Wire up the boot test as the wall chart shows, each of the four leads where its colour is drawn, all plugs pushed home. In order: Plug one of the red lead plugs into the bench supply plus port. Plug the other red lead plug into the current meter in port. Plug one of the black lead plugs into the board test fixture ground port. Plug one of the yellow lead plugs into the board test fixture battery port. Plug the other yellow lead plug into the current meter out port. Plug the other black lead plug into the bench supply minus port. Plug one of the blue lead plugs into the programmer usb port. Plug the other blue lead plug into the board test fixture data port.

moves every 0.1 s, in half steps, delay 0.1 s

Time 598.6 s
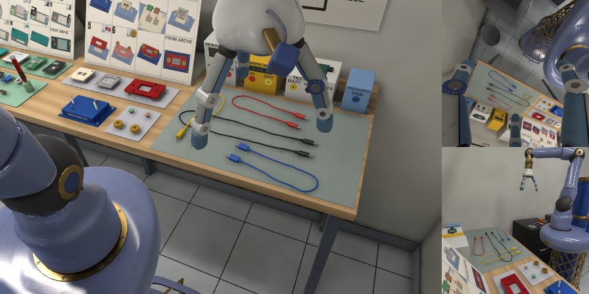C545 R508564329500600500407500536142t500418647i571541647m429541647e434506297

hold
B501499495
B505497482
B510494466
B513491451
B516489440
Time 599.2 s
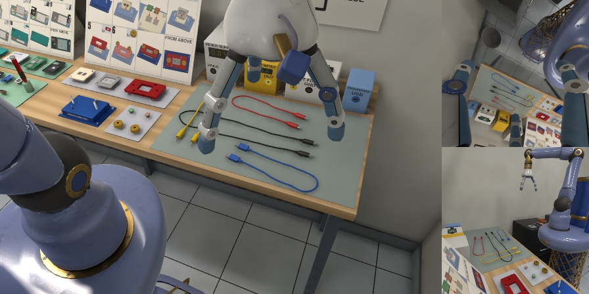C545 R512564325500600500410500543142t500418647i571541647m429541647e435506298

B517488433
B518488432
B517488436
B515490446
B511493459
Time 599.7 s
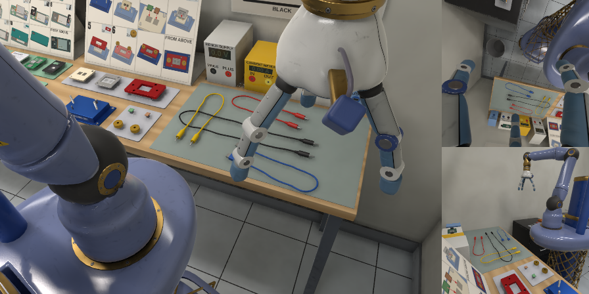C545 R523564311499600500422500563142t500418647i571541647m429541647e442506302

B506496476
hold
hold
hold
hold
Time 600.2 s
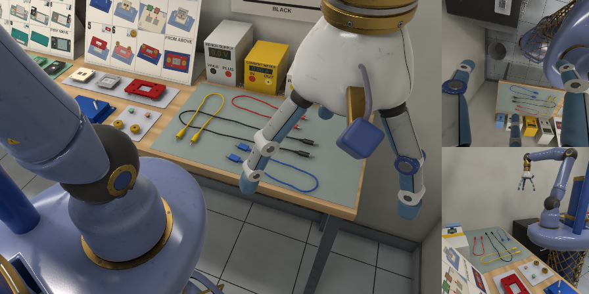C545 R525564307500600500426500567142t500418647i571541647m429541647e444506303

hold
E501500
E517503
E545507
E576511
E595514
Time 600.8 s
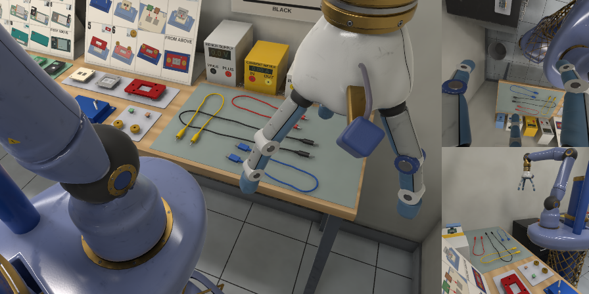C545 R525564307500600500426500567142t500418647i571541647m429541647e444506303

E592514
E567510
hold
hold
hold
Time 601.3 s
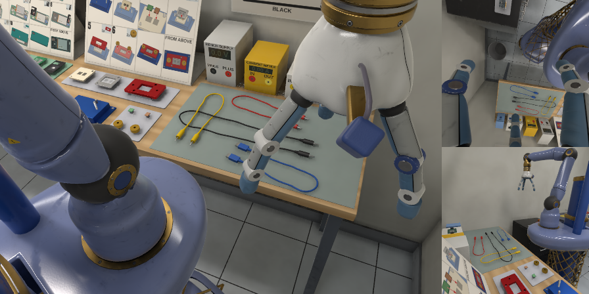C545 R525564307500600500426500567142t500418647i571541647m429541647e444506303

hold
hold
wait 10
R501500511t500501500i499500500m501500500
R503500527500502500500t500507500i494497500m506497500
R507500549500510500500t500512500i490494500m510494500
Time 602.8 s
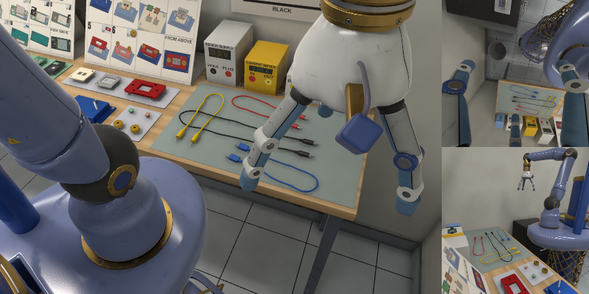C545 R525564308500600500426500567142t500419647i570541647m430541647e444506303

R511500566501520501500t500511500i491494500m509494500
R511502577501536501500t500509499i491495499m509495499
R511506580504548501500t500506500i491495500m509495500
R510514582504552501500t500505500i490495500m510495500
R511520580504554501500t500505500i490494500m510494500
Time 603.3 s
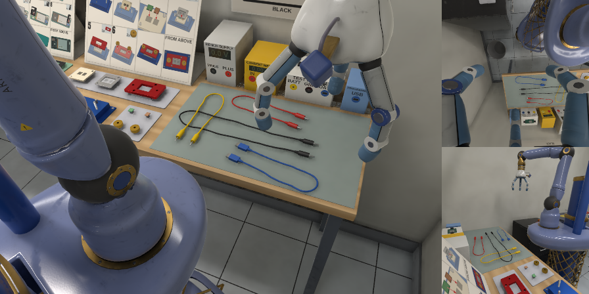C545 R528566329499600501453498588109t500435647i553531647m447531647e449504312

R511528577504554501500t500507500i490494500m510494500
R511534574506554500500t500508500i490494500m510494500
R510538573506554500500t500508500i490494498m510494498
R509542570506554500500t500508500i490494494m510494494
R508546569504554498500t500508500i490494490m510494490
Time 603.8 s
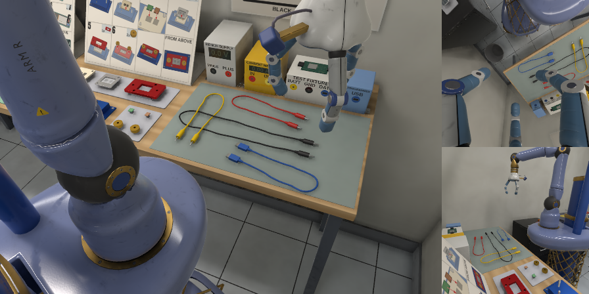C545 R531574347499600504497496600081t500446647i539523646m461523646e453502319

R509548567504554498500t500508500i489494488m511494488
R508548566504554498500t500511495i490494491m510494491
R509550565504554498500t500512491i490494496m510494496
R509550565506556497500t500512489i491495499m509495499
R509552565506556497500t500512491i495497500m505497500
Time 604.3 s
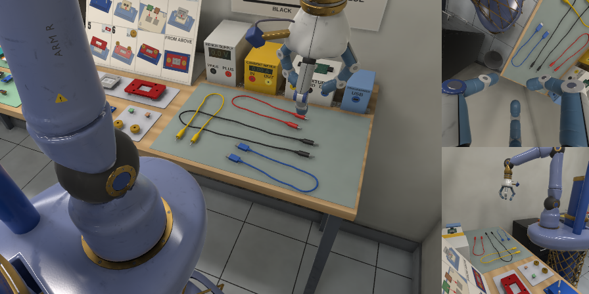C545 R534589366503600506550493586041t500464638i522512633m478513633e461502330

R508552563506554497500t500509494i495497499m505497499
R508554563503554497500t500507497i496498499m504498499
R508554563503554497500t500505499i497498500m503498500
R509554562504554496500t500505500i498499500
R509554562504554496500t500506500
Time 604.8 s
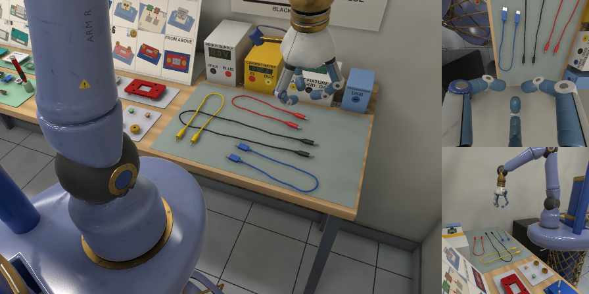C545 R536603383508600505585491551025t500476633i516509633m484509633e468504342

R508554563503554497500t500506500
R508556563503554497500t500501499i498499499m503499499
R507556561503554494500t500503498i494497497m506497497
R507556561503554494500t500501500i500500501m500501500
R507556561501554496500i502501501m498501501
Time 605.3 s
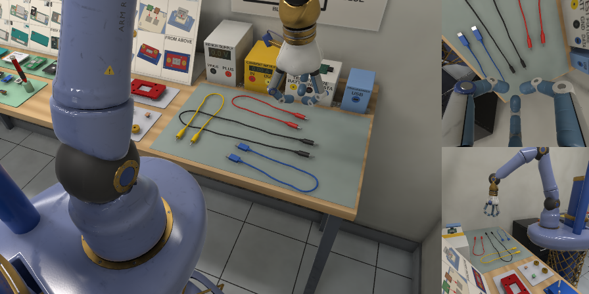C545 R538617397512599501599488508017t500481631i513508631m487508631e474509356

R509556562501554496500e506544583
R509558559501554496500
R507560555501552496500
R508560548501550496500
R505556534500540497500
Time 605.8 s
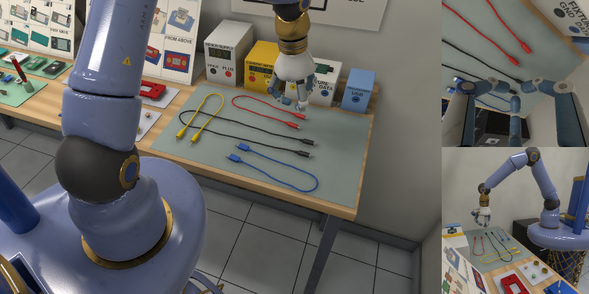C545 R540634413513599493589485456021t500481632i516509633m484509633e477524381

R502548518500528497500
R502534507501516499500
R501520501
R501510499
hold
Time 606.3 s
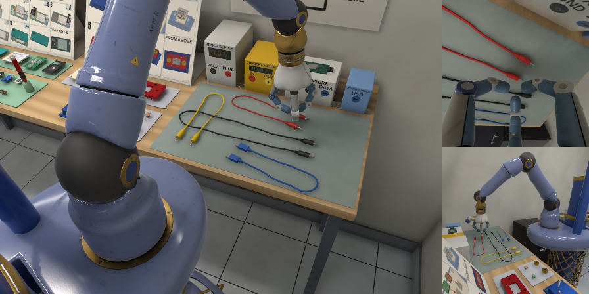C545 R541642416513599491581484444021t500481632i516509633m484509633e478530386

hold
hold
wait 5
Rt500508507
Rt500512502
Rt500518492
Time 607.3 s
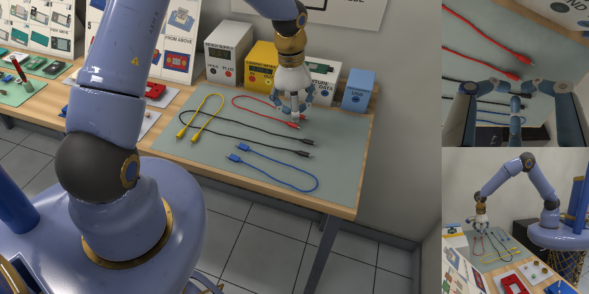C545 R541642416513599491582484444018t500485637i516509633m484509633e478530386

Rt500520488
Rt500519487
Rt500517485
Rt500516484
Rt500514483
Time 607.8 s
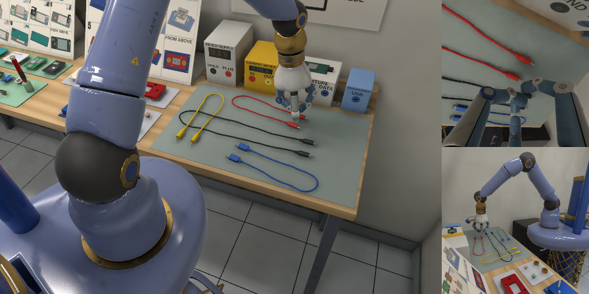C545 R541642416513599491582484444018t500514618i516509633m484509633e478530386

Rt500511486
hold
hold
R496502502
R490504508t500501500
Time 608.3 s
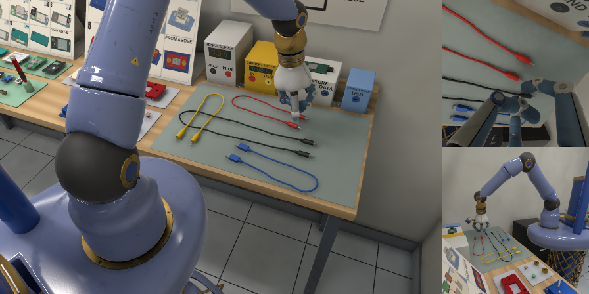C545 R541642416513599491582484444027t500528601i516509633m484509633e478530386

R484510515500502500500t500500501
R478518518
R481528515500502500500t500500501
R488534511501502501500t500500498
R495532506501502501500
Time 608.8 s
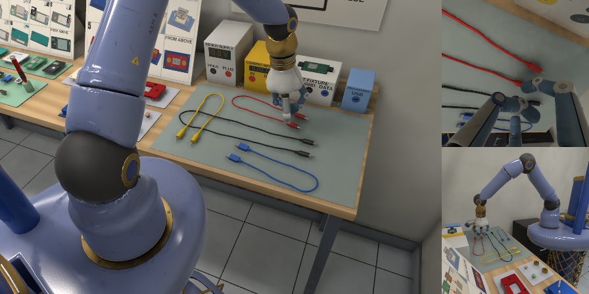C545 R536647419513599491581484443027t500528602i516509633m484509633e476533389

R499526501
R497518500
R500510500
R500504500t500500501
hold
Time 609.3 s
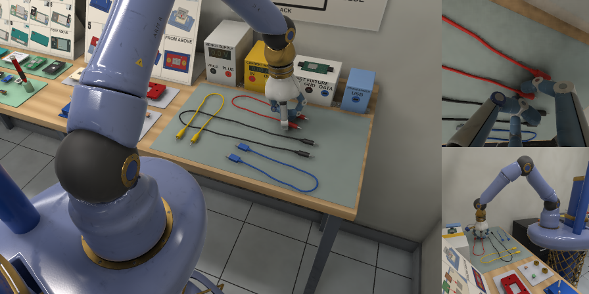C545 R536653420512599491580485443027t500528600i516509633m484509633e478536391

Rt500500502
hold
hold
R500502500t500500498
R500506500
R500508500
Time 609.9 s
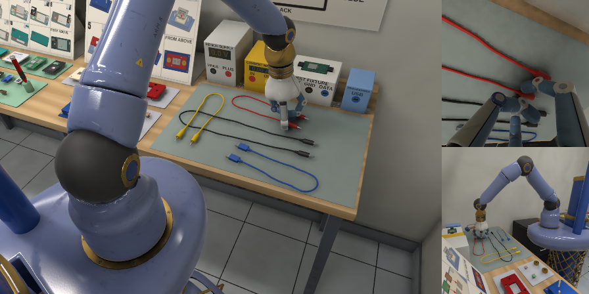C545 R536653420512599491580485443027t500528602i516509633m484509633e478536391

R500506500
R500506500
R500508500t500500501
R500498500
Rt500500502
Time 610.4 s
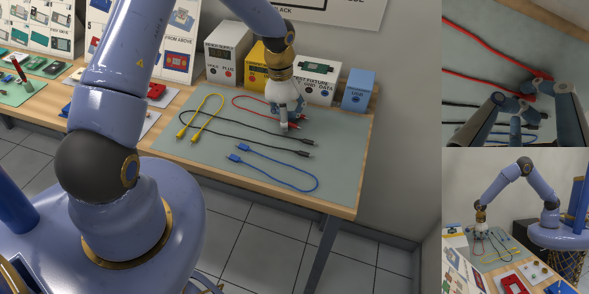C545 R536654420513599491580485443027t500528600i516509632m485509632e478537392

hold
hold
Rt500500498
hold
hold
R501496499
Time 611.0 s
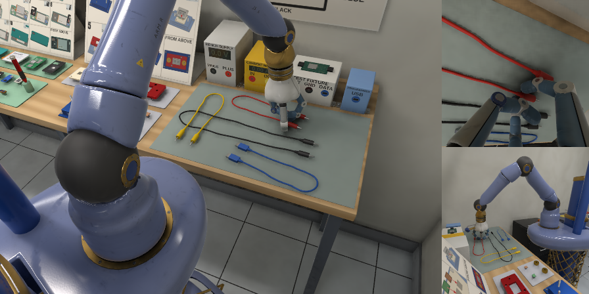C545 R536654420512599491580485443027t500528600i516509632m484509633e478537392

hold
Rt500500501
Rt500500502
hold
hold
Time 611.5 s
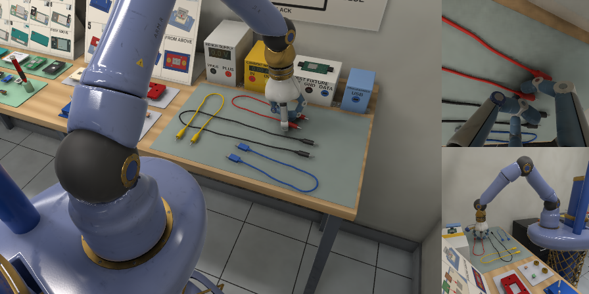C545 R536653420512599491580485443027t500528602i516509632m484509633e478536392

Rt500500501i493496502m507496502
Rt500500498i490494496m510494495
R500498500i489494495m511494494
Ri489494492m511493492
Ri489495492m511495492
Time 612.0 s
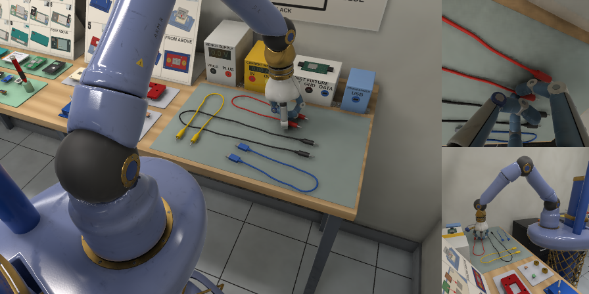C545 R536653420512599491580485443016t500528600i509504631m491504631e478536391

R500500500i488496490m512496491
Rt500500501
Rt500500502i488499491m511499492
hold
Rt500500502
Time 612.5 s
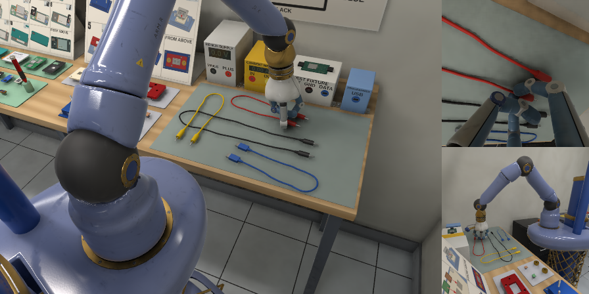C545 R536653420512599491580485443014t500528602i508501629m492501629e478536392

hold
hold
R500488500500498500500
R500472500500494500500
R496448502499478499500
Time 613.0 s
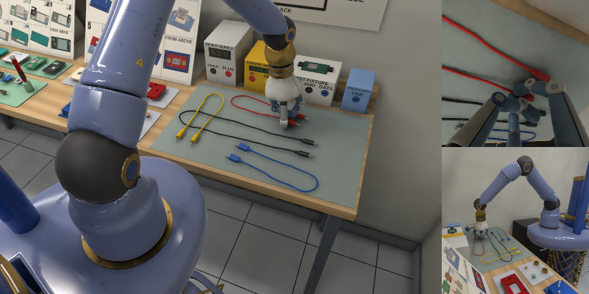C545 R536651420512599491582485444014t500528603i508501629m492501629e477535390

R489432503499460499500
R465434512499448499500
R444448520499442499500
R428468529499438499500
R422484532499436499500
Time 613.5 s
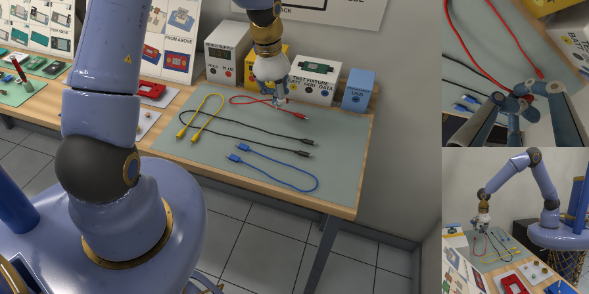C545 R525636424517599498598483487014t500528603i508501629m492501629e470523381

R418494534500436500500
R418500534500438500500
R420504533500438500500
R420506535500438500500
R421506537501438499500
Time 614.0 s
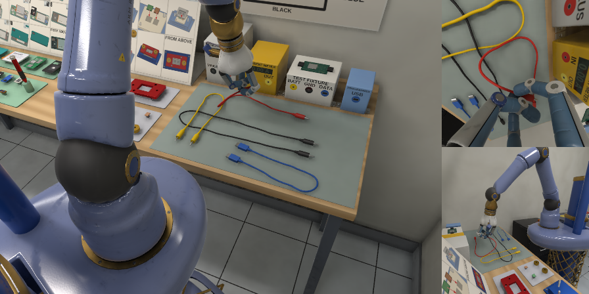C545 R504637434516598508588482544014t500528603i508501629m492501629e464519377

R424510539501436499500
R436516547500436500500
R450524555500438500500
R477528552501446501500
R499526543503454500500
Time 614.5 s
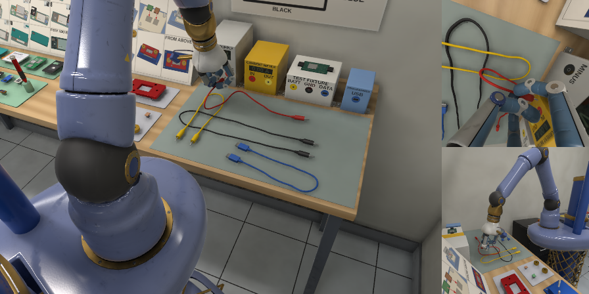C545 R489642447510598515551482584014t500528603i508501629m492501629e466522382

R511520529503470500500
R508514518501486501500
R505506507
hold
hold
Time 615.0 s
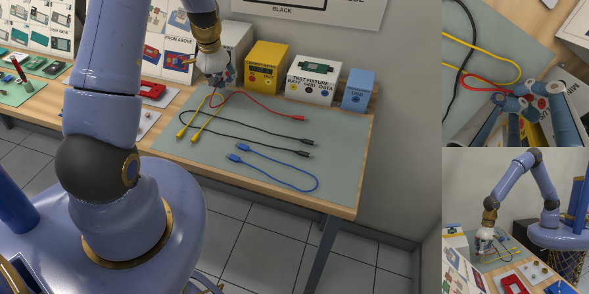C545 R491645451508598517538481590014t500528603i508501629m492501629e470526384

hold
hold
R503498503
R505498507
R506498508497502500500
R508498510
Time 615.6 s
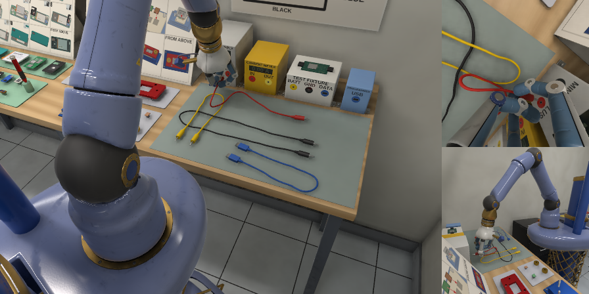C545 R491645452508598518538481590014t500528603i508501629m492501629e471526385

R508498510499502501500
R509498508499502501500
R507500507
R507504507
R507506507
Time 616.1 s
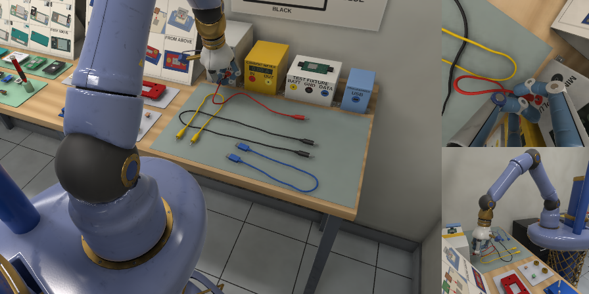C545 R493644454507599516540483590014t500528603i508501629m492501629e472528386

R507506507
R506504505504500498500
R503500506507500498500
R502496510510498495500
R503498511512498495500
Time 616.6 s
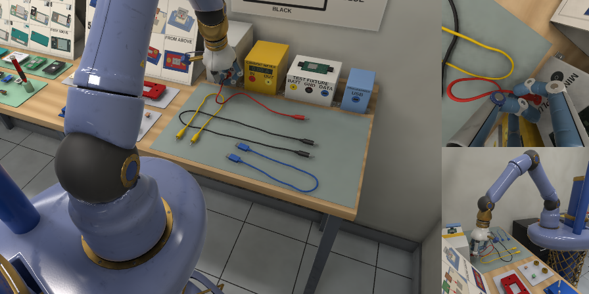C545 R495645456508598519540480589014t500528603i508500629m492500629e472528387

R502498513514498494500
R505498512514500494500
R505498512510500495500
R506498514
R507498517503500500500
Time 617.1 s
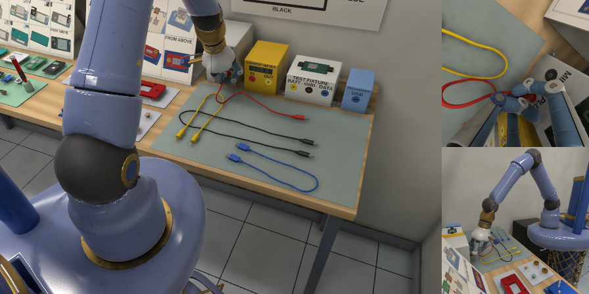C545 R495645458512595528538470587014t500528603i508497627m491498627e471528386

R508498518t500500499
R508498518i492504496
R508498521i492505497m510505497
R510498519
R510498522t500500499i491504497m510504496
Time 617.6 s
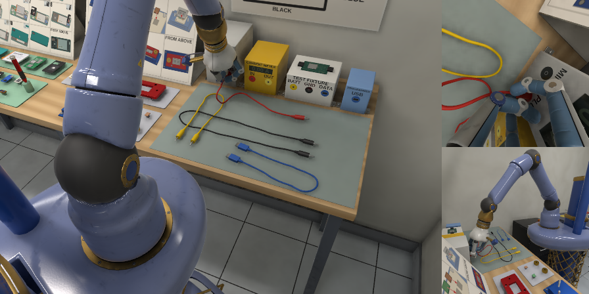C545 R496645460512595529538469587015t500527602i508495626m492495626e471529387

R500500500t500499496
hold
Rt500501499
Rm510503495
hold
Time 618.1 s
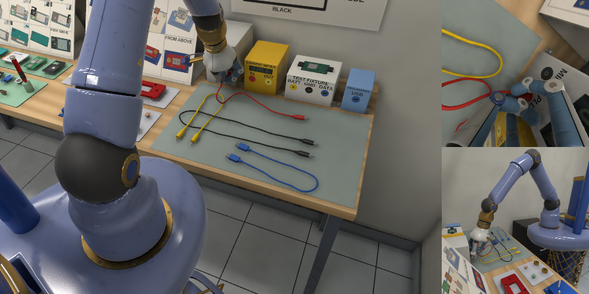C545 R496645460512595529538468587014t500527599i509496627m492496627e471528387

Rt500501502
R501498501
R500498494t500500502
R497498492
R498498490
R498500493
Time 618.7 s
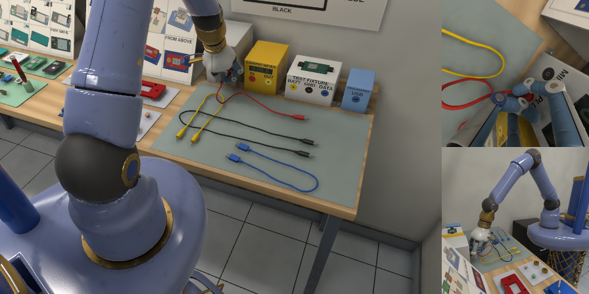C545 R496645459512595529538468587014t500528602i509500628m492500629e471527386

hold
R498500496
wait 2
Rt500477523i502505505m498505505
R498496496t500460530i508509505m492509505
R497486492500502500500t500458525i510511505m489511505
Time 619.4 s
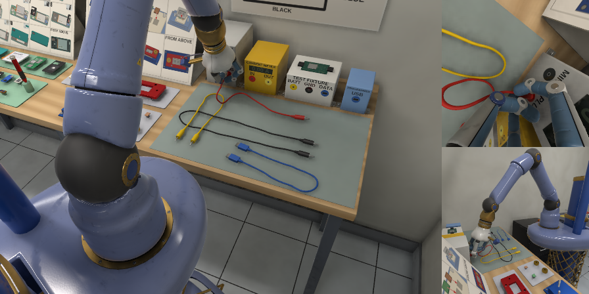C545 R495645458512595529538469587011t500524608i509501630m492501630e471527386

R501474484499508501500t500472512i509509502m491509502
R519462466496524502500t500481506i502503500m497502500
R545456449494540503500t500488503i499499499m501499499
R569468441493552507500t500498500
R587482439495558509500t500504499m502498499
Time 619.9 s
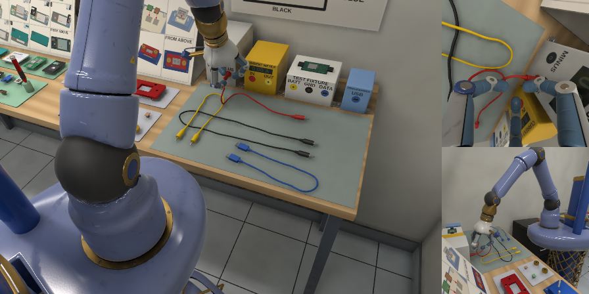C545 R501637450516596524556472578027t500476634i517511634m483510634e469521379

R595494440495560509500i499499499m501499499
R595496440495560509500t500503499
R595500440495562509500
R596504438496562510500
R593508441499560510500
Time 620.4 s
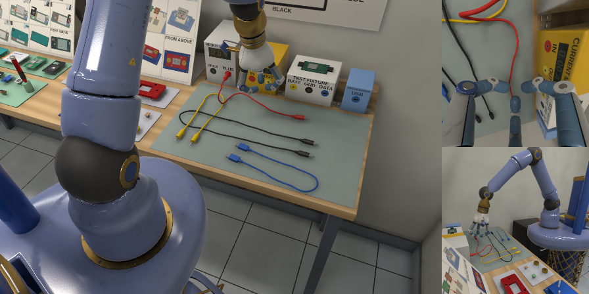C545 R523635434517598511589480542021t500481633i516510633m484509633e475521378

R588514444500558508500
R564530458500554508500
R541542475502548507500
R521538489502532504500
R507526495501516501500
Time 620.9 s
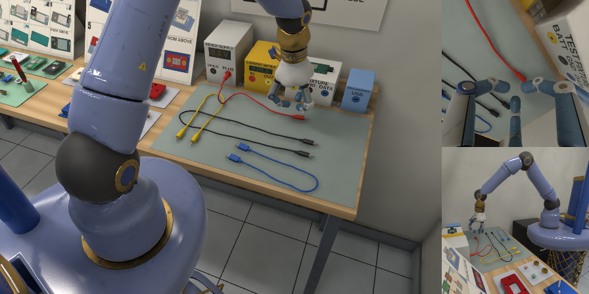C545 R542642422512599504599489492021t500482633i516510633m484509633e485528380

R500512500
hold
hold
hold
hold
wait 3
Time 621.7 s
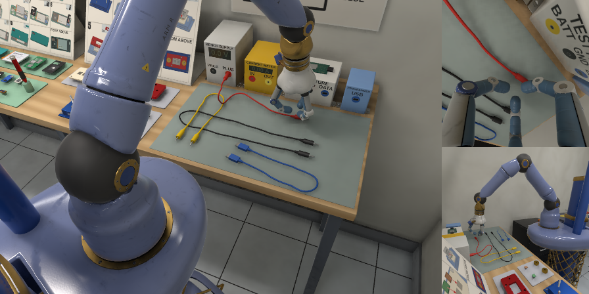C545 R543645421511599504598489485021t500482633i516510633m484509633e486530382

R499500501
hold
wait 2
Rt500508507
Rt500513501
Rt500519491
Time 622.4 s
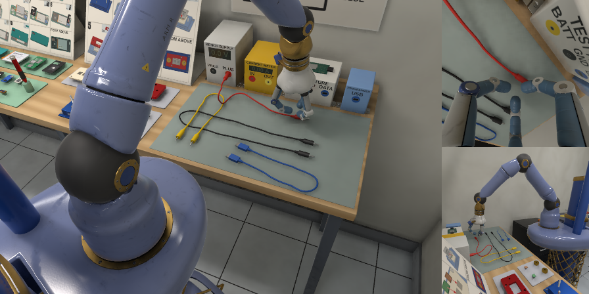C545 R543645422511599504598489485018t500485637i516510633m484509633e486530382

Rt500520488
Rt500519486
Rt500517485
Rt500516483
Rt500514483
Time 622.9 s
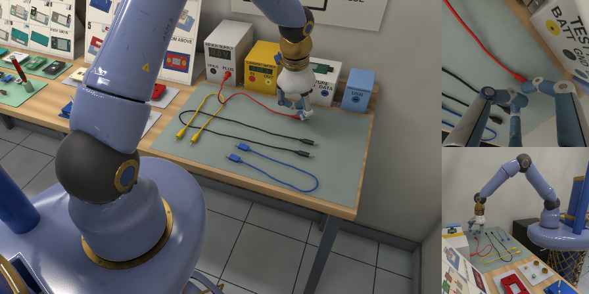C545 R543645422511599504598489485019t500515617i516510633m484509633e486530382

Rt500510487
hold
hold
R497500503499500501500
R493502507497498500500
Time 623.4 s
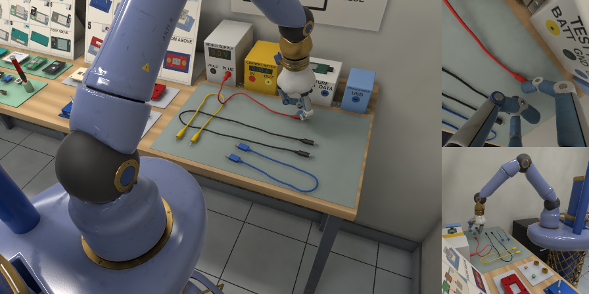C545 R543645422511599503598489485027t500528601i516510633m484509633e486530382

R489506515496496499500t500500501
R485512519494494497500
R488520516494496497500
R493526510496496499500
R499526504497496500500t500500498
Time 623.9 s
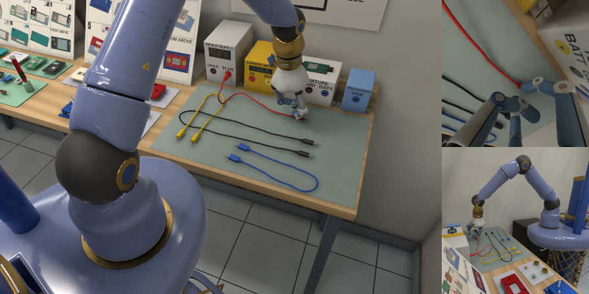C545 R540649425512599499599488489027t500528602i516510633m484509633e484533386

R499522501
R497516500t500500498
R500510500
R500504500
Rt500500501
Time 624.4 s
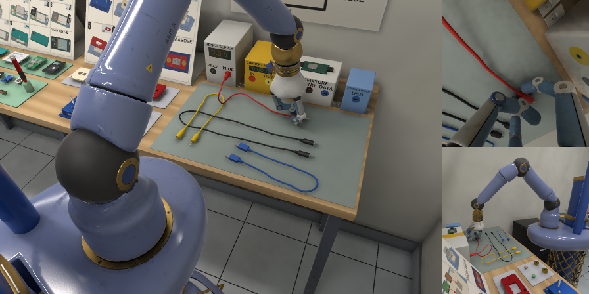C545 R540653426512599499599488490027t500528600i516510633m484509633e485536388

Rt500500502
hold
Rt500500502i493496502m507496502
Ri493496501m508495500
Rt500500498i489494494m511494494
Ri488493491m512493491
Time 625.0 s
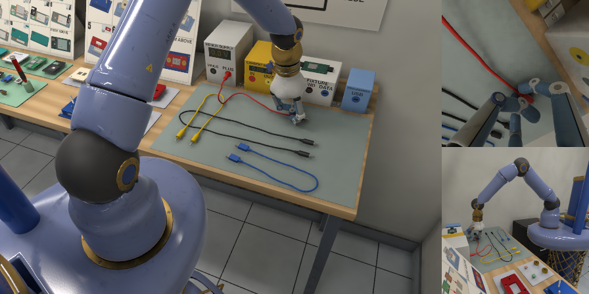C545 R540653426512599499599488490019t500528602i511506634m490506634e485536388

Ri488493490m512493490
Ri488495489m512495489
Ri487497489m513498489
Rt500500501i488499491m513500491
hold
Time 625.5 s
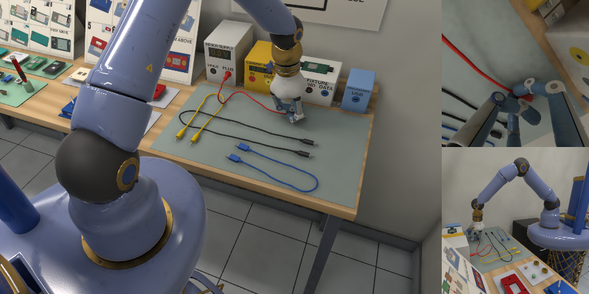C545 R540653426512599499599488490013t500528600i508500629m492499629e485536388

Rt500500502
hold
hold
R500488500500498500500
R499472499500492500500
R496448499500476497500
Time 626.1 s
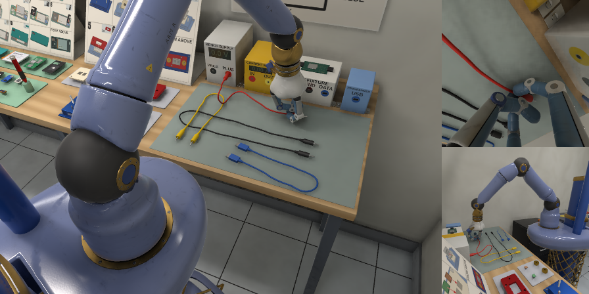C545 R540652426512599499599488492013t500528602i508500629m492500629e485535387

R487432502500462497500
R462436509500450497500
R437454513500444497500
R422476518500442497500
R415492520500442497500
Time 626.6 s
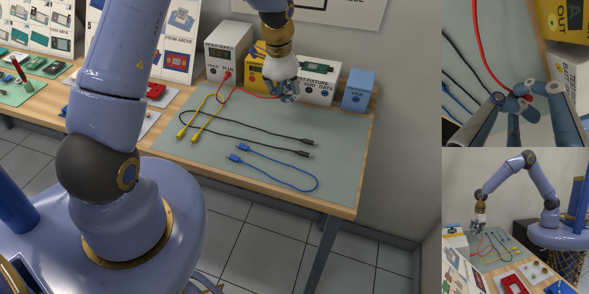C545 R532638428514599504595485527013t500528602i508500629m492500629e479525379

R415502523500442497500
R416506527501442499500
R430516536501442499500
R447524544501444499500
R475528545503448500500
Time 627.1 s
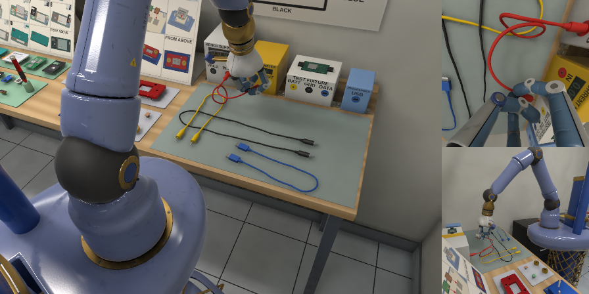C545 R511639435513598512567482572013t500528602i508500629m492500629e474520377

R499528543503454500500
R510522531503470500500
R508514518501486501500
R505504507501494501500
hold
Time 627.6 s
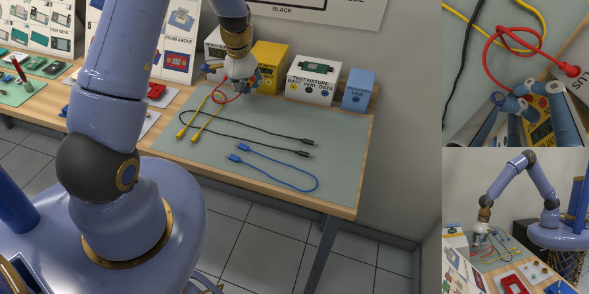C545 R509645444508598517540481590013t500528602i508500629m492500629e480526381

hold
R500500500
hold
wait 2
R503498503501496499500
R505496507503492497500
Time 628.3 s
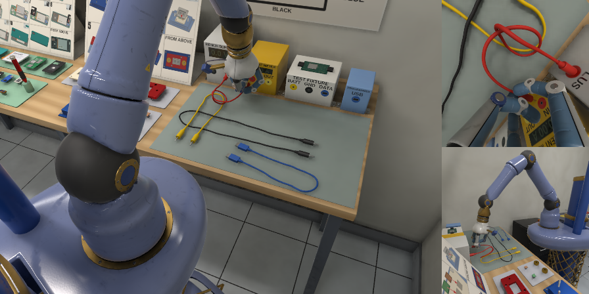C545 R509645445507598518538481590013t500528602i508500629m492500629e481526381

R506494508504490498500
R506496508503490500500
R505500507
R505504507
R506504505
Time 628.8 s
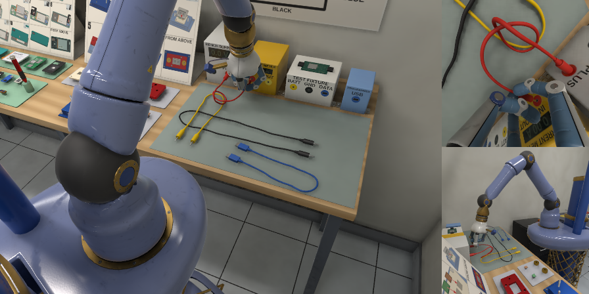C545 R510645447507598520532479592013t500528602i508500629m492500629e483527380

R509504505501500499500
R505502507504502498500
R503500508504504498500
R503498508507506498500
R503496511508506497500
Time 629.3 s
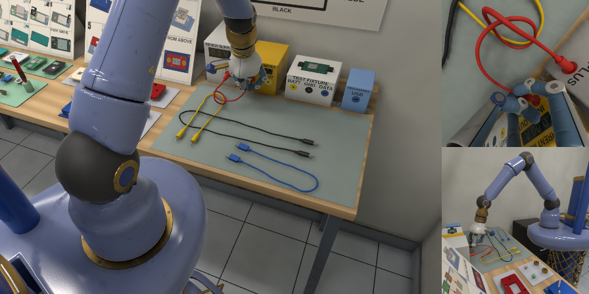C545 R512646448508597522533476591013t500528602i508500629m492499629e483528381

R505496512510508495500
R506498514510508495500
R506500514508506497500
R505498515
R507498517
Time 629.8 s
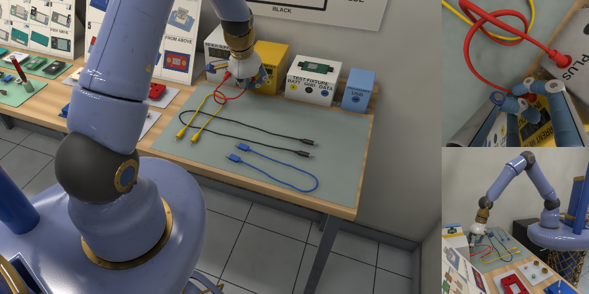C545 R513645451513595528538469587014t500528602i509497627m493497627e481527382

R508498518
R510498519t500500497
R508498521t500500498i489504496
R508500518
R510500522
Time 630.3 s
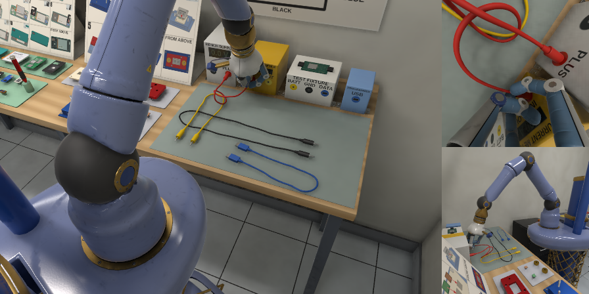C545 R514645453513595528538469587016t500528600i509494626m492494626e482528383

R500502503500500500500i489505496m508504497
R500500500t500499498
hold
hold
hold
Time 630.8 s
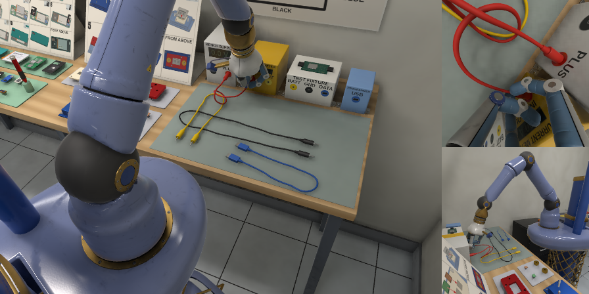C545 R513645453513595528538469587015t500526598i508494626m492494626e482528382

hold
R500500500
R498500496
R497500492
R497500492
R498500493
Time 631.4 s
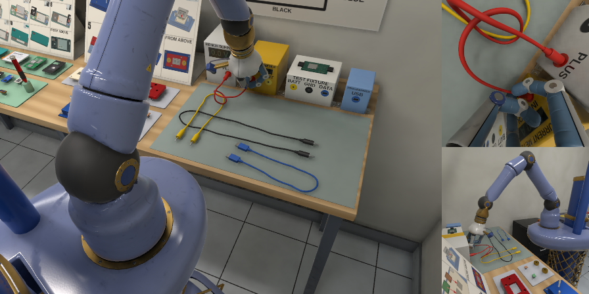C545 R513645452513595529538469587013t500526597i508498628m492498628e481527382

hold
hold
Rt500491518i500504505m500503505
R500498497t500465533i506507505m494508505
R498488493500504500500t500459530i511511505m489511505
R498478487500508500500t500468517i511512503m490512503
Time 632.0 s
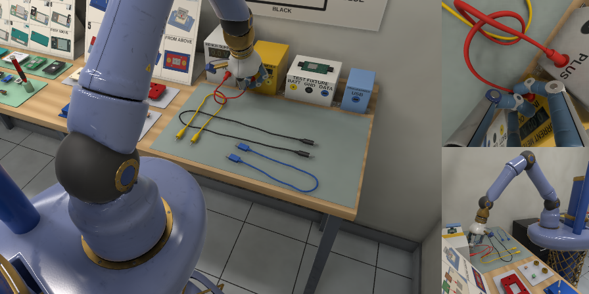C545 R513645451513595528538469587004t500507622i511503632m489503632e481526381

R505464467499524501500t500480507i505506500m496506500
R518456447494540503500t500488503i500501499m501501499
R535466432493552505500t500496501i498498499
R547482424493560505500t500501500i498498499
R554490419495564506500
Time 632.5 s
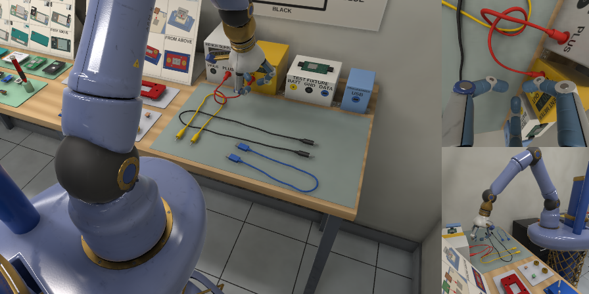C545 R516637440518596522560472575025t500479633i517510633m483510633e475520376

R555494421495562506500m500499500
R558498420495562506500
R558500420495564509500
R555502421498564509500
R557504422499562507500
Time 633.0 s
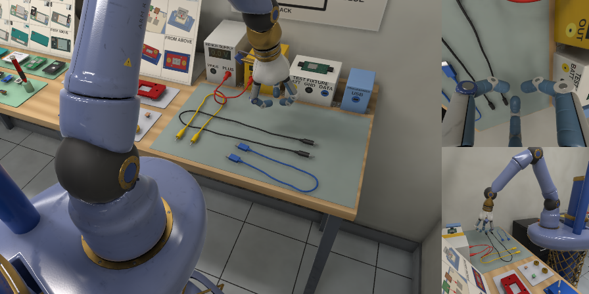C545 R532635416519598506595480524021t500481633i516509633m484509633e476518373

R555510423499562507500
R553518429498560509500
R538532448499556507500
R521540471500548506500
R509534487500530503500
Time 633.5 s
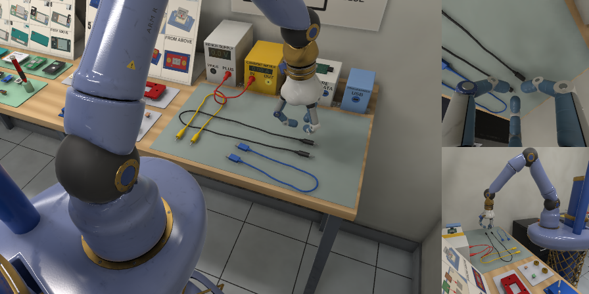C545 R544641399512599496595487471021t500481633i516509633m484509633e484523375

R503524497501514501500
R500512500
hold
hold
hold
hold
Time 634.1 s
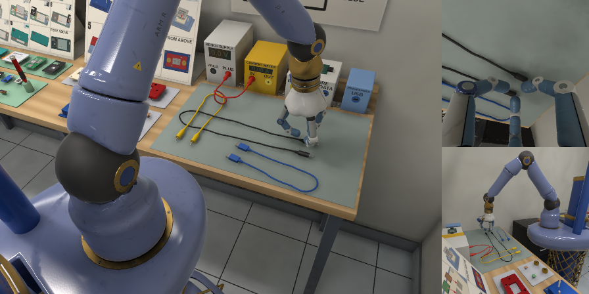C545 R545645398511599496592488462021t500481633i516509633m484509633e485525377

Rt500508507
Rt500513501
Rt500519491
Rt500520488
Rt500519487
Rt500517485
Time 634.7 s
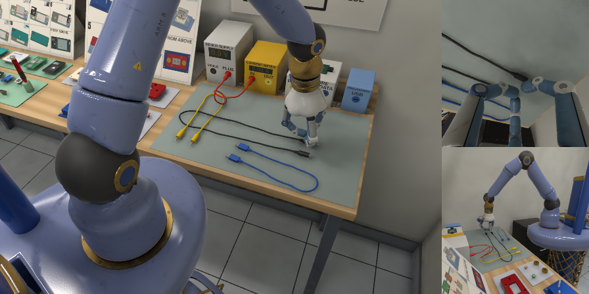C545 R545645398511599496592488462009t500501628i516509633m484509633e485525377

Rt500516484
Rt500514483
Rt500511486
hold
hold
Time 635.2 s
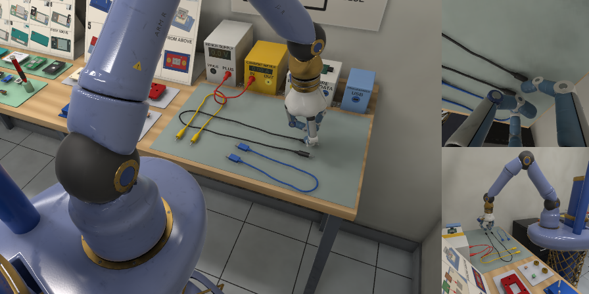C545 R545645398511599496592488462026t500526605i516509633m484509633e485525377

R497502503499502499500
R495504509497502497500t500500501
R491508519497502494500
R488512522498502493500
R490520518497502494500
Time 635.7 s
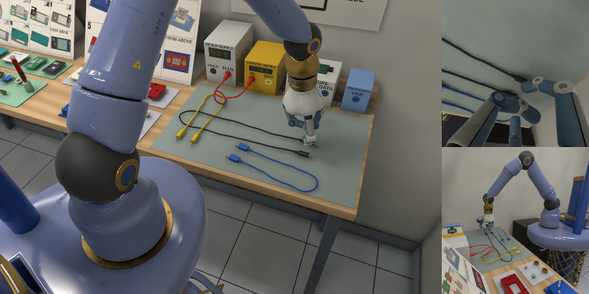C545 R544646401514599494591485461028t500528602i516509633m484509633e483527380

R493526510497502494500
R497528506t500500498
R499522501
R500514500
R500510500
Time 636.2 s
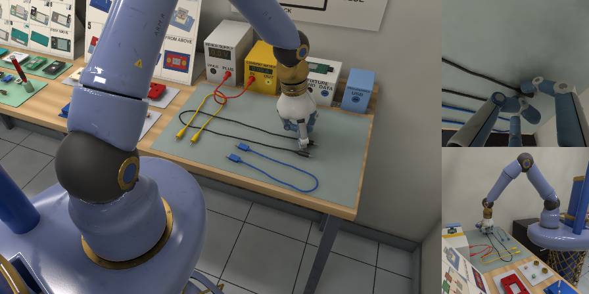C545 R543652402516598492590482460028t500528601i516509633m484509633e482530384

hold
Rt500500501
hold
Rt500500502
Ri493496502m507496502
Ri492496501m508496501
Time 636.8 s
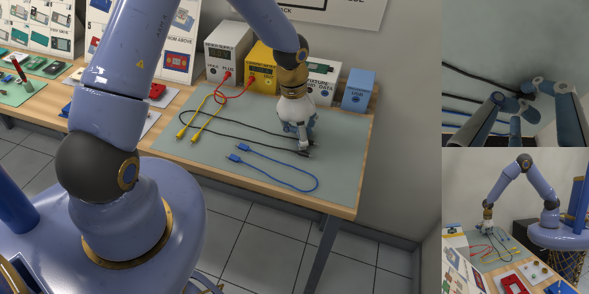C545 R543654402516598492590482460028t500528601i516509633m484509633e483531385

Rt500500498i489494494m511494494
Ri488493490m512493490
Ri488493490m512493490
Ri488495489m512495489
Ri487498489m514498489
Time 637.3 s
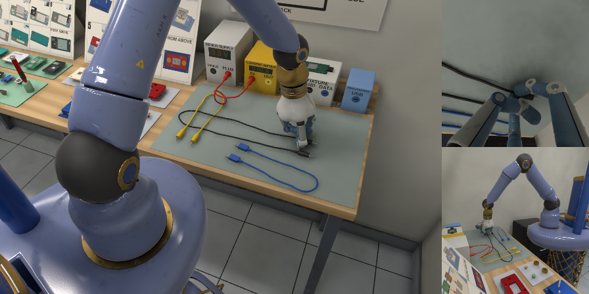C545 R543654402516598492590482460014t500528600i508501630m492501630e483531385

Rt500500501
Ri487500491m513500491
Rt500500501
hold
hold
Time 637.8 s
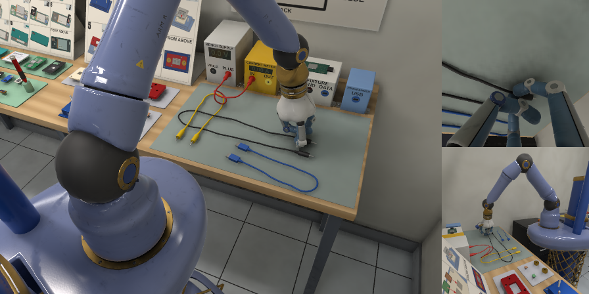C545 R543654402516598492590482460013t500528601i508500628m492500628e483531385

R500492500500498500500
R500482500500492500500
R499468499499476499500
R499458499499460499500
R500450503500446500500
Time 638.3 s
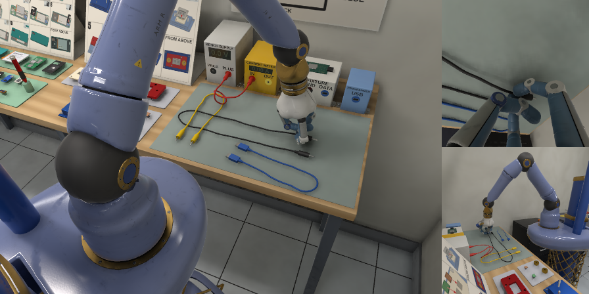C545 R543649402518598494594481471013t500528601i508500628m492500628e481526380

R502450513500440500500
R503462527500438500500
R504476541500436500500
R507492549500436500500
R507500552500438500500
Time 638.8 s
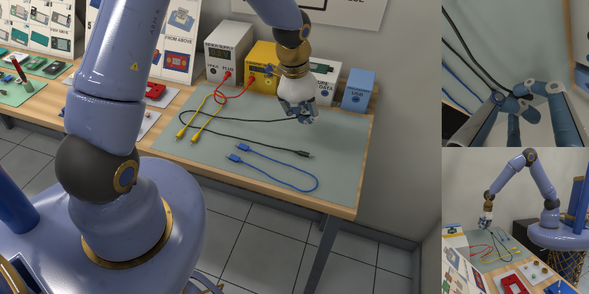C545 R543639409518598505595481526013t500528602i508500628m492500628e485521372

R508508551500438500500
R510510549500436500500
R511516545501436499500
R512518543503438500500
R513520536501444501500
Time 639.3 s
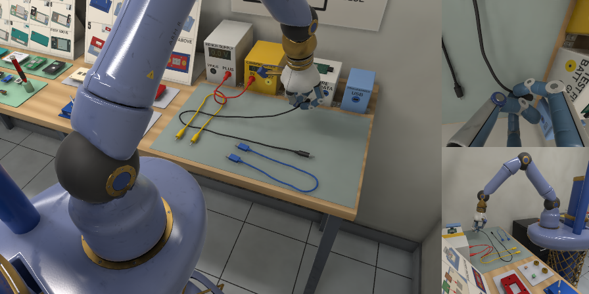C545 R545642422514598513569481570013t500528601i508500628m492500628e493525372

R511518526500452500500
R509512517501468499500
R505506510503484500500
R502504504
hold
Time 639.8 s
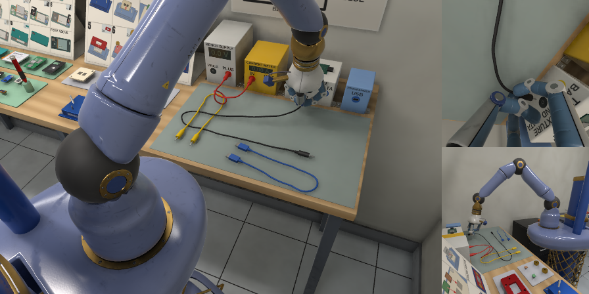C545 R548646428508598518539481590013t500528602i508500628m492500628e502531371

hold
hold
hold
R501498501501500499500
R503496506504498498500
R503496508507496498500
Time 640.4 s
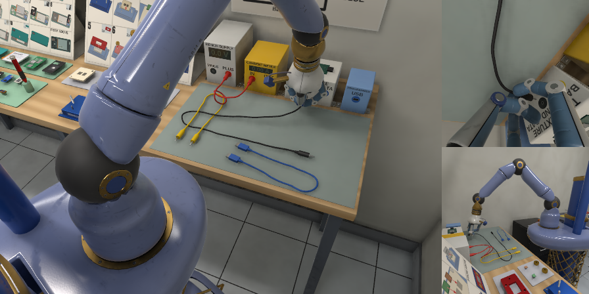C545 R548646429509598519538479590013t500528601i508500628m492500628e502531370

R505496510507496498500
R506496508507496498500
R505500507504496498500
R506504505
R507504507
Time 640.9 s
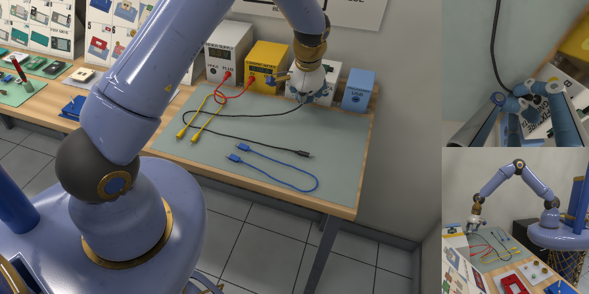C545 R549645431509597524535475590013t500528602i508500628m492500628e503532369

R507504507
R506504505501500499500
R503502506503502500500
R503498508504502498500
R503496511506504497500
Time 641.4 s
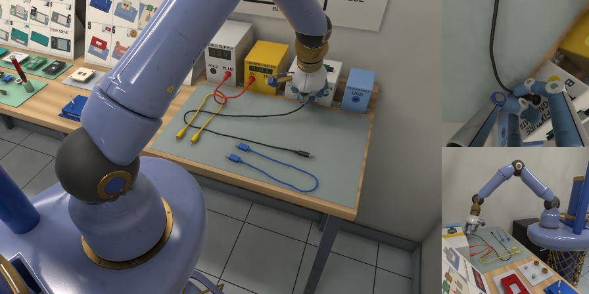C545 R551646433510596525535474590013t500528601i508500628m492500628e504533370

R504498514506504497500
R505498515506504497500
R506500514504502498500
R505498515
R507498517
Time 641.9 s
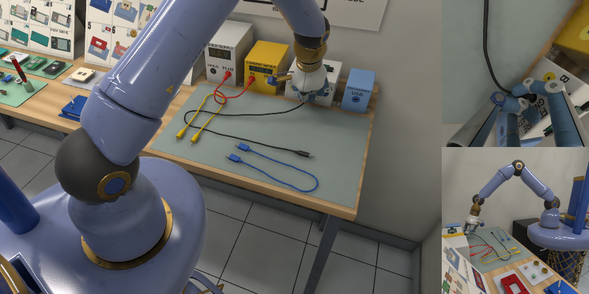C545 R552646435512595528537469588014t500528602i508498627m492498627e504533370

R507498519
R508498521
R508498521t500500499
R510500519t500499498
R510500522t500499497m510504496
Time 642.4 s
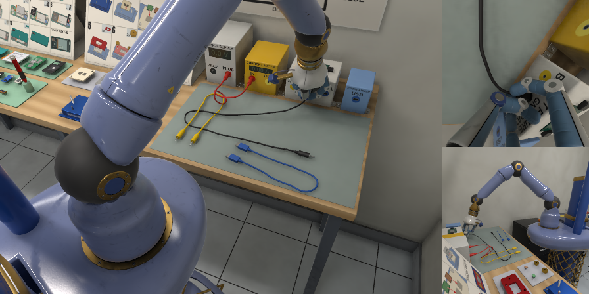C545 R552646437512595528537469587015t500528601i508495626m492495626e504534371

R500500500t500499496i490504496
Rt500500495
Rt500501499m510504496
hold
hold
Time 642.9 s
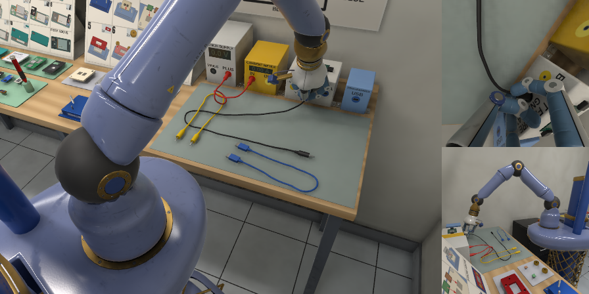C545 R552646437512595529537469587014t500526596i508496626m492496626e504534371

hold
R501500499
R498500493
R497500492
R497500492
R498500493
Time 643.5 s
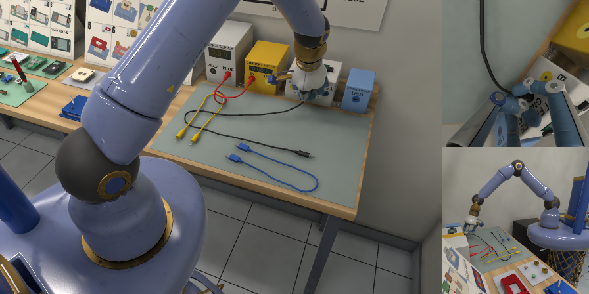C545 R552646436513595529537469587013t500527597i508499627m492499627e504533370

hold
hold
Rt500490518i500503505m500503505
R498498496t500463534i505507506m494507506
R500492494t500459530i510510505m490511505
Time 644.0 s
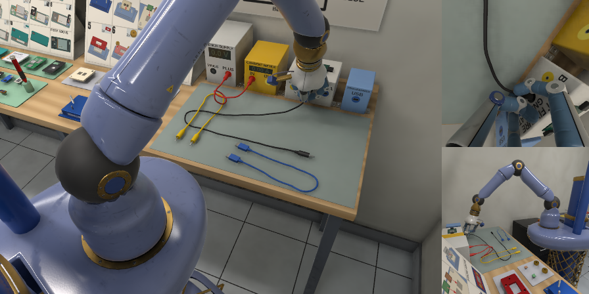C545 R551645435512595528537469587011t500522608i509501630m492501630e504533370

R497486494500498500500i510511503m489511503
R488474486499486501500t500481507i505506500m496505500
R478464480499470501500t500485505i500501499m500500499
R465468476497454500500t500492503i498498499m502498499
R453478477497442500500t500499500i498498499
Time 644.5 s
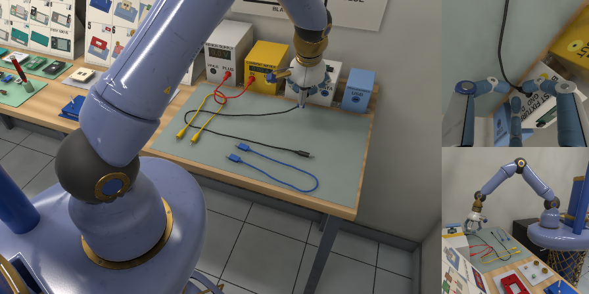C545 R547639431507595529519470593025t500478634i517511633m483511633e504527363

R445486480497438500500t500504499m501499499
R445492480496436502500
R444494482496434502500
R444496482496434502500
R442496483497436500500
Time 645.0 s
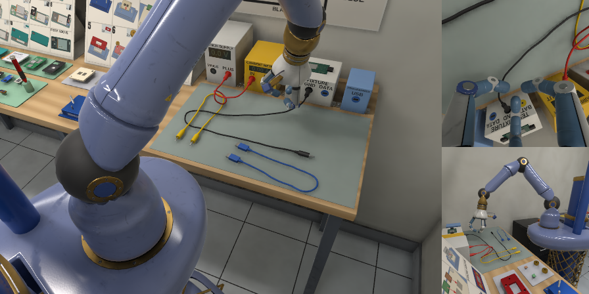C545 R533636426492596526469472591021t500481633i516509633m484510632e505525355

R442498483497436500500
R442498483497434500500
R442498483497436500500
R441500485496436499500
R441500485497436497500
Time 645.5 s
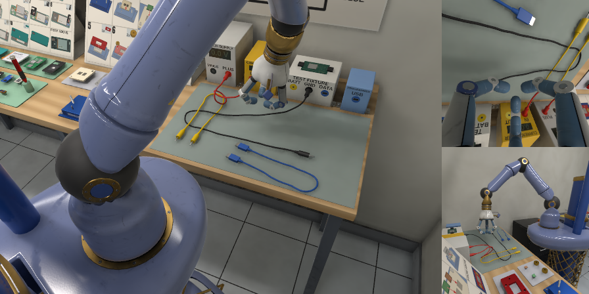C545 R517636422480597516423474558021t500482633i516509633m484510632e507525352

R441500485499436499500
R441500485499436499500
R441500485499436499500
R441500485497436497500
R441502485500436497500
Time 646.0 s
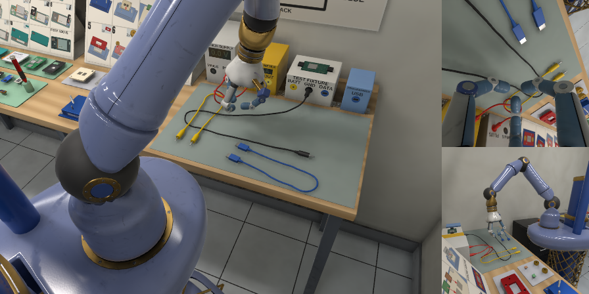C545 R500636417477597499403477499021t500482633i516509633m484510632e505524354

R440502486500436497500
R440502483500436497500
R440504483500436497500
R438506485501436499500
R440508486501436499500
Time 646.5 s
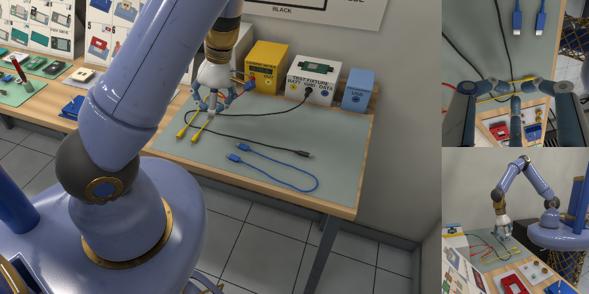C545 R485637413483598489417480448021t500482633i516509633m484510632e502523357

R444516485501436499500
R453524487501440499500
R468530493501450499500
R484532497500462500500
R496524499500480500500
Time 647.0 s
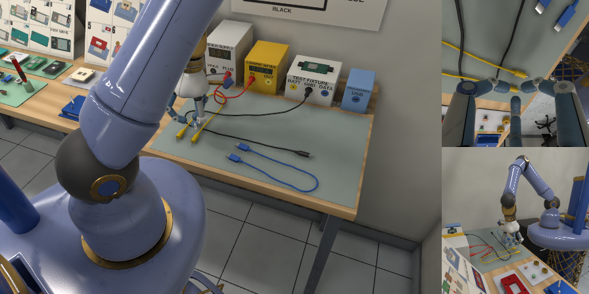C545 R474642410492598484454482413021t500482633i516509633m484510632e500525363

R500516500500494500500
hold
hold
hold
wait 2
Rt500508507
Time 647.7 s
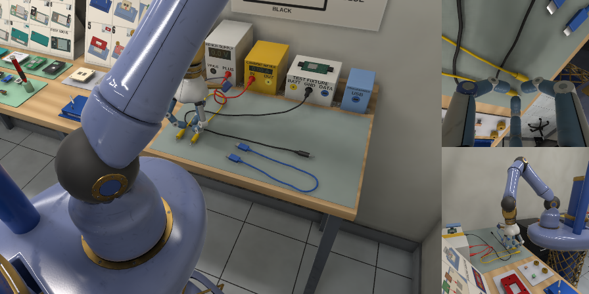C545 R474645410492598483459482411021t500482633i516509633m484510632e501528366

Rt500513501
Rt500519491
Rt500520488
Rt500519486
Rt500517485
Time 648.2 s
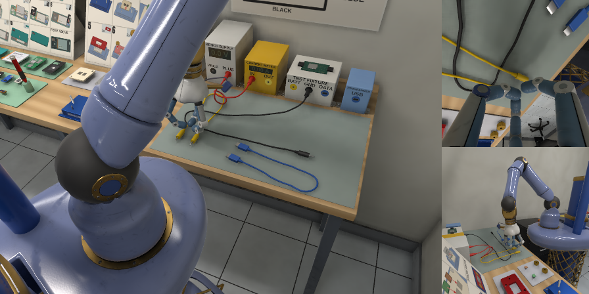C545 R474645410492598483459482411012t500504627i516509633m484510632e501528366

Rt500516483
Rt500514483
Rt500510487
hold
hold
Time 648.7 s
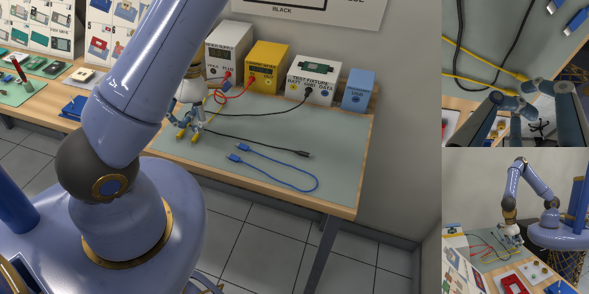C545 R474645410492598483459482411027t500527603i516509633m484510632e501528366

R504502501
R510502501503500500500
R517506505504500498500t500500501
R522510506504500498500
R517520505504500498500
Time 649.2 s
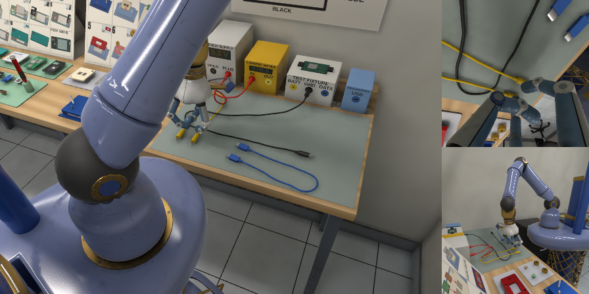C545 R477647411493599486459484410027t500528602i516509633m484510632e503528365

R510526504504500498500
R504524501t500500498
R501520501501500499500t500500497
R500514500t500500498
R500508500
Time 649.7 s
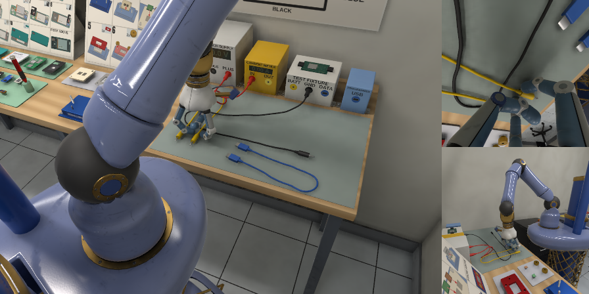C545 R478652411494599487459486410027t500528600i516509633m484510632e504531368

hold
Rt500500501
R500500500t500500502
hold
Rt500500502i493496502m507496502
Ri493496501m507495501
Rt500500498i489494494m510493494
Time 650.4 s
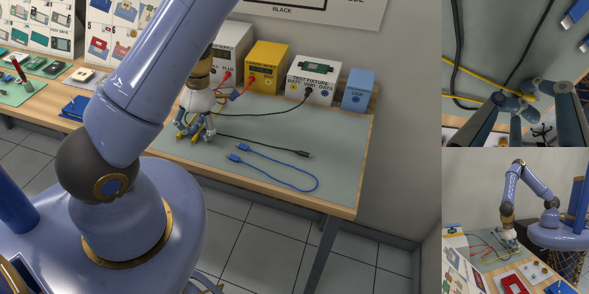C545 R478653411494599487459486410026t500528602i515509633m485509633e504531368

Ri488493490m512492490
Ri488493490m512493490
Ri488495489m513496489
Ri487498489m514499489
Rt500500501i487499490
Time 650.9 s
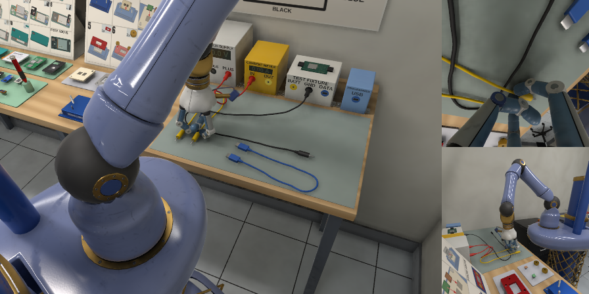C545 R478653411494599487459486410014t500528600i508501629m492500629e504531368

Rm513500491
Rt500500502
hold
hold
R500492500
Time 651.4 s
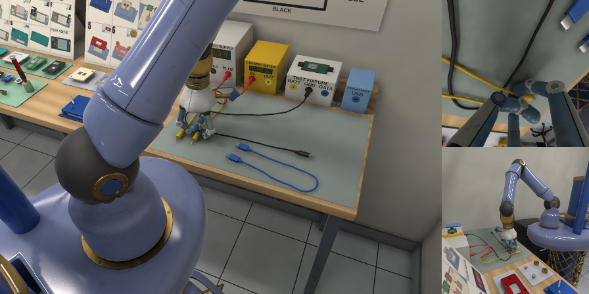C545 R478653411494599487459486410013t500528602i508501628m492500628e504531368

R500482500500504500500
R500468500500516500500
R501458499500528500500
R506450500499544501500
R514450502499558501500
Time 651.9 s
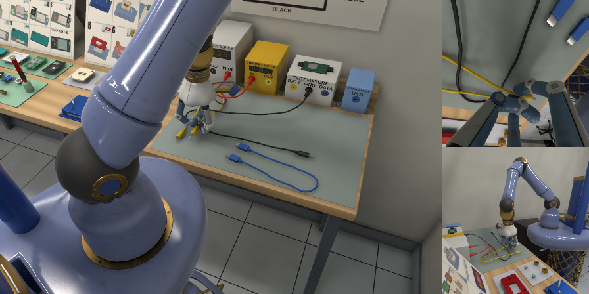C545 R478647411493599488449486415013t500528602i508501628m492500628e502527364

R527458506499564501500
R539468508499564501500
R546478509500564503500
R550486510501564501500
R553492510500564500500
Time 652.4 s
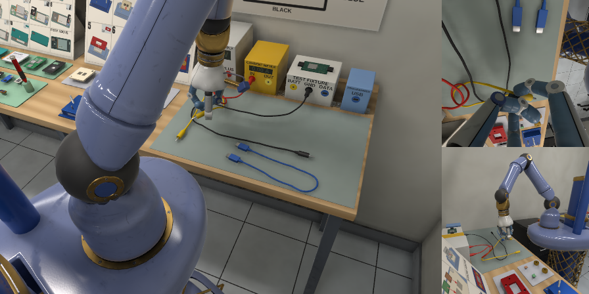C545 R486637413487599494412485456013t500528602i508501628m492500628e499521356

R553496510499564501500
R554498511500564503500
R553500510501564501500
R553502510501564499500
R552502511501564499500
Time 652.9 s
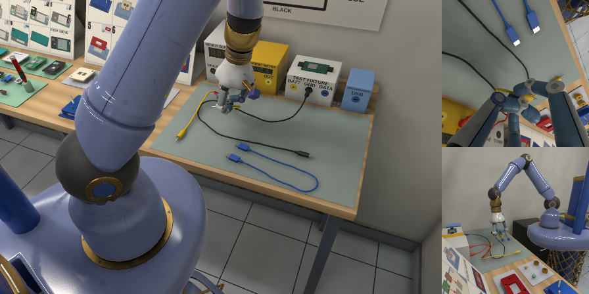C545 R500636416484599502402483513013t500528602i508501628m492500628e500521354

R552502511501564501500
R552504511501564501500
R552504511501564501500
R550504513503564500500
R550504513501564499500
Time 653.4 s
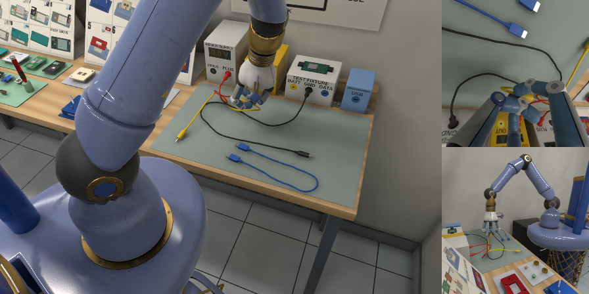C545 R514637419487598511427483566013t500528602i508501628m492500628e501521355

R549506514500562500500
R549506517503562500500
R549508517503564500500
R545510519503564500500
R542514525501564499500
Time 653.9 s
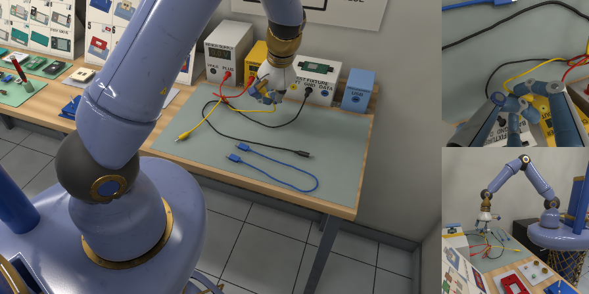C545 R527639423495598518476482595013t500528602i508501628m492500628e501523359

R536518529501564499500
R527520533501562499500
R520518532501552499500
R511516526501538499500
R508512518501520499500
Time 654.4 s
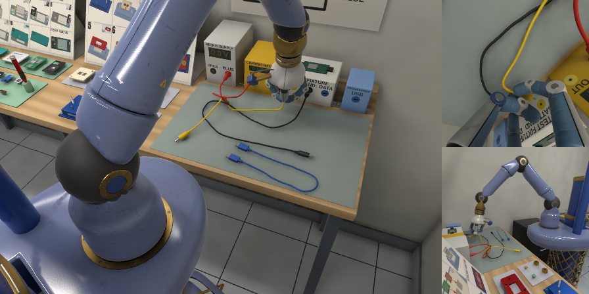C545 R536644431506598518530481593013t500528602i508501628m492500628e498528370

R505508510501508499500
R502504504
hold
hold
R500498500
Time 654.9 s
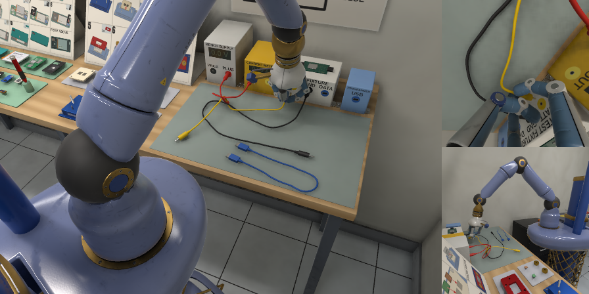C545 R538646434508598518539480590013t500528602i508501628m492500628e497530373

hold
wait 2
R501498501503498500500
R504496504507498498500
R505494507510498495500
R503494508510498495500
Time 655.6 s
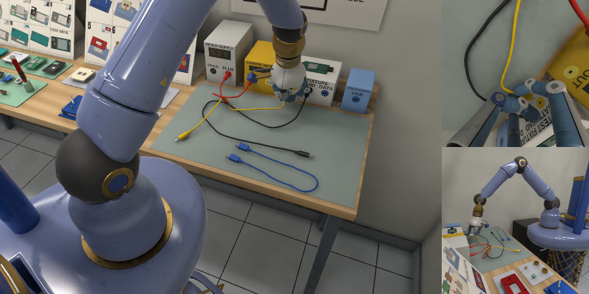C545 R538645434509597521538477590013t500528602i508501628m492500628e498529372

R505496507508498497500
R506500505507498498500
R506504505
R506506505
R507506507
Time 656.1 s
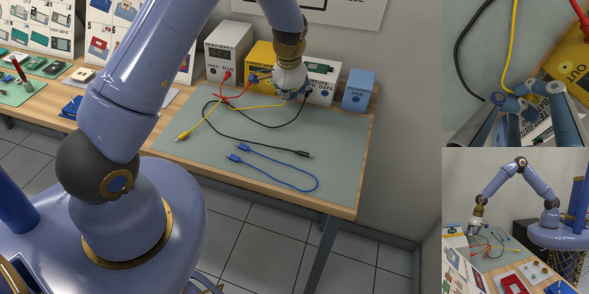C545 R540645436511596527536471589013t500528602i508501628m492500628e499529371

R506502508
R503498508
R502498510503502500500
R503498511504502498500
R505498512
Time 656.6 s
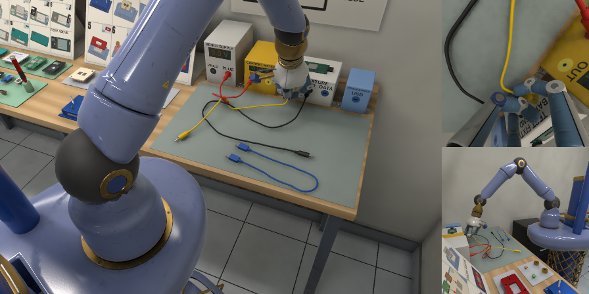C545 R541646438511596527537471588014t500528602i509500628m492499628e500530372

R505498515501502499500
R505500515
R507498517
R508498518
R508500518
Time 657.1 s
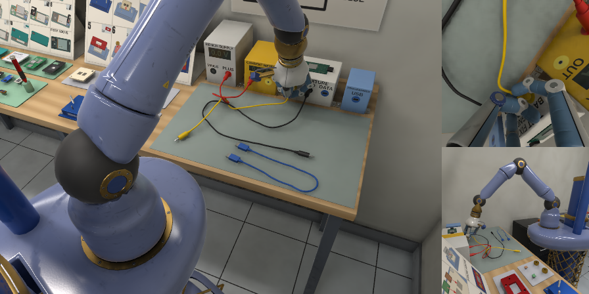C545 R542646440512595528537470588015t500528602i509496626m492496626e500532373

R510500519
R508500518
R510498522t500500496
R501500501t500499496
Ri490504496m510504496
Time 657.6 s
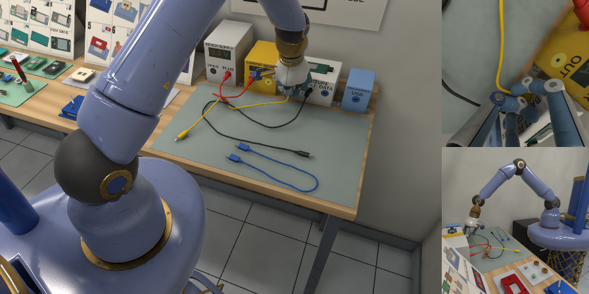C545 R542646441512595529537469588014t500526602i509495625m492495625e500532374

Rt500500495
hold
hold
hold
R499500499
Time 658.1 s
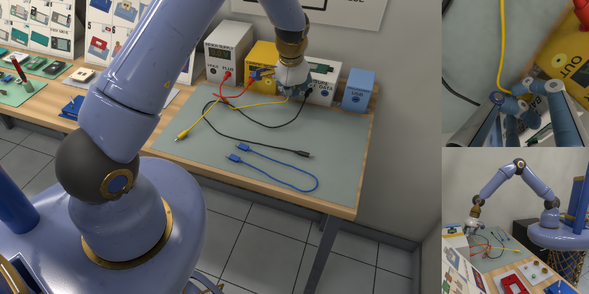C545 R542646441512595528537469588014t500526594i509496626m492496626e500532373

R498498493
R495500490
R495500490
hold
hold
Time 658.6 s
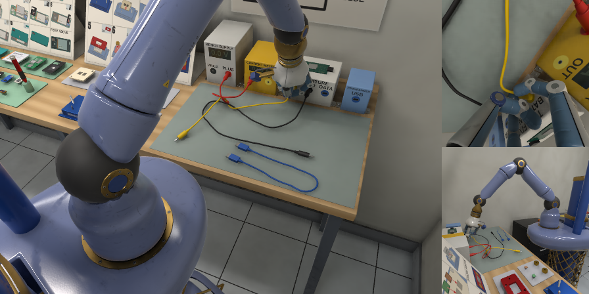C545 R541646440512595528537469588012t500526594i509501628m492500628e499531372

hold
Rt500478529i502505505m497505505
R498498496t500463535i508509506m491510506
R498492493t500462529i510511506m489511506
R497484492500496500500t500473514i509510504m490510504
R488472486499486501500t500481508i503503500m497503500
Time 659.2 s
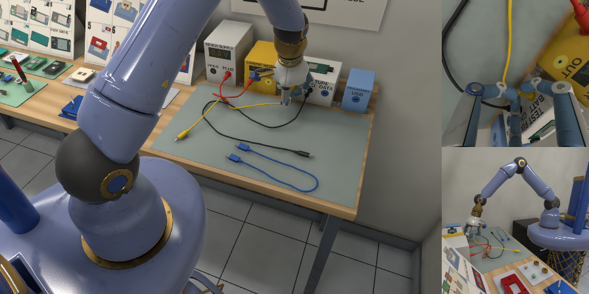C545 R541644438512595528536469588019t500488629i517511634m482511634e499529371

R476464481497472500500t500486505i499499498m501499498
R462468477494456500500t500496502i498497498m503497498
R452478476493446502500t500503499
R445486477492442503500
R444492479492440500500t500503499
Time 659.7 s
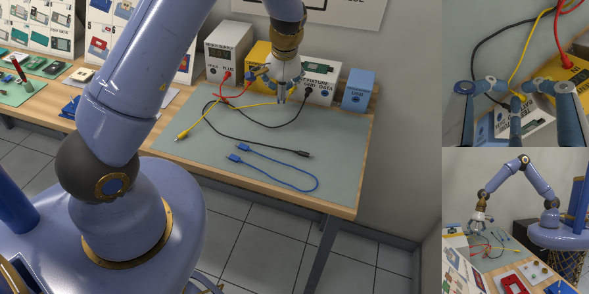C545 R532637433502596527505473596023t500479633i517510633m484510633e499524363

R439494481492440500500
R439496481492440500500t500501500
R439498481491440498500
R441498482493440496500
R441496482493440496500
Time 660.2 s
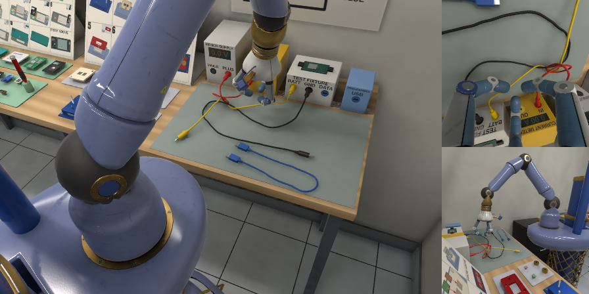C545 R514636427490598517447481583021t500481633i516510633m484510633e499521358

R441498482493440496500
R438498482493440496500
R438500482494440495500
R440500483497442494500
R438500482497442494500
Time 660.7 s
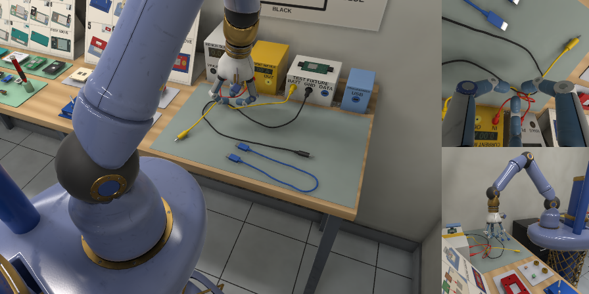C545 R499635423489599507413487548021t500481633i516510633m484510633e496520358

R438500482495440493500
R438500482497440492500
R438502482498442493500
R438504482500442494500
R438506482500440494500
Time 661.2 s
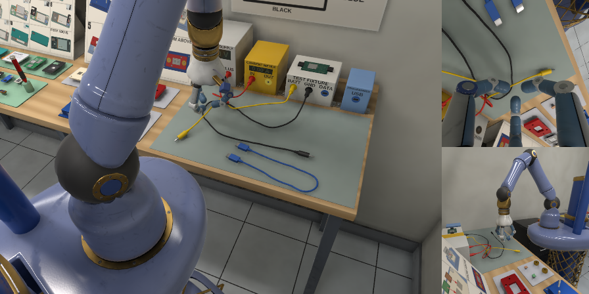C545 R483636418494600500400494496021t500481633i516510633m484510633e491517359

R438508482501440493500
R442514483501442493500
R450522484503444494500
R468530490504452496500
R486532495503464497500
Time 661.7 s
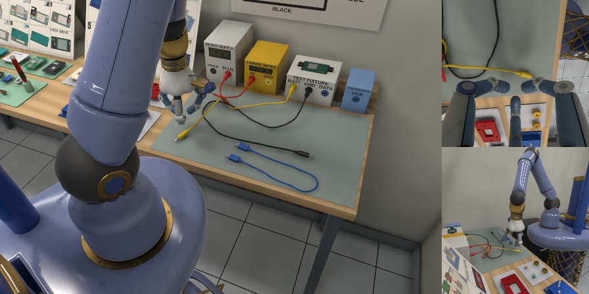C545 R468640414500600500417500445021t500481633i516510633m484510633e486516362

R496526499501480499500
R499518499501492499500
hold
hold
hold
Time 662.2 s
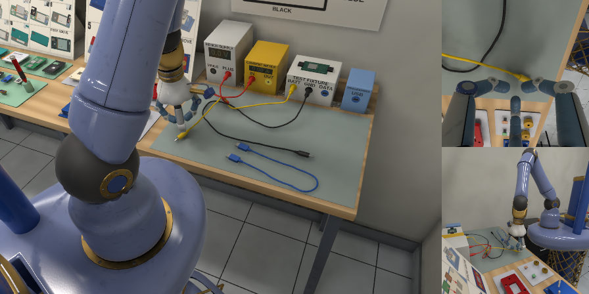C545 R467645413501600501425502434021t500481633i516510633m484510633e486518366

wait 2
Rt500508507
Rt500513501
Rt500519491
Rt500520488
Rt500519487
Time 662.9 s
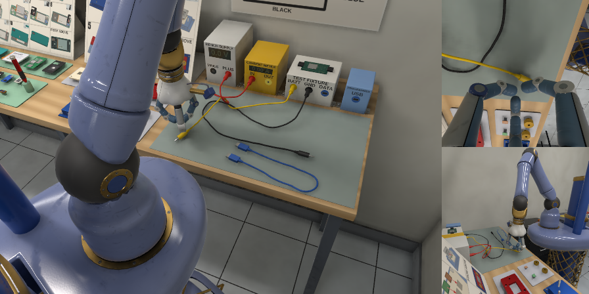C545 R467645413501600502425502434010t500498630i516510633m484510633e486518366

Rt500517485
Rt500516484
Rt500514482
Rt500510486
hold
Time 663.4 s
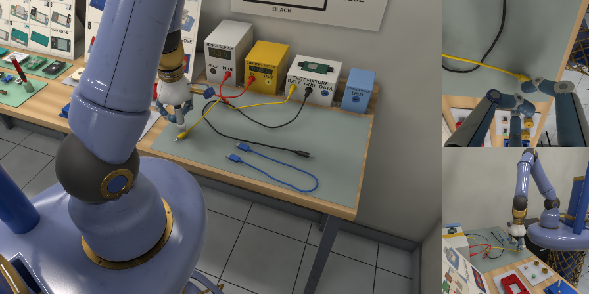C545 R467645413501600502425502434026t500526604i516510633m484510633e486518366

hold
R506502500499500501500
R513504498t500501500
R522512496497500503500t500501501
R525518496497500503500t500500502
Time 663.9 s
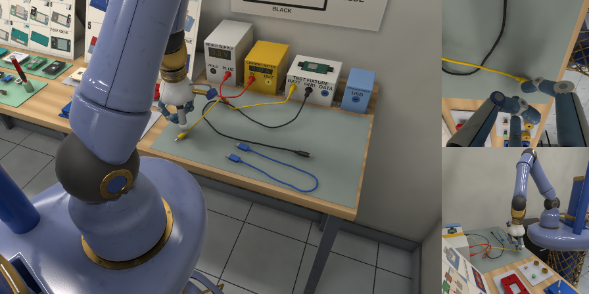C545 R469646413501600501425501434028t500528601i516510633m484510633e487519366

R518524498497500503500t500500501
R507526498
R501520501t500500498
R500512500
R500504500
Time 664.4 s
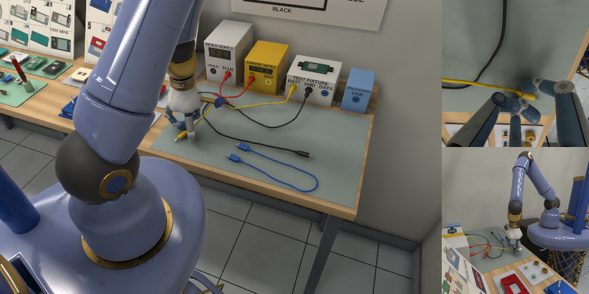C545 R472652413499600499425498434028t500528601i516510633m484510633e491523369

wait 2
Ri493496502m507496502
Rt500500501i490494496m510494496
Rt500500502i489494494m511494494
Ri489493492m511493492
Ri489494491m511494491
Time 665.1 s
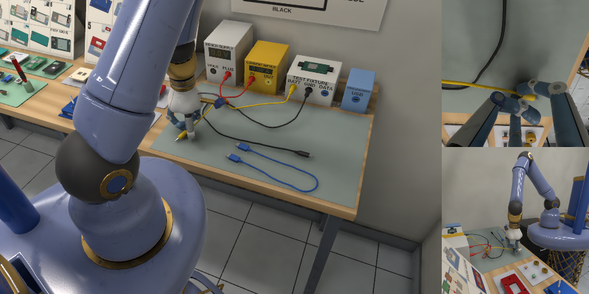C545 R472652413499600499425499434017t500528602i510505631m491505631e491523369

Rt500500498i488496490m512496490
hold
Ri488500492
hold
hold
R500492500
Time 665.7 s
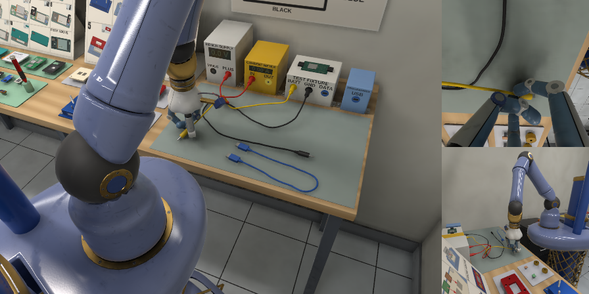C545 R472652413499600499425499434014t500528600i508501628m492500628e491523369

R500482500499504501500
R500466500499516501500
R503454500499532501500
R507448501497548503500
R514450505499558504500
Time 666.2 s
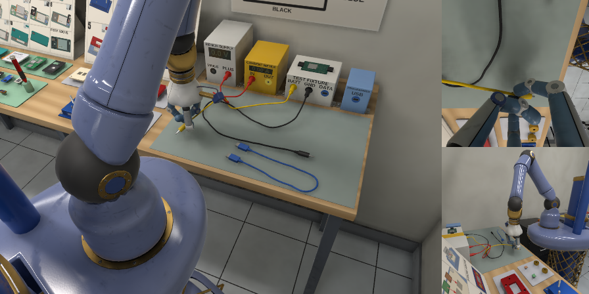C545 R472645413498600499417498444014t500528600i508501628m492500628e490519365

R528458511499564504500
R539470516499564504500
R549482520497564506500
R554492521500564506500
R555498520500564506500
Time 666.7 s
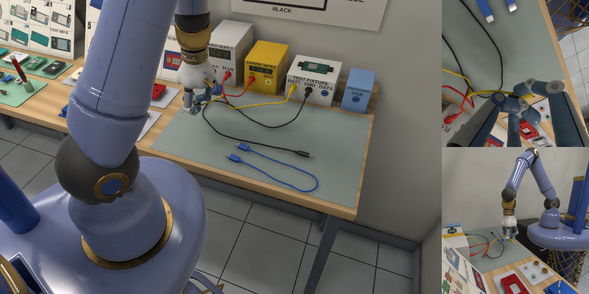C545 R480636416494600500400494498014t500528600i508501628m492500628e488515358

R552500520502564504500
R552502520501564501500
R552504520501564501500
R552506520503564503500
R554508521504564504500
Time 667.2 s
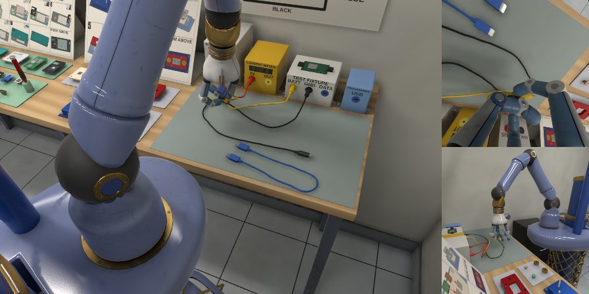C545 R496636422492599506420490559014t500528600i508501628m492500628e492518360

R552508523506564503500
R549508523504564501500
R548508524504564501500
R548510524504564501500
R545512527506564500500
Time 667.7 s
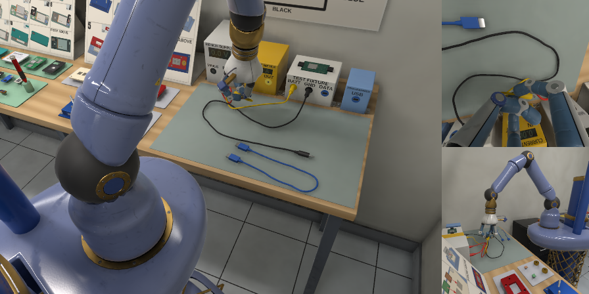C545 R508638428494599513462486591014t500528600i508501628m492500628e493520363

R541516532506564500500
R534520534506564500500
R527522535504562498500
R519520533504554498500
R513518528504542498500
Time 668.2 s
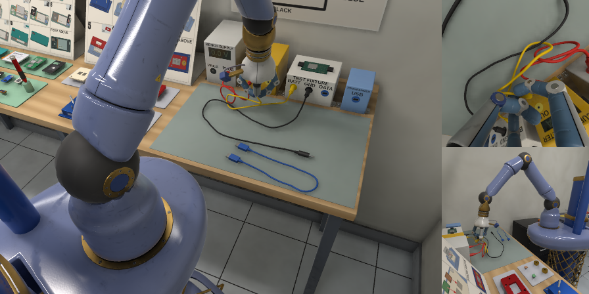C545 R519643436503599517519483597014t500528600i508501628m492500628e492525372

R508514518503524497500
R503508511
R500502506500502500500
hold
hold
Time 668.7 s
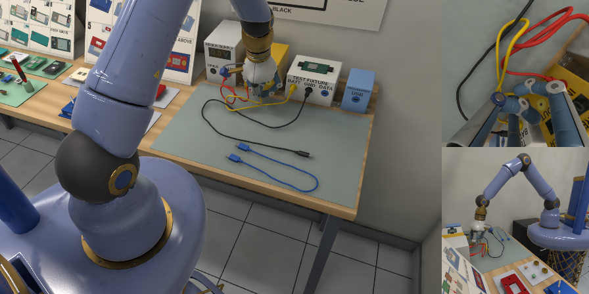C545 R521646441507598517538481590014t500528600i508501628m492500628e489528378

R500500500
hold
hold
R501504501501490499500
R501506501503482497500
R503508500503478497500
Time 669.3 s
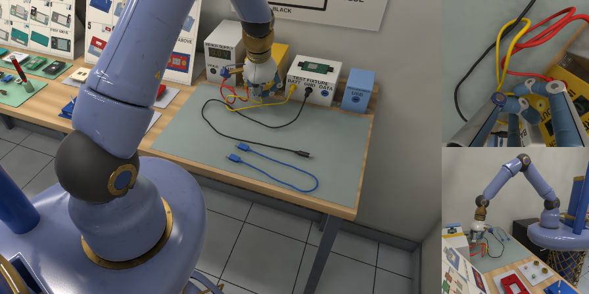C545 R521647441507598518534481592014t500528600i508501628m492500628e490528377

R503508500503478497500
R503510500501478499500
R503510500501480499500
R501504501501486499500
R500500500
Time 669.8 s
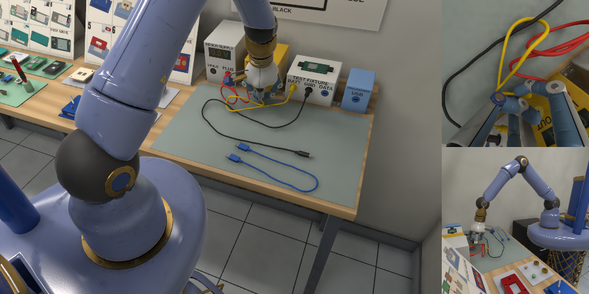C545 R521649441505598521516478596014t500528600i508501628m492500628e494530376

hold
hold
hold
hold
hold
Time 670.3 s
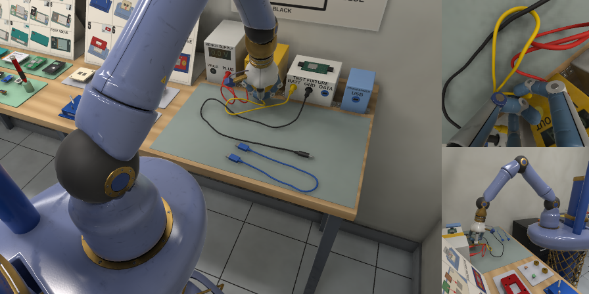C545 R521649441505598521514478597014t500528600i508501628m492500628e494530376

R499498499510506498500
R500494497517512496500
R500490497520514496500
R500492497520514496500
R500492497521514495500
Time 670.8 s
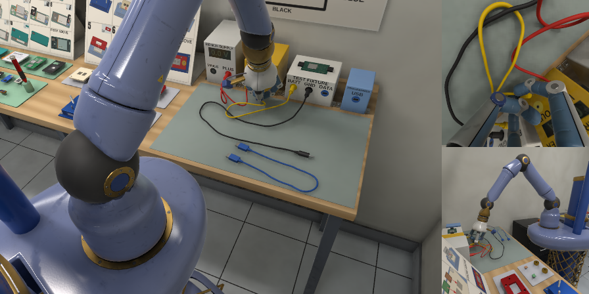C545 R522648441511594533523465591014t500528600i508501628m492500628e493526373

R498494496521514495500
R497492497521514497500
R499494499518512498500
R500496500513508498500
hold
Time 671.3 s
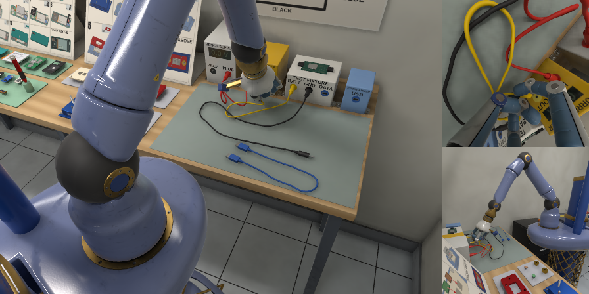C545 R522646441518587546531450581014t500528600i508501628m492500628e492524370

hold
hold
hold
R500498500499502501500
R502498504496506502500
R500496508494510503500
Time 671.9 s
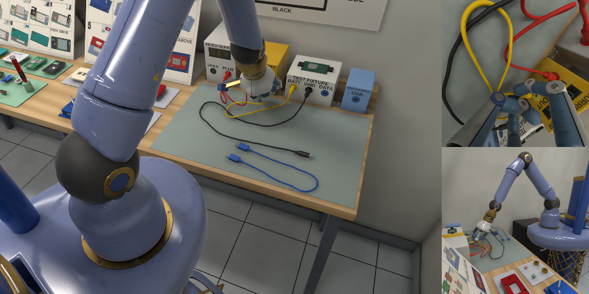C545 R522646441518587546532451581014t500528600i508501628m492500628e491524370

R501496511494512503500
R502496510494512503500
R500496508494512503500
R502498507496508502500
R506500505497504500500
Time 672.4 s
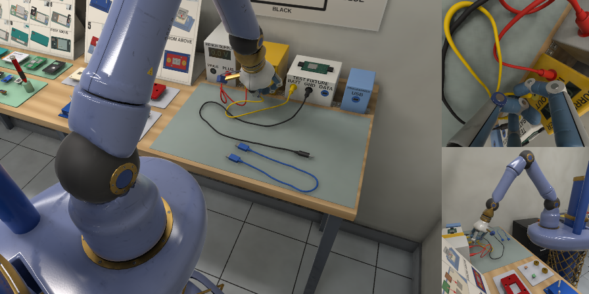C545 R522645443520590539542456579014t500528600i508501628m492500628e486524375

R509502505
R507504507
R507504507
R505502507500498500500
R503498508500496500500
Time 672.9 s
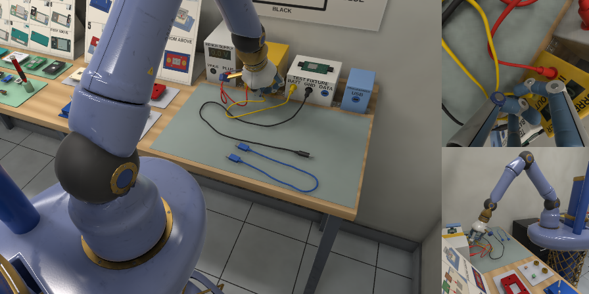C545 R524646445520590538542457580014t500528600i508500628m492500628e486525377

R503498511500492500500
R506498514500492500500
R508498515500492500500
R506498514501492499500
R505500515
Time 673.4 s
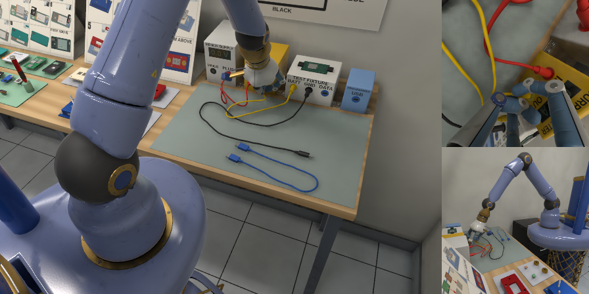C545 R524645447518590539537457582014t500528600i508497626m492498626e489526376

R505500518
R508500521
R511500521t500500501
R508502518
R508500521t500500502i489506497m510504497
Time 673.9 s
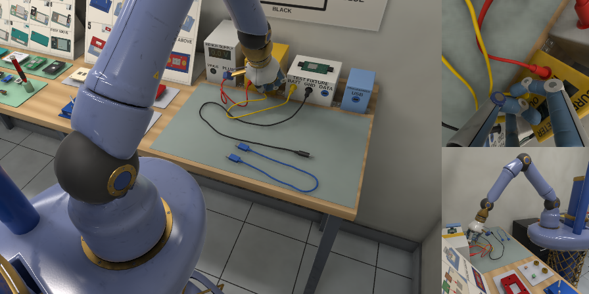C545 R525646449517590540536457583016t500528601i508495625m492495625e490527377

R508500524i489506497m510504497
R500500500500500500500
Rt500499497i492506499
hold
hold
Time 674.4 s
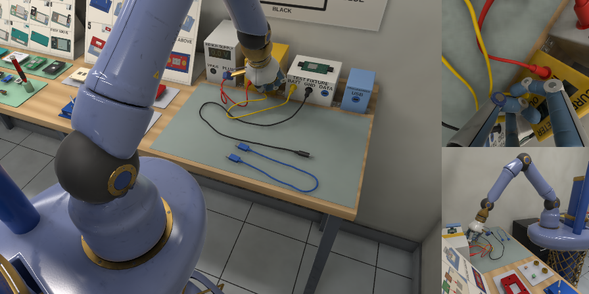C545 R525645449517590540536456583015t500527599i508495625m491495626e490527376

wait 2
R500500500
R497500494
R497500492
R495500490
hold
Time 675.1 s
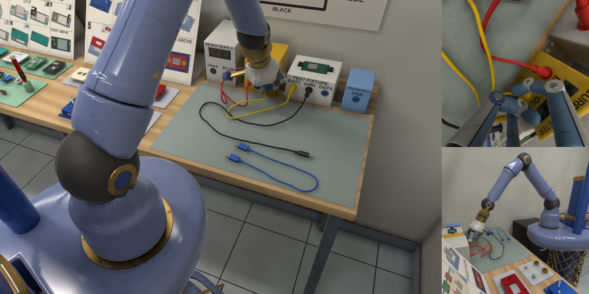C545 R525645448517590540536456583013t500527599i508499627m492499627e489526376

Rt500501500
Ri491501495m510500494
Ri492502496m510501495
Rt500490514i500503505m500503505
Rt500463532i505507506m495507506
Rt500459529i509510505m490510505
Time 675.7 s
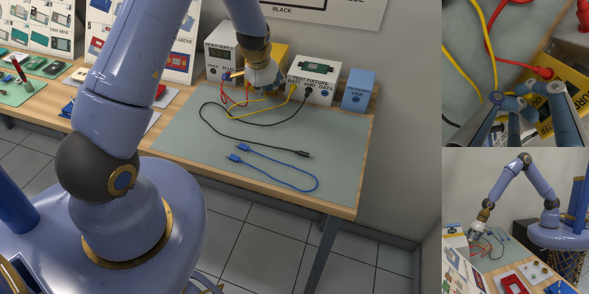C545 R524645447517590540536457583008t500516615i510503632m490502632e489526375

R498490496500502500500t500469517i509511503m490511502
R495480485497508500500t500478509m493510501
R498468463494524503500t500481507i501500499m499502499
R501460442492540506500t500484505m502498499
R512468424490552508500t500494502m503496499
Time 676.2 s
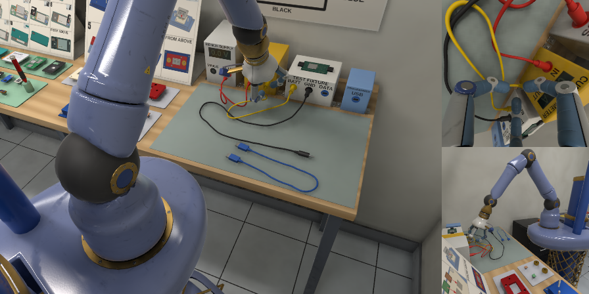C545 R524640441520591535546459579028t500478633i518512634m481513634e485522374

R522480415489560509500t500505499i498498499m502497499
R528488412489564509500t500508498i499499499
R529492411489564512500
R532496411491564513500
R533498409491564513500
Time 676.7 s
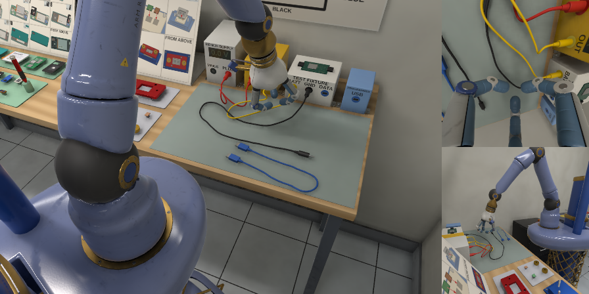C545 R530636418525596515584471545022t500481633i516509632m484509633e473516371

R533500409494564513500
R532504411495564514500
R532510413498564514500
R530518419499562516500
R522530442501556514500
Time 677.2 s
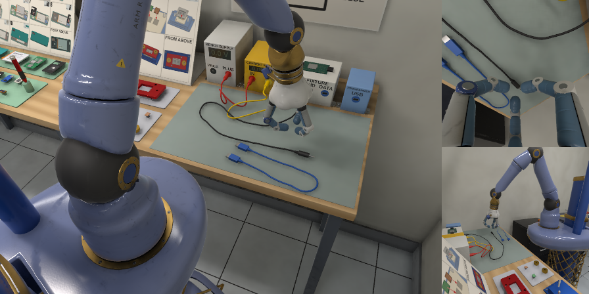C545 R538638392514599498598486485021t500481633i516509632m484509633e478517369

R514540467501548511500
R505536486502532507500
R503524494500514503500
R501510499500504500500
hold
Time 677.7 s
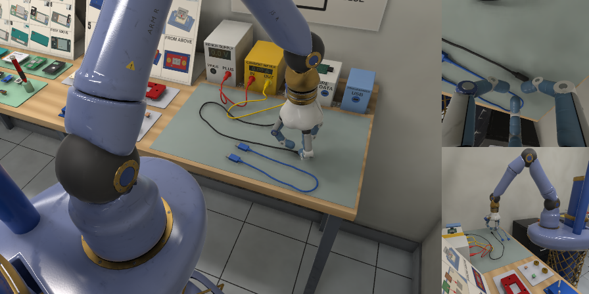C545 R540645387508600496592491461021t500481633i516509632m484509633e484521373

hold
hold
hold
Rt500508507
Rt500513501
Rt500519491
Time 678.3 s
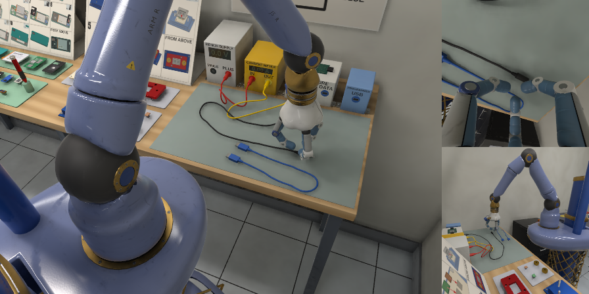C545 R540645388508600496592491461019t500485637i516509632m484509633e484521373

Rt500520488
Rt500519486
Rt500517485
Rt500516484
Rt500514483
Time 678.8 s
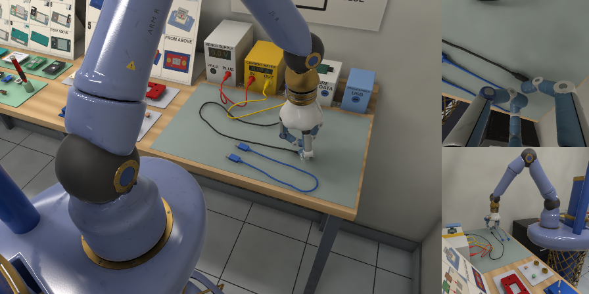C545 R540645388508600496592491461019t500515617i516509632m484509633e484521373

Rt500511487
hold
hold
R497500506
R493502510500502497500
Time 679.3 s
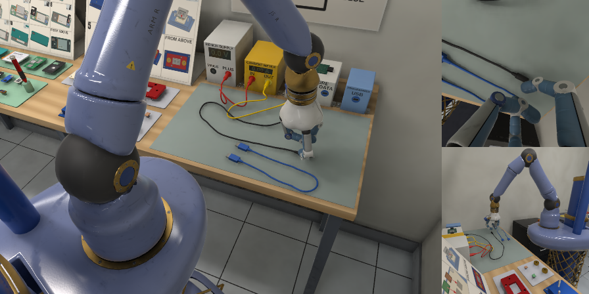C545 R540645388508600496592491461028t500528602i516509632m484509633e484521373

R492508517498502493500t500500501
R491512522497504492500
R491520519497504492500
R493528510497502492500
R496526504t500500498
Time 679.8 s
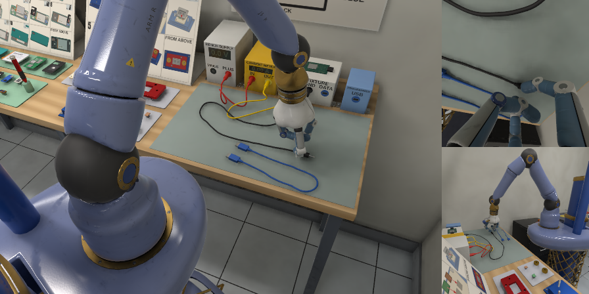C545 R538650392515599494590484459028t500528602i516509632m484509633e480524379

R499522501t500499497
R500516500
R500510500
hold
Rt500501501
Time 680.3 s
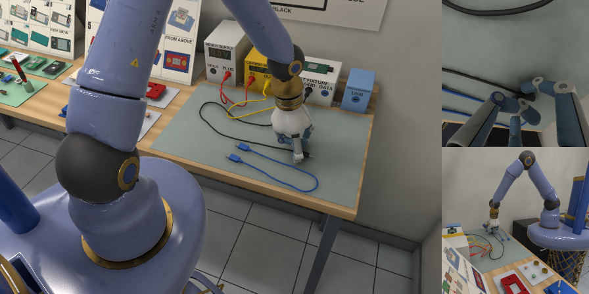C545 R538653392515599493590483459027t500527599i516509632m484509633e481527381

Rt500501502
hold
Rt500500502i493496502m507496502
Ri492495500m508496501
Rt500500498i489494494m511494494
Ri488493491m512493490
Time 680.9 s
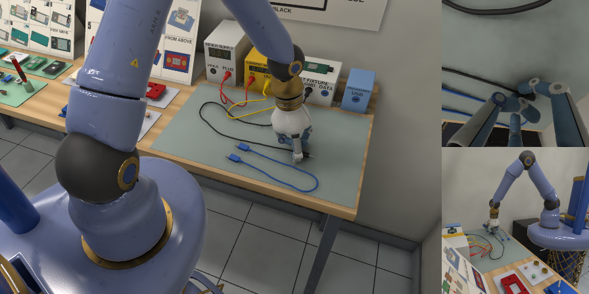C545 R538653392515599493590483459017t500528602i509505632m491505633e481526381

Ri489494490m512493489
Ri488495489m512495489
Ri487498489m513498489
Rt500500501m513499490
Rt500500502i487500492m512500492
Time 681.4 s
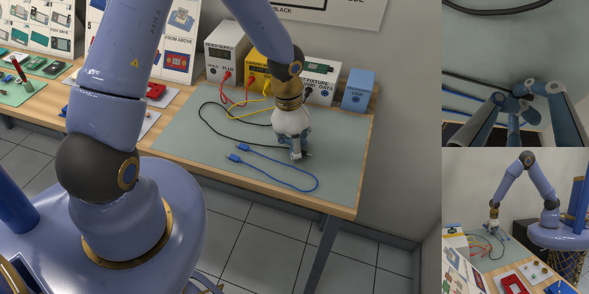C545 R538653392515599493590483459014t500528600i508500628m492500628e481526381

Rt500500502
hold
hold
R500482500
R499462501499494499500
R484436512499480499500
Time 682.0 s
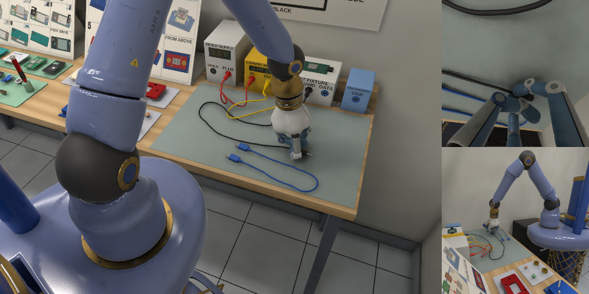C545 R538652392515599493590483459013t500528602i508500628m492500628e481526380

R467422527499466499500
R442438550500454497500
R422464569499448499500
R409484580499444499500
R408492581500444497500
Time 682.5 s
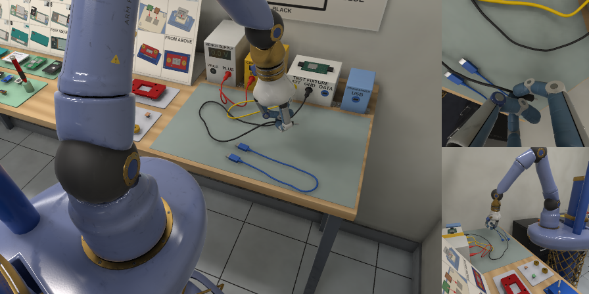C545 R527637402518598498598481490014t500528602i508500628m492500628e468516372

R408498581500444497500
R408502581500444497500
R408506581501444499500
R408506581501444499500
R411508581500444500500
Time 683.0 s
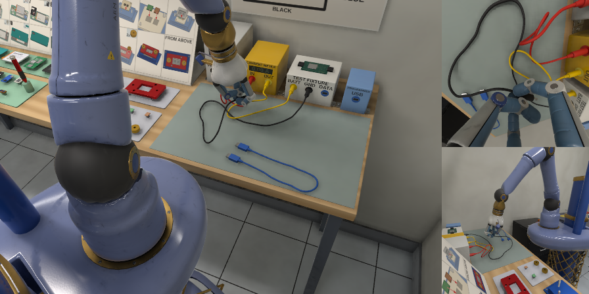C545 R500637427519598509587479545014t500528602i508500628m492500628e457516375

R414510584501444501500
R423514589503444500500
R434520588503446500500
R462526578503452500500
R491530564503458500500
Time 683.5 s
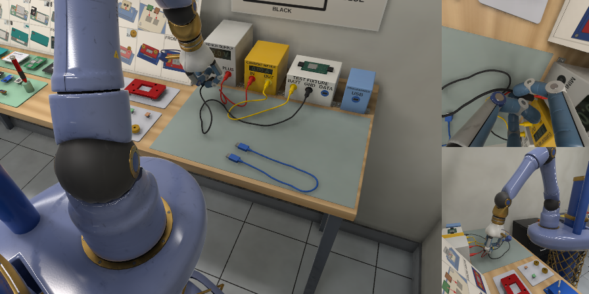C545 R480641450513598517554478582014t500528602i508500628m492500628e456523384

R507526544504472501500
R511518526504488501500
R509508511
R504502501500500500500
hold
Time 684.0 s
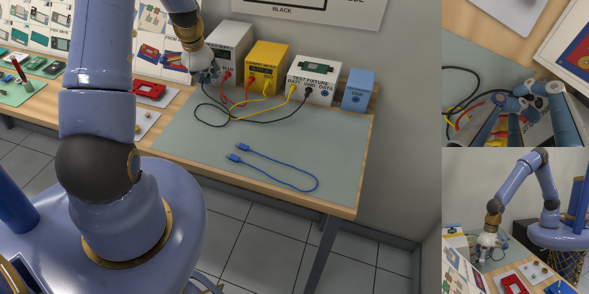C545 R481646459510597521539477589014t500528602i508500628m492500628e461528389

hold
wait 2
R501498501
R503494500501498501500
R506492500
R506492500
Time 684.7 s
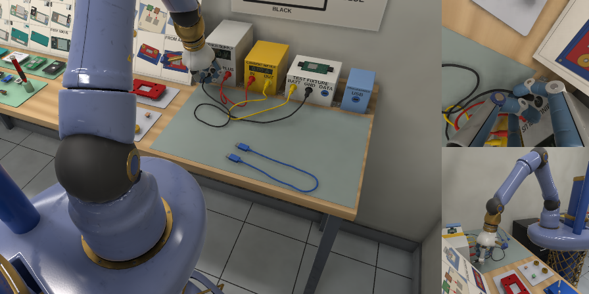C545 R481645459509597521539477589013t500528602i508500628m492500628e461528388

R504498504
R506502505
R509506505
R507504507
R505502507503500500500
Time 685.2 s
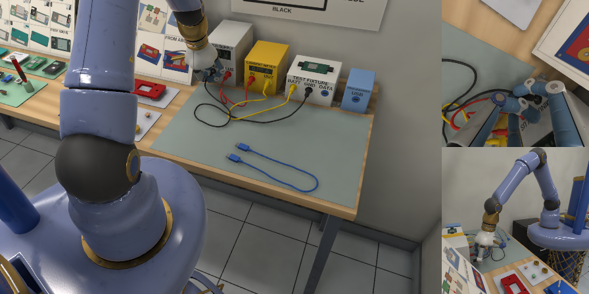C545 R483646460509597522538477589014t500528602i508500628m492500628e463528388

R502500507504500498500
R502498510507500498500
R503496511508500497500
R505498512510500495500
R506498514508500497500
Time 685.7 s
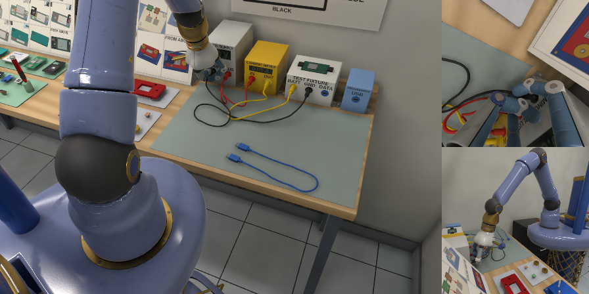C545 R484645462511596526538472588014t500528602i508499628m491499628e462528389

R506498514
R508498515
R508500518
R508498521
R508498521
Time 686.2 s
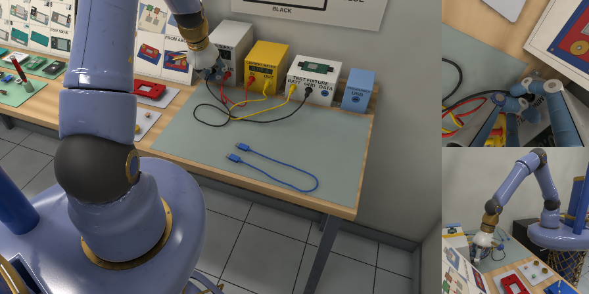C545 R484646464512595529538469587015t500528602i507495626m491495626e462529389

R508500518
R510498519
R511498523
R501500501t500500497
Rt500500495m509505497
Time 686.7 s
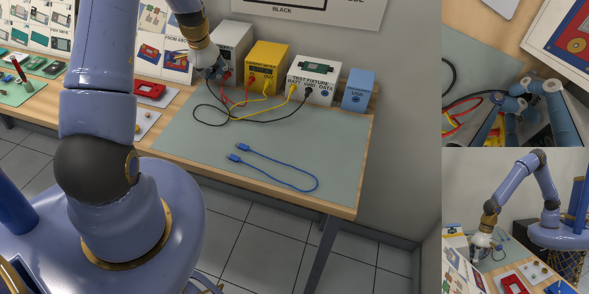C545 R485645465512595529538468587016t500527602i508493625m491494625e463530390

Rt500499496m509504496
Ri487504494m509502496
Rt500500501i489503495
hold
R504498501
R501498496
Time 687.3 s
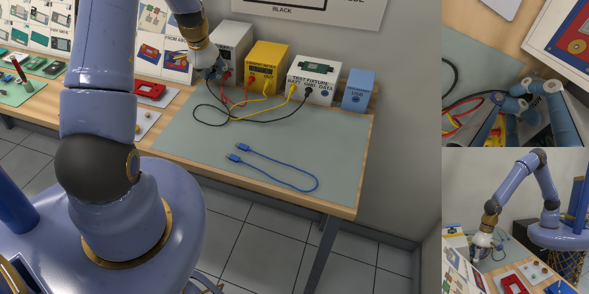C545 R484645464512595529538469587015t500527598i507495626m491496626e462529390

R500500492
R498500490
R498500493
R500500494
hold
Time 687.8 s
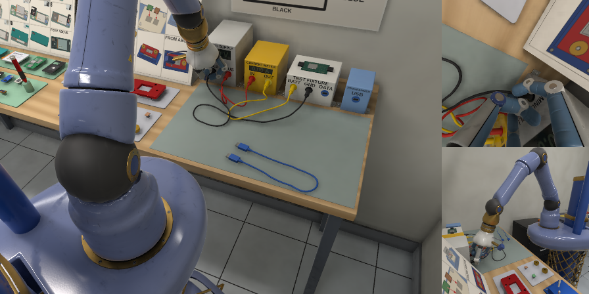C545 R484645463512595529538469587013t500527598i507499628m491499628e462528389

hold
Rt500492512i500503504m501503504
Rt500466532i506507505m496506505
Rt500457531i512512505m490511505
Ri513513503m488512503
Rt500478509i507508501m494507501
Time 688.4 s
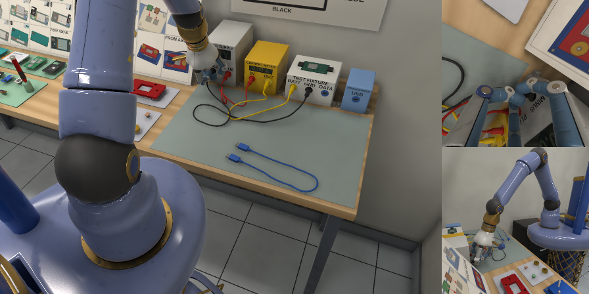C545 R484645463512595529538469587009t500496626i515507633m485507633e462528388

Rt500482507i501501499m499502499
R498502496t500483506i498498499m502499499
R495490490499498499500t500484506
R496476480499492499500t500487506
R510462453497476500500t500493504
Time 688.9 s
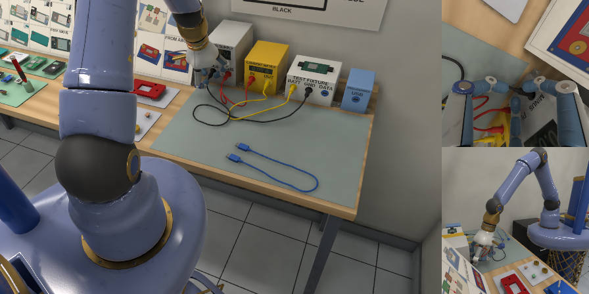C545 R484644462512595529537469587028t500476632i518511633m482511633e462527388

R527458422494458503500t500501501
R541468400493446502500t500508498m500499500
R551482390492438500500t500510497
R554492387489436501500
R558496385489436501500
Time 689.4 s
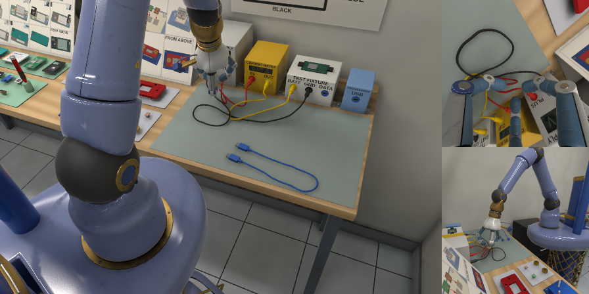C545 R492636439500596526496474596025t500478633i518510633m483510633e480515366

R558500385489434498500
R558504385490434496500
R555508388490434496500
R553514394490436496500
R541528416493440496500
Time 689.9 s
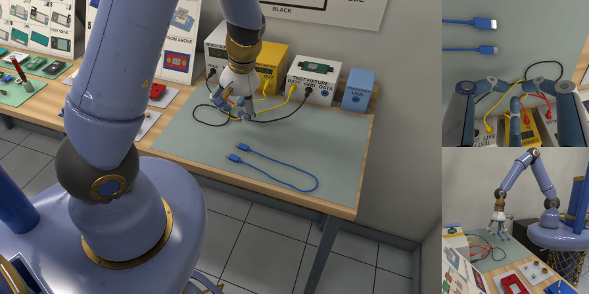C545 R504636411490598516446481582024t500480633i518510633m483510633e490514351

R527540443493448496500
R515540471496464496500
R507530490497482497500
R501516499
R499504501499498499500
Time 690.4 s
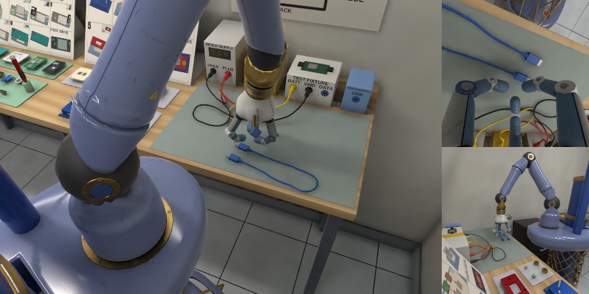C545 R511645398488599508418486556024t500480633i518510633m483510633e498517348

R500500500
hold
hold
hold
Rt500506503
Rt500509506
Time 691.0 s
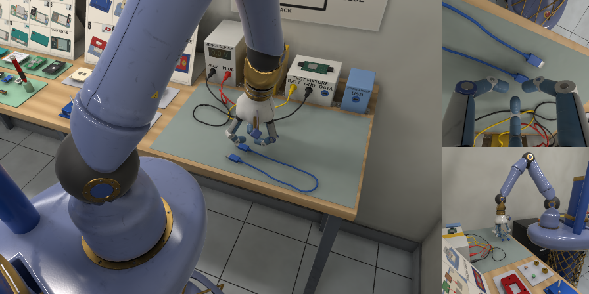C545 R511645398489599507418486555024t500480633i518510633m483510633e498518349

Rt500515498
Rt500520489
Rt500520488
Rt500518486
Rt500517485
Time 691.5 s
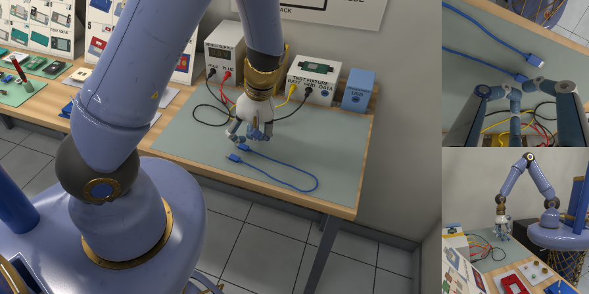C545 R511645398489599507418486555015t500506626i518510633m483510633e498518349

Rt500515484
Rt500514483
Rt500509488
hold
hold
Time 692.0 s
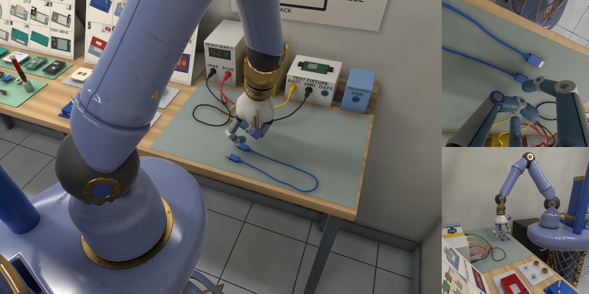C545 R511645398489599508418486555029t500527603i518510633m483510633e498518349

R503502494501498501500
R505506488503498503500
R508516483505496507500t500500501
R509524481505496510500
R506530487505496507500
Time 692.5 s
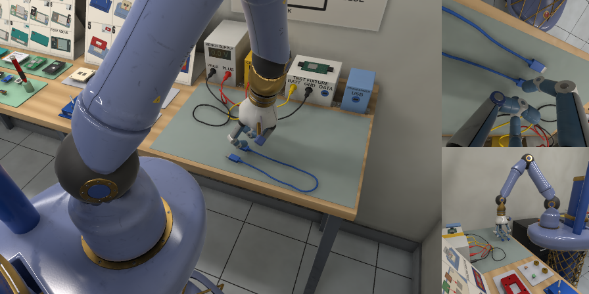C545 R512648395485598510417482553029t500528602i518510633m483510633e501519346

R503528494502498504500
R500522500t500500498
R500512500501500501500
R500504500
hold
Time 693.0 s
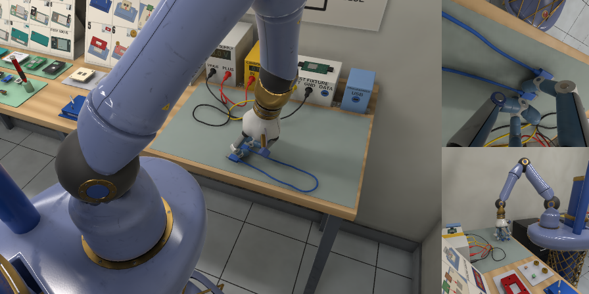C545 R512653394482598511417478551029t500528601i518510633m483510633e508524346

Rt500500501
hold
R500500500t500500502
R500504500
R500506500
R500500500
Rt500500498
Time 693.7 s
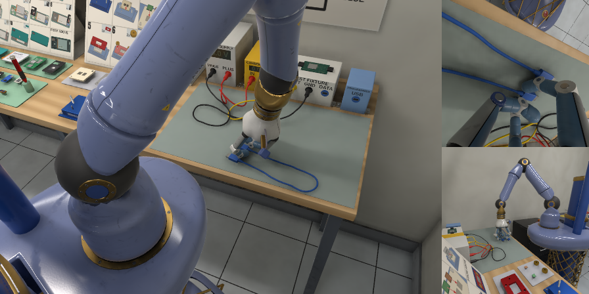C545 R512654394482598511417478551029t500528603i518510633m483510633e508524346

hold
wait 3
R500498500t500500501
R500496500t500500502
hold
hold
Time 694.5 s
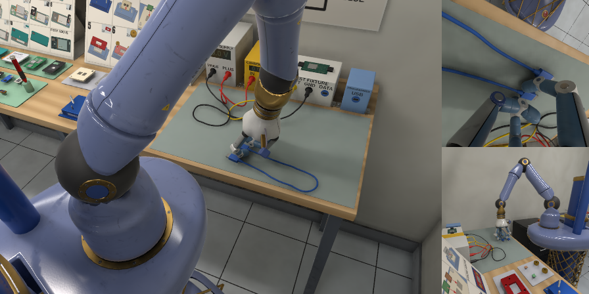C545 R512653394482598511417478551029t500528602i518510633m483510633e508524346

Rt500500498
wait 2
Ri493496502m507496502
Ri492495500m509495498
Rt500500501i489494495m511494495
Ri488493490m512493491
Rt500500502i488493491m511494492
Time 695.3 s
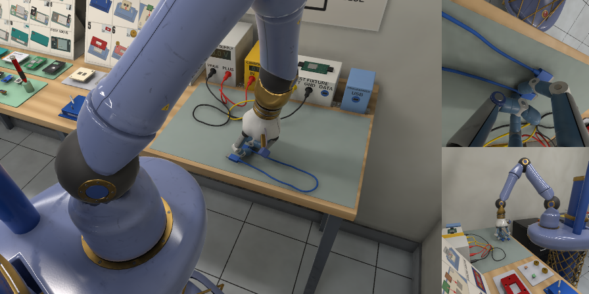C545 R512653394482598511417478551018t500528601i510506633m491505632e508524345

Ri488495489m512495490
Rt500500498i487497489m513498489
Ri488499490m513499490
hold
Rm511500493
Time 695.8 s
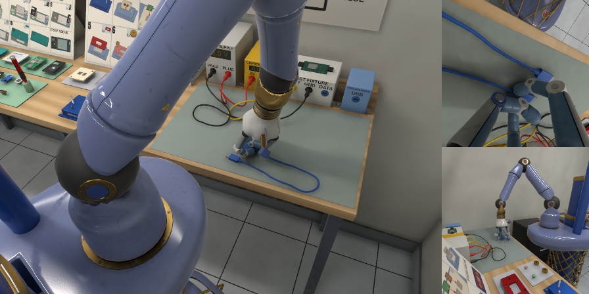C545 R512653394482598511417478551014t500528600i509501629m492500628e508524345

hold
hold
R500484500500502500500
R503464500500508500500
R513438501500522500500
R529422504501536501500
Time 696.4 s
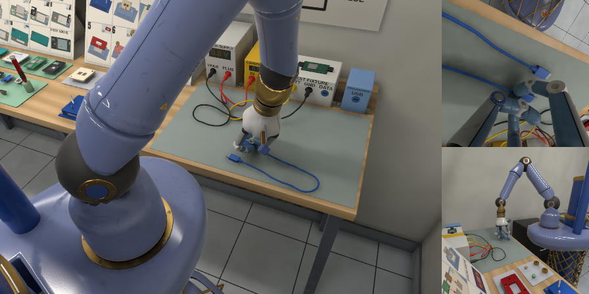C545 R512650394482598512418479554014t500528600i509501629m492500628e505521344

R560434511501548501500
R589460518501554501500
R607482521501556501500
R612494522500558500500
R612502522500558500500
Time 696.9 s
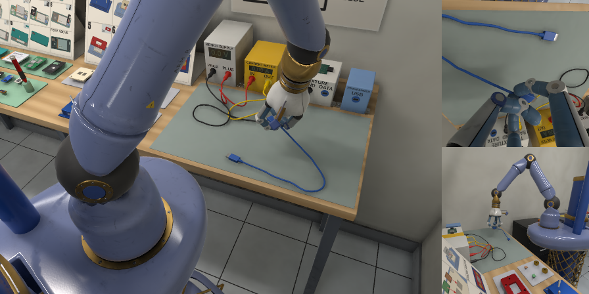C545 R533636398489597519452478585014t500528600i509501629m492500628e503519341

R610506524501558499500
R610510524501558499500
R608512527501558499500
R602518536501558499500
R593522540503556497500
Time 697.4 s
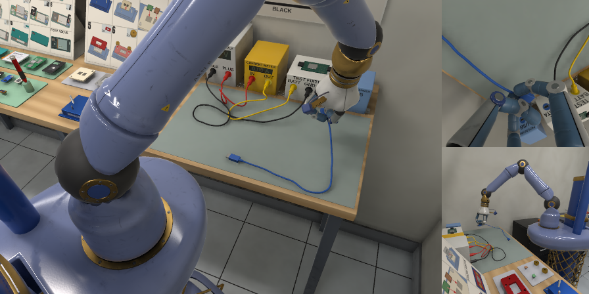C545 R560638404498597522497478597014t500528600i509501629m492500628e511528348

R569528546501552496500
R544530547500544497500
R522526539500530497500
R511518523
R503508511501504499500
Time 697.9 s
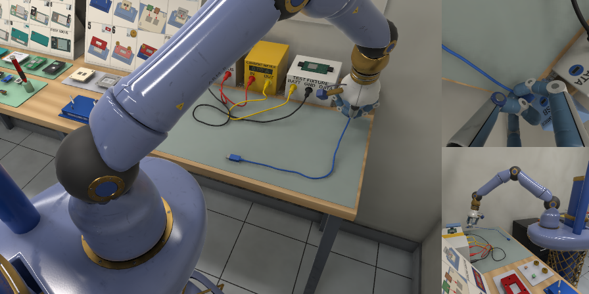C545 R576645415508597521537478590014t500528600i509501629m492500628e516539361

R502502504501502499500
R500500500
hold
hold
hold
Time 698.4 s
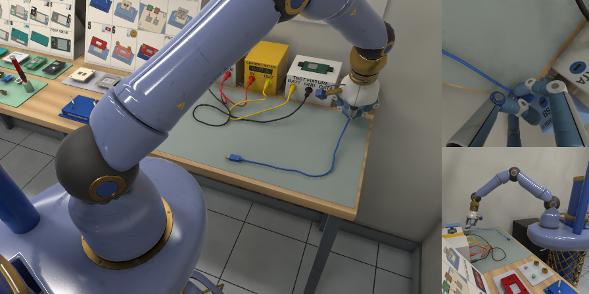C545 R577646416509597521539477589014t500528600i509501629m492500628e516540362

R502498504499500499500
R503498511497498497500
R504498514496498496500
R505498512496498496500
R505498512496498496500
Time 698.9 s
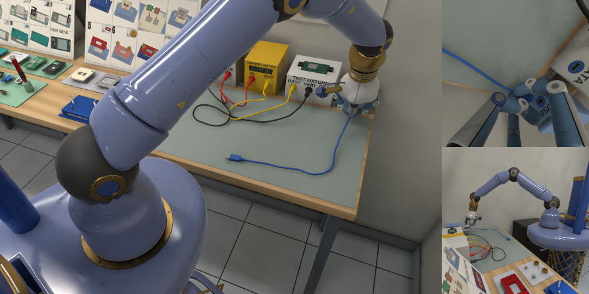C545 R578646418510598519537478590014t500528600i509501629m492500628e516541364

R505498512496498496500
R506500511497498497500
R507502507
R506504505
R504504504
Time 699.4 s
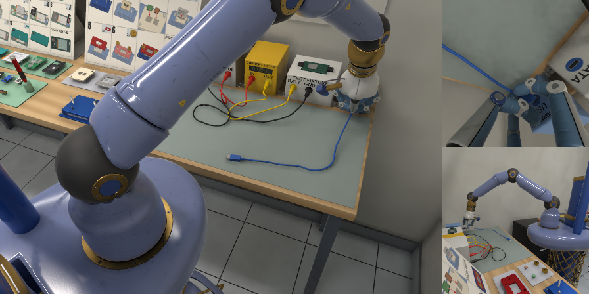C545 R580646421512598517535480591014t500528600i509501629m492500628e516544367

R503502508
R503498508
hold
R500498506
hold
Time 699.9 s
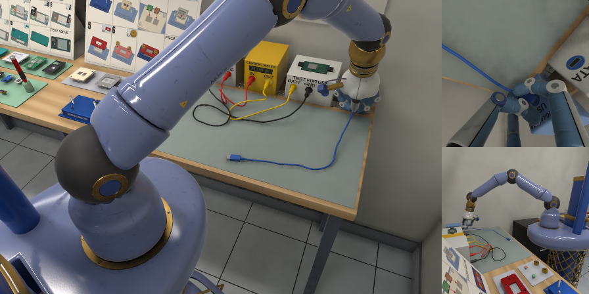C545 R580646421512598517535480591014t500528600i509500628m492499628e516545368

R502498504
hold
R502498504
hold
R503498508
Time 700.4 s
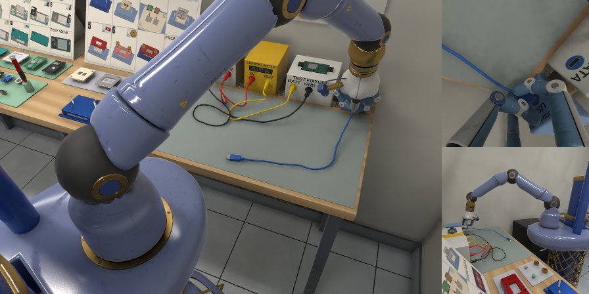C545 R580646422512598517535480591014t500528600i509499628m492499627e516545368

R505496512503500500500
R505496515
R505496518504500498500
R507498519504500498500
R507498519504500498500
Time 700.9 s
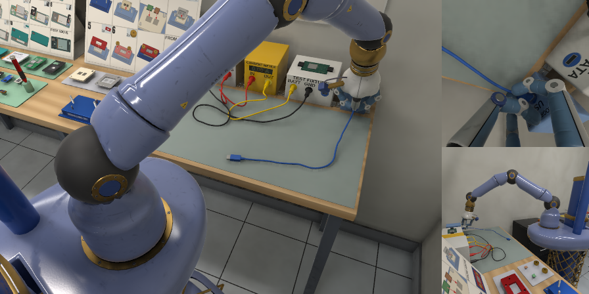C545 R581646423513597518535478591015t500528600i509497626m492496626e516545368

R505500521504500498500
R505498521t500500501
R508498524t500499500
R500502503t500500499i490504496m508504497
R499500501t500500497
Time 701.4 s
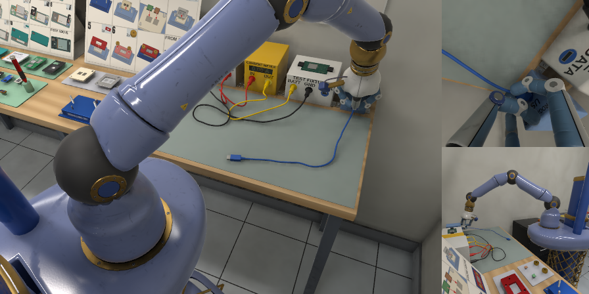C545 R582645424513597521535475590015t500526599i510495625m493494625e517546368

Rt500500496
Rt500500499i491503495m509503496
hold
hold
R497498500
R497498494
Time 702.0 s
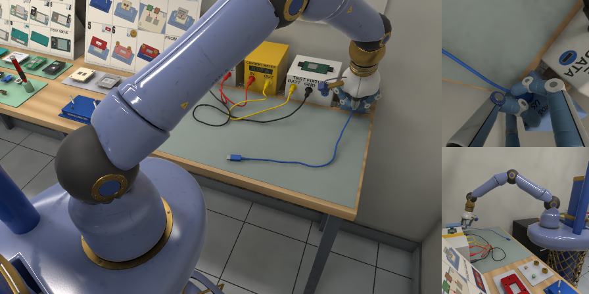C545 R581646424514597521535475590015t500527597i509496626m492495626e517545367

R495498493
R497498492
hold
hold
hold
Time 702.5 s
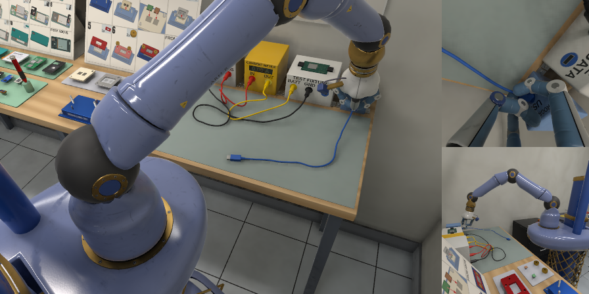C545 R581645423514597521535476590013t500527597i509500628m492499627e516544366

Rt500478527i502505506m496506506
R498498496t500456535i508509507m490510507
R497486494500498500500i512512506m486513506
R492474490500494500500t500475511i511512503m488513503
R472464480499480501500t500485504i504505500m495506500
R449460470499466501500t500494502i499500499m501500499
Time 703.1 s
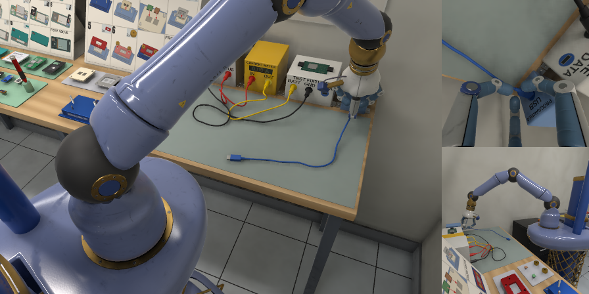C545 R579642421513597521532476592027t500484632i520512634m479513634e515539363

R429468463497454503500t500498500i497497498m504496498
R419482462497446503500
R413490462497442503500
R412494464497440503500
R412496464496440504500
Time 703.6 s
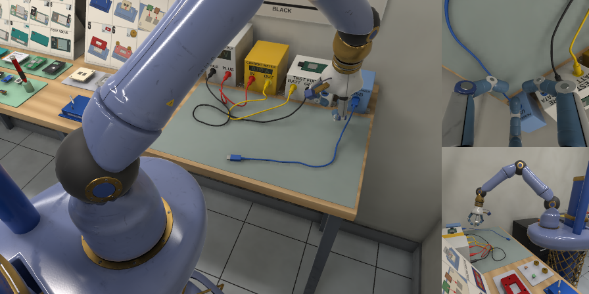C545 R561636413503597523494477597025t500480632i518510633m482510633e510528353

R412498464496440504500
R410500465496440502500
R409500464496440502500
R409500464496440502500
R410502465496440502500
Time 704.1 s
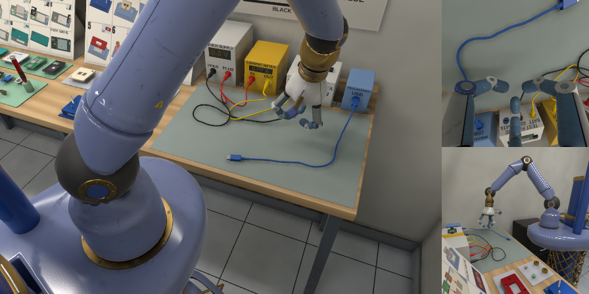C545 R537635404491598519444479581024t500480632i517510633m483510632e504520344

R410504465496440502500
R412506466496442502500
R413512468496442502500
R419518470496442502500
R439530478496448502500
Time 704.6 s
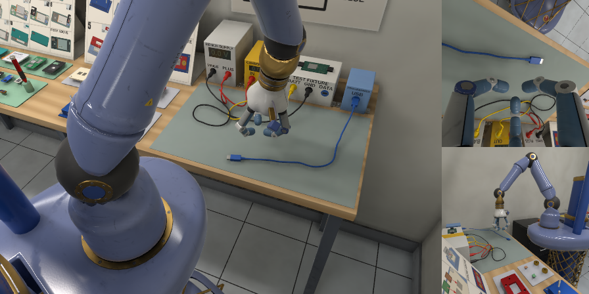C545 R511637394483598508409481536024t500480632i517510633m483510632e497515340

R464538486497458500500
R486534495499474501500
R496524499500488500500
R500512500
hold
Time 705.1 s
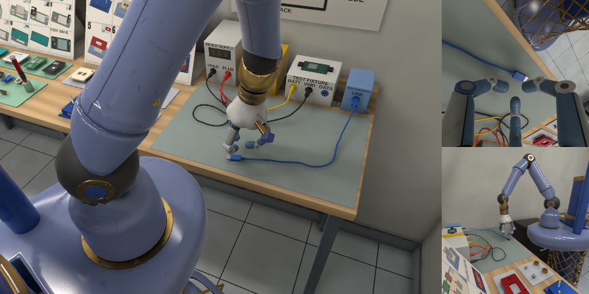C545 R504645391481598502402481511024t500480632i517510633m483510632e501518343

R500500500500500500500
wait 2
Rt500508503
Rt500510505
Rt500516497
Rt500520488
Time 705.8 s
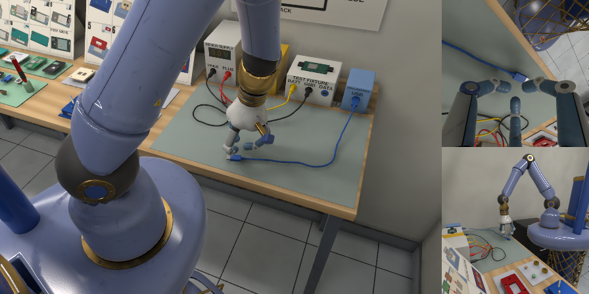C545 R504645391482598502402482511020t500486635i517510633m483510632e501518343

Rt500520487
Rt500518486
Rt500516484
Rt500515483
Rt500513484
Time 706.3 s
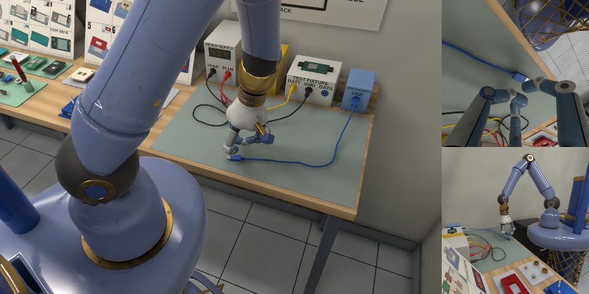C545 R504645391482598502402482511021t500515617i517510633m483510632e501518343

hold
hold
R503500497
R507502493
R514506488
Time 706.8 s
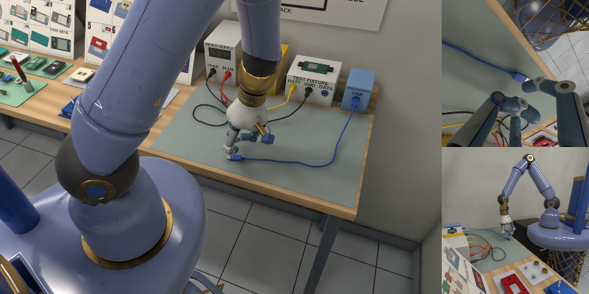C545 R504645391482598502402482511029t500528601i517510633m483510632e501518343

R516512485t500500501
R514520488t500500502
R508524491
R506524497
R500520500t500500498
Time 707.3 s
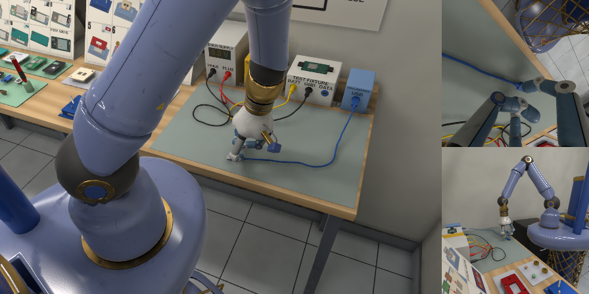C545 R507649388482598502402481510029t500528603i517510633m483510632e505520343

R500514500t500500497
R500508500t500500498
R500504500
Rt500500501
hold
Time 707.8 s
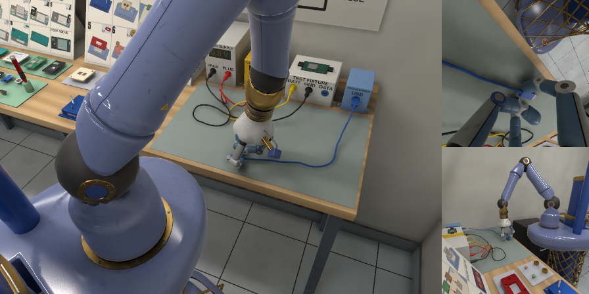C545 R508653388482598502402482511029t500528601i517510633m483510632e507522345

Rt500500501
Rt500500501
R500502500t500500501
R500506500
R500506500t500500498
R500506500
R500500500
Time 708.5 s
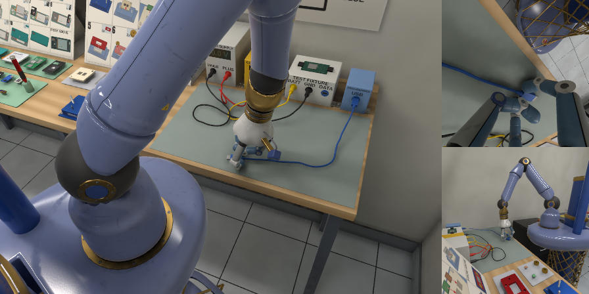C545 R508654388482598502402482510029t500528602i517510632m483510632e507523345

hold
Rt500500501
hold
Rt500500502
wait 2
R501498499
R501496499t500500498
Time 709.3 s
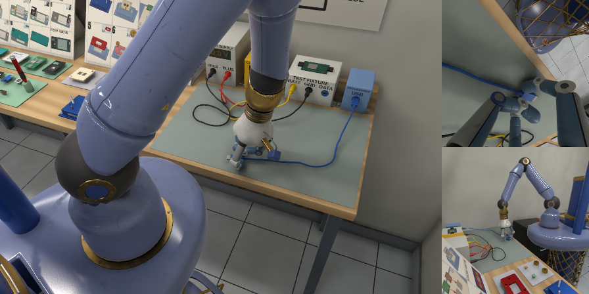C545 R508654388482598502402482511029t500528602i517510632m483510632e507523345

hold
hold
Ri496497501m504498501
Ri493496502m507496502
Rt500500501i490494496m510494496
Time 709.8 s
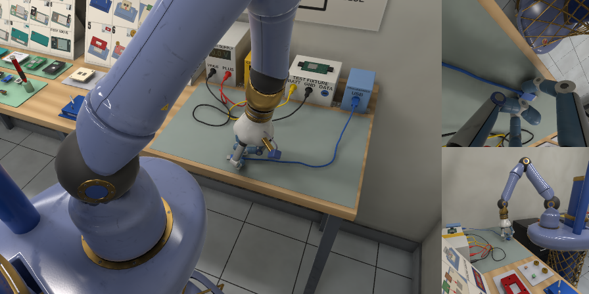C545 R508653388482598502402482511028t500528600i517510633m483509633e507523345

Rt500500502i489494494m511494494
Ri488494491m512494491
Ri489495491m511495491
Ri488496490m513496490
Rt500500498m512498491
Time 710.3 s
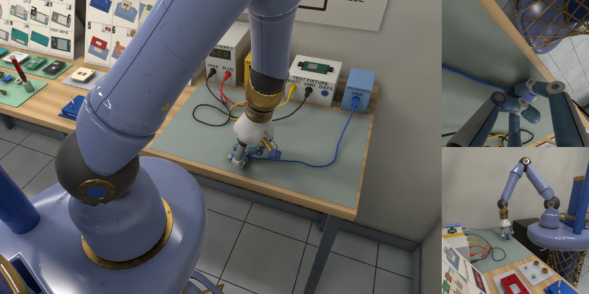C545 R508653388482598502402482511014t500528602i509502630m491502630e507523345

Ri488499492
hold
hold
R500488500500502500500
R500474500500506500500
R501452501500520500500
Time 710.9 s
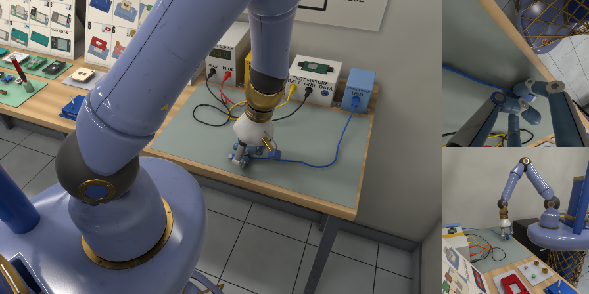C545 R508652388482598502402482511014t500528600i509501629m492501629e506522344

R507436504500534500500
R523436513501546501500
R544448526501556501500
R560466535501560501500
R567482539501558501500
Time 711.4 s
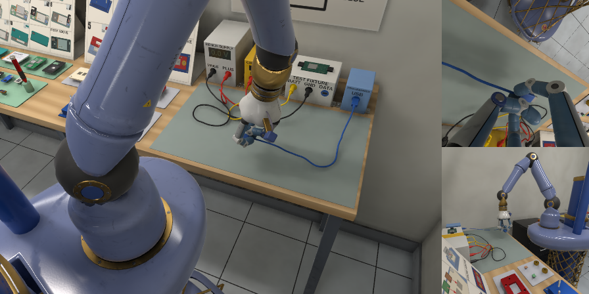C545 R513638391484598508411482543014t500528600i509501629m492501629e497515339

R569494540500558500500
R570498542500558500500
R569502543501560499500
R570504542501560499500
R569506543501558499500
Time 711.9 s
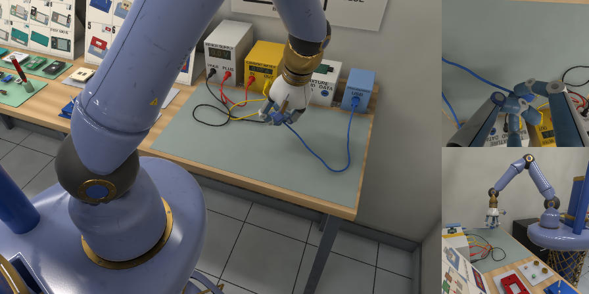C545 R533636403490598516452481585014t500528600i509501629m492501629e503520346

R567508545501558499500
R565510545501560499500
R563512546501560499500
R558516552503558497500
R549522553503556497500
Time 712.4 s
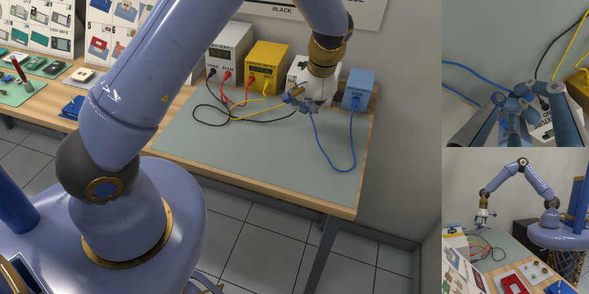C545 R550639413498598519498481598014t500528600i509501629m492501629e507526355

R535526548501552499500
R522524541501544499500
R511518529500526497500
R507512517500512497500
R502506507
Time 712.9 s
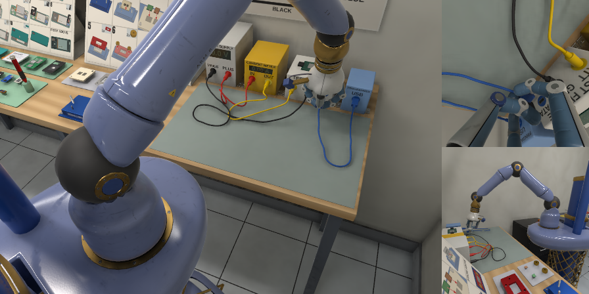C545 R559645425507598517537481591014t500528600i509501629m492501629e507534368

hold
hold
hold
hold
R502498504500502503500
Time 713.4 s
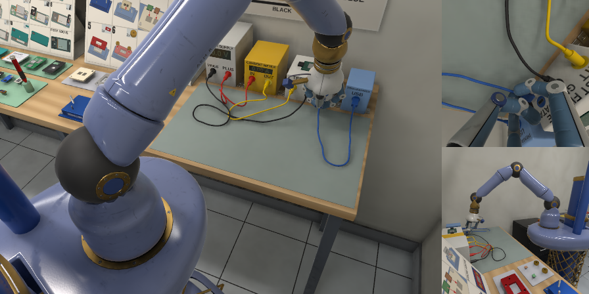C545 R559645425508598518539481590014t500528600i509501629m492501629e507535369

R502496510499502504500
R503494511496502504500
R503496511496502504500
R505500510
R506504508
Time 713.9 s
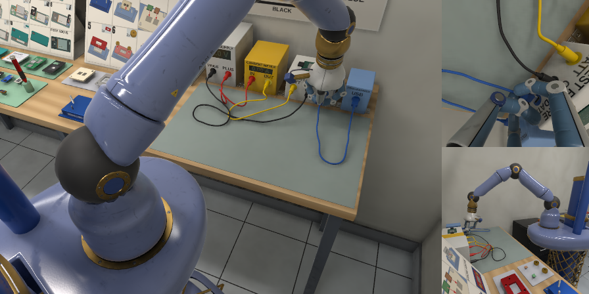C545 R560645428505599515541484590014t500528600i509501629m492501629e508537370

R506504505
R506504505
R505500507
R503498508
R502498507
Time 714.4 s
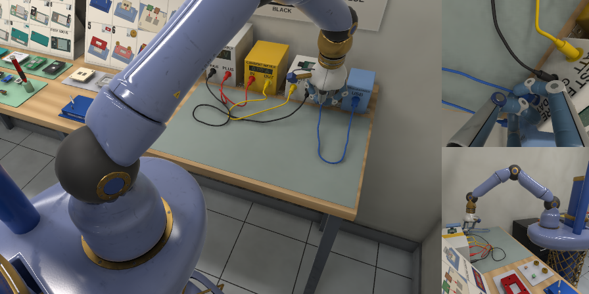C545 R561645429504599515541484590014t500528600i508500628m492500628e509540372

hold
hold
R502498507
R503498511504500498500
R506498514507500498500
R505498515507500498500
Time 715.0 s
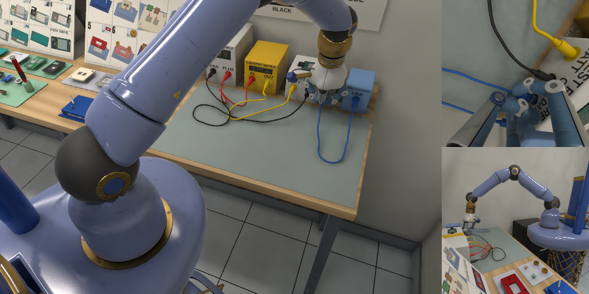C545 R561645430505598517541483590014t500528600i508498628m492498628e509540372

R507498517508500497500
R507498519508500497500
R507498519508500497500
R507500519t500500499
R508498521t500499497
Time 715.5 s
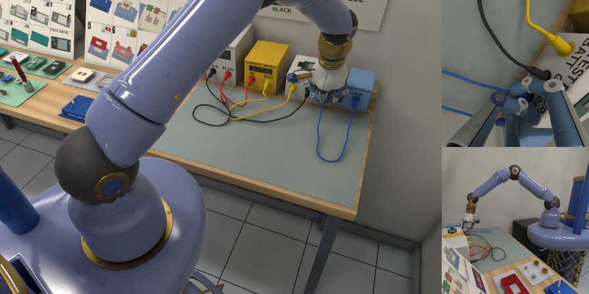C545 R562645432507597523541476588015t500527600i508495626m492495626e510539370

R508498524t500498498
R500500503t500498498i491504497m510504496
Rt500499495
hold
hold
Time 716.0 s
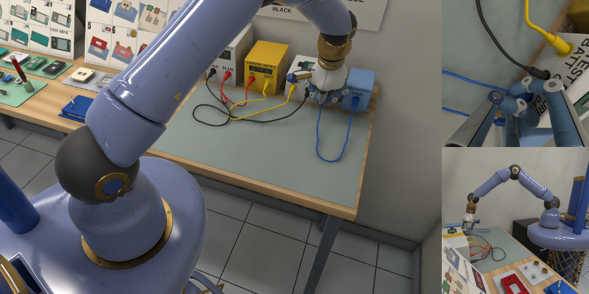C545 R562645432507597524540475588013t500524595i509495626m492495627e510539370

hold
hold
R499498499
R495498493
R495500490
R497500492
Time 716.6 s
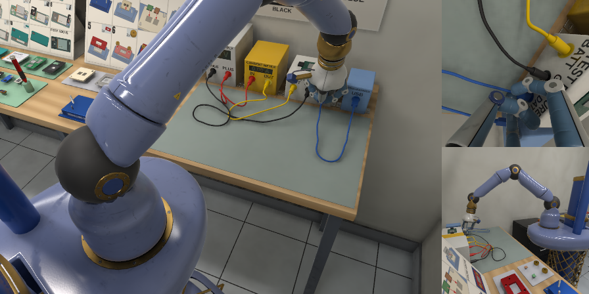C545 R562645432507597524540476588012t500524594i509497628m492498628e510538369

hold
hold
Rt500503506i491500495
Rt500504506
Rt500493519i500503504m500503504
Rt500464532i505507505m495507505
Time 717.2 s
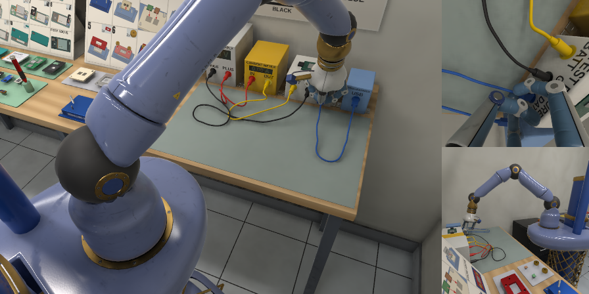C545 R561645431507597523540476588013t500526603i509500630m492501630e510538369

Rt500457529i511511504m489511504
Rt500460517i517515502m483515502
Rt500467507i520518499m479517499
Rt500470507i517513504m483511504
Rt500470508i511506506m490504505
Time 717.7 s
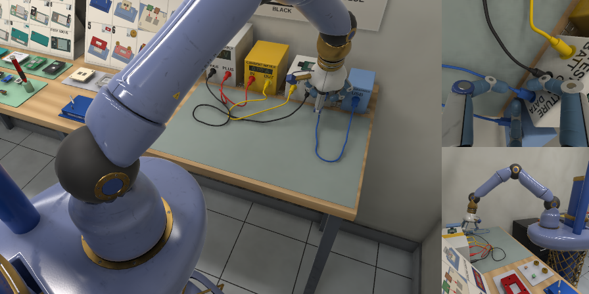C545 R561645431507597523540476588044t500474632i527517633m473518633e510537369

Rt500478506i507502507m497500505
Rt500488502i506501505
Rt500498499i506501504
Rt500509500i507501503m501499500
Rt500513500i507501503
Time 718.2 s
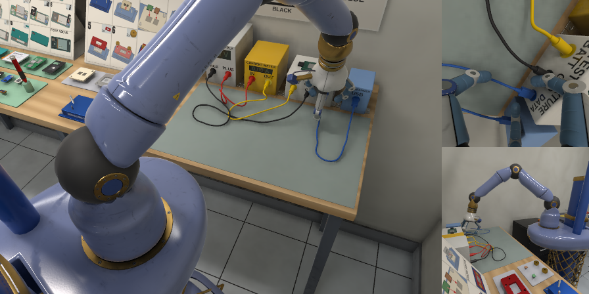C545 R562645430507597524541475588067t500450638i530519639m467519639e510537368

R496502502t500512501i508501503
R496492499t500509500
R494476495t500506500
R489452485499500499500i507500501
R487430472t500501500
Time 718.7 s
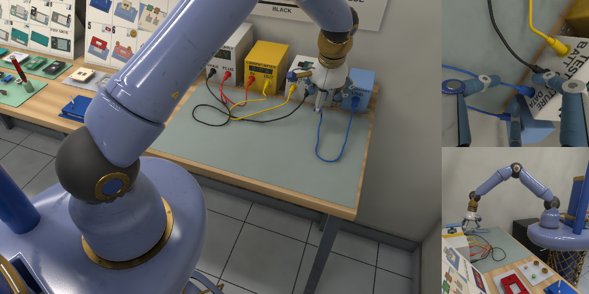C545 R560639429507597524541475588060t500465639i537520642m467519639e507533366

R482426454t500498500i498499498
R476434440t500497500i495499498
R471442431
R469446427i497500499
R469450424
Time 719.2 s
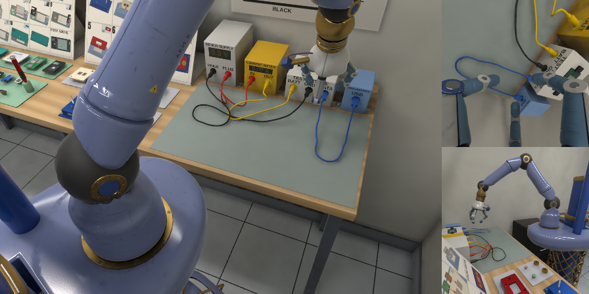C545 R555624415508597524541475588060t500463639i534519640m467519639e499521356

R468452422
R466454424
R469456427
R474464436
R479472449
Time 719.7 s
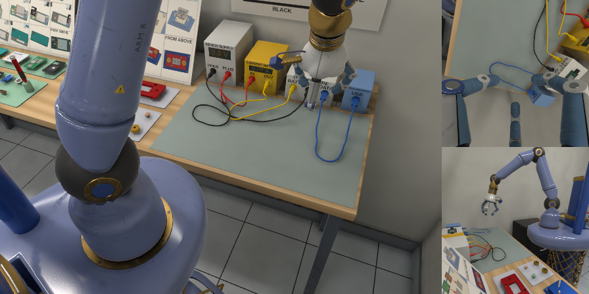C545 R546611396508597524541475588059t500462639i533519639m467519639e485509342

R485480465
R492486479
hold
R500498497
hold
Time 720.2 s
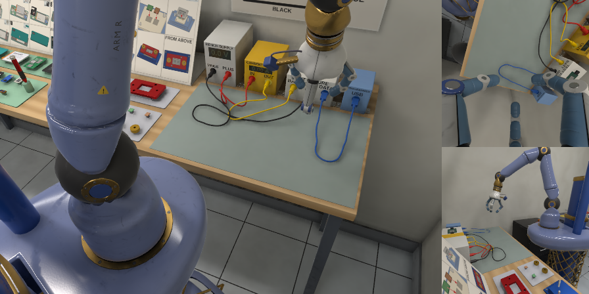C545 R543608389508597524541475588059t500462639i533519639m467519639e478506338

hold
hold
hold
hold
hold
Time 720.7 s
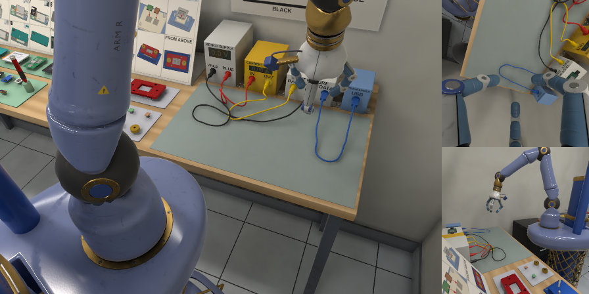C545 R543608389507597523541476588059t500462639i533519639m467519639e478506338

hold
hold
hold
hold
hold
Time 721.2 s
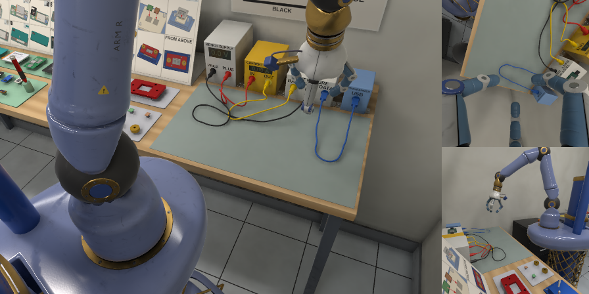C545 R543608389507597523541476588059t500462639i533519639m467519639e478506338

done
